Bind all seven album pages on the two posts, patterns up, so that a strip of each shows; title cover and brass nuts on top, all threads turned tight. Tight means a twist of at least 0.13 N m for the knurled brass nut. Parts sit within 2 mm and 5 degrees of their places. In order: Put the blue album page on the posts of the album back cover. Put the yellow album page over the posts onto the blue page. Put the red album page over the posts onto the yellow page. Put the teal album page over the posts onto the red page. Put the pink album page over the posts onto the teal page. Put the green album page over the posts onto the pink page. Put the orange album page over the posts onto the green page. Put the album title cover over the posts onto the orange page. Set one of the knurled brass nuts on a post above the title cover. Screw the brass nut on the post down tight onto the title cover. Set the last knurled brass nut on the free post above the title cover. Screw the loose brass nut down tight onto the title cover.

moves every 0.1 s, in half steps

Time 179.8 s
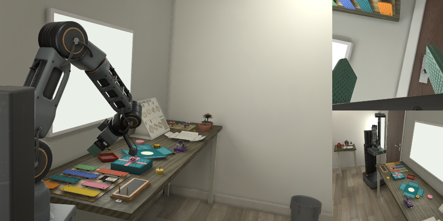C508 R444575540439567543474534410094e432488468

hold
B500500498
B501500492
B502500483
B503500474
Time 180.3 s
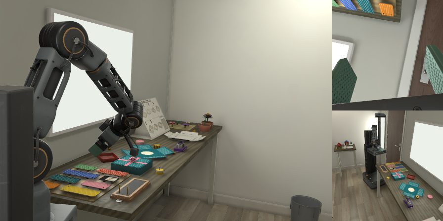C508 R446575539440567544472534410094e433488468

R502500500 B503500466
B504500458
B505500451
B506500445
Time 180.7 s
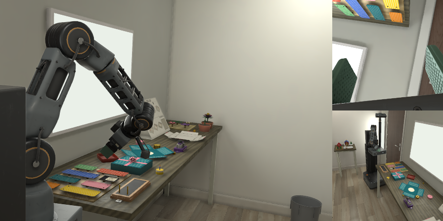C508 R459575536445567551462534414094e437488467

B506500439
R502500500 B507500433
B507499428
B508499424
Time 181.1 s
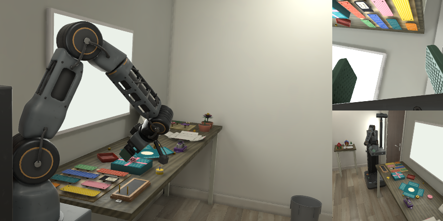C508 R476575530454567559448534422094e444488465

B508499420
B508499417
B508499415
B509499414
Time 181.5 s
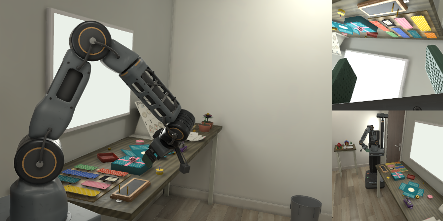C508 R500575514472567569429534438094e452488460

B509499413
B509499413
B509499414
B508499418
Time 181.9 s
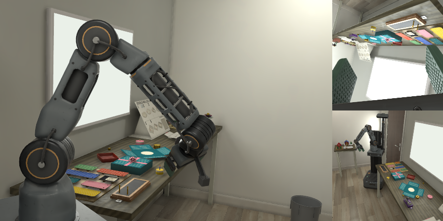C508 R519575493490567574416534458094e459488453

B508499421
B508499425
B507499429
B507499434
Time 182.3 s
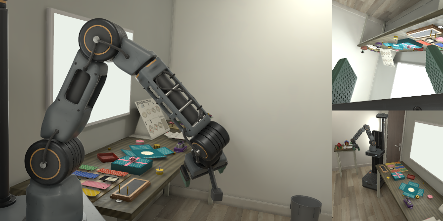C508 R531575472506567574409534477094e463488446

B506499440
B505499447
B504499454
B504500460
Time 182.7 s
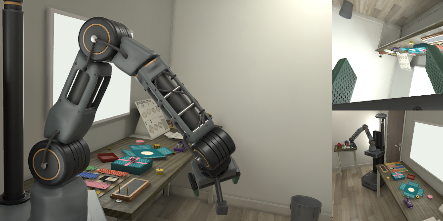C508 R535575456517567573406534491094e465488440

R500500502 B503500468
B503500476
B502500484
R500500502
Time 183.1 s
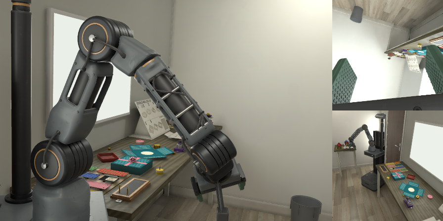C508 R537575447524567571406534500094e466488438

B502500500
B507500505
B513500509
B520500514
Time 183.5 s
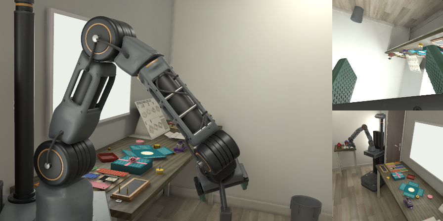C508 R540575448523567571406534499094e468488439

B526500517
B533500521
B539501525
R500500502 B544501529
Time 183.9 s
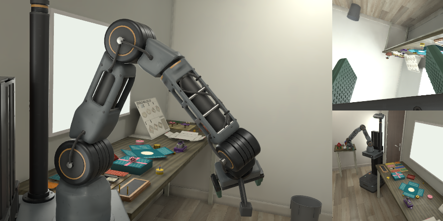C508 R552575457520567572406534494094e481488444

B549501531
B553502533
B558502537
B562503538
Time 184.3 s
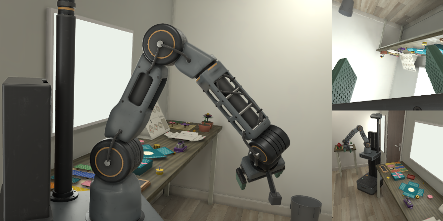C508 R569575473514567573407534487094e502488456

B567503538
B568503540
B571503540
B573503542
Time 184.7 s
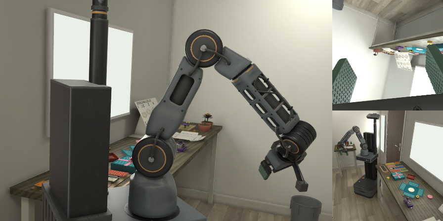C508 R591575498505567574409534476094e528488473

B575503543
B575503543
B576504544
B576504544
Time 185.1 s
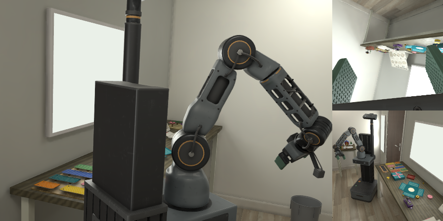C508 R616575532494567574414534463094e553488496

B576504543
B574503540
B572503540
B571503540
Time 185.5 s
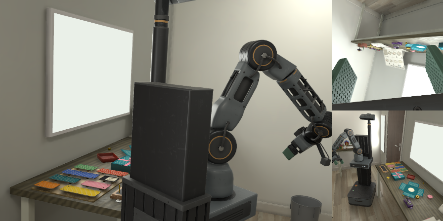C508 R631575561486567573418534454094e576488521

B568503539
B564503536
B560502533
B556502531
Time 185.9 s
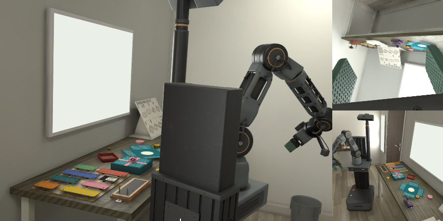C508 R644575596477567571425534444094e592488546

B551502528
B546502527
B542501523
B536501519
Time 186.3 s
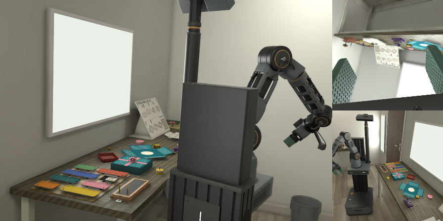C508 R651575619471567569430534438094e603488565

B530501517
R500500498 B524501514
B518501510
B511501505
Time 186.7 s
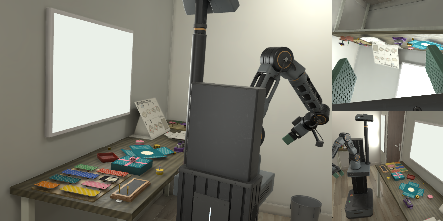C508 R653575631469567568432534435094e608488575

hold
R500498498
hold
hold
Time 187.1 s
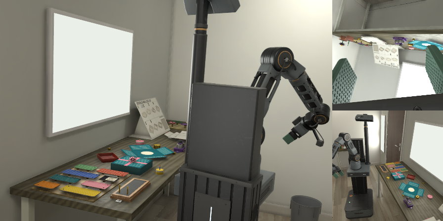C508 R654575632468567568432534435094e608488576

hold
B500500501
B501500504
B503500511
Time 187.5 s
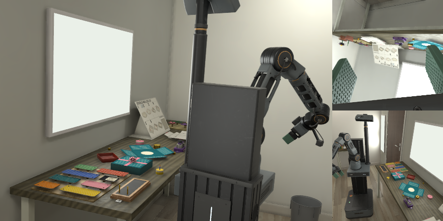C508 R654575632468567568433534435094e608488576

B506500519
B508500526
B509500531
B510500537
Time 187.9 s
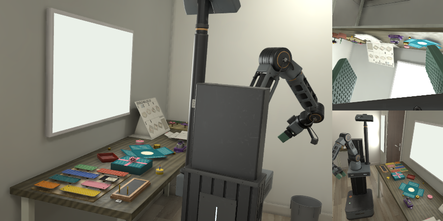C508 R650575639464567565437534431094e608488581

R498500500 B512500543
B514501550
B516501555
B517501560
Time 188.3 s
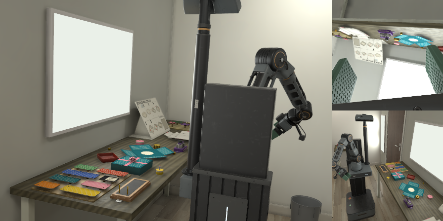C508 R640575654456567560446534423094e606488591

B518501563
B519501568
B520501573
R498500502 B521502576
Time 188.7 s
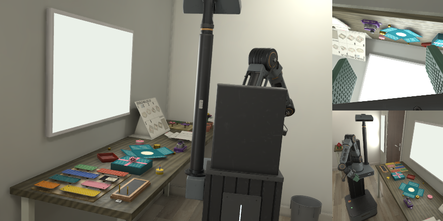C508 R620575674444567549465534413094e602488604

B522502580
B523502583
B523502583
B524502585
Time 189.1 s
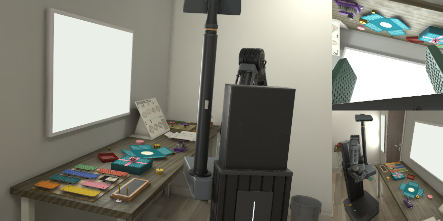C508 R594575691434567534487534407094e593488618

B524502588
B524502587
B524502587
B524502587
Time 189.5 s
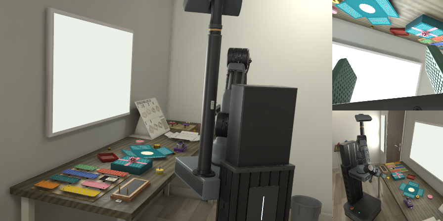C508 R567575700428567518508534406094e580488630

B524503586
B523502584
B522502580
B522502577
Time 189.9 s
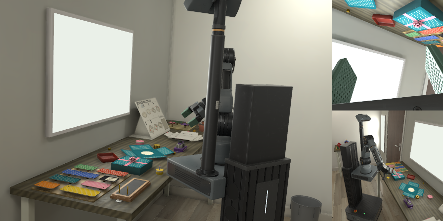C508 R531575703425567497533534412094e565488639

B522502578
B520502573
B518502568
B517502565
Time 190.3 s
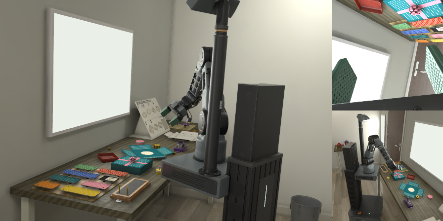C508 R504575698428567481552534422094e551488643

B516502559
B515502554
R502500500 B513502548
B512502543
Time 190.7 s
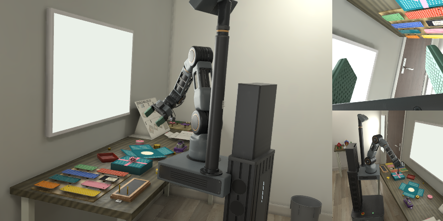C508 R484575690432567470564534431094e540488644

B510502537
B508502530
B506501524
R502498502 B505501519
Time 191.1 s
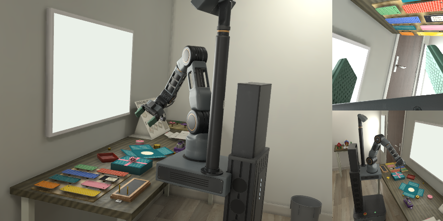C508 R475575685435567464569534437094e533488643

B503501513
R500500502
hold
hold
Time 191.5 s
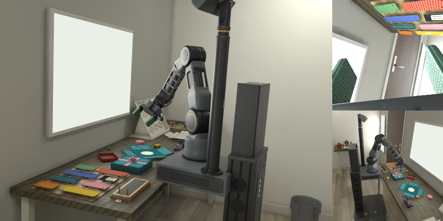C508 R472575684436567463571534438094e532488643

hold
B500500502
B500500512
B500500529
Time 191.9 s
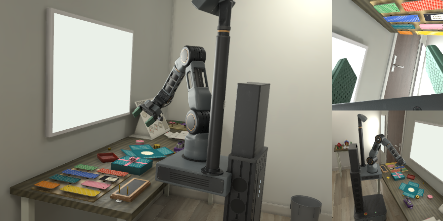C508 R472575683436567462572534439094e532488643

R500500498 B500500545
B500500548
B500500536
B500500516
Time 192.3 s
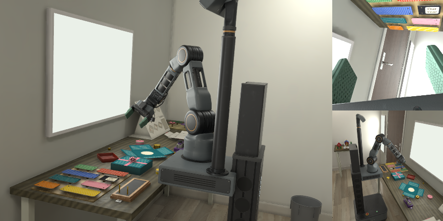C508 R463575671441567454579534448094e528488640

R500500502
hold
hold
hold
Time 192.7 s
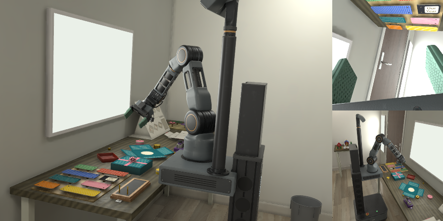C508 R463575671441567454579534449094e528488640

hold
hold
R500504500
R500514500e500514500
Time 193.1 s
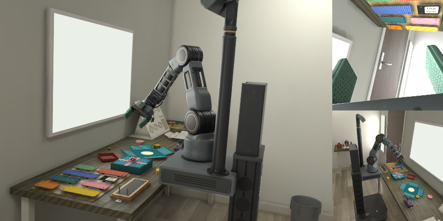C508 R463575671441567454579534449094e528488640

R500530500e502532500
R500544500e500544500
R500552500e497546505
R500552500e497544505
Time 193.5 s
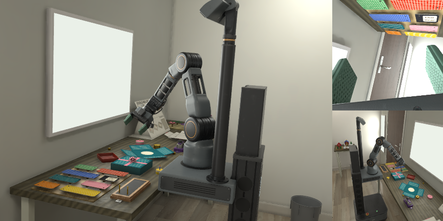C508 R463584671441567454579534449094e527496640

R500546500e498542502
R500540500e500540500
R500538500e502540498
R500542500e500542500
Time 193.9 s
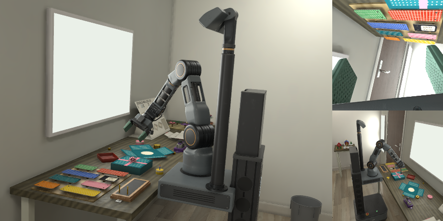C508 R463594671441567454579534449094e527504641

R500542500e500542500
R500540500e500542500
R500532500e503540495
R500518500e505530493
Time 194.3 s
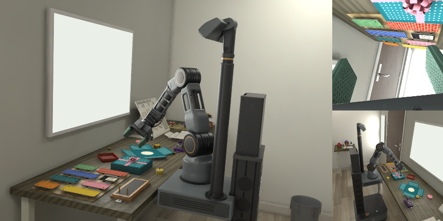C508 R463602671441567454579534449094e527513640

hold
hold
hold
hold
hold
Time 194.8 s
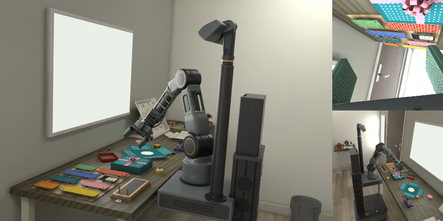C508 R463602671441567454579534449094e528515640

R499502496502498500500
R496502491503494497500
R492504481507486494500
R488506474510480492500
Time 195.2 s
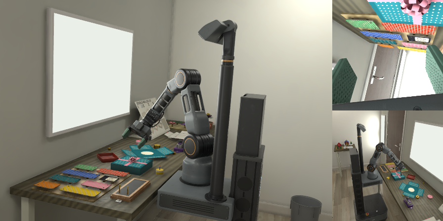C508 R462602669446570453583534455094e527515639

R484508465516474488500
R481508459518470488500
R480508457520470489500
R480510457520468489500
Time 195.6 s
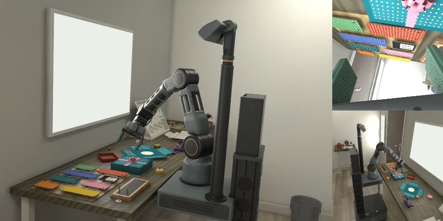C508 R458604660463580453593531479094e525514636

R481510459521468491500
R481510461519468494500
R481510461519470494500
R481512459521468493500
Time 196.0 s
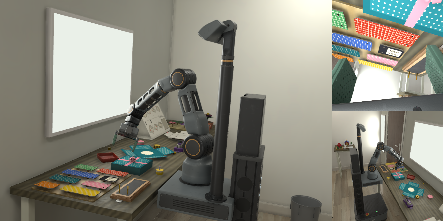C508 R454606652478588459596526505094e522514632

R479512460521468495500
R479510462520468498500
R479512462520468500500
R479514462520468500475
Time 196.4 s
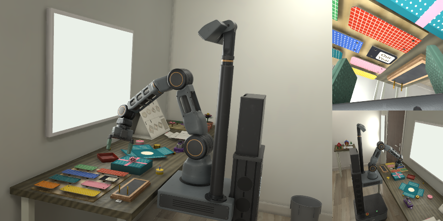C508 R449609644488594469592522532094e518515629

R479512462520468500500
R479512462521468502500
R480512463519468504500
R477514462519468504500
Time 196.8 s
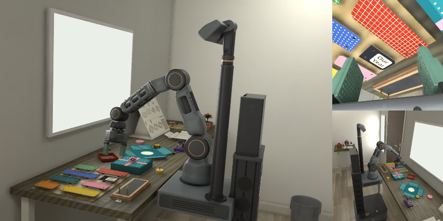C508 R444611636493598481582516555070e515515625

R475514462519468504500
R477514462519466504500
R478514464518466506500
R478516464518468508500
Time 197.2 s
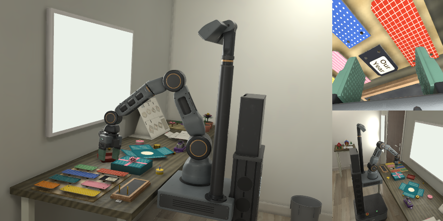C508 R439615628493600494565509575069e512516621

R478516464516468509500
R477514462516466509500
R476514464514468509500
R478514466514470509500
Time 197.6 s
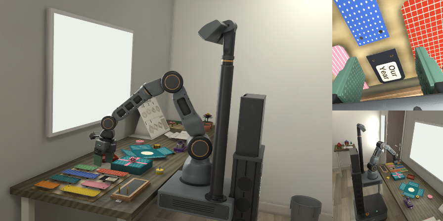C508 R434618621487599503545503589069e509517617

R482512475511476506500
R488508482507482505500
R494504489503490503500
hold
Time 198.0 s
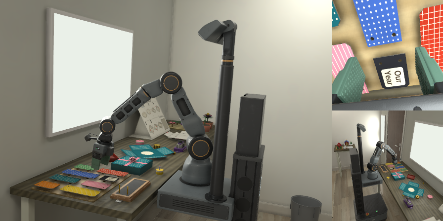C508 R432619617484599506535500594069e507518615

R500500500
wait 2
R500500500
R498500500
R486500503
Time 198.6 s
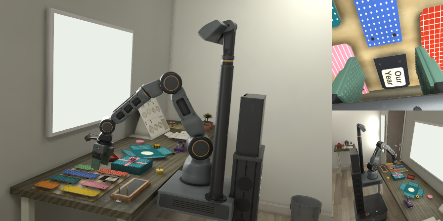C508 R431619617484599506535500594069e507518615

R473500508
R452502515
R433502521500498500500
R417504524
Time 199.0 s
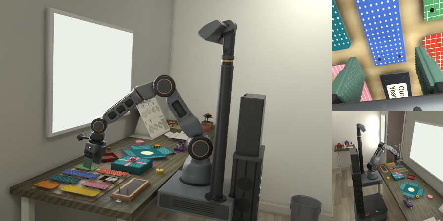C508 R422619620484599506534500594069e500522616

R413506525
R423522521500498502500
R440538515
R465546510
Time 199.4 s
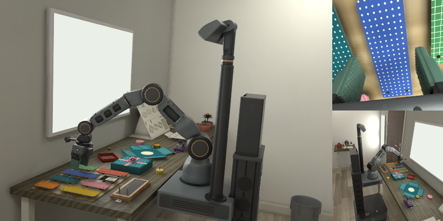C508 R407624625484598506533500594069e488532618

R485546505500500500500
R497536503
R498526500
R500514500
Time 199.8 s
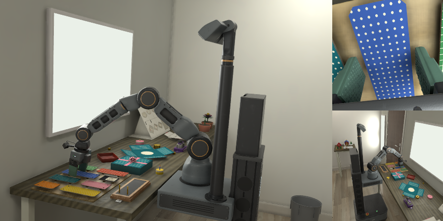C508 R405632626484599506533500594069e484537618

hold
R502500500
R500500500500500500497
R500500500500500500496
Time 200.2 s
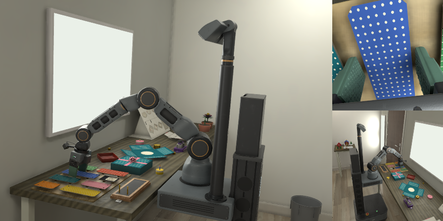C508 R405632626484599506533500594069e484537618

hold
hold
R500500500500500500497
hold
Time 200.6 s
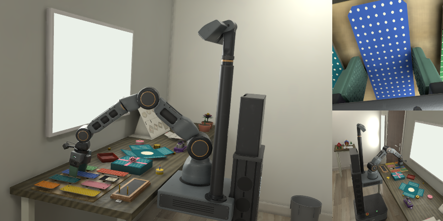C508 R405632626484599506533500594062e484537618

R500500500500500500497
hold
R500498500500500500497
R500490500
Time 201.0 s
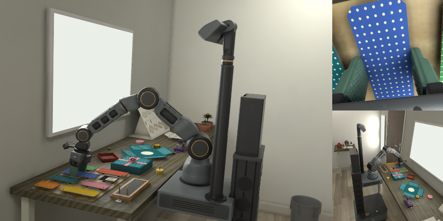C508 R405632626484599506533500594058e484537618

R500480500
R500470500
R500468500
R500478500
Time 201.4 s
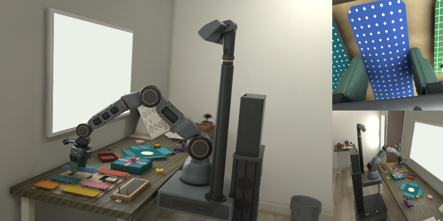C508 R405626626484598506533500594057e486535618

hold
R500500500
hold
R500498500
R502488500500504500500
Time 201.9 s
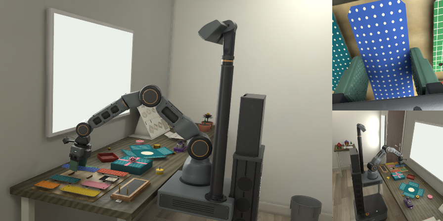C508 R405626626484599506533500594057e486535618

R505476497500510502500
R518464488499518506500
R528458478499526513500
R540462469498530517500
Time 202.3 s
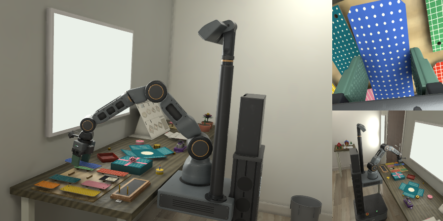C508 R408619623480598508545502589057e492529617

R547474463496530519500
R553484460496530521500
R554490457494530520500
R557494453491532514500
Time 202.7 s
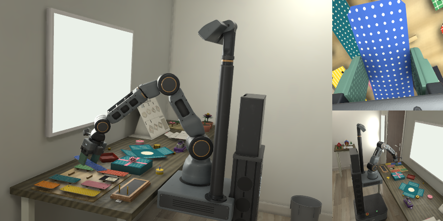C508 R420615613466593511564514576057e504520613

R561498452488534509500
R565500451487536507500
R567500451487536505500
R567500449484536503500
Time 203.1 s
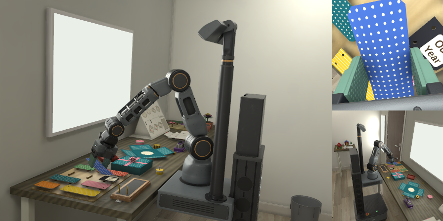C508 R433615603464593511579524556057e514515610

R567500449484536501500
R567500451484534501500
R565500451482534502500
R565502449480534502500
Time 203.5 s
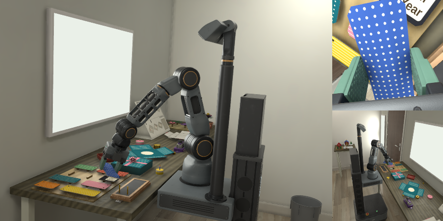C508 R445615593464593509589531534057e523512609

R565502449480534500500
R565500451481532498500
R563500451481532496500
R563502451485530489500
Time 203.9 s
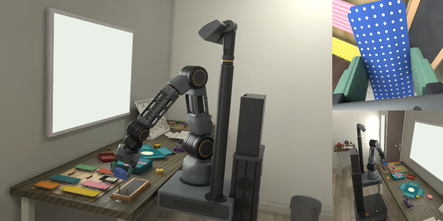C508 R459615582466594505594534508057e531511609

R560504456491528479500
R553506462498526474500
R550506467504524471500
R548506469508522470500
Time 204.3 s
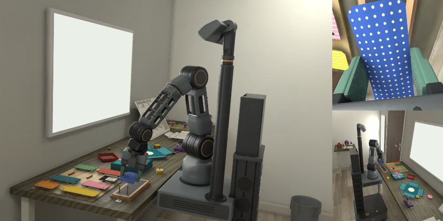C508 R472616573485599509598516486057e531511607

R550508468510522471500
R548514469511524475500
R543518470508524482500
R530520479506518489500
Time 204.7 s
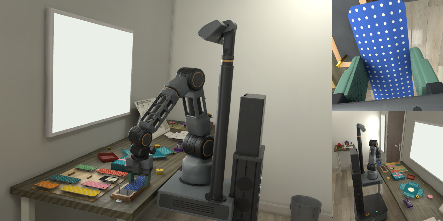C508 R481619567503599516596502471057e527512601

R516518490503512493500
R505510497
R502504500500502500500
hold
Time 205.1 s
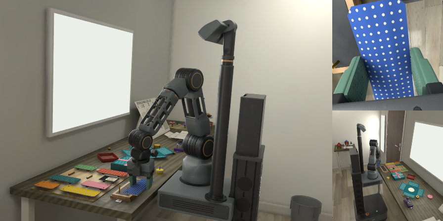C508 R482621566505598517594501467057e525513599

hold
R493500516
R485500534
R476502559
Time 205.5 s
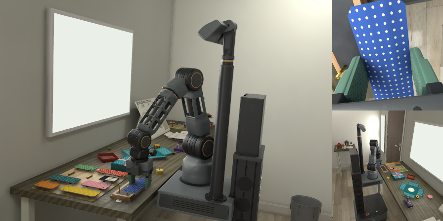C508 R481621570505598517594501467057e525513600

R472502576
R467502585
R467502585
R474508567
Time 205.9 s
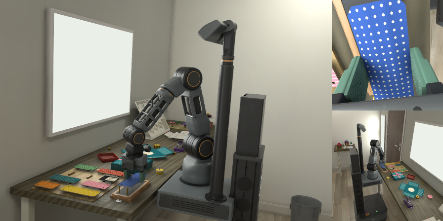C508 R474622588505598517594501467057e525512606

R482512549
R489514525
R496514509
R500514500
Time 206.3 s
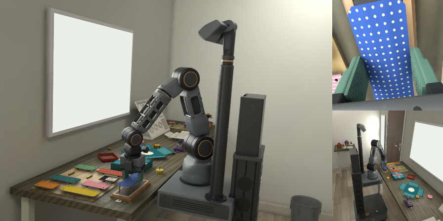C508 R472625593505598517594501467057e523513607

R500514500
hold
R500504500
hold
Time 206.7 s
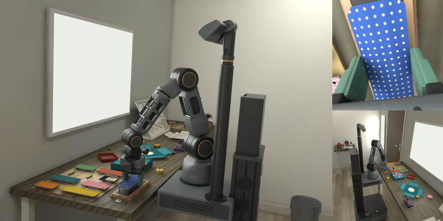C508 R472626593505598517595501467057e521513606

hold
R500506500
R500512500500500500512
R500518500
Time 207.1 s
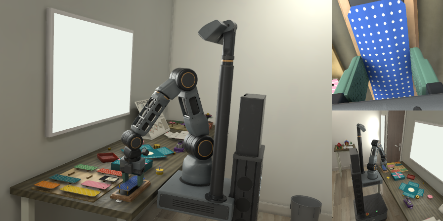C508 R472628593505598517595501467057e520514605

R500516500
R500510500
hold
hold
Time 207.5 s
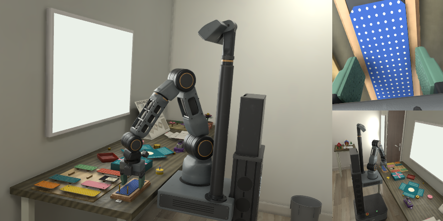C508 R472630593505598517595501467069e518514605

hold
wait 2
R500484500500498500500
R498468500500492500500
R490454500500482502500
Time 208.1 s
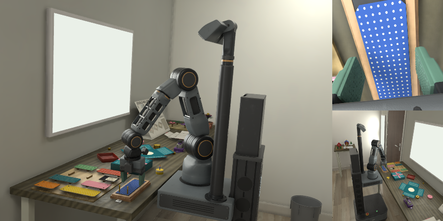C508 R472625593504598517596501471069e521513606

R479452496499472506500
R463462492499466513500
R451476490498466517500
R444486490498470521500
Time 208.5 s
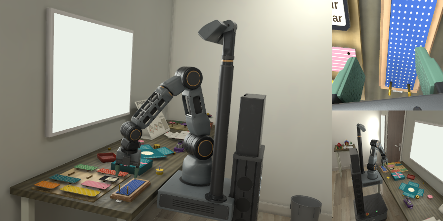C508 R464618591491598516599510494069e526512608

R443490490497472525500
R444494490500472527500
R443496490501470524500
R440498489505468521500
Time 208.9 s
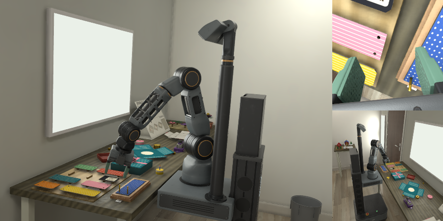C508 R452617589471595512595527515069e524512607

R436498487508468517500
R434498488510466510500
R436498487513466503500
R434498488515464501500
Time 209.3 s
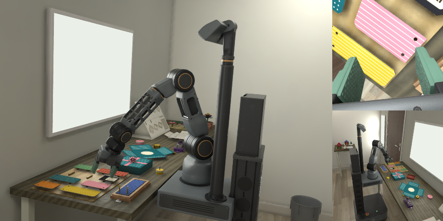C508 R438617587463592511586530541069e517515605

R434500488514464499500
R438500489514464497500
R438500489514466497500
R440502489513466493500
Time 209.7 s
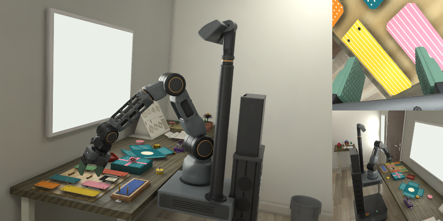C508 R426617584462592511575524562069e508519602

R444504488514466489500
R446506489513466485500
R448508489511468483500
R446512489509468484500
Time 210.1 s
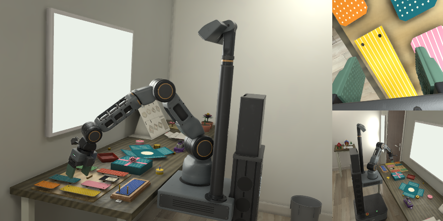C508 R413618582471595511558508581069e498526600

R448516489509466486500
R453524490508466488500
R459530491505468493500
R472530494502476498500
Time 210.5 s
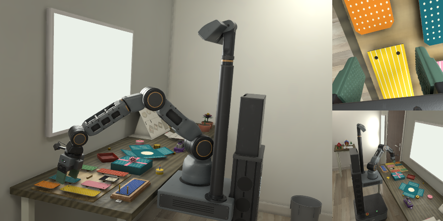C508 R403624580476597510538500593069e488535598

R487522497502484500500
R496512501
hold
R500500500
hold
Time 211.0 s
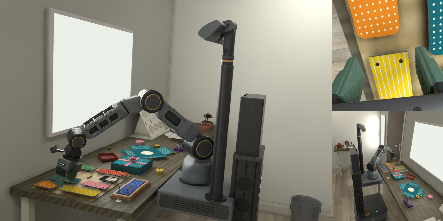C508 R402626580476597509533500594069e486538597

R504500499
R514500497
R527500492
R546500484
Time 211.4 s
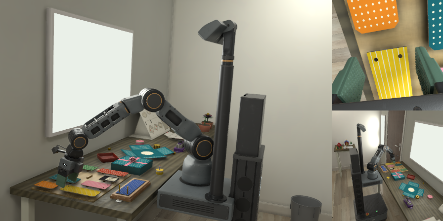C508 R405626579475597509533500594069e488536597

R563502478
R571502476
R571504476
R557510481
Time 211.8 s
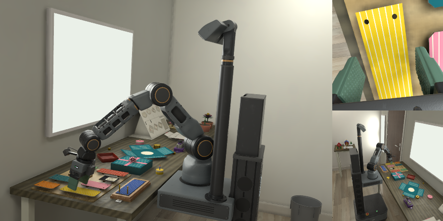C508 R419627574475596509533500594069e495529595

R542516487
R521522493
R508522498
R500516500
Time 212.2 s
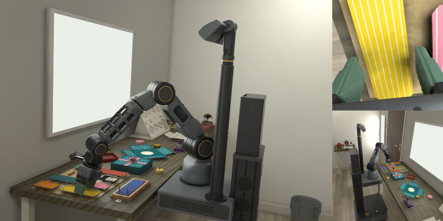C508 R425631572475596509533500594069e497529594

hold
R500500500
R500500500500500500497
R500500500500500500496
hold
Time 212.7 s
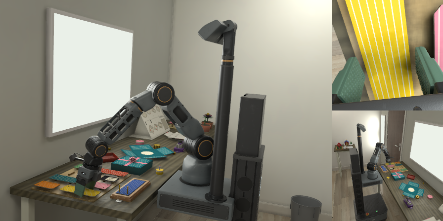C508 R424632572475596509533500594067e496529594

hold
R500500502500500500497
hold
R500500500500500500497
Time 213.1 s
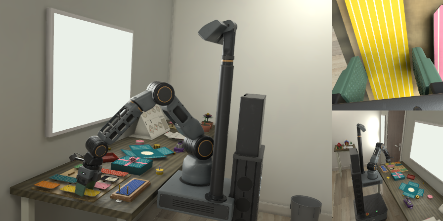C508 R424632572475597509533500594062e496529594

hold
R500498500500500500497
R500490500
R500480500
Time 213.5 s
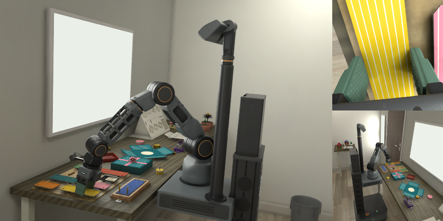C508 R424631572475597509533500594058e497529594

R500470500
R500466500
R500476500
hold
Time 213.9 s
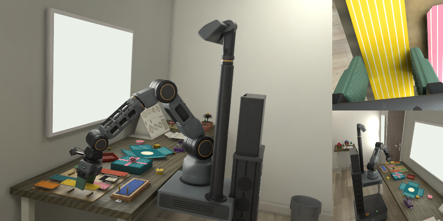C508 R425625572475596509533500594058e499526595

hold
hold
R500494500500492500500
R500488500500484500500
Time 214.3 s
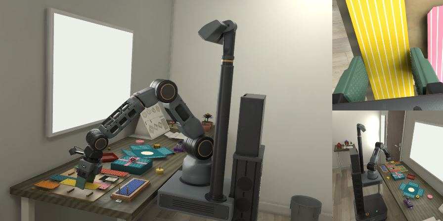C508 R424624572475596508530500596058e499526595

R502482502498474500500
R507480503498466502500
R511478504498460502500
R513480503500460502500
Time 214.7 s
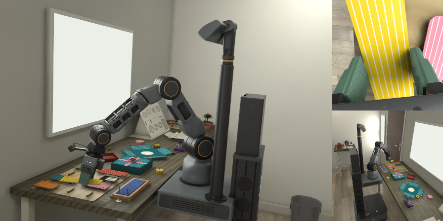C508 R426621572473596502509501600058e503523598

R515484505500460502500
R520486506500460502500
R522490507498462502500
R522492507500462502500
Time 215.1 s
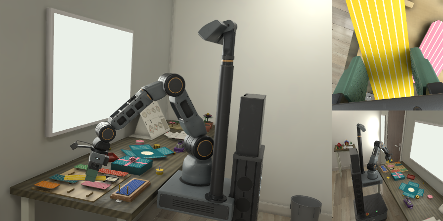C508 R430618573472596494480501598058e507520601

R523494509500460502500
R523496509500460502500
R523498509500460500500
R524500509502460500500
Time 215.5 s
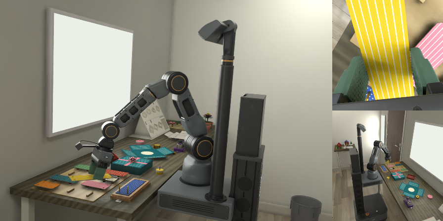C508 R435617575475596485450500586058e511517604

R524500509502460500500
R524500509502460500500
R524502509502460498500
R524500509502460498500
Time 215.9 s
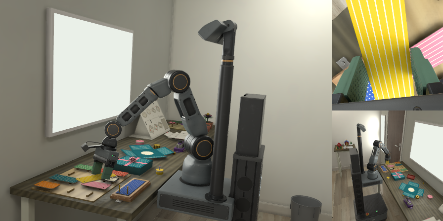C508 R440617577481596480427500568058e513516606

R524502509502460500500
R524502509502460500500
R524504509502462498500
R524506509502462498500
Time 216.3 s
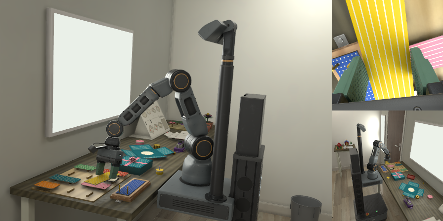C508 R446618579488597477411500545058e514515607

R518508506500470498500
R511506504500480500500
R505504503500490500500
hold
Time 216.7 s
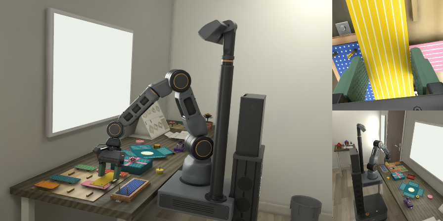C508 R448619580492597475406500533058e514515608

hold
hold
R513500505
R530502514
R553502527
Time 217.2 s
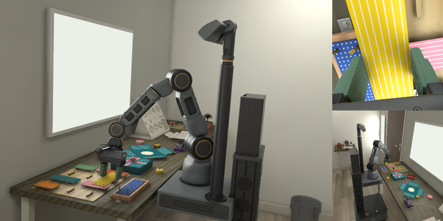C508 R450619581492597475406501533058e516515609

R571502534
R580502538
R576504537502500500500
R560508530
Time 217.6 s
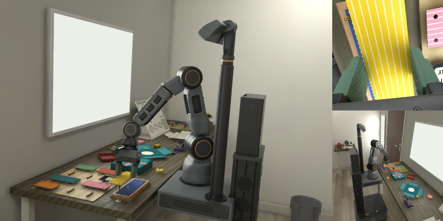C508 R466619588492597475406500533058e528511612

R541512520
R521514510
R507514505
R500516502
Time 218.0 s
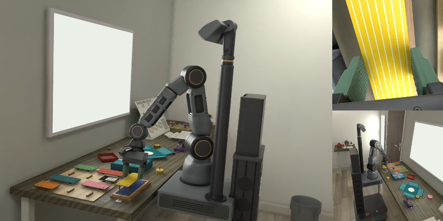C508 R472622591492597476406500533058e531510613

R500514500
R500508498
hold
hold
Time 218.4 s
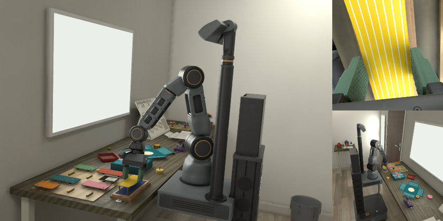C508 R472624591492597476406500533058e529511613

hold
R498500502
hold
hold
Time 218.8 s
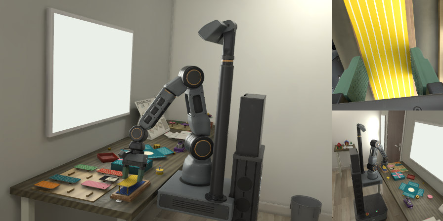C508 R472624591492597476406500533058e529511613

hold
R500500498
hold
R502500498
hold
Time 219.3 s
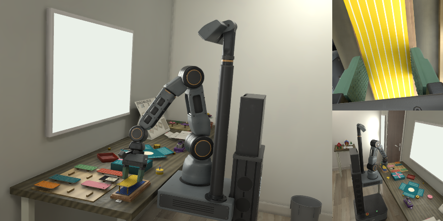C508 R472624591492597476406500533058e529511613

hold
hold
hold
R500500502
hold
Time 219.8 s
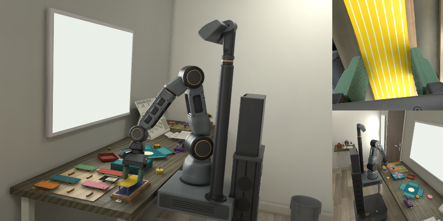C508 R472624591492597476406500533058e529511613

hold
hold
R500508500
R500518500500500500511
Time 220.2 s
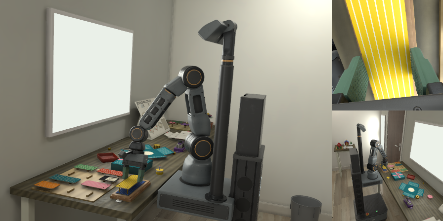C508 R472624591492597476406500533058e528511613

R500522500
R500520502
R502512502
hold
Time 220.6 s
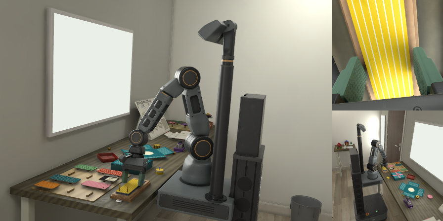C508 R472629591492597476406501533069e525512612

R500500500
hold
hold
hold
R500486500500502500500
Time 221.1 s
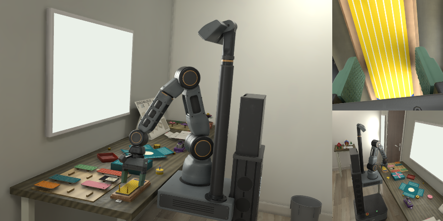C508 R472628591492597476406501533069e525512612

R500470500500508500500
R497462505500520500500
R494464511500530500500
R488470521500536500500
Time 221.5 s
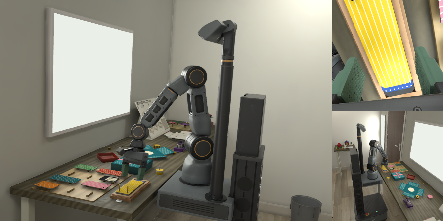C508 R471621593488597478412500548069e532510614

R486478530502538500500
R481484537502538500500
R480490539500538502500
R480492539500538502500
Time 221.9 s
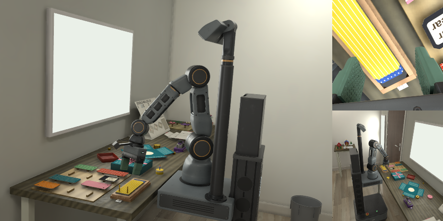C508 R467618600482597482429499570069e536510615

R482496539500536502500
R480496539499536504500
R480498539499538506500
R482498539499538504500
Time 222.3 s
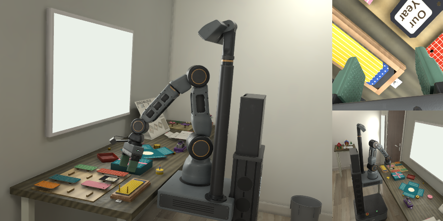C508 R464617608476596487448498585069e536510616

R482500539500538502500
R480502541500538500500
R480502541500538498500
R482504541500536498500
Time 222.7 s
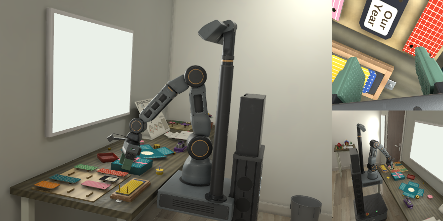C508 R460617617473596494476499597069e534510616

R484506540499536496500
R484508540499538494500
R484510538499538494500
R485514536501538494500
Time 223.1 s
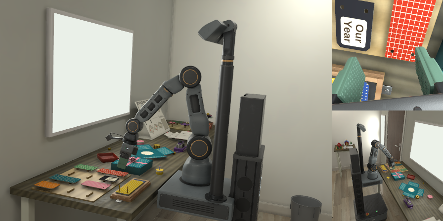C508 R457619624475597500500500600069e529511617

R487520534501536494500
R488526529499536496500
R493530522499534496500
R497524513500526498500
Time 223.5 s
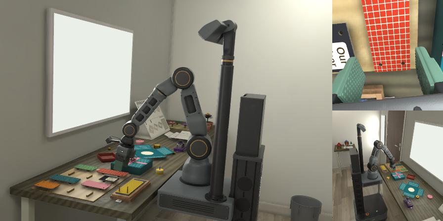C508 R454624630479598505526500597069e521513619

R499518504500518498500
R500510502
hold
hold
hold
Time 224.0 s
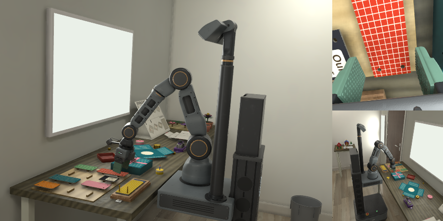C508 R454627631481598507533500594069e518514619

R486500503
R473502508
R456504516
R447506520
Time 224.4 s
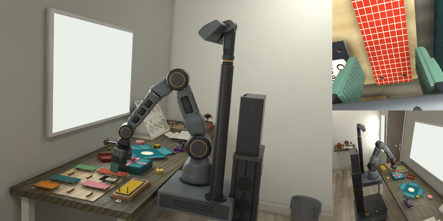C508 R449627633481598507533500594069e514515620

R449512517
R462518512
R481522508
R495522503
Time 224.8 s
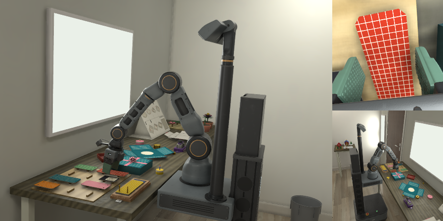C508 R441631636481598507533500594069e507519622

R498514500
hold
R500500500
R502500500500500502497
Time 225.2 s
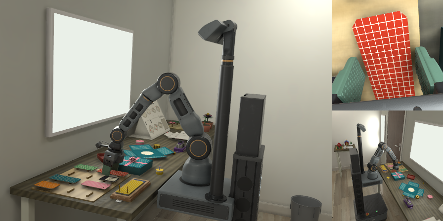C508 R441632636481598507533500594069e505520622

R500500500500500500496
hold
R500500500500500500497
hold
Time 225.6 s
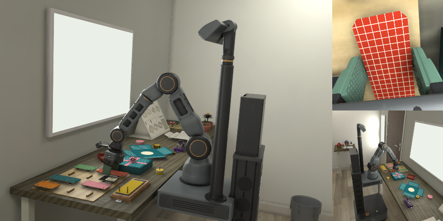C508 R441632636481598507533500594062e505520622

R500498500500500500497
hold
R500500500500500500497
R500500500
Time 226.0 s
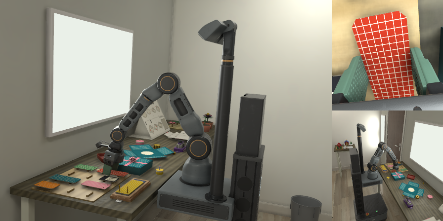C508 R441632636480598507533500594058e505520622

R500490500
R500480500
R500470500
R500468500
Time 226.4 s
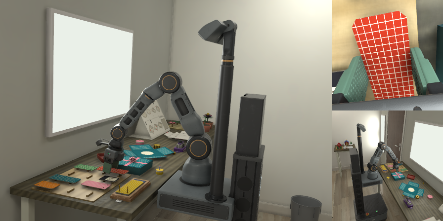C508 R441630636480598507533500594058e508518622

R500478500
hold
hold
hold
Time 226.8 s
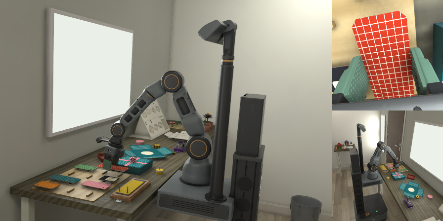C508 R441626636480598507533500594058e510517622

R502490500500506500500
R503480497500514500500
R508472488500524502500
R512470481501532504500
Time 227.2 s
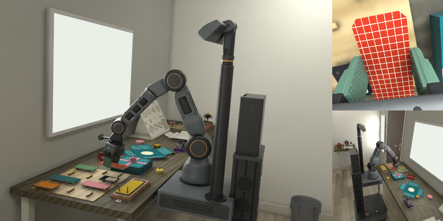C508 R442622634481598509545500589058e512516621

R516472472499536506500
R521478467500536508500
R522484462498536511500
R522490462497538513500
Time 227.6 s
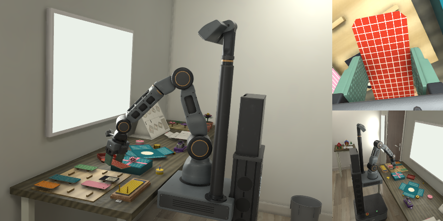C508 R446617627477596515566505575058e520513617

R522494462495538513500
R523496464495536513500
R521496465495534513500
R520498463493534514500
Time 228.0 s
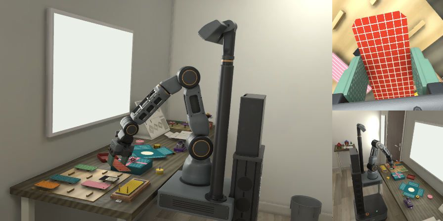C508 R451616620471594518582515555058e526511615

R522498462490536512500
R524500462488536511500
R524500460487536507500
R526502460486536503500
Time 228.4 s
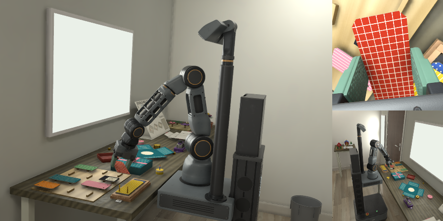C508 R455616611469593518592524531058e530510613

R526502460487536499500
R528502461489536494500
R526502461489536488500
R526502461492534483500
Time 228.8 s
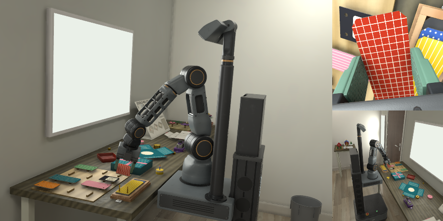C508 R461617603479596518598521504058e531510612

R526504461494532481500
R529504463496532480500
R527504465498534482500
R527506463500534482500
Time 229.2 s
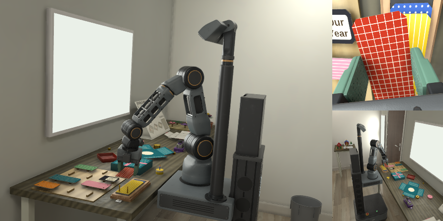C508 R467617595496598519597508479058e527511609

R523508466502528483500
R522510471503520487500
R518512478503512493500
R509514486500504498500
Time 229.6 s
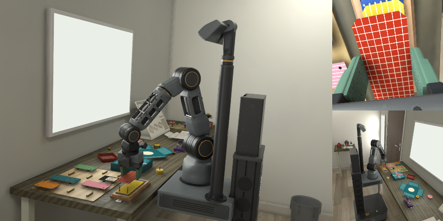C508 R470619590506598521594501467058e523513606

R505516493
R502516498
R500514500
R498512500
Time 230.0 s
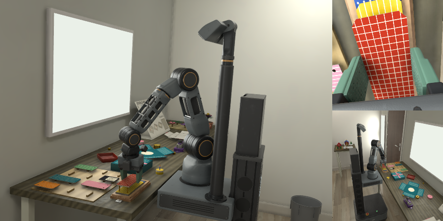C508 R471623589506598520594501467058e521513605

R500512500
R500512500
hold
hold
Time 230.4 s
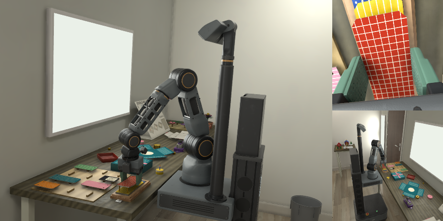C508 R471625589506598520594501467058e520514604

hold
R500500502
hold
R500500502
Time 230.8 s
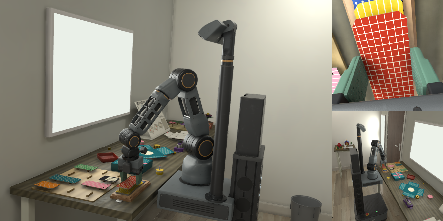C508 R471625589506598520594501467058e520514604

R500500502
hold
hold
R500506500
R500514500500500500511
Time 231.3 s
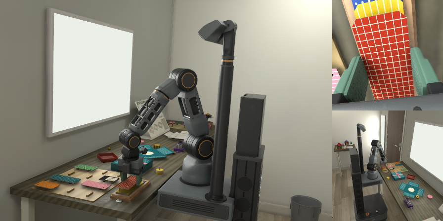C508 R471626589506598520594501467058e520514604

R500518500
R500514500
R500508500
hold
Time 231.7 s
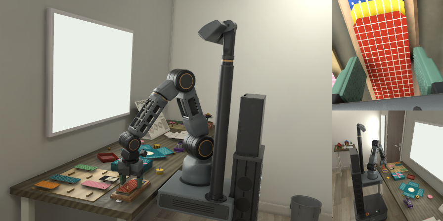C508 R471628589506598520594501467065e518515603

hold
hold
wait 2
R500484500500498500500
R496466501500494500500
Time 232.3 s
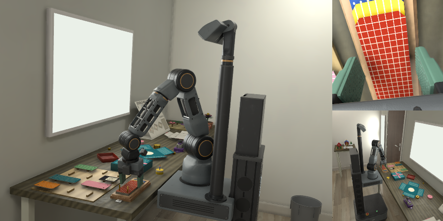C508 R471627589506598520595501468069e518515603

R480456504499484506500
R461458509501474512500
R445470512500470520500
R439482513497472525500
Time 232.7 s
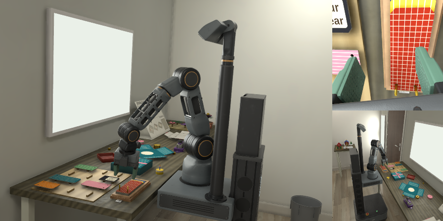C508 R464619591495598520598509483069e523513606

R437490514498474529500
R436492514501474531500
R432494515506472527500
R428496516511470522500
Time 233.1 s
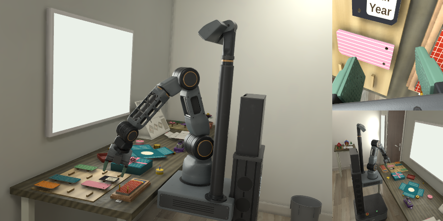C508 R451617594472594518596528502069e523513607

R422500517515468513500
R422500519517468504500
R418500520518466498500
R420500520520464496500
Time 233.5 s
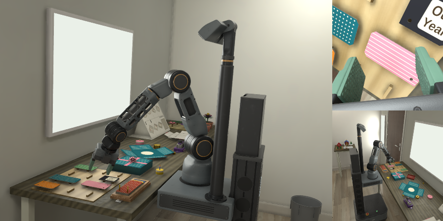C508 R434617598463591520591531528069e513516606

R420500520519464494500
R420500520517464494500
R420498520515464495500
R420500520515464493500
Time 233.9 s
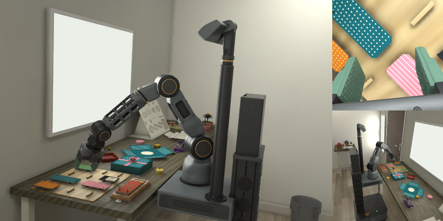C508 R415617603462590522580520557069e503522606

R420500520513464493500
R422502517511464494500
R424502517510464490500
R426506516509464486500
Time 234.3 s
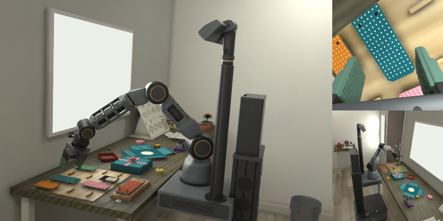C508 R399617607464591520563509577069e492529607

R426510516507462486500
R428514516506462489500
R432522515504464491500
R441530513503468495500
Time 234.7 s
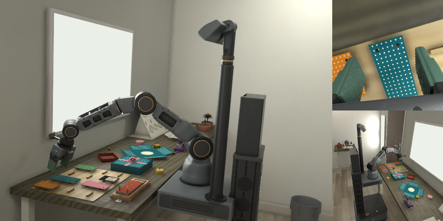C508 R386620610467593515544501590069e480542609

R463530508502476500500
R482524504502486502500
R494512501
R498504500500498500500
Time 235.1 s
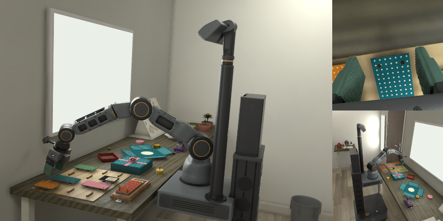C508 R381626611466593512533500594069e476548610

hold
hold
R518500496
R535502490
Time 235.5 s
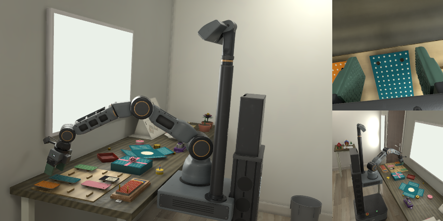C508 R383626610467594512533500594069e477547610

R557502481
R571504476
R569508477
R554516484
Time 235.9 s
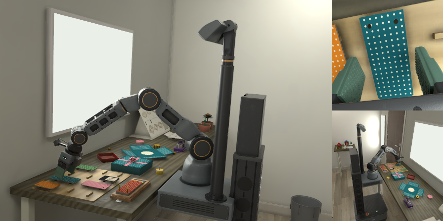C508 R396627606466593512533500594069e484537608

R531524491
R513526495
R502518500
hold
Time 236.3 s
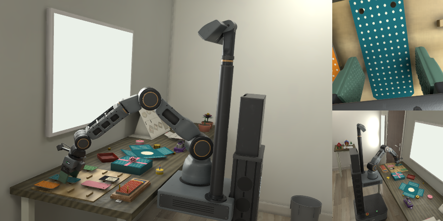C508 R399631605466593512533500594069e485537607

hold
R500500500500500500497
R500500500500500500496
hold
hold
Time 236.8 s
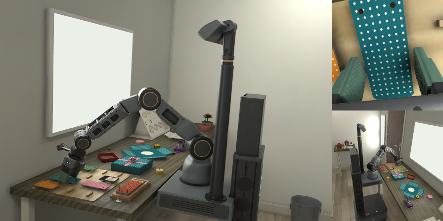C508 R399631605467593512533500594065e485537608

R500500500500500500497
hold
R500500500500500500497
hold
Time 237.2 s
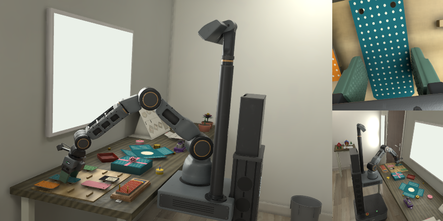C508 R399631605466593512533500594059e485537608

R500498500500500500497
R500490500
R500480500
R500470500
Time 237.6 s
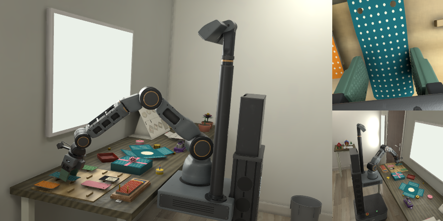C508 R399629605466593512533500594057e485536608

R500466500
R500476500
hold
hold
R502490500500494500500
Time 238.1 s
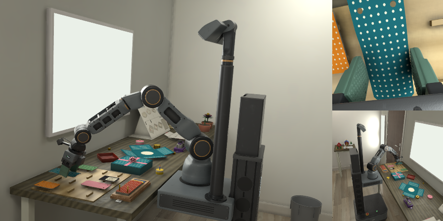C508 R399625605467594512533500594057e487534608

R508478498500488502500
R523470495500478502500
R539470489500468500500
R550474487500462500500
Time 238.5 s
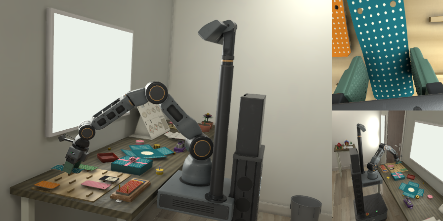C508 R402620604465593508522500598057e493529609

R556482486500462500500
R560490485500460500500
R562494484500460500500
R563498486500462498500
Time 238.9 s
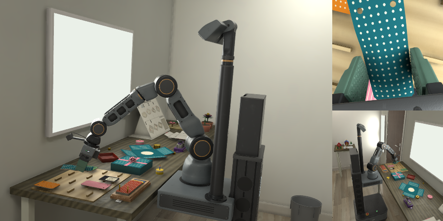C508 R414617601464593498493500600057e502521610

R562498484500462498500
R562500484500460500500
R562500484500460500500
R563500486500460500500
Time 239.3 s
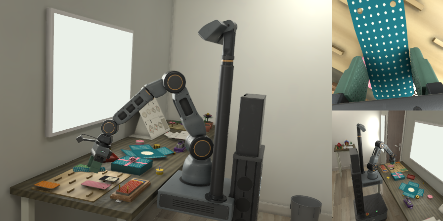C508 R429617597467593486462500593057e511517611

R563500486500460500500
R563500486500460502500
R560500485500460502500
R562500484500460502500
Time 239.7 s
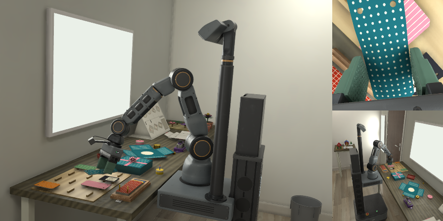C508 R442617593471593477437499578057e519513612

R562500484500462502500
R564502486500460500500
R563502486502460500500
R563504486502460498500
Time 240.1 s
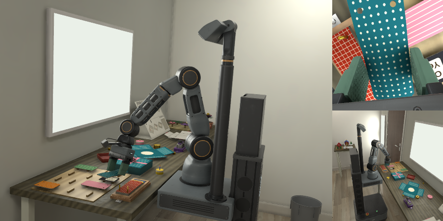C508 R455617590478593471418498557057e526511613

R563506486501462496500
R559508489501466496500
R549510491502474498500
R537512492502484498500
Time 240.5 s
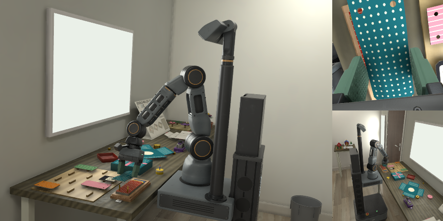C508 R467619588487594467407500535057e531510614

R523516495
R512516497
R504516499
R500514500
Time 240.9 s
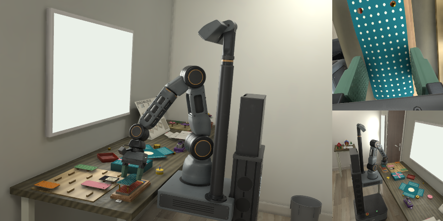C508 R471622587489594467406501533057e530510613

R498512500
R498512502
R500512502
R500508500
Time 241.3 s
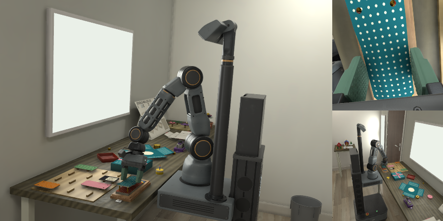C508 R470625587489594467406501533057e527511613

hold
hold
hold
R500500502
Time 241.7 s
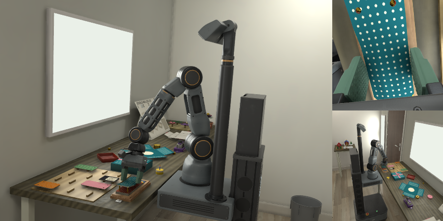C508 R470625587489594467406501533057e527511613

hold
hold
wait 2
R498500498
hold
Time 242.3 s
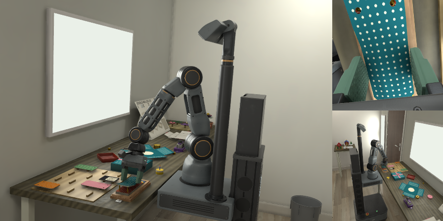C508 R470625587489594467406501533057e527511613

R500500498
hold
hold
hold
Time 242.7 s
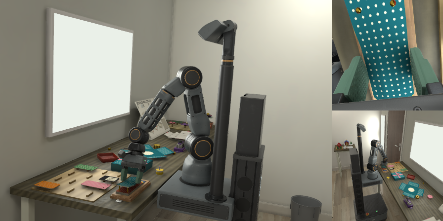C508 R470625587489594467406501533057e527511612

R500500498
hold
hold
hold
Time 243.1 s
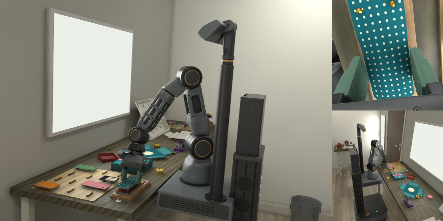C508 R470625586489594467406501533057e527511612

R500508502500500500512
R500514502
R500512500
hold
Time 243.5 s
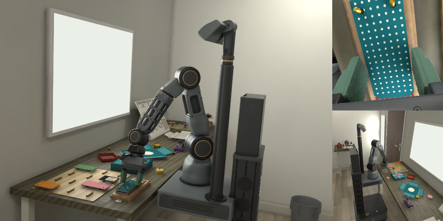C508 R470627586489594467406501533060e525512612

hold
hold
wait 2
R500486500500504500500
R500472500500508500500
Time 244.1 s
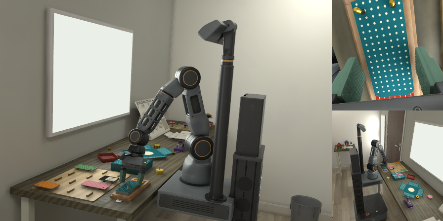C508 R470626586489594467406501534069e526511612

R494468501500518500500
R488472501502530500500
R478478503502536500500
R474482502502538500500
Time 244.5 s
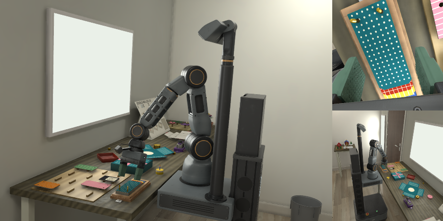C508 R468620587483594471414500551069e532510613

R470486503502538500500
R469490501500538500500
R468494503500538498500
R468496503502538498500
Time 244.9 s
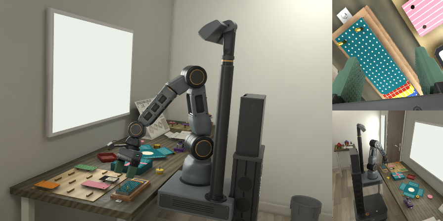C508 R462618587477594476429500570069e531510613

R468498503502536498500
R468498503502536500500
R468500503500538498500
R470500503500538498500
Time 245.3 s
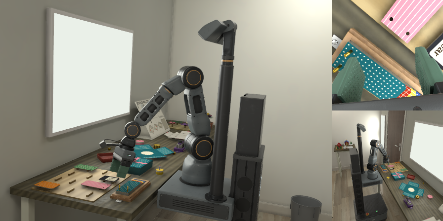C508 R455618588472595485453500588069e527511611

R470500503500538498500
R470502503502538500500
R468504503502538498500
R470506503500538498500
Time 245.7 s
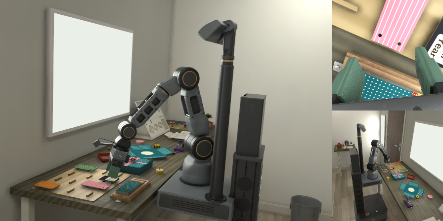C508 R448618589471595494479500598069e522513609

R472510504500538498500
R472512504500538498500
R474516504499538496500
R478520503499538496500
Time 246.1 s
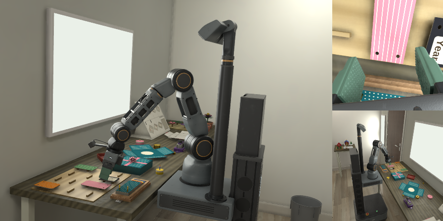C508 R442620589472596501506500600069e516515607

R484524501501536496500
R490526502501534496500
R494522501500528498500
R498514502500518500500
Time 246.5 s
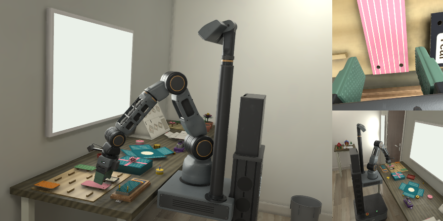C508 R440625590475597508530500595069e510518604

R500508500500508500500
hold
R500500500
hold
hold
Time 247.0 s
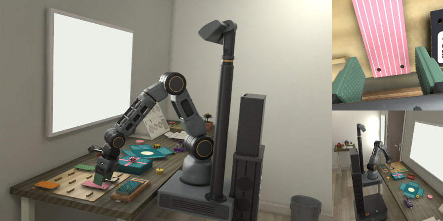C508 R440626590476597509533500594069e509518604

hold
R483500506
R464502512
R450508517
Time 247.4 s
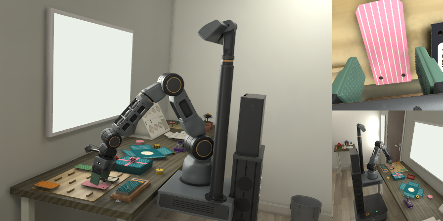C508 R436627591476597509533500594069e507520604

R449514517
R462522512
R483528506
R496518501
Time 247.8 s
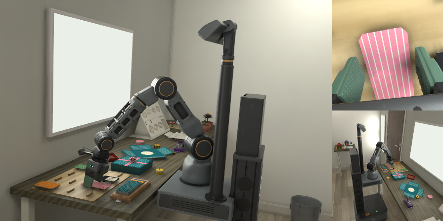C508 R428631594476597509533500594069e500524604

hold
R500500500
R500500500500500500497
hold
hold
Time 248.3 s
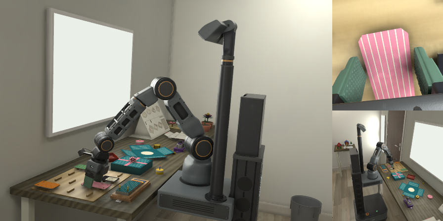C508 R428632594476597509533500594066e499524604

R500500500500500500497
hold
R500500500500500500497
hold
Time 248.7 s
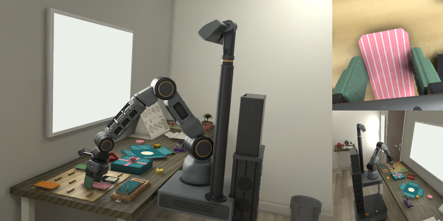C508 R428632594476597509533500594060e499524604

R500500500500500500497
R500498500
R500490500
R500480500
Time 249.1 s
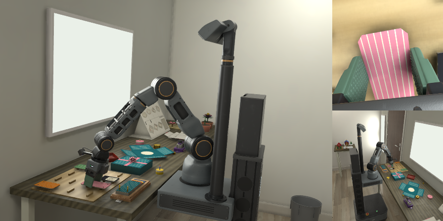C508 R428630594476597509533500594058e500524604

R500470500
R500466500
R500478500
R500492500
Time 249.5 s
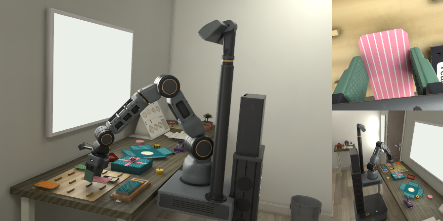C508 R428625594476597509533500594058e503522605

hold
hold
R502492502500506500500
R504484501500516500500
R510476500498526502500
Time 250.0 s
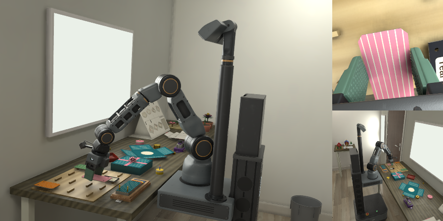C508 R429624594476597510538500592058e504521605

R516474497499534504500
R524476497497538505500
R528480496497538507500
R532484495495538507500
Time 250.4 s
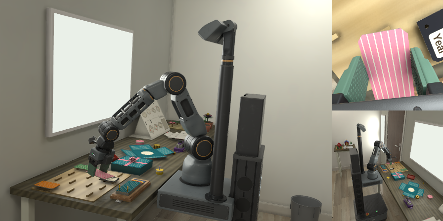C508 R434618593475596515563504578058e509518605

R532488495494538510500
R534492495494538510500
R534494495494536510500
R534496495492536510500
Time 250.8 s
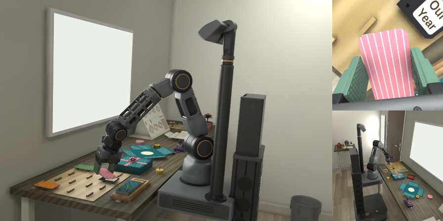C508 R441617592473594518581513557058e515515605

R534496495490538510500
R534498495490538508500
R535498492491538504500
R538500494492538500500
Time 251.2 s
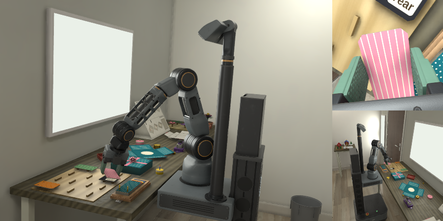C508 R447616590472594519591520536058e520514606

R538500494491538498500
R538502494492538493500
R540502493494538491500
R538502494497536486500
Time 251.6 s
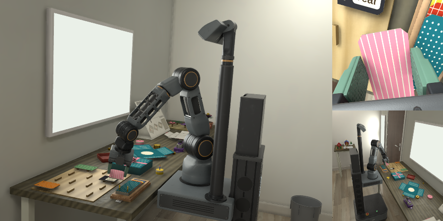C508 R456616589482596521598517505058e523513606

R538502496499536484500
R538504494500534484500
R538504494502536483500
R538506494503534485500
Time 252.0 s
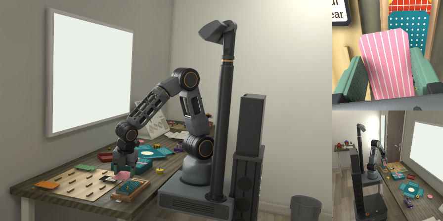C508 R463617588497597523598507482058e522513605

R534508495502532489500
R530512496502520491500
R524516497503508493500
R514518499
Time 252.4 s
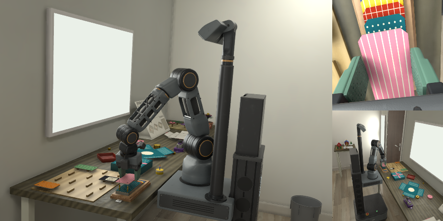C508 R469619587507597525594501467058e521514603

R506516501500500500500
R500514500
R500512500
R500512500
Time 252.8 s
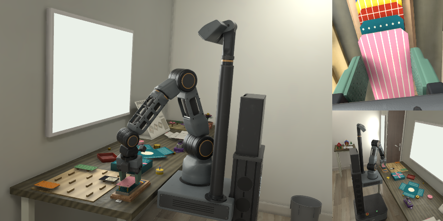C508 R470623587507597525594501467058e519514602

R500512500
hold
R500502500500500500497
R500500500500500500496
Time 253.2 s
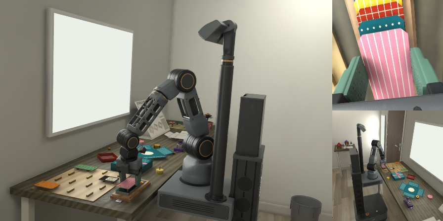C508 R470624587507597525594501467058e518515602

R500500500500500500508
hold
hold
hold
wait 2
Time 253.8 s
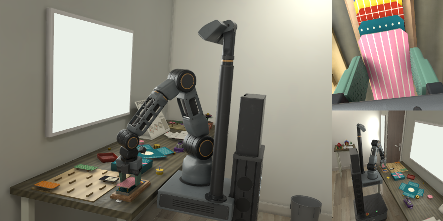C508 R470624587507597525594501467057e518515602

R500504500
R500506500
hold
hold
hold
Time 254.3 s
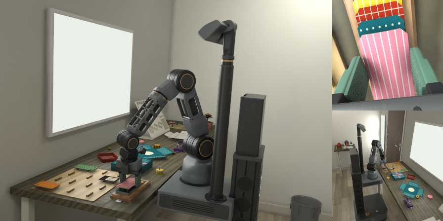C508 R470625587507597525594501467057e518515602

R500506500500500500512
R500510500
R500508502
hold
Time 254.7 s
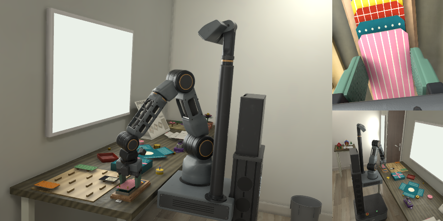C508 R470626587507597525594501467058e517515601

R500500500
hold
hold
hold
R498486500500498500500
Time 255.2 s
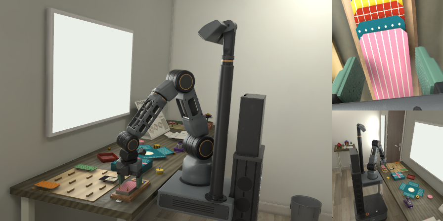C508 R470626587507597525594501467069e517516601

R495470505500492502500
R483462516499482506500
R471468529499474513500
R463476537498472521500
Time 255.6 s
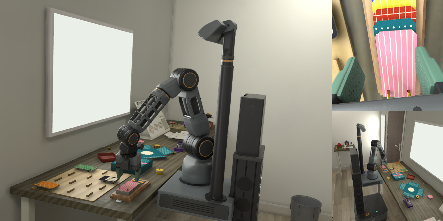C508 R467620590500597525597506478069e522513605

R461486539497472525500
R458490540500472527500
R456494542506472525500
R455496545509472523500
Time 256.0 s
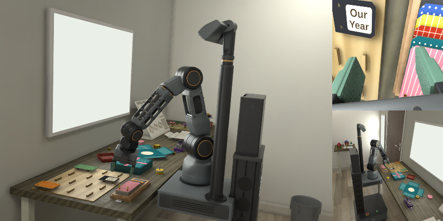C508 R458618598478595523597523498069e526512609

R453496547512470518500
R452496551516468507500
R454498551518468498500
R454500551519466492500
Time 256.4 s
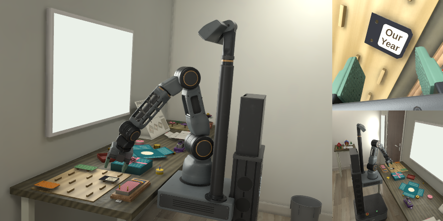C508 R449617609467591526593528523069e524512610

R456500551516466488500
R456500551514468489500
R454500551512466489500
R454500551512464489500
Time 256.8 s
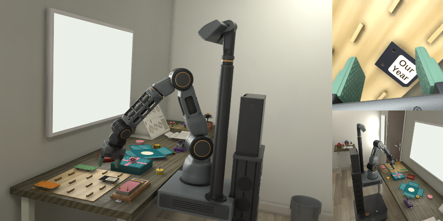C508 R441617618468591527588518545069e517514613

R454500551510464490500
R452500551508464490500
R454502551506464489500
R454504551506464489500
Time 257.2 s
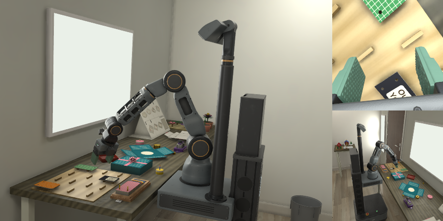C508 R431617629469592525574508567069e510517616

R452506551504462491500
R453510549503462493500
R453514549503462495500
R456524544503464497500
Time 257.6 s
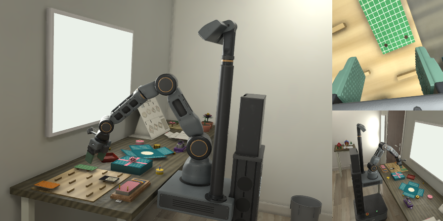C508 R420620641469594517551501586069e502522622

R463530539502466500500
R477530524500474502500
R490522510500484502500
R498512502
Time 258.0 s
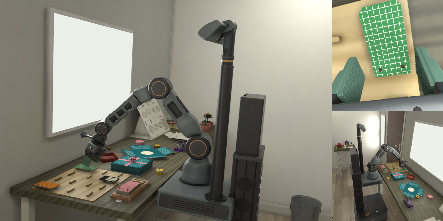C508 R415625646466593512534500594069e496526626

hold
hold
hold
R484500503
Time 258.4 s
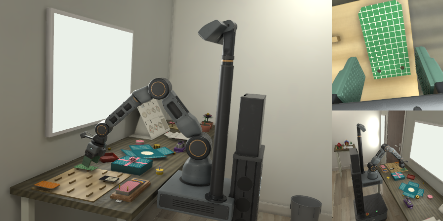C508 R415626647466593512534500594069e496526626

R465504510
R454510516500498500500
R454516516
R470522511
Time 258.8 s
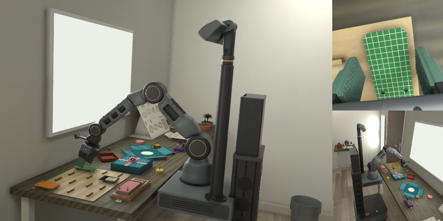C508 R406628650466593512533500594069e490532628

R485528505
R496518501
hold
hold
R500500500500500500497
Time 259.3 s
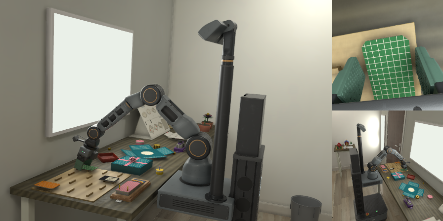C508 R405632650466593512533500594069e488534628

R500500500500500500496
hold
R500500500500500500497
hold
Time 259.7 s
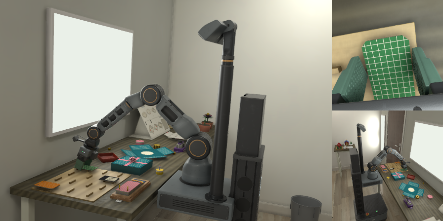C508 R405632650466593512533500594062e488534628

R500500500500500500497
hold
R500500500500500500497
R500498500
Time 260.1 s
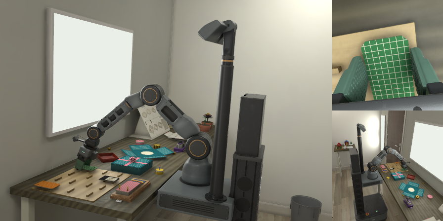C508 R405632650466593512533500594058e488534628

R500490500
R500480500
R500470500
R500466500
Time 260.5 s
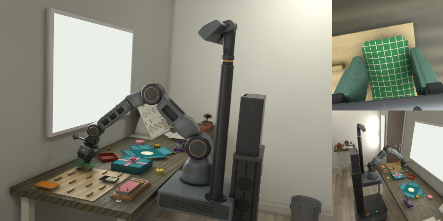C508 R405629650466593512533500594057e489533628

R500478500
R500492500
hold
hold
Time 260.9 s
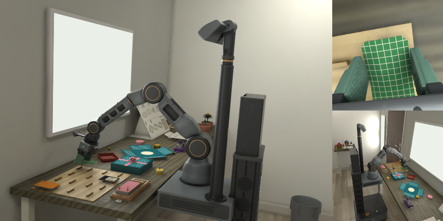C508 R405625650466593512533500594057e490532628

R504488499500506500500
R509476494500512500500
R522468479500522502500
R537470463500532502500
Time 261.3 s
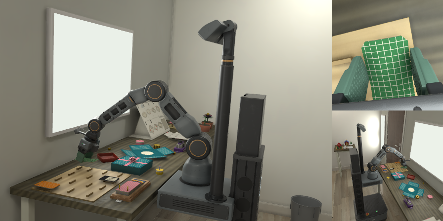C508 R407621648467593515541500591057e493529626

R547474453501536504500
R552484450499538504500
R554492447497540507500
R556496447498540509500
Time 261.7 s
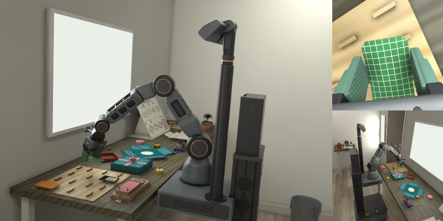C508 R416617639468592522561502579057e501522619

R556498447498538511500
R554500447496538511500
R552500448494540511500
R552500448492538512500
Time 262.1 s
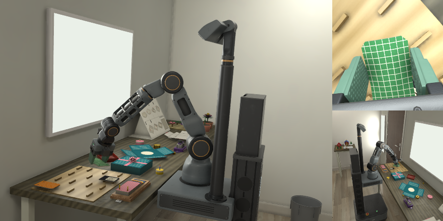C508 R427617628468590530580509560057e509517614

R554500447493538514500
R552500448491538514500
R550500448489536515500
R550500448487534513500
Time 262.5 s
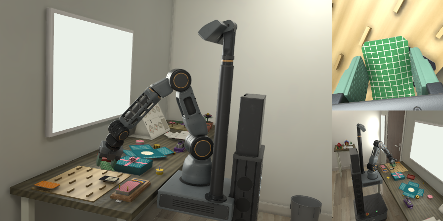C508 R439616615467588534592522532057e516514610

R550500448485534514500
R550502448484534512500
R552502448483534506500
R554502447483534496500
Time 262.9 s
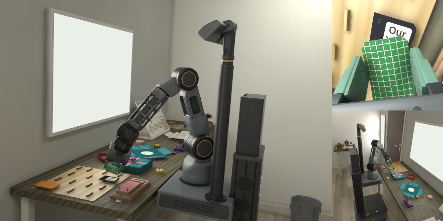C508 R448617605466588532594532510057e522513608

R551502452488532484500
R546504457494528473500
R544506460497526468500
R545506462499526469500
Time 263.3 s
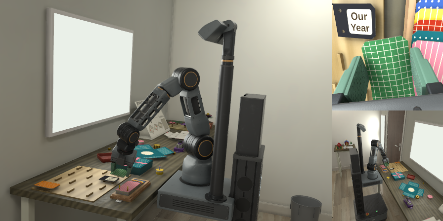C508 R460617595488594532597518484057e522513605

R543506462502526473500
R541508464505524476500
R532512470504518483500
R524514478
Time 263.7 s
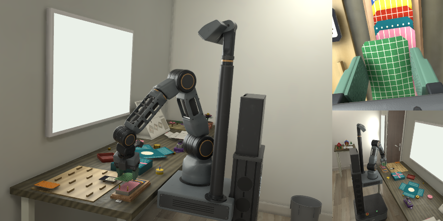C508 R468619587509593535595503468057e518515601

R514516489499504496500
R505516495
R500516500500500500500
R500514500
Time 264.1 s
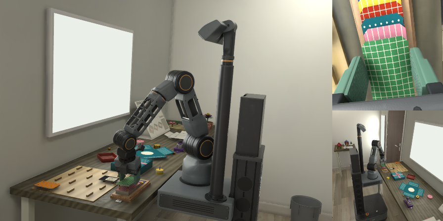C508 R470622585511593534594501467057e516516599

R500512500
R498512500
hold
hold
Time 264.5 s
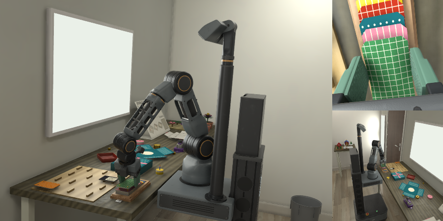C508 R469625585511593535594502467057e515517598

hold
R500502500500500500512
R500504500
hold
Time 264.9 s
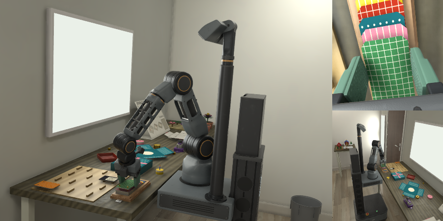C508 R469625585511593535594502467062e514517598

hold
hold
hold
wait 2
R498486500500496500500
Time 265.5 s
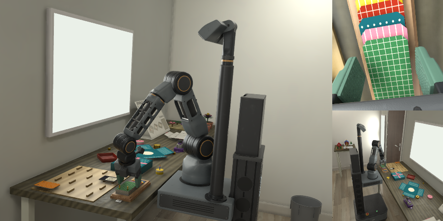C508 R469625585511593535594502467069e514517598

R492474502500492502500
R474468502500484508500
R453472502497476515500
R443480500496474521500
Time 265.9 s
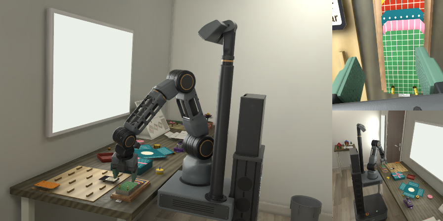C508 R464620586502594535597507478069e517516600

R439486501497474525500
R439490501498476529500
R439494501499478531500
R439496501502476528500
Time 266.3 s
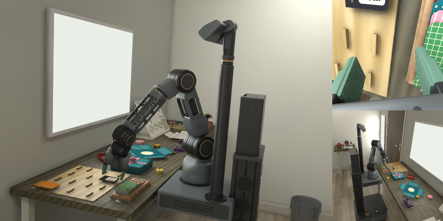C508 R450617586474591531596528497069e518515601

R435498502506474525500
R429498503510472518500
R427498502514470509500
R425500502518470498500
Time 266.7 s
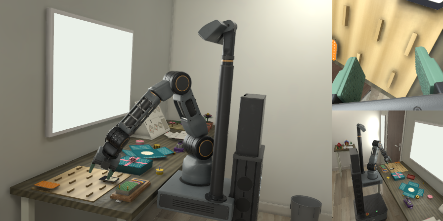C508 R435617587459586531591537519069e513517600

R425500504521470493500
R425500504521470491500
R429500503519470492500
R429498501516468490500
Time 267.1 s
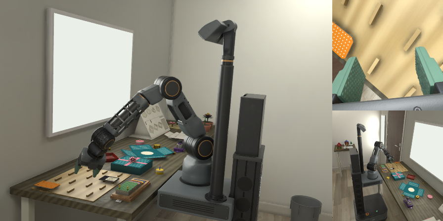C508 R421617587458584534587527540069e504523597

R425498502516466490500
R425500502514466491500
R427500502514466491500
R427500502512466489500
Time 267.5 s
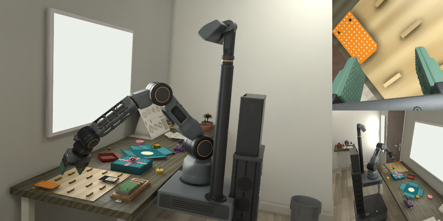C508 R406617588456583533576515563069e495530597

R427502502512466487500
R427504502510466488500
R428506499508466488500
R424508500507464492500
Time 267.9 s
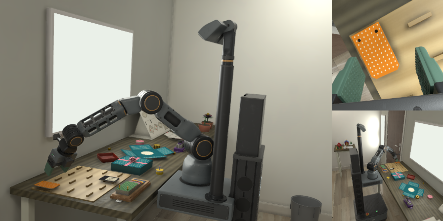C508 R390617589457586529560503580069e485539597

R422514499505464497500
R430522499504466501500
R442528498503470503500
R465526499501478504500
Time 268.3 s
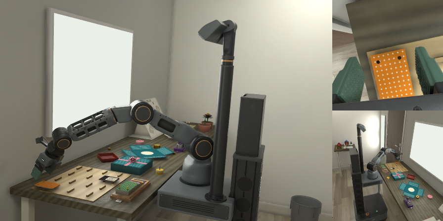C508 R375623589451585520537500593069e477551598

R484522500500486502500
R496512499
hold
hold
hold
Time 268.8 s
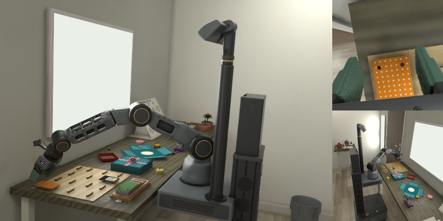C508 R373625588450585518533500594069e476553598

R512500497498500498500
R525502492497500495500
R536504488495500487500
R540508485493500479500
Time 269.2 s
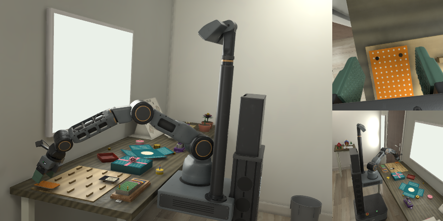C508 R378625587454587516533500594069e477550598

R540514487493502477500
R536520488494502481500
R523524493495500489500
R508524498
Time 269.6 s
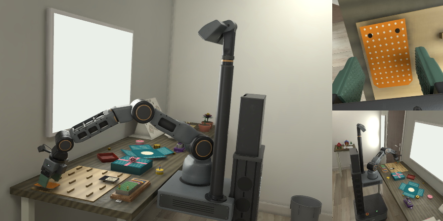C508 R385628585465593512534500594069e478550598

R500516502
hold
hold
R500500500500500500497
R500500500500500500496
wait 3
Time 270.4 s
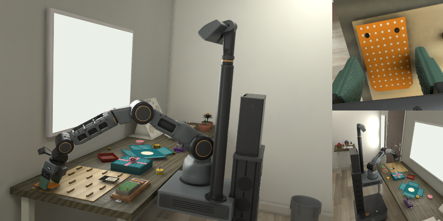C508 R385631585466593512533500594069e477550598

hold
R500500500500500500497
hold
R500500500500500500497
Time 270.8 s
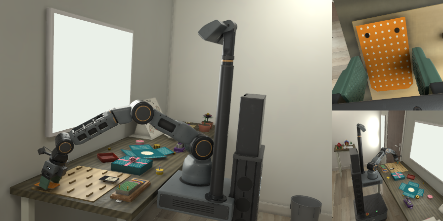C508 R385631585466593512533500594062e477550598

hold
R500498500500500500497
R500490500
R500480500
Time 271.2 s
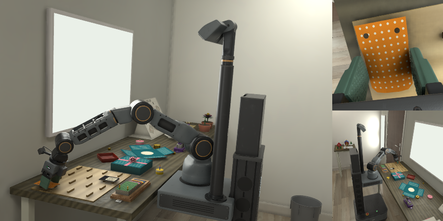C508 R385631585466593512533500594057e477550598

R500470500
R500466500
R500476500
hold
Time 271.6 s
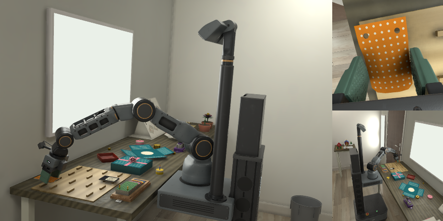C508 R385625585466593512534500594057e479548598

hold
hold
R504488501500494500500
R510478500500488500500
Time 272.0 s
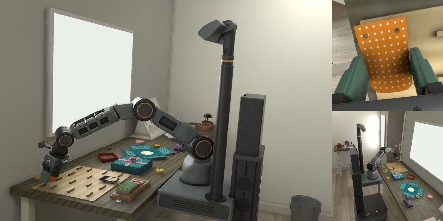C508 R385624585466593511532500595057e479547598

R526468498500478502500
R544470496500470502500
R559476497499464504500
R567484498498462502500
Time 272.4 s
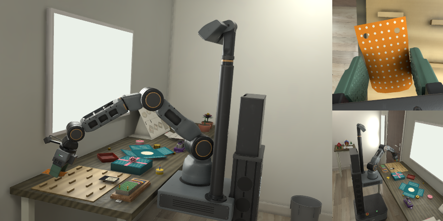C508 R395618584462593503509501600057e487536600

R569492497500462500500
R571494497502462500500
R571498497502462500500
R571498497502462498500
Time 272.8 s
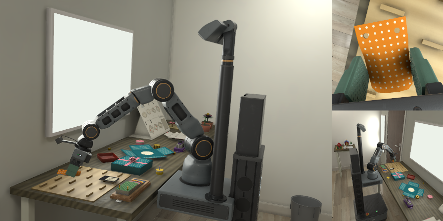C508 R408617583463593494485500599057e497526603

R571500497502460498500
R571500497500460498500
R571500499500462498500
R571500499500462498500
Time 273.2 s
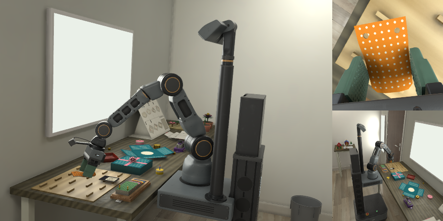C508 R423617582467593484458500591057e506520606

R571500497500460500500
R571500497500460502500
R571500497500460502500
R571500497500460502500
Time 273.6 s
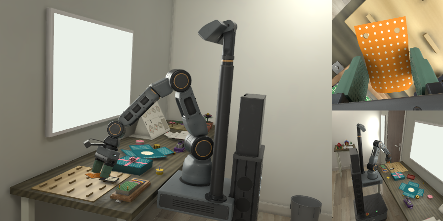C508 R438617581472593476434499575057e515515608

R571500497500462500500
R571502499502462500500
R571504499502460500500
R571506499502460498500
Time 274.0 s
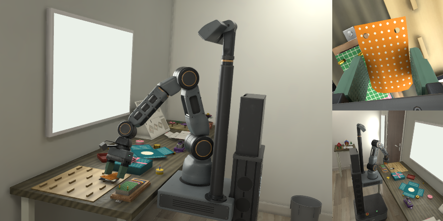C508 R453617581479593469416499554057e523512610

R567508498501464496500
R559510497501470496500
R547512498502480498500
R533514501502490498500
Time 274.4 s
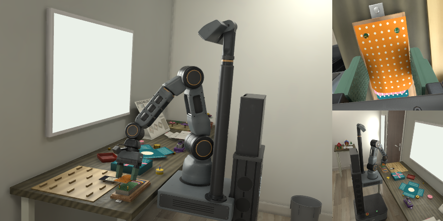C508 R467620580488594467406500534057e528511611

R516516500
R504516501
R500514500
R500512500
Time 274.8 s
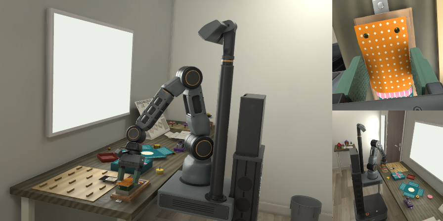C508 R468622580489594467406501533057e527511611

R500512500
R500512502
hold
R500502500
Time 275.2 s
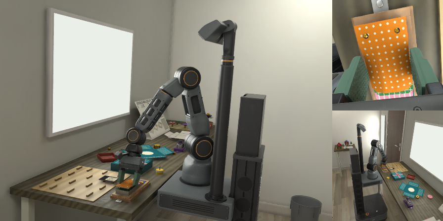C508 R468625580489594467406501533056e525512610

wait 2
R500500500500500500512
hold
R500502500
hold
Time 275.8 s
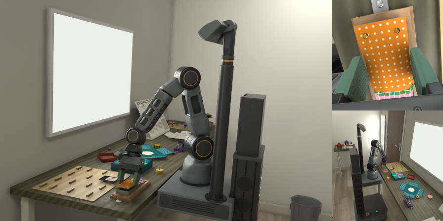C508 R468625580489594467406501533057e524512610

hold
hold
hold
hold
R498490502502506500500
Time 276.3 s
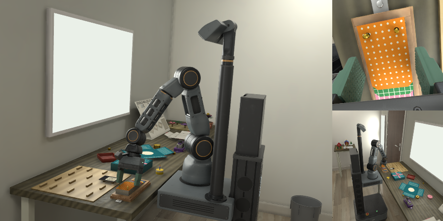C508 R468625580489594467406501533068e524512610

R495480505502514500500
R488474513504524499500
R482476520506532499500
R477480526506536499500
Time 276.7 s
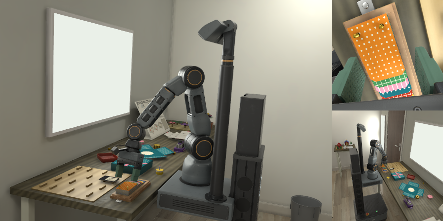C508 R465620583484595473414500551068e529511612

R474486530506538499500
R470492533506538499500
R470494531504538499500
R470496531502538502500
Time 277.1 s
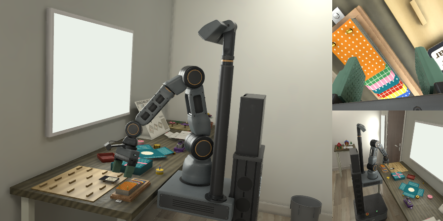C508 R459618590478596481431499572068e529511612

R470496533502538502500
R470498533502540500500
R472500533502540500500
R472500533502538498500
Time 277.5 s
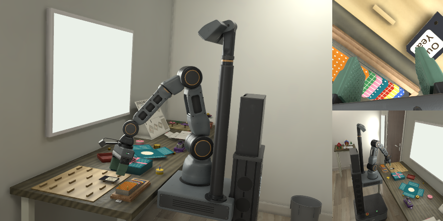C508 R454618596474596488451498587068e527511613

R472500533500538498500
R472502533499538494500
R474502530500536492500
R476506530499536488500
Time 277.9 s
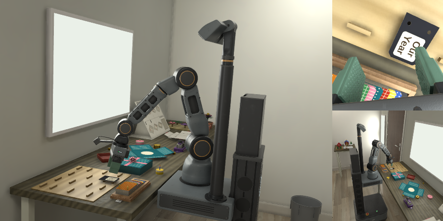C508 R448618604477597496479499598068e522512613

R478508529499536486500
R480510529501534485500
R479510527500534484500
R481514525500534482500
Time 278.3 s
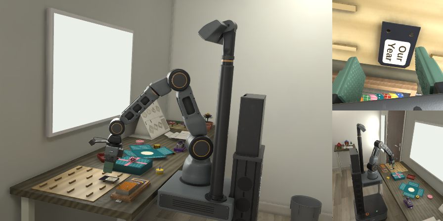C508 R443620609487599500504501600068e515515613

R483518524498534482500
R486524519499534484500
R489528515499532486500
R493526508500524490500
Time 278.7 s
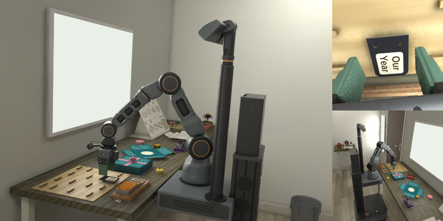C508 R441625613499600501528500596068e506519614

R498518502499516494500
R500508500
hold
hold
hold
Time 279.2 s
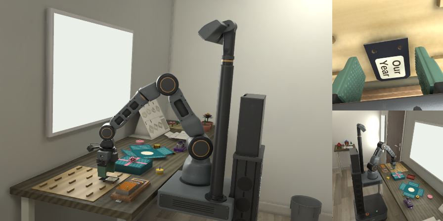C508 R440627613500600500533500595068e503520615

R514508497
R523518493
R521526493
R510528498500502500500
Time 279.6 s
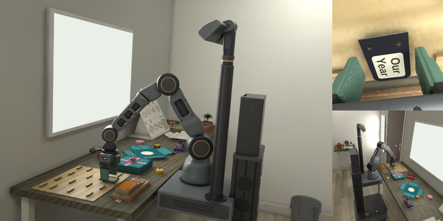C508 R444630612500600500532500595068e504520614

R504520499
hold
R500500500
R500500502500500500497
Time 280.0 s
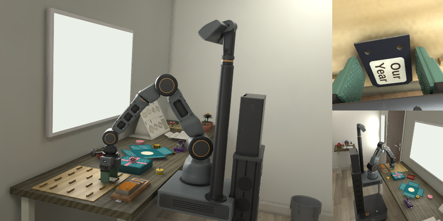C508 R444633612500600500533500594068e502521614

hold
R500500500
hold
hold
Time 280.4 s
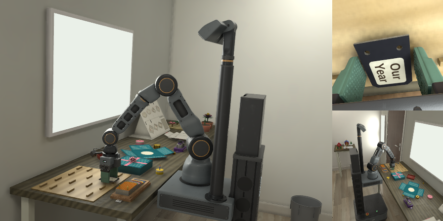C508 R444633612500600500533500594065e502521614

R500500500500500500497
hold
R500500500500500500497
hold
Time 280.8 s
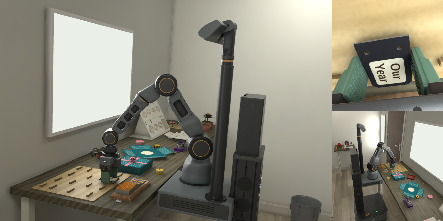C508 R444633612500600500533500594059e502521614

R500498500500500500497
hold
R500490500
R500480500
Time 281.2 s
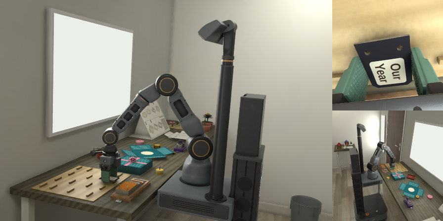C508 R444631612500600500533500594058e503521614

R500470500
R500468500
R500478500
hold
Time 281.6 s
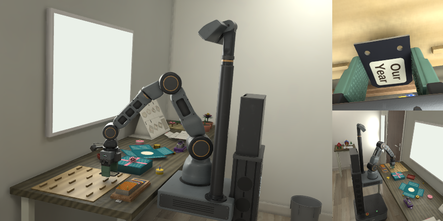C508 R444626612500600500533500594058e506519614

hold
R500492500500492500500
R502484498500484502500
R505476493499474504500
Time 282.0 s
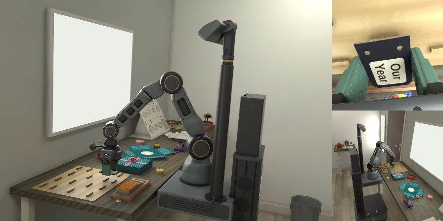C508 R444625612500600500528500596058e508518614

R509474486499468506500
R512476479500464510500
R513480475501464512500
R515484474501464514500
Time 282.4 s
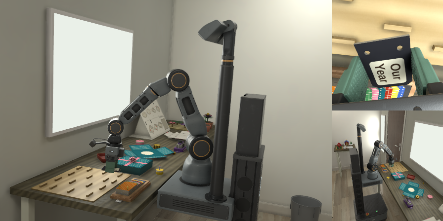C508 R446620608493600499504501600058e514515613

R514486472501464514500
R516490472501464514500
R516494470501464514500
R518496469503464514500
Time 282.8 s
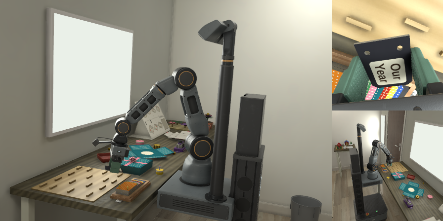C508 R450618602483599497477499597058e521513612

R518496469505464511500
R520498469504462507500
R520498469505464503500
R520500469506464499500
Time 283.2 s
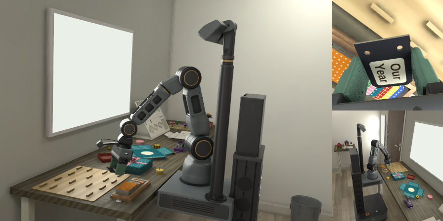C508 R454617595479598495452494588058e526512612

R522500469507462496500
R522500469507462492500
R522500471506464490500
R522502471508464488500
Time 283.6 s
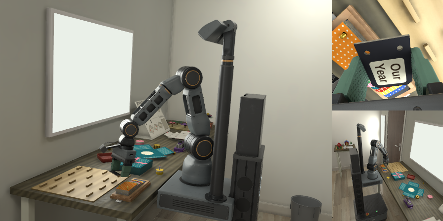C508 R459617588486599495428493569058e526511610

R522502471508464488500
R522504471507466486500
R523506473507466486500
R521506473506464489500
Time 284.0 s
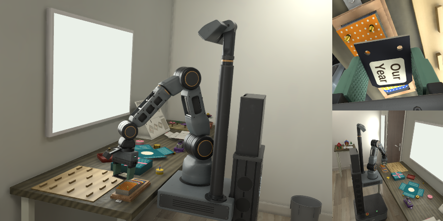C508 R463618582496600499412497547058e524512608

R519506473504466491500
R517510476503476493500
R516514480503486495500
R510516488
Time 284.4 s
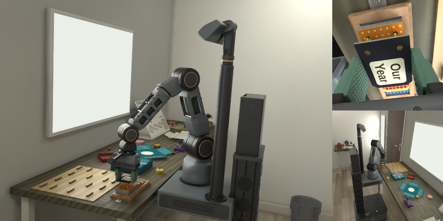C508 R467620577500600501406500533058e522513605

R503516495
R500516498
R500514500
R500512500
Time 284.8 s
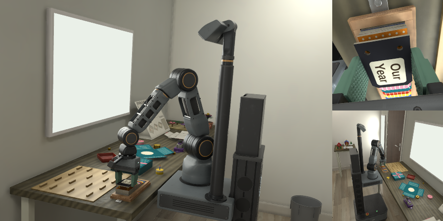C508 R467624577500600501406500533058e520514604

R500510500
R500506500
hold
hold
R500504500500500500511
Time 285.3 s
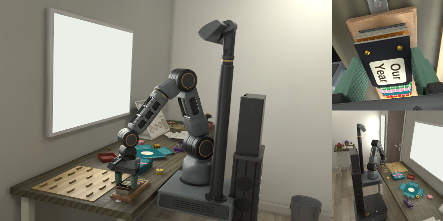C508 R467625577500600501406500533058e519514603

R500508500
hold
hold
hold
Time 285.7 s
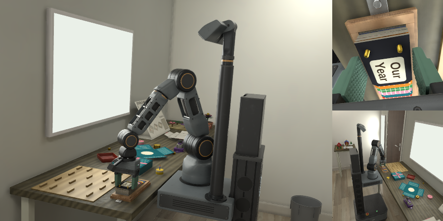C508 R467626577500600501406500533067e519515603

hold
hold
hold
R500484500
R499470506500498500500
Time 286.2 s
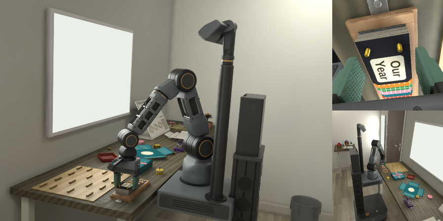C508 R467625577501600501406500533069e519514603

R492460528501494506500
R483460555503490512500
R477472573503490522500
R472486580501490533497
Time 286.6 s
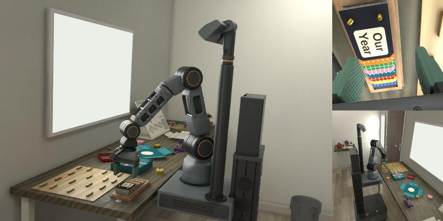C508 R464617587492600502404492528069e527511609

R470496586504490538500
R467498593510492537500
R467498601519492522500
R469498611526492509497
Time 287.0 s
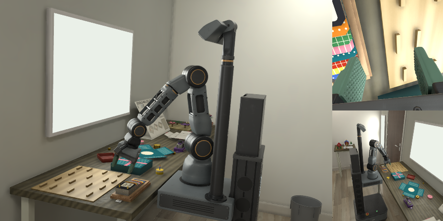C508 R458616606470595507407469520066e533510614

R468500617529492500500
R469500619527492494497
R470500617526492490500
R472500617526490490497
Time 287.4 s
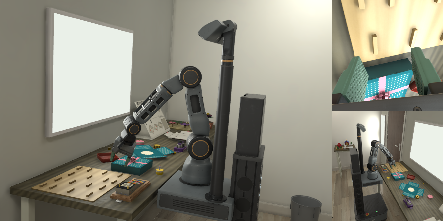C508 R452616627471594521405469509060e527511616

R470500617524490489500
R470500617522490487497
R470500617519490486500
R470500617517488486497
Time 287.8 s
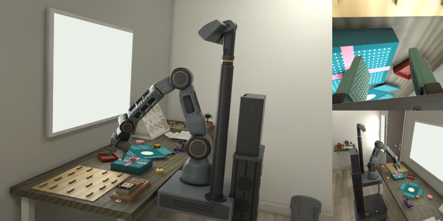C508 R446616654478591534402478497054e518514622

R470500615513488487500
R470500615512488487497
R470500613512488487500
R470500615510486490497
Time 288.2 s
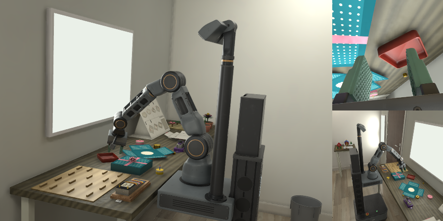C508 R440616678484590540402489487048e509519631

R470500615508486490500
R470500615508486490497
R468502614506486490500
R468502614505486493497
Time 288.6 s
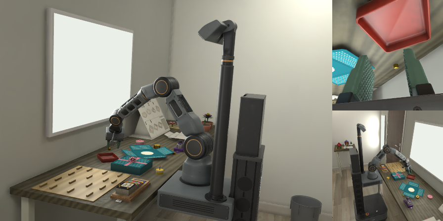C508 R435616701487589543403497476042e502526641

R468502614505484495500
R468500614508484498497
R466502616511484502500
R466504616511486504497
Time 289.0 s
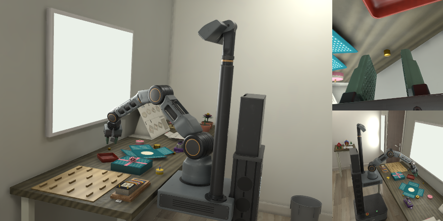C508 R428616725484588545406500466036e496538653

R466512614511486506500
R467522610511484506500
R472538594510486506500
R477548573510488506500
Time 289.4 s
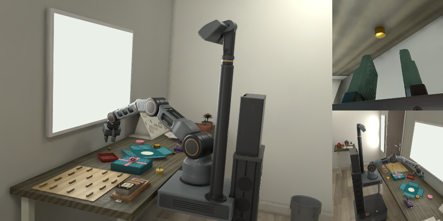C508 R423620747477584549410500457033e492555665

R487542542507492505500
R494532518504494501497
R497516503
R498506500500500502500
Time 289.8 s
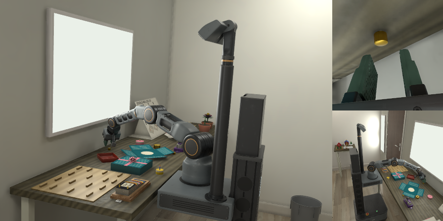C508 R421626753473582550412501453033e491563669

hold
hold
hold
hold
R505512497
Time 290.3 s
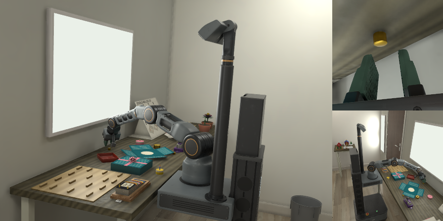C508 R421627753473582551412500453030e491563669

R511522495
R510528498
R504526499
R500518500
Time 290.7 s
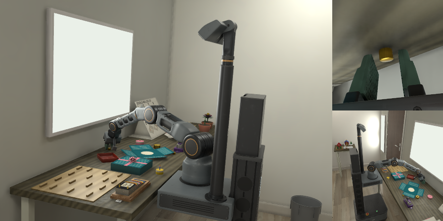C508 R422632752473582551412500453030e491563669

hold
hold
R500500500500500500470
hold
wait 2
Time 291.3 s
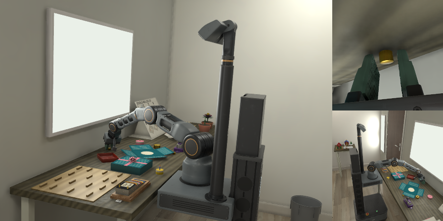C508 R422632752473582551412500453023e491564669

hold
hold
hold
hold
R500486500
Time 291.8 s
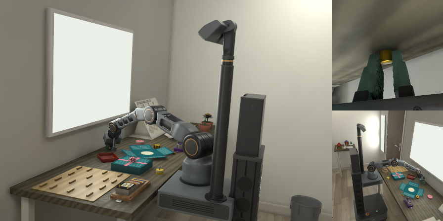C508 R422632752473582551412500453015e491564669

R502468498
R503438487
R508422472
R514424444498502498500
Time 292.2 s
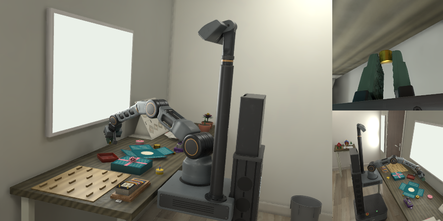C508 R423622750473582551412500453015e493555666

R523440417495506497500
R527464400490512494500
R532484393486518493500
R533498390482522492500
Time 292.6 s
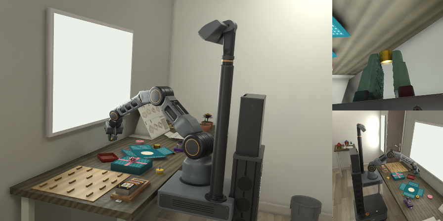C508 R429613728480586547408500462015e498538655

R534502386482524492500
R532504386480526492500
R532504386480524492500
R531504389482518494500
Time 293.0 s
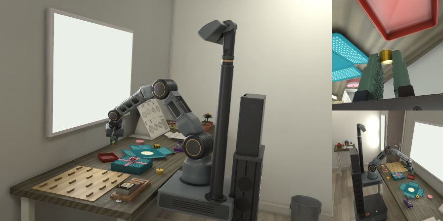C508 R436613704491592538402500478015e501528645

R530502387487510497500
R531502389491502498500
R529502389496496499500
R529502389498492498500
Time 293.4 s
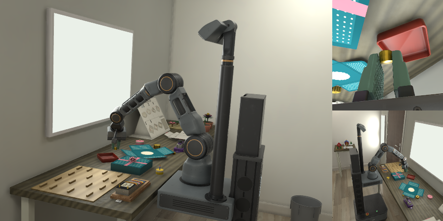C508 R441613684492594534402500479015e508520634

R529502389500490498500
R529500389500490498500
R529500389498490500500
R529502389498490500500
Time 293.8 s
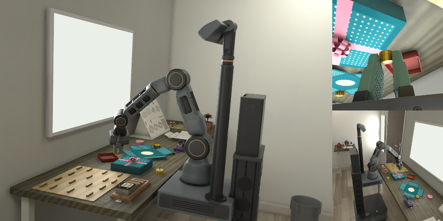C508 R447613658490594533404500471015e516515624

R529502389500490498500
R529502387500488498500
R529500389498488500500
R529500389498488500500
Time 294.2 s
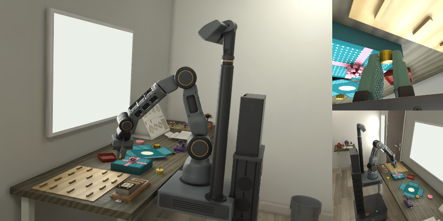C508 R452613638488594532406500465015e523512617

R527500390500488500500
R527502390504482501500
R527502392509474504500
R526500394511468506500
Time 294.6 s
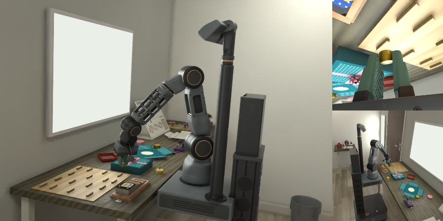C508 R458613613480592535413500450015e529511612

R523500399512466508500
R521500401512466510500
R521500401513466512500
R524502396513466512500
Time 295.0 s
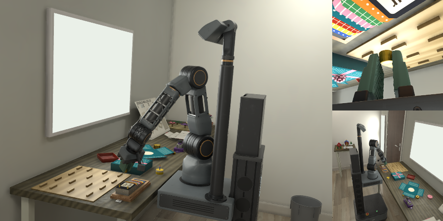C508 R463613592465586537428500431015e531511608

R524506392510468510500
R523510399508476508500
R520514414505484505500
R514514442501492504500
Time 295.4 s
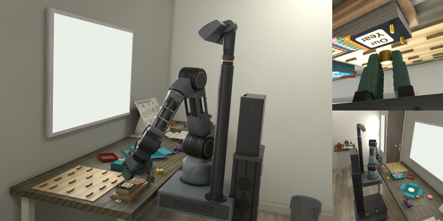C508 R467615573455582535439501421015e529512600

R505514468
R501510487
hold
hold
hold
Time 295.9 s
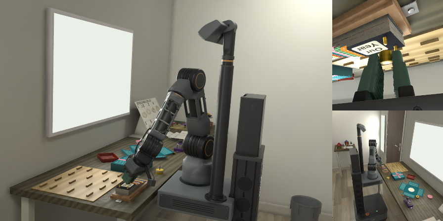C508 R467616570454582534439500420015e528513597

R500508500
R500514498
R500518498
R500514500
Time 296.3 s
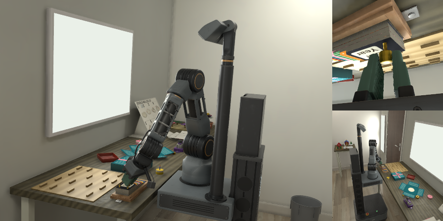C508 R467619570454582534439500420015e526514595

R500514502
R500512500
hold
hold
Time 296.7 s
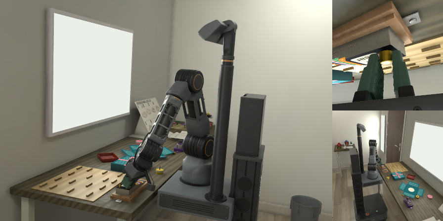C508 R467621570454582534439499420015e525515594

R500502500502500500510
R500502500502500500506
hold
hold
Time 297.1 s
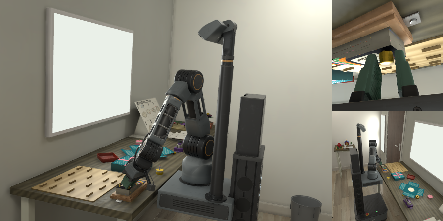C508 R467621570454582535439500421021e525515594

R500502500500498498500
R500500500494496489500
R500500500487492480500
R500498498484490473500
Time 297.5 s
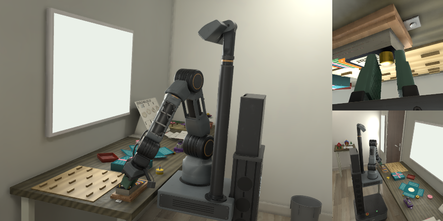C508 R467621570459586530442501419021e525514596

R502498498481488471500
R503498495481488469500
R503496497481488469500
R502496498481486467500
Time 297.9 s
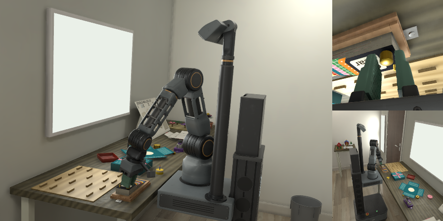C508 R468621569480597513450501413021e525513600

R503498497481486469500
R503498497483488471500
R504498499486484474500
R502498500492450483500
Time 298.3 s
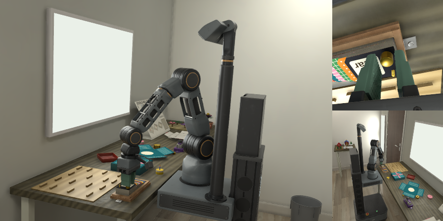C508 R469621569497600502458501409021e523513602

R500500500497414495500
R500500500500394500500
R500500500500398502500
R500500500500434500500
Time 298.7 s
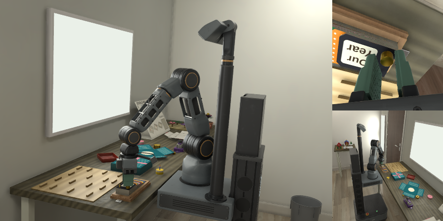C508 R469621569500600500530500405021e522514602

hold
R500500500500496500500
hold
hold
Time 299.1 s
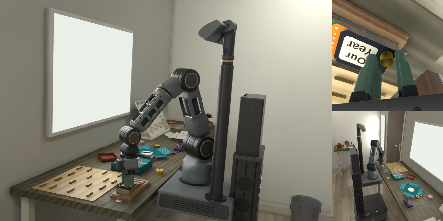C508 R469621569500600500534500406021e522514602

R500508502
R500516502500500500478
R500512502
hold
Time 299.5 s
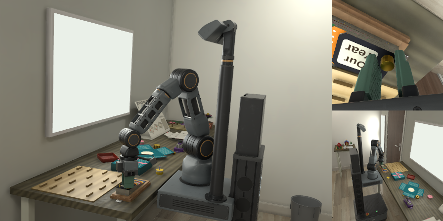C508 R469623569500600500534500406021e521514601

R500500502
hold
hold
hold
hold
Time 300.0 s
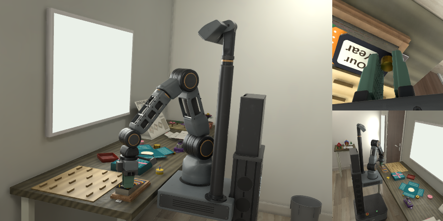C508 R469623569500600500534500406016e521514601

R500500500500508500500
R500500500500548500500
R500500500500590500500
R500500500500612500500
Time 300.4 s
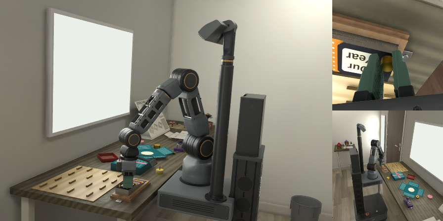C508 R469623569500600500512500401016e521514601

R500500500500614498500
R500500500500614498500
R500500500500616498500
R500502500500616500500
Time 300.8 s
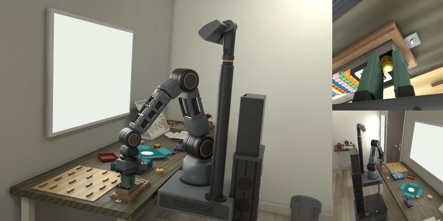C508 R469623569500600500436500423016e521514601

R500502500500618498500
R500502500500616498500
R500500500500616498500
R500502500500614498500
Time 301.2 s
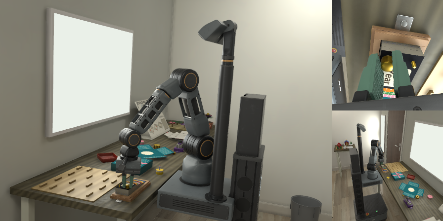C508 R469623569500600500400500508016e521514601

R500502500500616498500
R500502500500614498500
R500502500500614498500
R500502500500616498500
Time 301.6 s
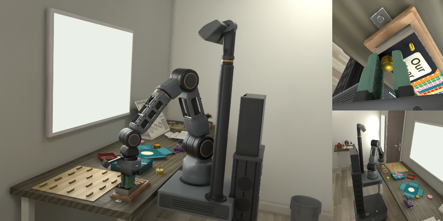C508 R469623569500600500431499572016e521514601

R500502500500616498500
R500502500498616498500
R500502500498616498500
R500502500498618500500
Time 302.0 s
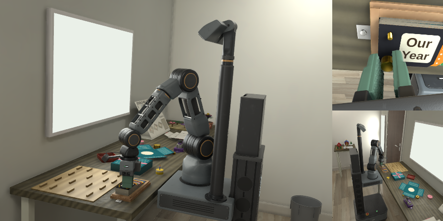C508 R469623569500600501518499598016e521514601

R500502500498614500500
R500500500498614498500
R500500500498618498500
R500500500500616500500
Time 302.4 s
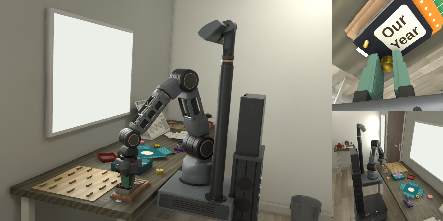C508 R469623569500600500585500552016e521514601

R500500500500614500500
R500500500500616500500
R500500500500616500500
R500500500500616500500
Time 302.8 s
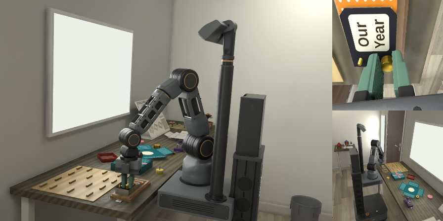C508 R469623569500600500596500472016e521514601

R500500500500608500510
R500500500500568500506
R500500500500528500500
hold
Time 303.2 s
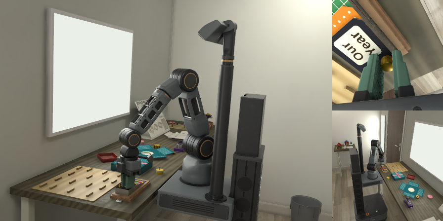C508 R469623569500600500570500428016e521514601

hold
hold
R500500500500492500500
R500500500500456500500
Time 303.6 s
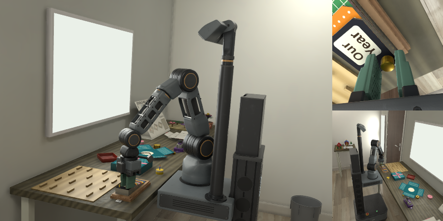C508 R469623569500600500571500429022e521514601

R500500500500416500500
R500500500500392500500
R500500500500390500500
R500500500500390500500
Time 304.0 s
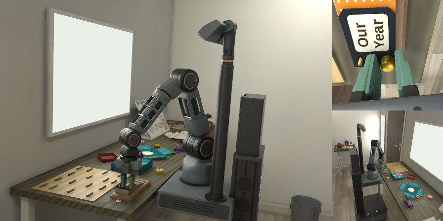C508 R469623569500600500598500480022e521514601

R500500500498390500500
R500500500498388500500
R500500502500390500500
R500500502500390500500
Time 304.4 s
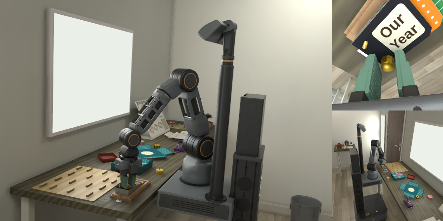C508 R469623569500600500576500564022e521514601

R500500500500390500500
R500500500500390502500
R500500500500388502500
R500500500500388500500
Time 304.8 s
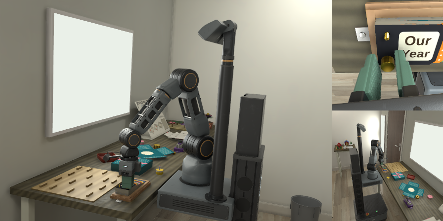C508 R469623569500600500507500600022e521514601

R500500500500390500500
R500500500500390500500
R500498500500390500500
R500500500500392500500
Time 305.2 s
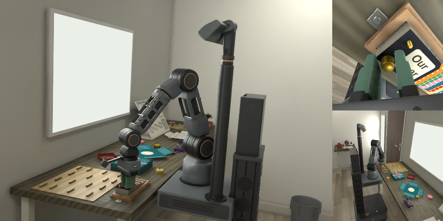C508 R469623569500600500433500574022e521514601

R500500500498398500500
R500500500498432500500
hold
hold
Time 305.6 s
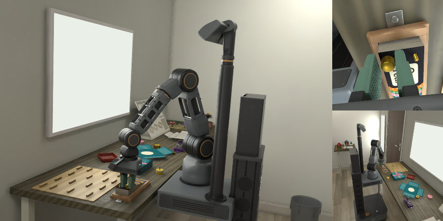C508 R469623569500600500406500534022e521514601

hold
R500500502500500500478
hold
hold
hold
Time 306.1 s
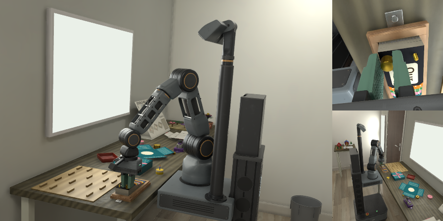C508 R469623570500600500406500534016e521514601

hold
hold
R500500500500524500500
R500500500502566500500
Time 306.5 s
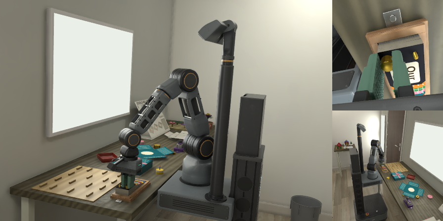C508 R469623570500600500411500545015e521514601

R500500500502598500500
R500500500500610500500
R500500500500610500500
R500500500502610498500
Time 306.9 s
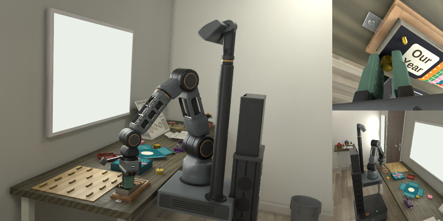C508 R469623569500600500469500595015e521514601

R500500500500608498500
R500500502500610498500
R500500502500612500500
R500502502500610500500
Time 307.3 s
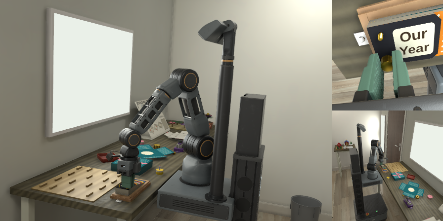C508 R469623569500600500546500589015e521514601

R500502502500612498500
R500500502500610498500
R500500502500612498500
R500502502500610500500
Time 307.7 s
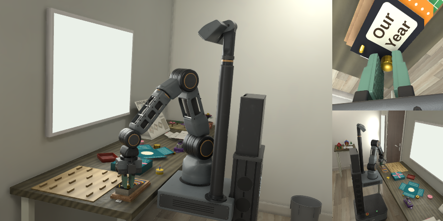C508 R469623569500600500596500529015e521514601

R500502502500610500500
R500502502500610498500
R500500502500612498500
R500502502500610498500
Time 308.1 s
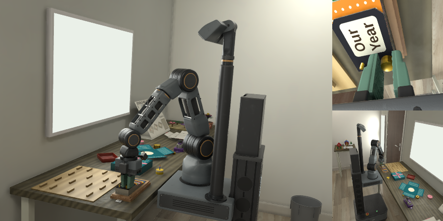C508 R469623569500600500592500460015e521514601

R502502502500584500510
R502502502500544500506
hold
hold
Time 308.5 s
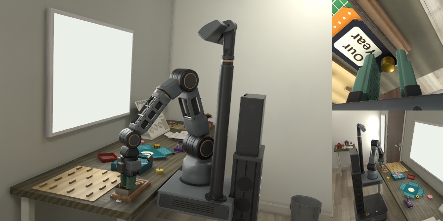C508 R469623570500600500570500428024e521514601

R500498500500476500500
R500498500500436500500
R500500500498404500500
R500500500498392500500
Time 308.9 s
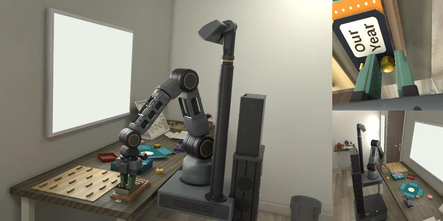C508 R469623570500600500592500461021e521514601

R500500500500392500500
R500500500500392500500
R498500500500390500500
R498500502500390502500
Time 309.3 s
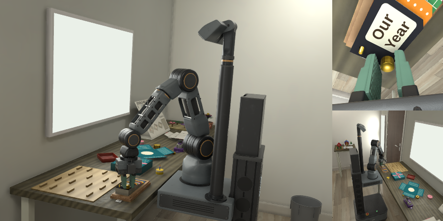C508 R469623570500600500589500547021e520514601

R500500500500390502500
R502500500500390500500
R500500500500390500500
R500500500500390500500
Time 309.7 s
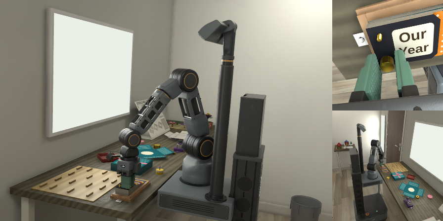C508 R469623570500600500528500596021e521514601

R500500500500392500500
R500500500500392500500
R500500500498390500500
R500500500498392500500
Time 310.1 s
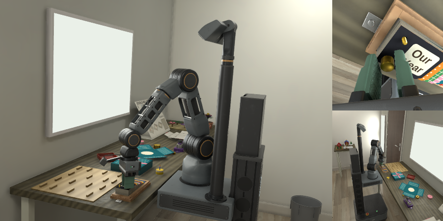C508 R469623569500600500452500588021e521514601

R500498500500392500500
R500500500500390502500
R500500500500390502500
R500500502500392500500
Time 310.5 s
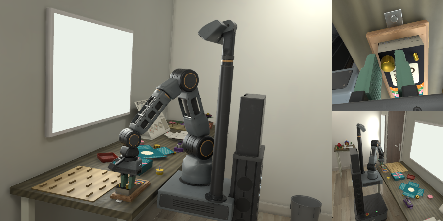C508 R469623570500600500404500527021e521514601

R500500500500392500500
R500500500500392500500
R500500500500390502500
R500500500498390502500
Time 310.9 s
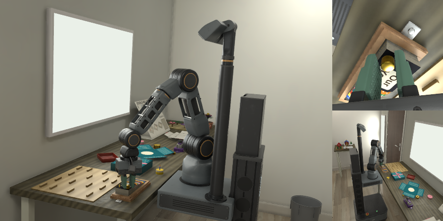C508 R469623570500600500408500460021e521514601

R500500500500414500500
R500500500500456500500
R500500500
hold
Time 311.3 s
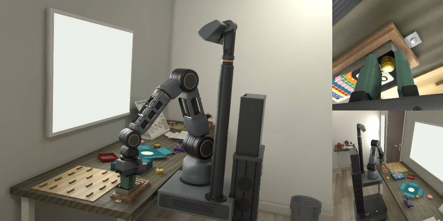C508 R469623569500600500431500428021e521514601

hold
hold
R500500500500500500479
hold
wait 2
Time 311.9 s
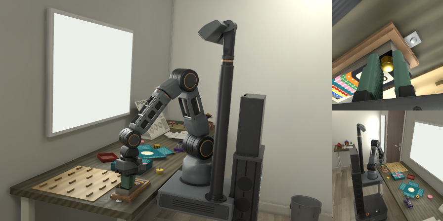C508 R469623569500600500431500428016e521514601

hold
hold
R500500500500508500500
R500502500500544500500
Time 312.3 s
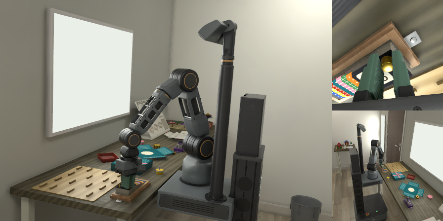C508 R469623569500600500429500429015e521514601

R500502500500584498500
R500502500500606498500
R500502500500610498500
R500502500500610498500
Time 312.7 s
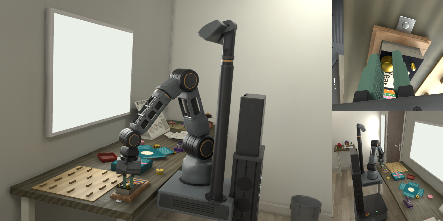C508 R469623569500600500401500490015e521514601

R500502500500608498500
R500502500500608498500
R500502500500610498500
R500502500500612498500
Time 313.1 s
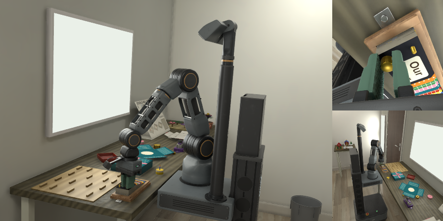C508 R469623569499600500423499563015e521514601

R500502500500608498500
R500502500500608498500
R500502500500610498500
R500502500500610498500
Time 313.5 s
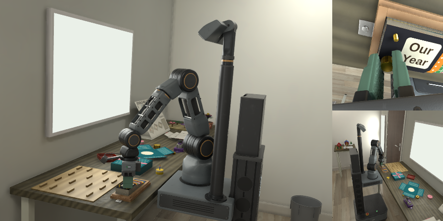C508 R469623569500600501490499599015e520514601

R500502500498610500500
R500502500498610500500
R500502500498610498500
R500502500498608498500
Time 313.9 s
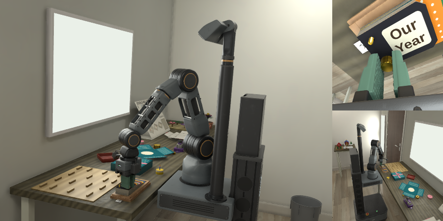C508 R469623569500600501571500570015e520514601

R500502500498610500500
R500502500500610500500
R500502500500610500500
R500502500500610500500
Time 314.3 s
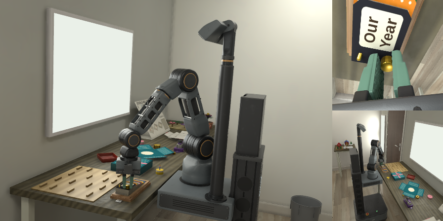C508 R469623569500600500600500498015e520514601

R500502502500608500500
R500502502500608500500
R500502502500602498510
R500502502500566498506
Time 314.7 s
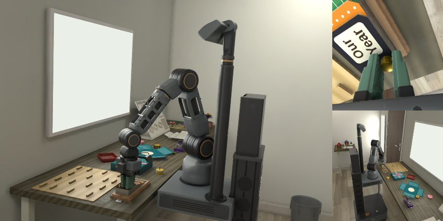C508 R469623569500600500573500431015e520514601

R502502500500526500500
hold
R500498500500492500500
R498498500500456500500
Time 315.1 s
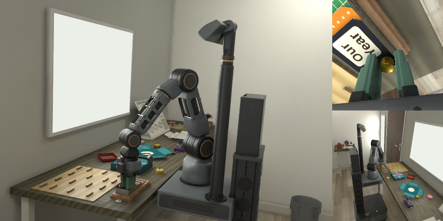C508 R469623569500600500573500432021e520514601

R500500500500416500500
R500500500500396500500
R500500500500390500500
R500500500498392500500
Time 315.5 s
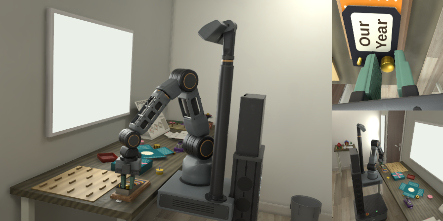C508 R469623569500600500599500489021e520514601

R500500500498390500500
R500500502500392500500
R500500502500392502500
R500500500500392502500
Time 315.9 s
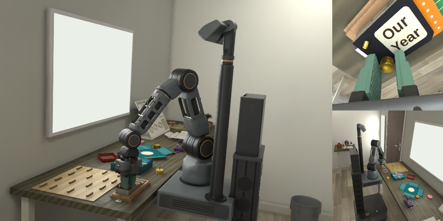C508 R469624570500600500578500563021e520514601

R500500500500392500500
R500500500500390500500
R500500500500390500500
R500498500500390500500
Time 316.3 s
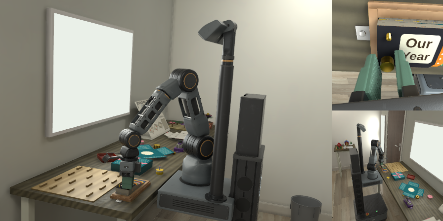C508 R469623569500600500500500600021e520514601

R500500500500390500500
R500500500498392500500
R500500500500392500500
R500500500500392502500
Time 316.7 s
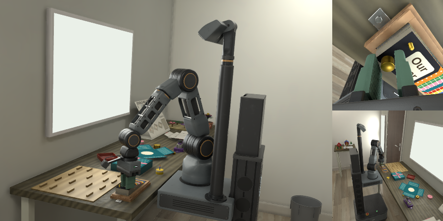C508 R469623569500600500429500571021e520514601

R500500500500392502500
R500500500500392500500
R500500500500390500500
R500500500500392500500
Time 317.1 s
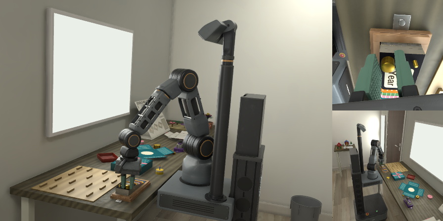C508 R469624569500600500400500500021e520514601

R500500502500392500500
R500500500500392500500
R500500500498398500500
R500500500498432500500
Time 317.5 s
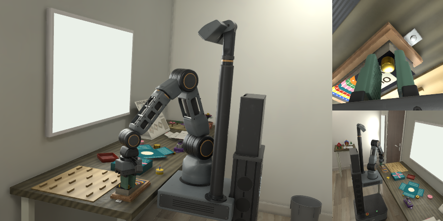C508 R469624569500600500426500433021e520514601

hold
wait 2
R500500500500500500479
hold
hold
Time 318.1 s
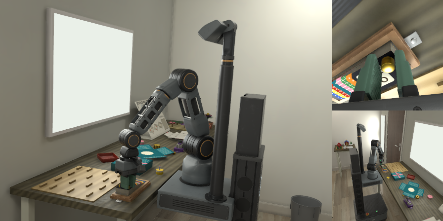C508 R469624569500600500429500429021e520514601

hold
hold
hold
R500500500500524500500
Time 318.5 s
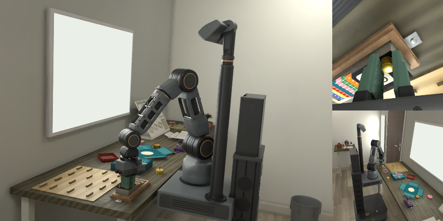C508 R469624569500600500428500430015e520514601

R500500500500566500500
R500500500502596500500
R500500500502608500500
R500500500500610500500
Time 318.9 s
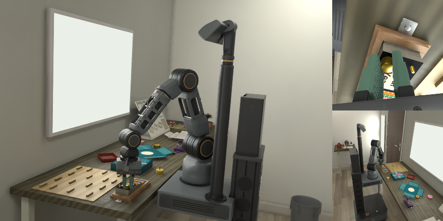C508 R469624569500600500400500491015e520514601

R502500500500610498500
R502500500500610498500
R500500500502608498500
R500500500502610498500
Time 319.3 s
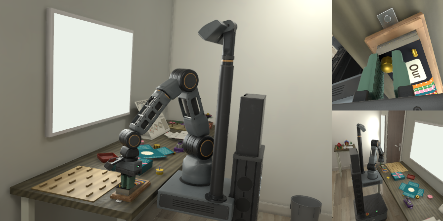C508 R469624569500600500423500564015e520514601

R500500500500608498500
R500500500500608500500
R500500500500608498500
R500500500500608498500
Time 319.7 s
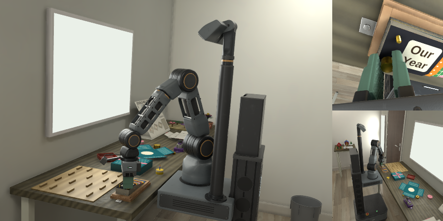C508 R469624569500600501491500600015e520514601

R500500500500610498500
R500502500500610500500
R500502500498610500500
R500500500498610500500
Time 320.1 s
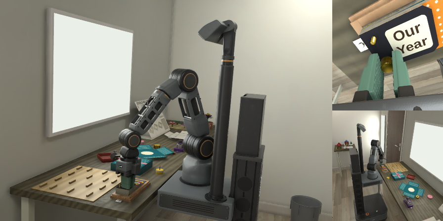C508 R469624569500600501564500577015e520514601

R500500500498610500500
R500500500498610500500
R500500500500608500500
R500500500500610500500
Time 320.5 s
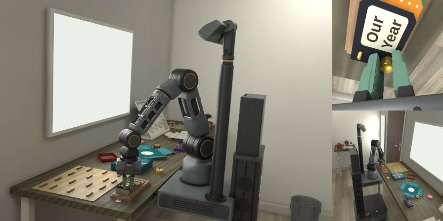C508 R469624569500600501600500509015e520514601

R500500500500610500500
R500500500500610500500
R500500500500608500500
R500500500500584500510
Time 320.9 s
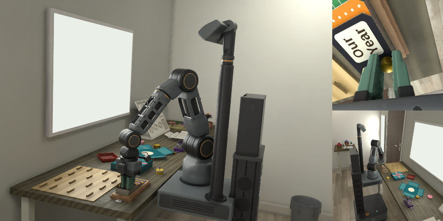C508 R469624569500600500577500436015e520514601

R500500500500544500506
hold
hold
R500500500500474500500
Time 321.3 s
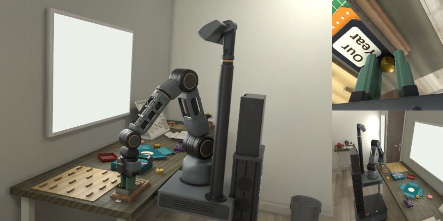C508 R469624569500600500570500429021e520514601

R500500500500430500500
R500500500498398500500
R500500500498388500500
R500498502500386500500
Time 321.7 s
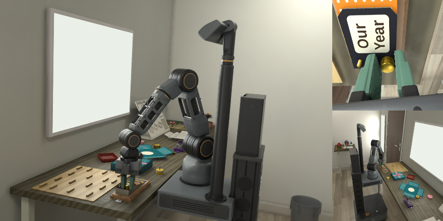C508 R469624569500600500600500492021e520514601

R500498500500384500500
R500500500500384500500
R500500500500386502500
R500500500500386502500
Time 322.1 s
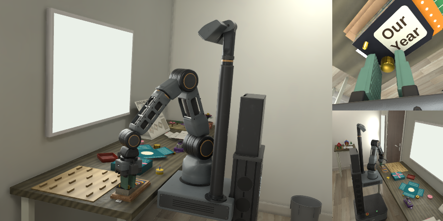C508 R469624569500600500579500561021e520514601

R500500500500384500500
R500500500500386500500
R500500500500384500500
R500500500500384500500
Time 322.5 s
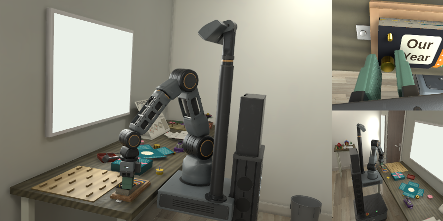C508 R469624569500600500497500600021e520514601

R500500500500386500500
R500500500498388500500
R500500502498386500500
R500500502500386500500
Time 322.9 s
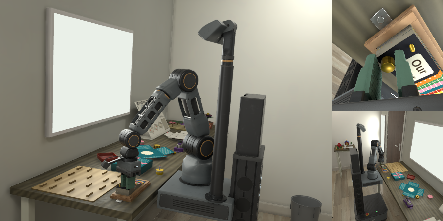C508 R469624569500600500425500566021e520514601

R500500500500384502500
R500500500500384502500
R500500500500386502500
R500500500500410500500
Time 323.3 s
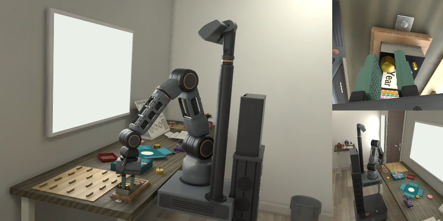C508 R469624569500600500400500491021e520514601

R500500500500454500500
R500500500500486500500
hold
hold
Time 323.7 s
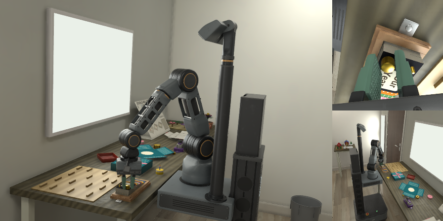C508 R469624569500600500402500479021e520514601

R500500500500502500479
hold
hold
hold
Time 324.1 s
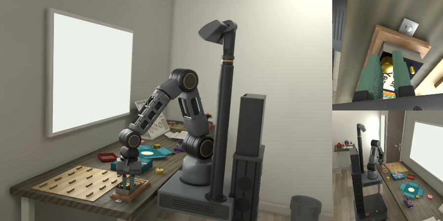C508 R469624569500600500402500480016e520514601

hold
hold
R500500500500524500500
R500500500500568500500
R500500500500602500500
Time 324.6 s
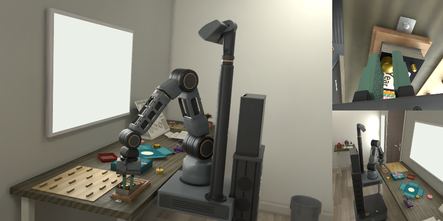C508 R469624569500600500400500501016e520514601

R500500500500612498500
R500500500500614498500
R500500500500616498500
R500500500500616500500
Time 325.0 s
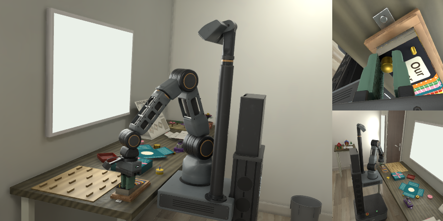C508 R469624569500600500425500566016e520514601

R500500500500616498500
R500500500500614498500
R500500500500616498500
R502500500500616500500
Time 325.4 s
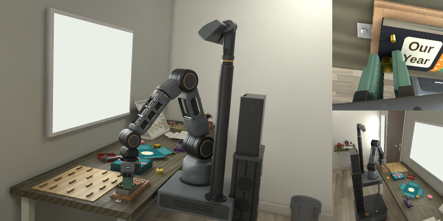C508 R469624569500600500509500600016e520514601

R502500500500614500500
R500500500498616500500
R500500500498616498500
R500500500498614498500
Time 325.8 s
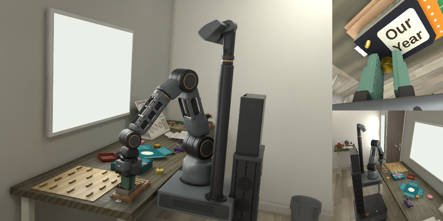C508 R469624569500600501573500568016e520514601

R500500500500616500500
R500500500500616500500
R502500500500616500500
R500500500500614498500
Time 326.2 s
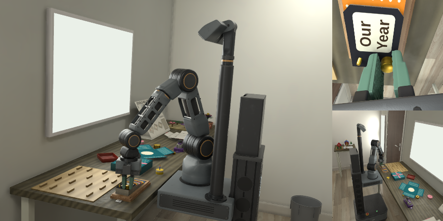C508 R469624569500600500598500483016e520514601

R500500500500616498500
R500500500500594498510
R502500500500550500506
hold
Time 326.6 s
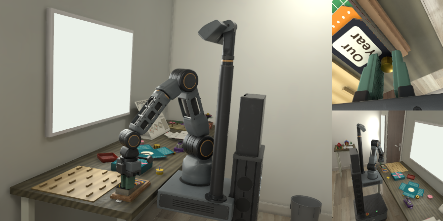C508 R469624569500600500570500429016e520514601

hold
hold
hold
R500500500500474500500
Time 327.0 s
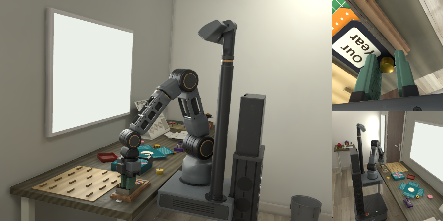C508 R469624569500600500569500428022e520514601

R500500500500430500500
R500500500500398500500
R500498500500386500500
R500500500500386500500
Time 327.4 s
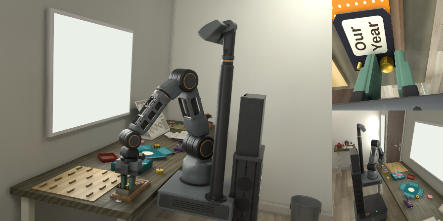C508 R469624569500600500598500483022e520514601

R500500500500386500500
R500500500500384500500
R500500500498384500500
R500500500498386500500
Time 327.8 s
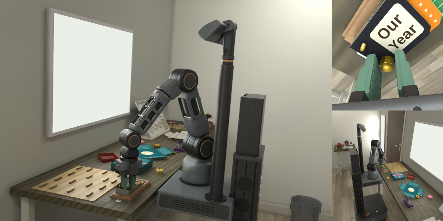C508 R469624569500600500585500552022e520514601

R500500500500386502500
R500500500500384502500
R500500500500384500500
R498500500500384500500
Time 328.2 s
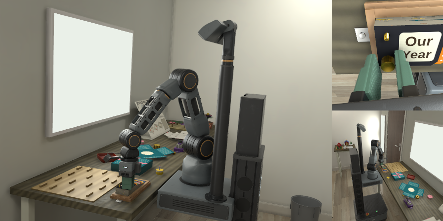C508 R469624569500600500519500598022e520514601

R498500500500384500500
R500500502500386500500
R500500502500386500500
R500498500498384500500
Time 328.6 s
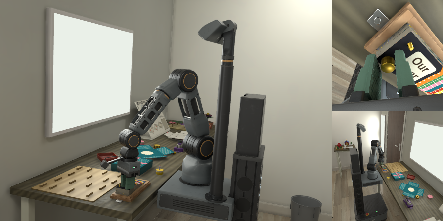C508 R469624569500600500432500573022e520514601

R500498500498386500500
R500500500500388502500
R500500500500384502500
R500500500500408500500
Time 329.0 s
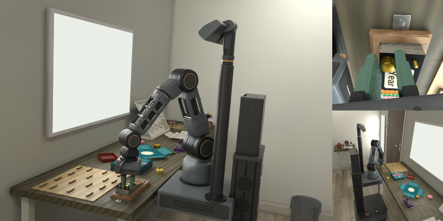C508 R469624569500600500400500500022e520514601

R500500500500452500500
hold
hold
R500500500500502500478
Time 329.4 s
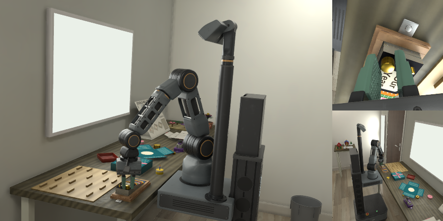C508 R469624569500600500402500479022e520514601

hold
R500500500500500500500
hold
hold
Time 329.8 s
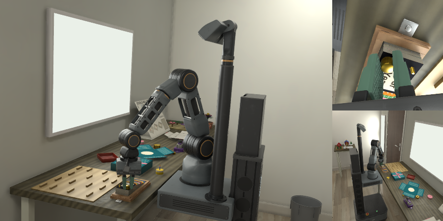C508 R469624569500600500402500479016e520514601

hold
R502500500500508500500
R502500500500546500500
R500500502500588500500
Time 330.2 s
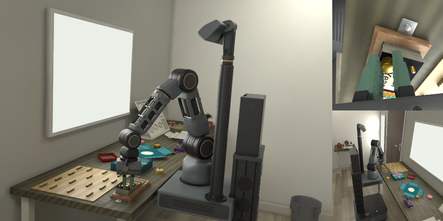C508 R469624569500600500401500484016e520514601

R500500502500612498500
R500500502500618498500
R502500500500618498500
R502500500500616498500
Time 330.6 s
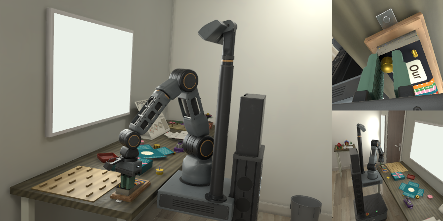C508 R469624569500600500425500566016e520514601

R502500500500616498500
R502500500500618498500
R502500500500616498500
R502500500500618498500
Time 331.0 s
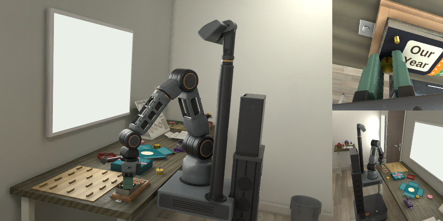C508 R469624569500600501497499600016e520514601

R502500500500618498500
R500500500500620498500
R500500500500618500500
R500500500500616500500
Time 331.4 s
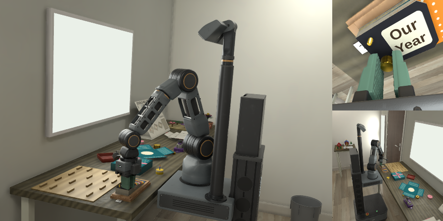C508 R469624569500600500565499576016e520514601

R500500500500616500500
R500500502500620500500
R500500502500618500500
R502500502500618498500
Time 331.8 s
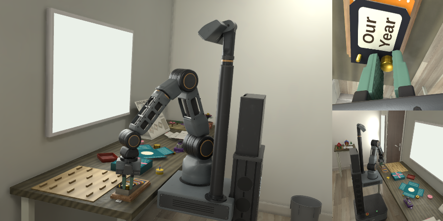C508 R469624569500600500600500494016e520514601

R502500502500618498500
R502500502502612498500
R502500500502572500500
R500500500500530500500
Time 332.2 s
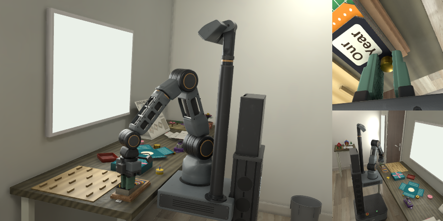C508 R469624569500600500572500431016e520514601

hold
hold
R502500500500502500510
R502500500500502500508
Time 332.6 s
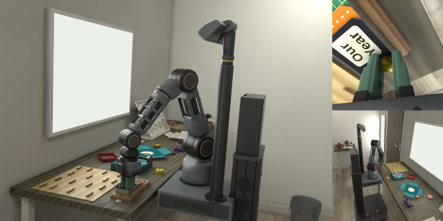C508 R469624569500600500570500429015e520514601

hold
hold
hold
hold
R500498500500498500500
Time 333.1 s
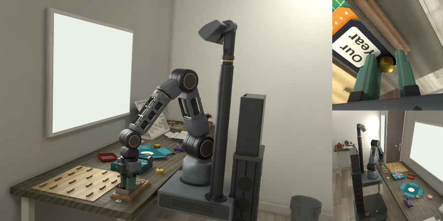C508 R469624569500600500569500428023e520514601

R500490500500494500500
R500482502500490500500
R502476508500490500500
R501474516498490502500
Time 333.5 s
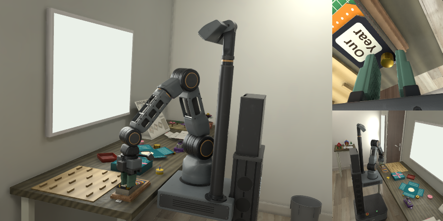C508 R469621570500600500573500432023e522513602

R500476537497486507500
R496482556495478513500
R488490566493474522500
R479494564493474526508
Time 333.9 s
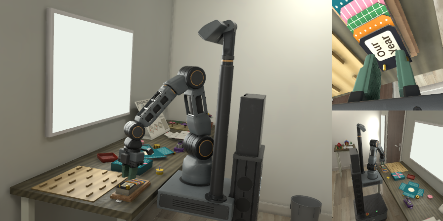C508 R468617580491599496582505443023e530511609

R473496563498474529500
R471498566502474528500
R474498575508472525500
R474500588514470517500
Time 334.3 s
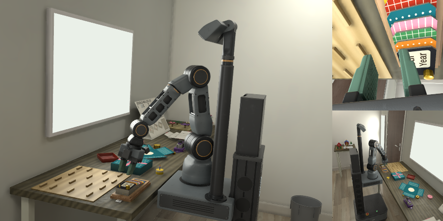C508 R463616594473596493589522460031e535510613

R477500593519468510500
R484500596522468505500
R493500598523466503500
R497500599523466501500
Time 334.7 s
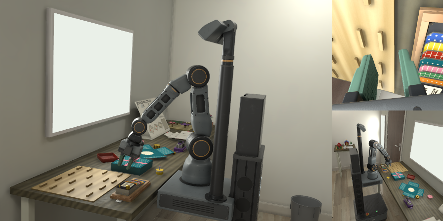C508 R460616611469595498594530482031e536510616

R503500598522468499500
R509500598522468497500
R517500597521468495500
R521500596523466495500
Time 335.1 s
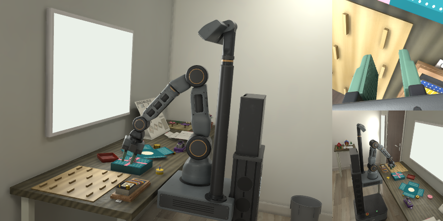C508 R462616631470595505595530510031e536510617

R525500595523466495500
R531500594521468493500
R539500592521468491500
R544500589520466489500
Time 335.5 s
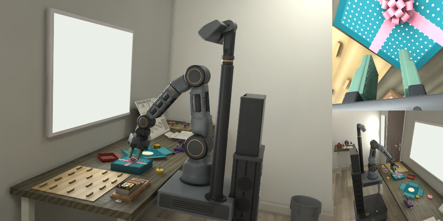C508 R469616653472595513589521539031e537510619

R549500585520466487500
R553502585520468487500
R559502581519468486500
R564500576519466484500
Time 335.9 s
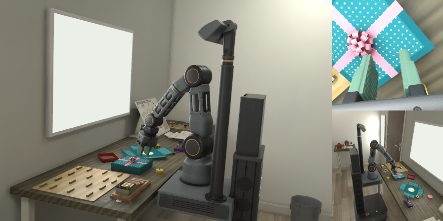C508 R480616670476595520578507562031e538510621

R569500571517466484500
R572500568515468484500
R575500563515468482500
R576500559514466481500
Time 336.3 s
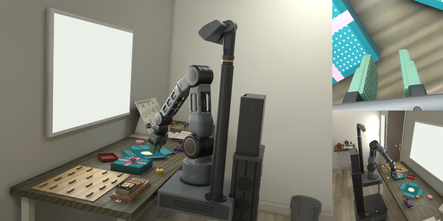C508 R495616684481595525561492579031e539510622

R577500563514466481500
R570500569512468481500
R556500580510468481500
R544500589510466481500
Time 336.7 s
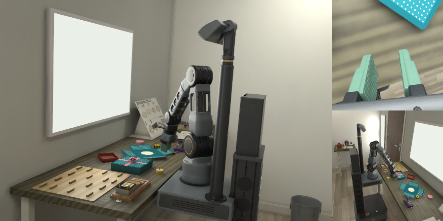C508 R509616698487595529539478590031e539510627

R535502595510464481500
R532500597510464481500
R530500600508464482500
R530500600506466482500
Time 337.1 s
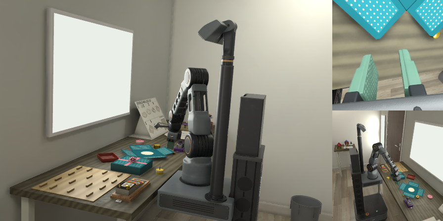C508 R517616718491594532511469594031e537513640

R528504592500466484500
R527508584492468483500
R524512573482470485500
R520514561477474487500
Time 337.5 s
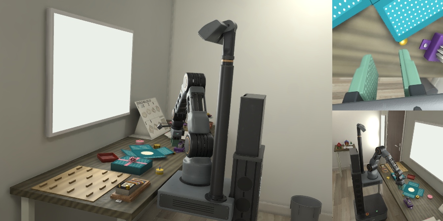C508 R522617734495596527488472595031e537520655

R518520553473476490500
R517526550471476490500
R515536542476476493500
R511542532483478496500
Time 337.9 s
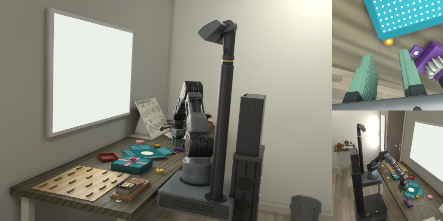C508 R527623746499600505467495594031e536531670

R506536519489486498500
R502524510496492499500
R500510502
hold
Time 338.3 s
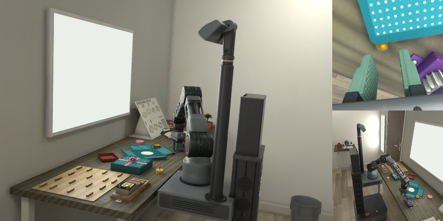C508 R528629748500600500460500592031e536537675

hold
R501514496
R501528494
R498532492
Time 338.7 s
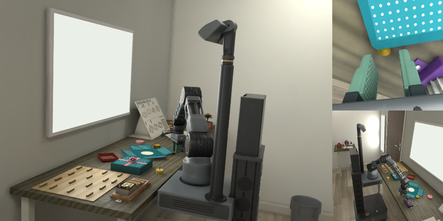C508 R528631747500600500460500592031e536537676

R495524495
hold
R498506500
R500500500
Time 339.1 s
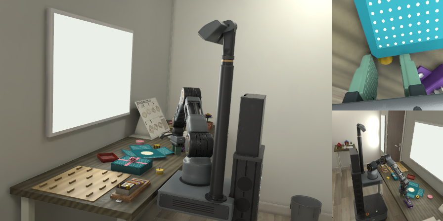C508 R527635747500600500460500592031e535538676

R500500500500500500495
hold
hold
hold
hold
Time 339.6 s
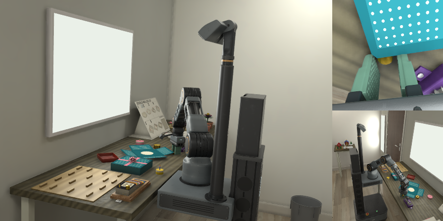C508 R527635747500600500460500592026e535539676

R500500500500500500495
hold
R500500500500500500495
hold
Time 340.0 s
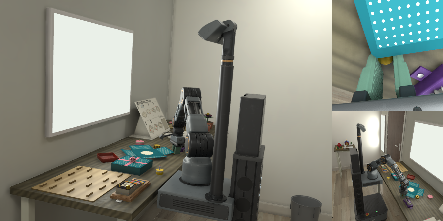C508 R527635747500600500460500592017e535539676

R500500500500500500495
hold
R500500500500500500495
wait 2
R504498501
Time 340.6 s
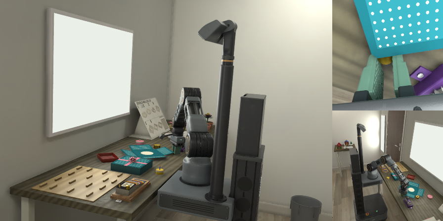C508 R527635747500600500460500592016e535539676

R509496504
R507486503500498500500
R502472502500494500500
R498448498502486500500
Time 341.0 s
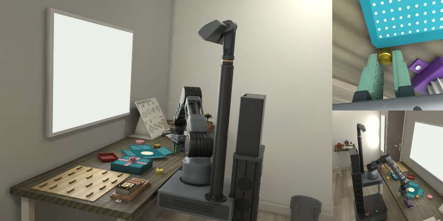C508 R528630747500600500458500591016e536537676

R497432495506476501500
R493430485515472501500
R489440476523472501500
R484454467527474500500
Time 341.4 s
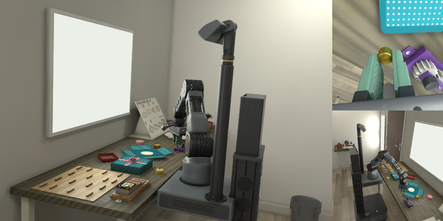C508 R526617744498599512441489580016e537528666

R481464459529476502500
R479474451529476502500
R475482444527472500500
R470490431518468496500
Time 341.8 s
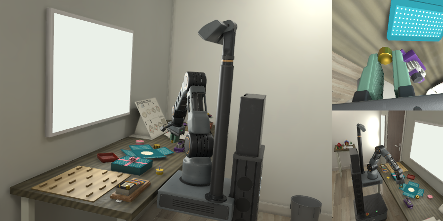C508 R521612733494595531427475563016e537518651

R468494421509466494500
R464498412505464493500
R464500412501462494500
R464500410498462492500
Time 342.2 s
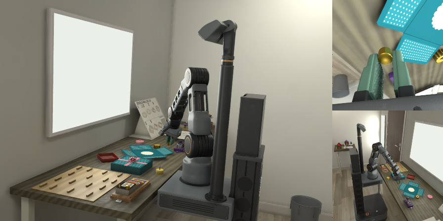C508 R515612717491594533413477543016e537512637

R464500410498462492500
R462500410499462494500
R460500411499462496500
R453500414499462496500
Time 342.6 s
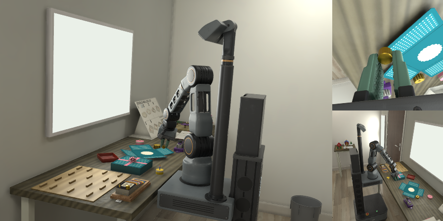C508 R505612696486595529403482514016e540510625

R446500420499460496500
R435500428499460496500
R426500434498460498500
R425500437498462500500
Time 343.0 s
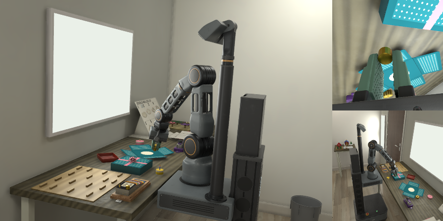C508 R492612681481595524402484486016e541509619

R426500434500462500500
R429500430500462500500
R432500425500460500500
R438500423500460500500
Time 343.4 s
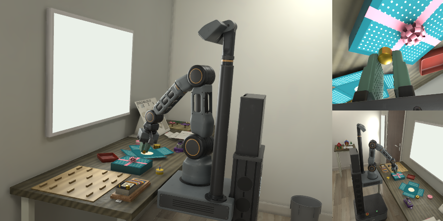C508 R479612669476595520409485462016e541509618

R444498420500460500500
R449498415500462498500
R452498412500462498500
R458500411500462500500
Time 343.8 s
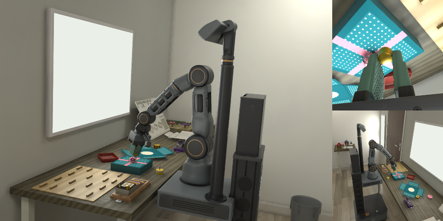C508 R467612649472595513425487435016e540509617

R463500406500460500500
R471500404500460500500
R475498405500460500500
R481498404500462500500
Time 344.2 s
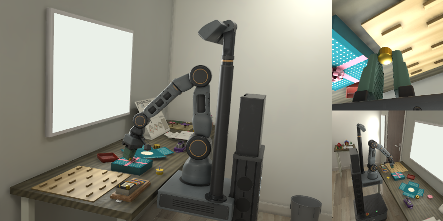C508 R461612630470595506447488416016e540509617

R486500401500460500500
R495500401500460500500
R501500400500460500500
R505498401500462500500
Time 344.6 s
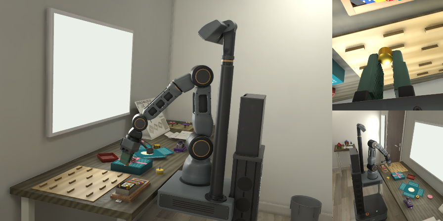C508 R460612609469595498472489404016e540509616

R509500402500462500500
R510500406501462494500
R507502410504464489500
R497504421506468482500
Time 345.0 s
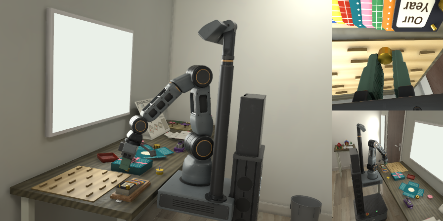C508 R462612592474596493495492400016e537510614

R490506428509472476500
R484510436510472473500
R483514440511474475500
R484520446510474479500
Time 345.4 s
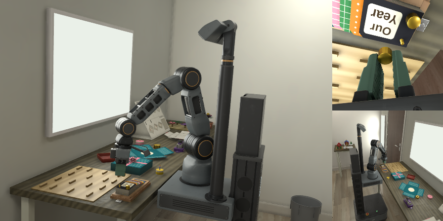C508 R459614577494600498517499401016e524512607

R486524454507478484500
R489524470502484491500
R493516485
R497506495500498500500
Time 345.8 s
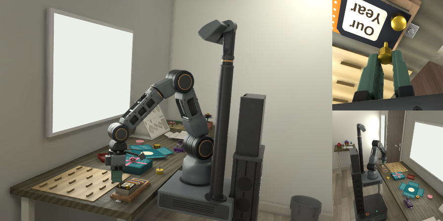C508 R457619572500600500526500403016e516516602

R500502498
hold
hold
R500508500
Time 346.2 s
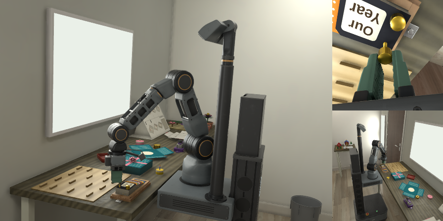C508 R457619571500600500526500404016e516516601

R500514502
R500518502
R500514500
R500514500
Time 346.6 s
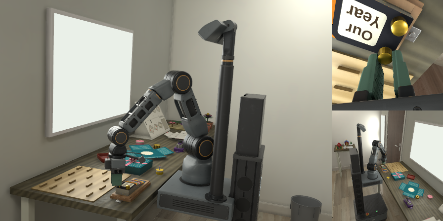C508 R457622571500600500526500404016e514517600

R500512500
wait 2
R500504500500500500510
R500504500500500500506
hold
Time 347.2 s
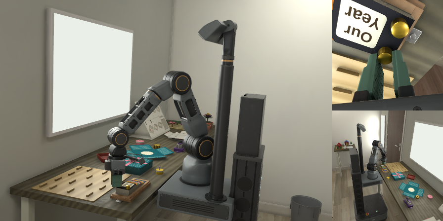C508 R457623572500600500526500404016e513517600

hold
hold
hold
R502498502
R513496503
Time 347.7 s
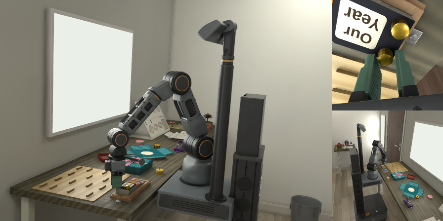C508 R457624572500600500526500404022e513517600

R522494507
R518496506
R507498503
hold
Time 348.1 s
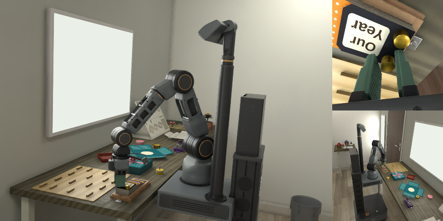C508 R460623572500600500526500404022e516516601

hold
R500500500500500500478
hold
hold
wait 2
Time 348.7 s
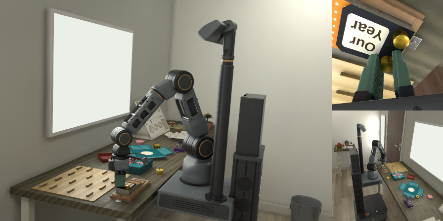C508 R460623572500600500526500404016e516516601

hold
R500500500500524500500
R500500500500568500500
R500500500500602500500
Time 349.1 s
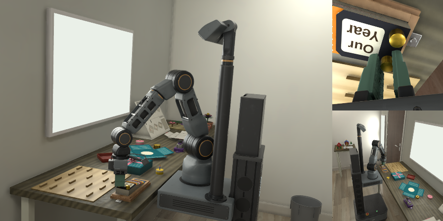C508 R460623572500600500505500400015e516516601

R500500500500614500500
R500500500500616498500
R500500500500616498500
R500500500500616498500
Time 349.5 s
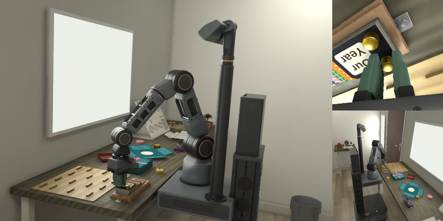C508 R460623573500600500429500429015e516516601

R500500500500616500500
R500500500500616498500
R500500500500616498500
R500500500500616498500
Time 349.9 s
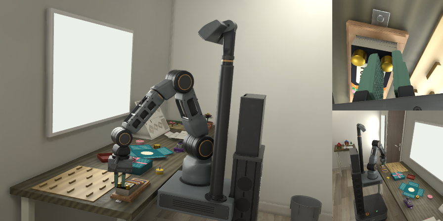C508 R460623573500600500400500505015e516516601

R500500500500616500500
R500500500500616500500
R500500500500616500500
R500500500498616498500
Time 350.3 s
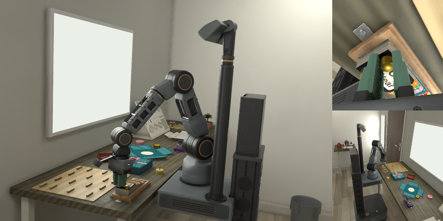C508 R460623573500600501429499570015e516516601

R500500500498616498500
R500500500498616500500
R500500500500616500500
R500500500498616500500
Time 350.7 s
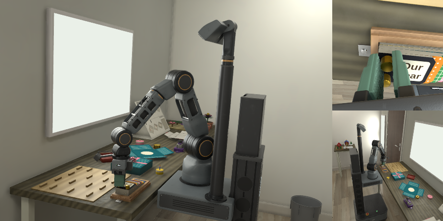C508 R460623573500600501505499600015e516516601

R500500500498616500500
R500500500498618500500
R500500500498616500500
R500500500498616500500
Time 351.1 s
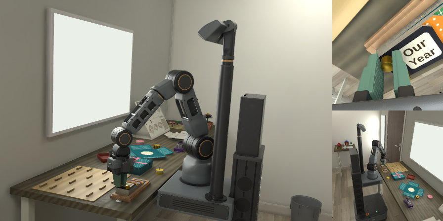C508 R460623572500600501584500555015e516516601

R500500500498616500500
R500500500500616500500
R500500502500616500500
R500500502500616500500
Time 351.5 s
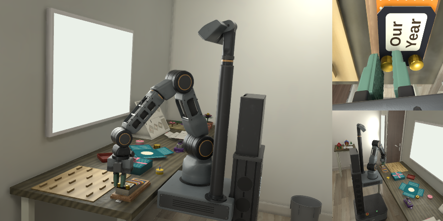C508 R460623572500600500599500485015e516516601

R500500502500616500500
R500500502500590498510
R500500502500546500506
hold
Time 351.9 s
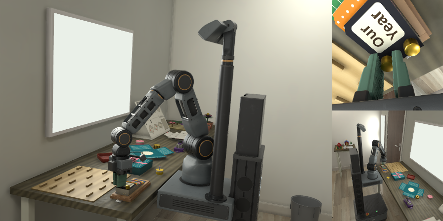C508 R460623572500600500564500423015e516516601

R502500500500500500500
hold
R500500500
R500494500
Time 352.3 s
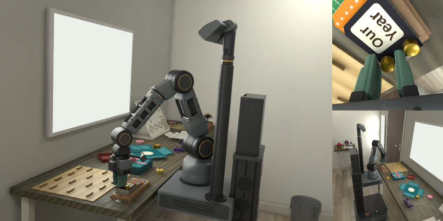C508 R460623572500600500564500423021e516516601

R500486500
R500484500500476500500
R500492500500434500500
R500498500500402500500
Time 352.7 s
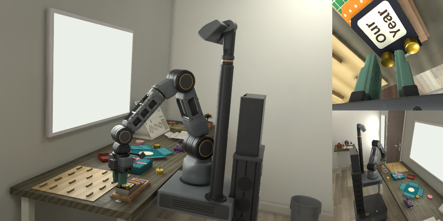C508 R460621572500600500572500431021e517515602

R500500500500390500500
R500500500498390500500
R500500500498390500500
R500500502500390502500
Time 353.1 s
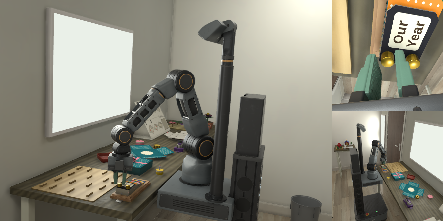C508 R460621572500600500600500502021e517515602

R500500502500388502500
R500500500500388500500
R498500500500390500500
R500500500500390500500
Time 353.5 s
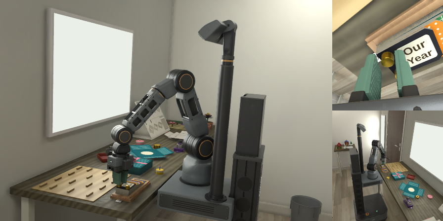C508 R460621572500600500568500574021e517515602

R500500500500392500500
R500500500500390500500
R500500500498390500500
R500498500498388500500
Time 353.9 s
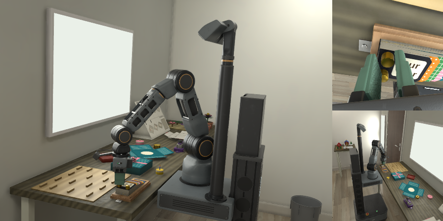C508 R460621572500600500485500599021e517515602

R500498500500390502500
R500500500500390502500
R500500500500392500500
R500500500500412500500
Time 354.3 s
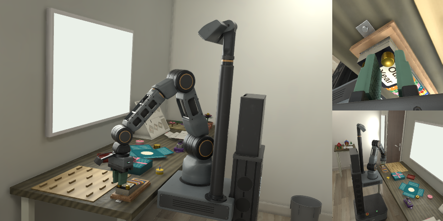C508 R460621572500600500425500567021e517515602

R500500500500454500500
hold
hold
R500508502
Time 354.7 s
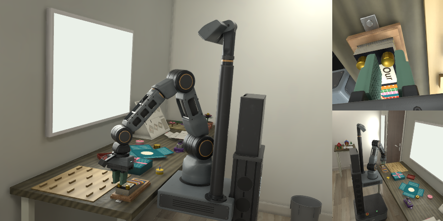C508 R460621572500600500409500541021e517515602

R500516502500500500478
R500514500
hold
hold
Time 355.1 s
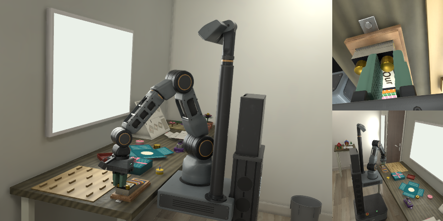C508 R460623572500600500409500541017e516516601

hold
hold
R500500500500508500500
R500500500500544500500
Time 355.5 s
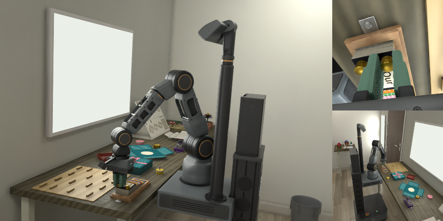C508 R460623572500600500409500542016e516516601

R500500500500584500500
R500500500500606500500
R500500500500610500500
R500500500500610500500
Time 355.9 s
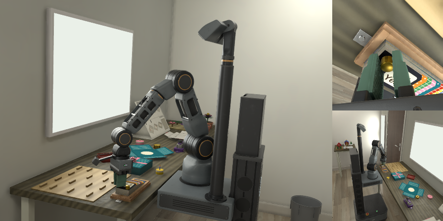C508 R460623572500600500458500591016e516516601

R500500500500610498500
R500500500500610498500
R500500500500610498500
R500500500500608500500
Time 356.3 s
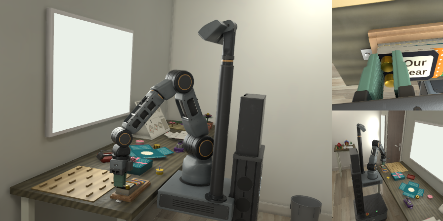C508 R460623572500600500535500594016e516516601

R500500500500610500500
R500500500500610498500
R500500500500612498500
R500500502500612498500
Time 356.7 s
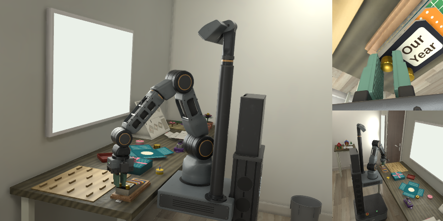C508 R460623572500600500591500540016e516516601

R500500502500610500500
R500500500500612500500
R502500500500610500500
R502500500498610498500
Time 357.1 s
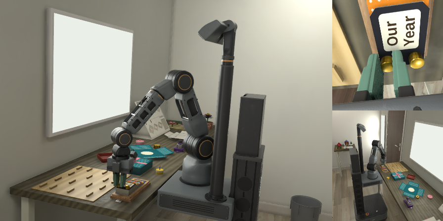C508 R460623572500600501593500463016e516516601

R500500500498604498510
R500500502500566500506
R500500500500526500500
R500500500
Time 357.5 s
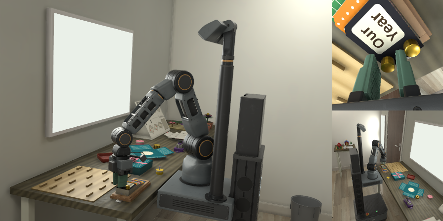C508 R460623573500600500564500423026e516516601

R500498500
R500490500
R500484500500492500500
R500488500500454500500
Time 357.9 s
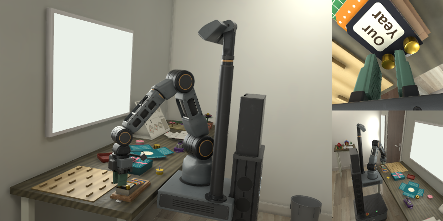C508 R460622573500600500564500423022e517515601

R500494500500412500500
R500498500500392500500
R500500500500388500500
R500500500498388500500
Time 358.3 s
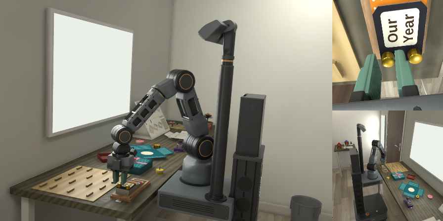C508 R460621572500600500597500474022e517515602

R500500500498386500500
R500500502500388502500
R500500500500386502500
R500500500500388500500
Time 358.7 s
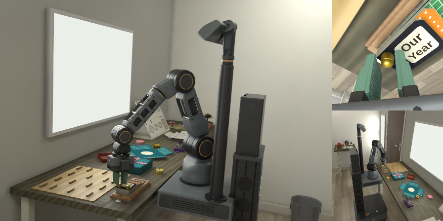C508 R460621573500600500579500562022e517515602

R500500500500388500500
R500500500500386500500
R500500500498386500500
R500500500498386500500
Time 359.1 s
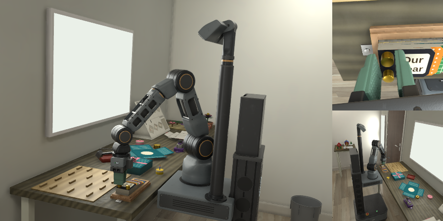C508 R460621572500600500519500598022e517515602

R500500502500388502500
R500500500500386502500
R500500500500388500500
R500500500500388500500
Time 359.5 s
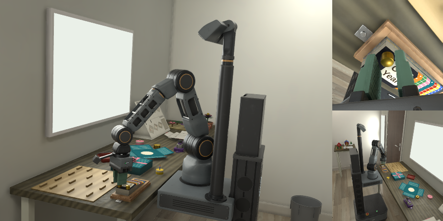C508 R460621572500600500434500575022e517515602

R500500500500386502500
R500500500500386502500
R500500500500386500500
R500500500500388500500
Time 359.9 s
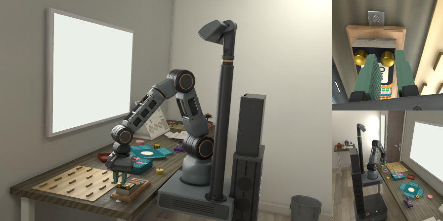C508 R460621572500600500400500502022e517515602

R500500500500388500500
R500500500500388500500
R500500500500388500500
R500500502498388500500
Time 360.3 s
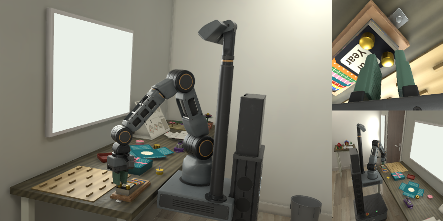C508 R460621572500600500430501429022e517515601

R500498502498394502500
R500498500500432502500
R500500500500474500500
hold
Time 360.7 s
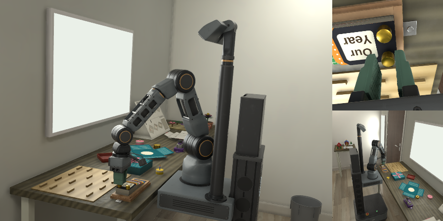C508 R460621572500600500473500404022e517515602

hold
R500510500
R502518498500500500478
R502514500
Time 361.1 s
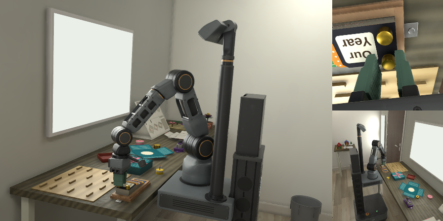C508 R460623572500600500474500404022e516516601

hold
hold
hold
hold
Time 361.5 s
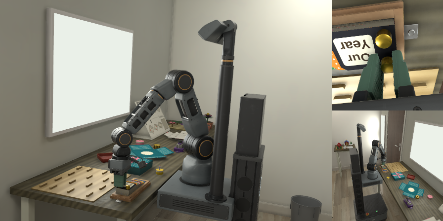C508 R461623572500600500474500404016e516516601

R500500500500508500500
R500500500500546500500
R500502500502588500500
R500502500502608500500
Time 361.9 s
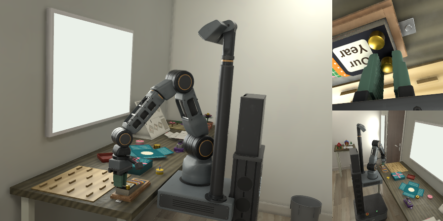C508 R461623572500600500453500412015e516516601

R500500500500614498500
R500502502500614498500
R500502502502612498500
R500502502502614498500
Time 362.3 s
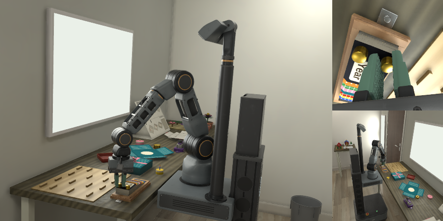C508 R460623572500600500402500483015e516516601

R500502502500614498500
R502502502500612498500
R502502502500614498500
R502502502500614498500
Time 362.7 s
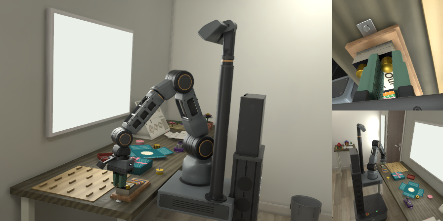C508 R460623572499600500420499560015e516516601

R502502502500614498500
R502502502500614498500
R502502500498614498500
R502502500498614498500
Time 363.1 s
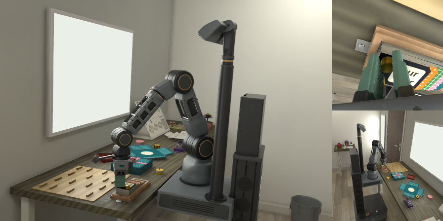C508 R460623572499600501489499599015e516516601

R502502500498614498500
R502502500498614498500
R502502500498614498500
R502502500498614498500
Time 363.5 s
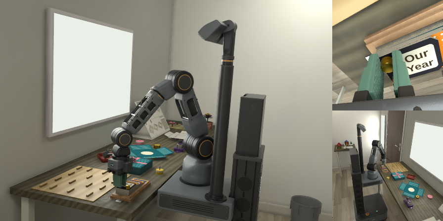C508 R460623573500600501557499582015e516516601

R502502500498614500500
R502500500498612500500
R500502500498614500500
R500502500500616500500
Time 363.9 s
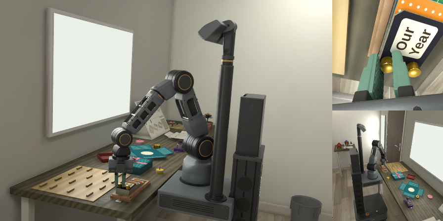C508 R460624573500600500600500504015e516516601

R500500500500614500500
R500500500500612500500
R500500498500606500510
R500500498500568500506
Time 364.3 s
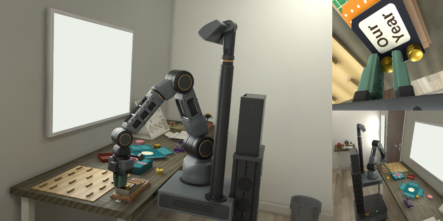C508 R461624572500600500572500431015e516516601

hold
R500500500
hold
hold
hold
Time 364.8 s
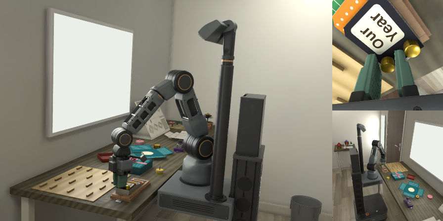C508 R461624572500600500564500423021e516516601

hold
R500492500
R500484500500494500500
R500486500500454500500
R500494500498410500500
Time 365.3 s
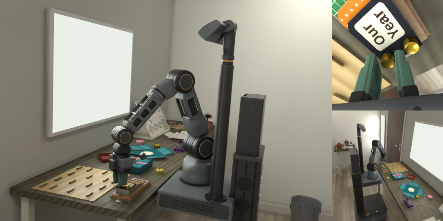C508 R461622572500600500567500426021e517515601

R500500500498388500500
R500500502500386500500
R500500500500384502500
R500500500500382502500
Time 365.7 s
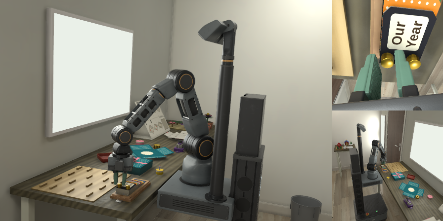C508 R461621572500600500600500507021e517515602

R500500500500384500500
R500500500500384500500
R500500500500384500500
R500500500500382500500
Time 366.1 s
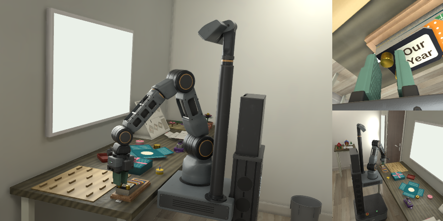C508 R461621572500600500570500572021e517515601

R498500500500384500500
R500500500500386500500
R500500502498386500500
R500500500498384500500
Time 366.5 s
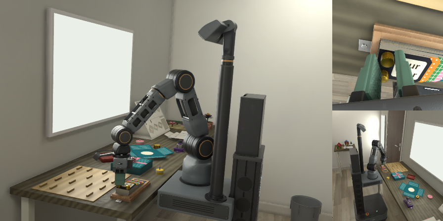C508 R461621572500600500483500599021e517515601

R500500500500384502500
R500500500500384502500
R500500500500384500500
R500500500500384500500
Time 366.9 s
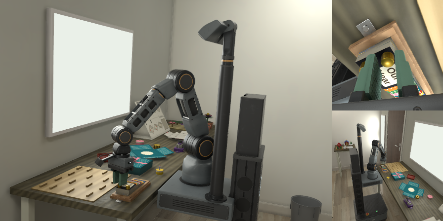C508 R461621572500600500422500562021e517515601

R500500500500384502500
R500500502498384502500
R500500500500384500500
R500500500500384500500
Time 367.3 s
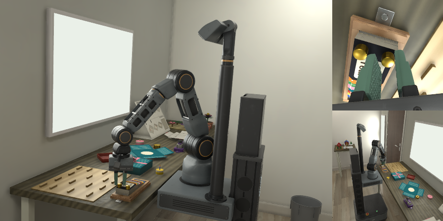C508 R461621572500600500404500473021e517515602

R500500500500384500500
R500498502500384500500
R500498500500384502500
R500500500498384502500
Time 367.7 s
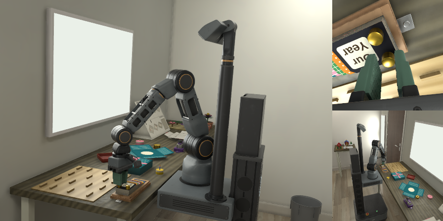C508 R460621572500600500456500410021e517515601

R500500500498384500500
R500500500500394500500
R500500500500430500500
hold
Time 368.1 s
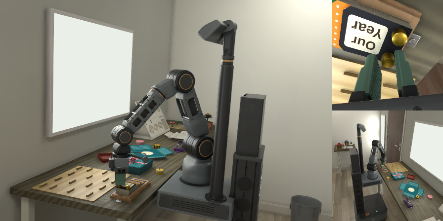C508 R461621572500600500525500403021e517515601

R500500500500496500500
R500500500
hold
R500508500
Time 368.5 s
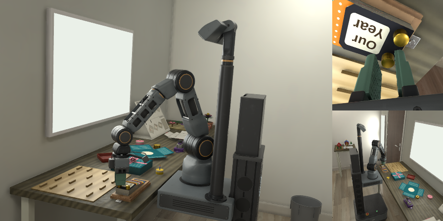C508 R461621572500600500527500404021e517515601

R500514500500500500478
R500512500
hold
hold
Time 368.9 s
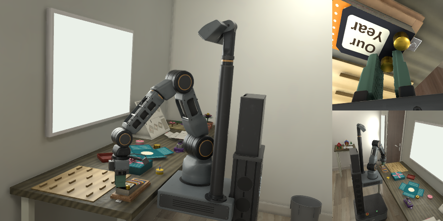C508 R461623572500600500527500404016e516516601

hold
hold
R500500500500508500500
R500500500500548500500
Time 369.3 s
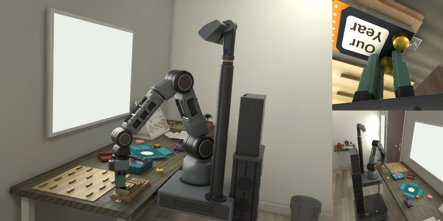C508 R461623572500600500525500403016e516516601

R500500500500590500500
R500500500500612500500
R500500500500614500500
R500500500500614498500
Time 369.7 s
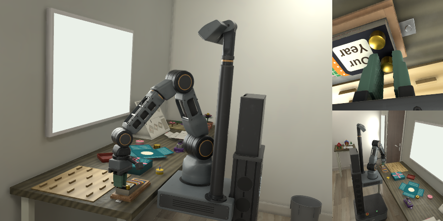C508 R460623572500600500446500416016e516516601

R500500500500616498500
R500500502500616498500
R500500502500616500500
R500500500500614500500
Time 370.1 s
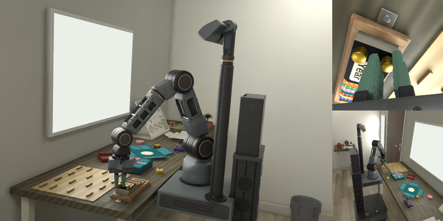C508 R460623572499600500401500484016e516516601

R500502500500616498500
R500500500500616498500
R500500500500616498500
R500500500500616498500
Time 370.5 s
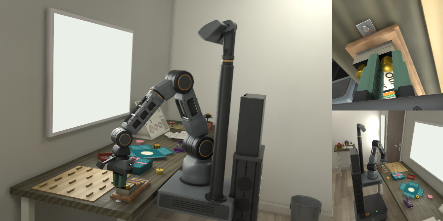C508 R460623572500600501422500563016e516516601

R500500500500616500500
R502500500498616500500
R502500500498616500500
R500502500498616498500
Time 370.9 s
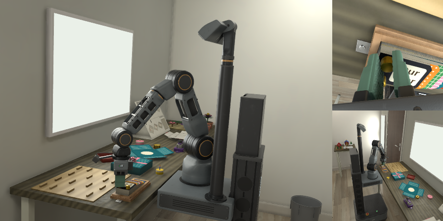C508 R460623572499600501494499600016e516516601

R500502500498616498500
R502500500498616498500
R502500500498616500500
R500500500498616500500
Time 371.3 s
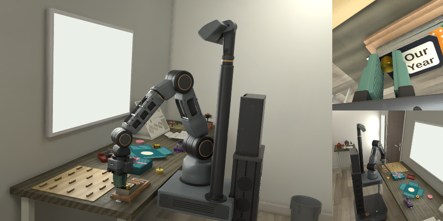C508 R460623573500600501570499572016e516516601

R500502500498616500500
R500502500498618500500
R500500500498616500500
R500500498498616500500
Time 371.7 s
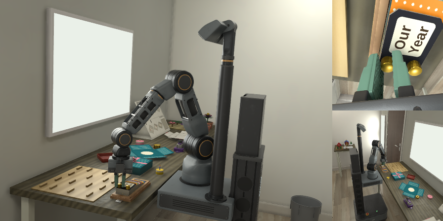C508 R460624573500600500600500496016e516516601

R500500498500616500500
R500500498500616500500
R500500500500610500510
R500500500500570500506
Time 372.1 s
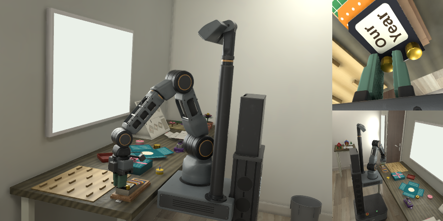C508 R460624572500600500567500426016e516516601

R500500500500528500500
hold
hold
hold
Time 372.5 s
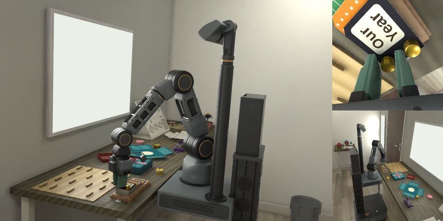C508 R460624572500600500564500423022e516516601

hold
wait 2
R500492502
R500484502500492500500
R500486500500454500500
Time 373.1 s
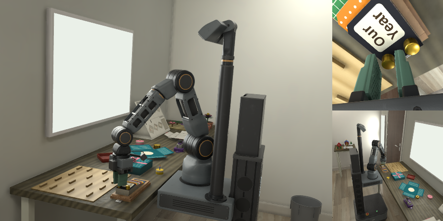C508 R461622573500600500568500426022e517516601

R500494498500412500500
R500500500500388500500
R500500500498384500500
R500500500498384500500
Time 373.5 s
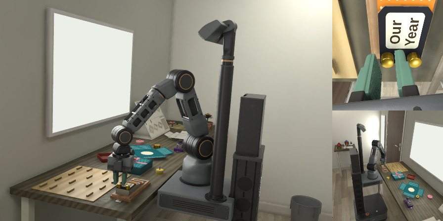C508 R460621572500600500600500496022e517515601

R500500500500386500500
R500500502500382502500
R500500500500382502500
R500500500500384500500
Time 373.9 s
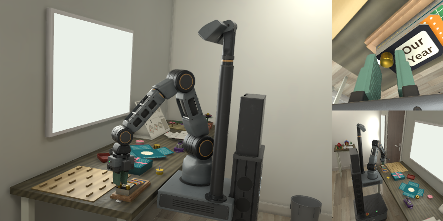C508 R461621572500600500569500572022e517515602

R500500500500384500500
R500500500500386500500
R500500500500384500500
R500500500500384500500
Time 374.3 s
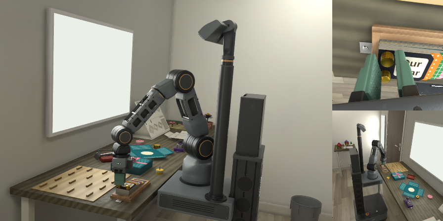C508 R460621572500600500494500600022e517515601

R500500502498384500500
R500500502498384500500
R500500500500382502500
R500500498500384502500
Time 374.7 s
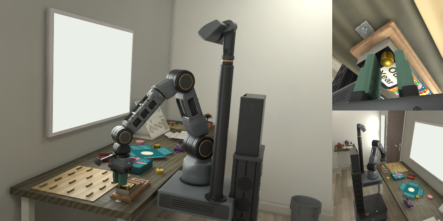C508 R461621572500600500421500562022e517515602

R500500500500386502500
R498500500500384500500
R500500500500384500500
R500498500500384500500
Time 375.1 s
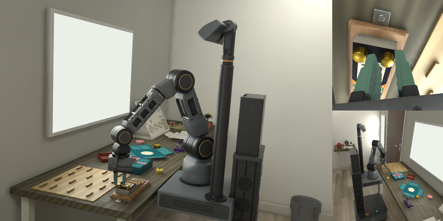C508 R460622572500600500401500483022e517515601

R500500502500384500500
R500500500498386500500
R500500500498384500500
R500500500500384502500
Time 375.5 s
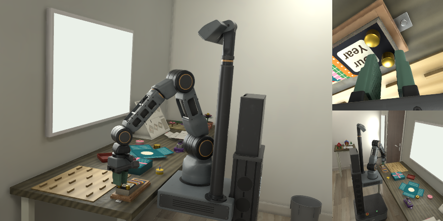C508 R460621572501600500438500422022e517515601

R500500500500384502500
R500500500500384500500
R500500502498392500500
R500500500498430500500
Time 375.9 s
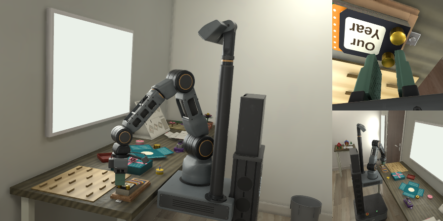C508 R460621572500600500515500401022e517515601

R500500500500472500500
hold
hold
R500508500
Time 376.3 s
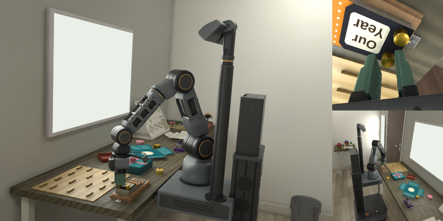C508 R460622572500600500527500404022e517516601

R500516500500500500478
hold
hold
R500500500
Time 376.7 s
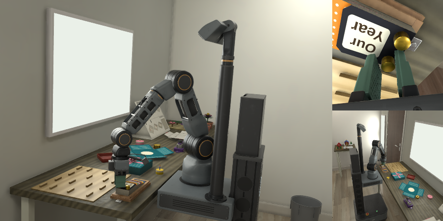C508 R460624572500600500527500404020e515516601

hold
hold
R500500500500508500500
R500500500500548500500
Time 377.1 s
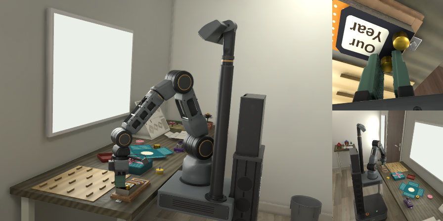C508 R460624572500600500521500402015e515516601

R500500500500590500500
R500500500500610500500
R500500500500614500500
R500500500500616500500
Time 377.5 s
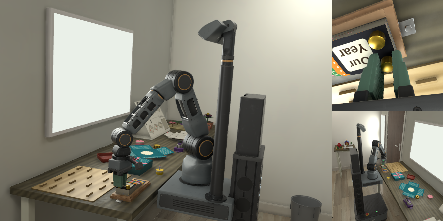C508 R460624572500600500446500416015e516516601

R500500500500616498500
R500500500500616498500
R500500500500616498500
R502500500500616498500
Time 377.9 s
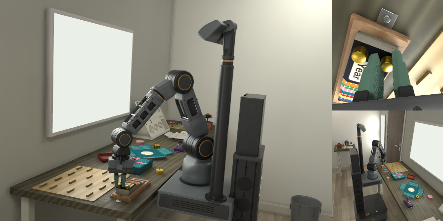C508 R460624572500600500401500483015e516516601

R502500500500618498500
R502500500500616498500
R500500500500618498500
R500500500500618498500
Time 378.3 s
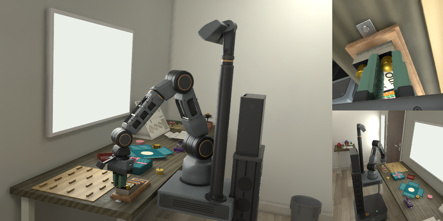C508 R460624572500600501415499553015e516516601

R500500500500618498500
R500500500498616500500
R502500500498618500500
R502500500498618498500
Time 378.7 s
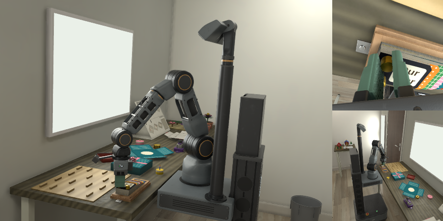C508 R460624572499600501483499599015e516516601

R502500500498616498500
R500500500498618498500
R500500500498618500500
R500500500500618500500
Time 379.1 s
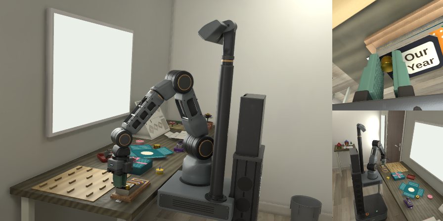C508 R460624572500600500569500572016e515516601

R500500500500618500500
R500500500500620500500
R500500500500620500500
R500500500500618498500
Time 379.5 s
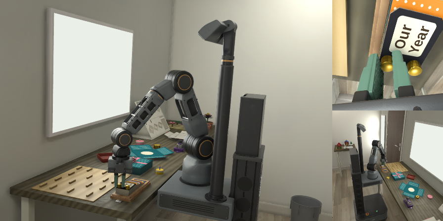C508 R460624572500600500600500497016e515516601

R500500500500618498500
R500500502500620500500
R502500502500612500500
R502500500500572500500
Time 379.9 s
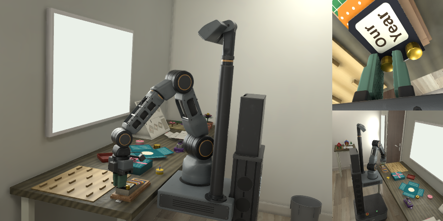C508 R460624572500600500569500427016e516516601

R500500500500530500500
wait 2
R500500500500502500510
R500500500500502500506
hold
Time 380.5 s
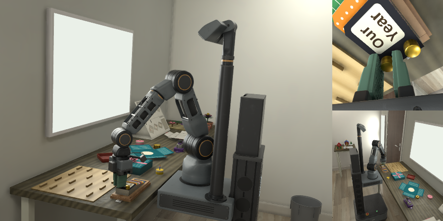C508 R460624572500600500564500424016e516516601

hold
hold
hold
R500498500
R500488500
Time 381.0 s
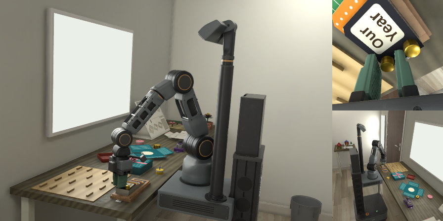C508 R460624572500600500564500423022e516516601

R500478500
R500472500499494504500
R498470498498488509528
R495462497497482513500
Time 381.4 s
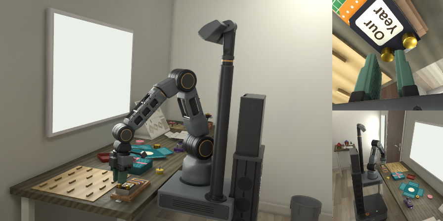C508 R460618572497600499567502426022e520514603

R489452496496476517500
R482448492495472522500
R475448487493472522500
R465454481493472522500
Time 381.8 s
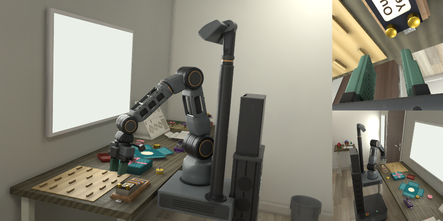C508 R457608570483598493579509439041e527512607

R460460478495472522500
R463470480496476519500
R470480484495482515500
R479488490496488509500
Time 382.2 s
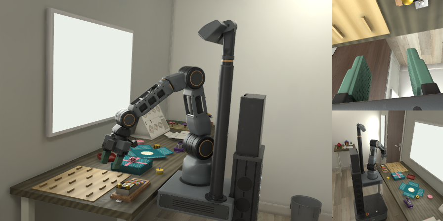C508 R450602567473595487586518452050e528511607

R489492494499494504500
hold
hold
hold
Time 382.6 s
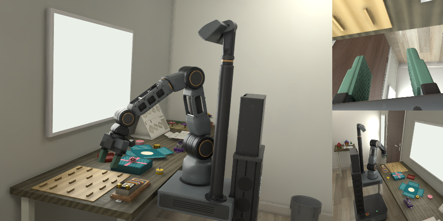C508 R448600566470594485587520456050e528511607

hold
hold
R500500500
hold
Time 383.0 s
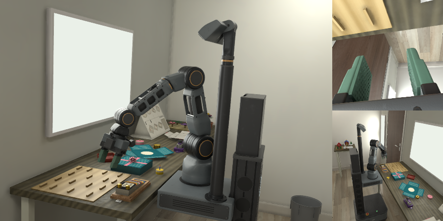C508 R448600566470594485587520456050e528511607

hold
hold
hold
hold
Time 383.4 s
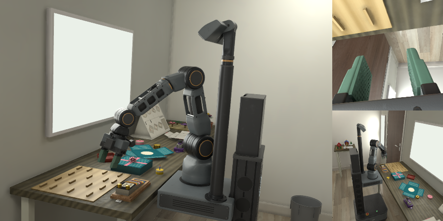C508 R448600566470594485587520455050e528511607

done
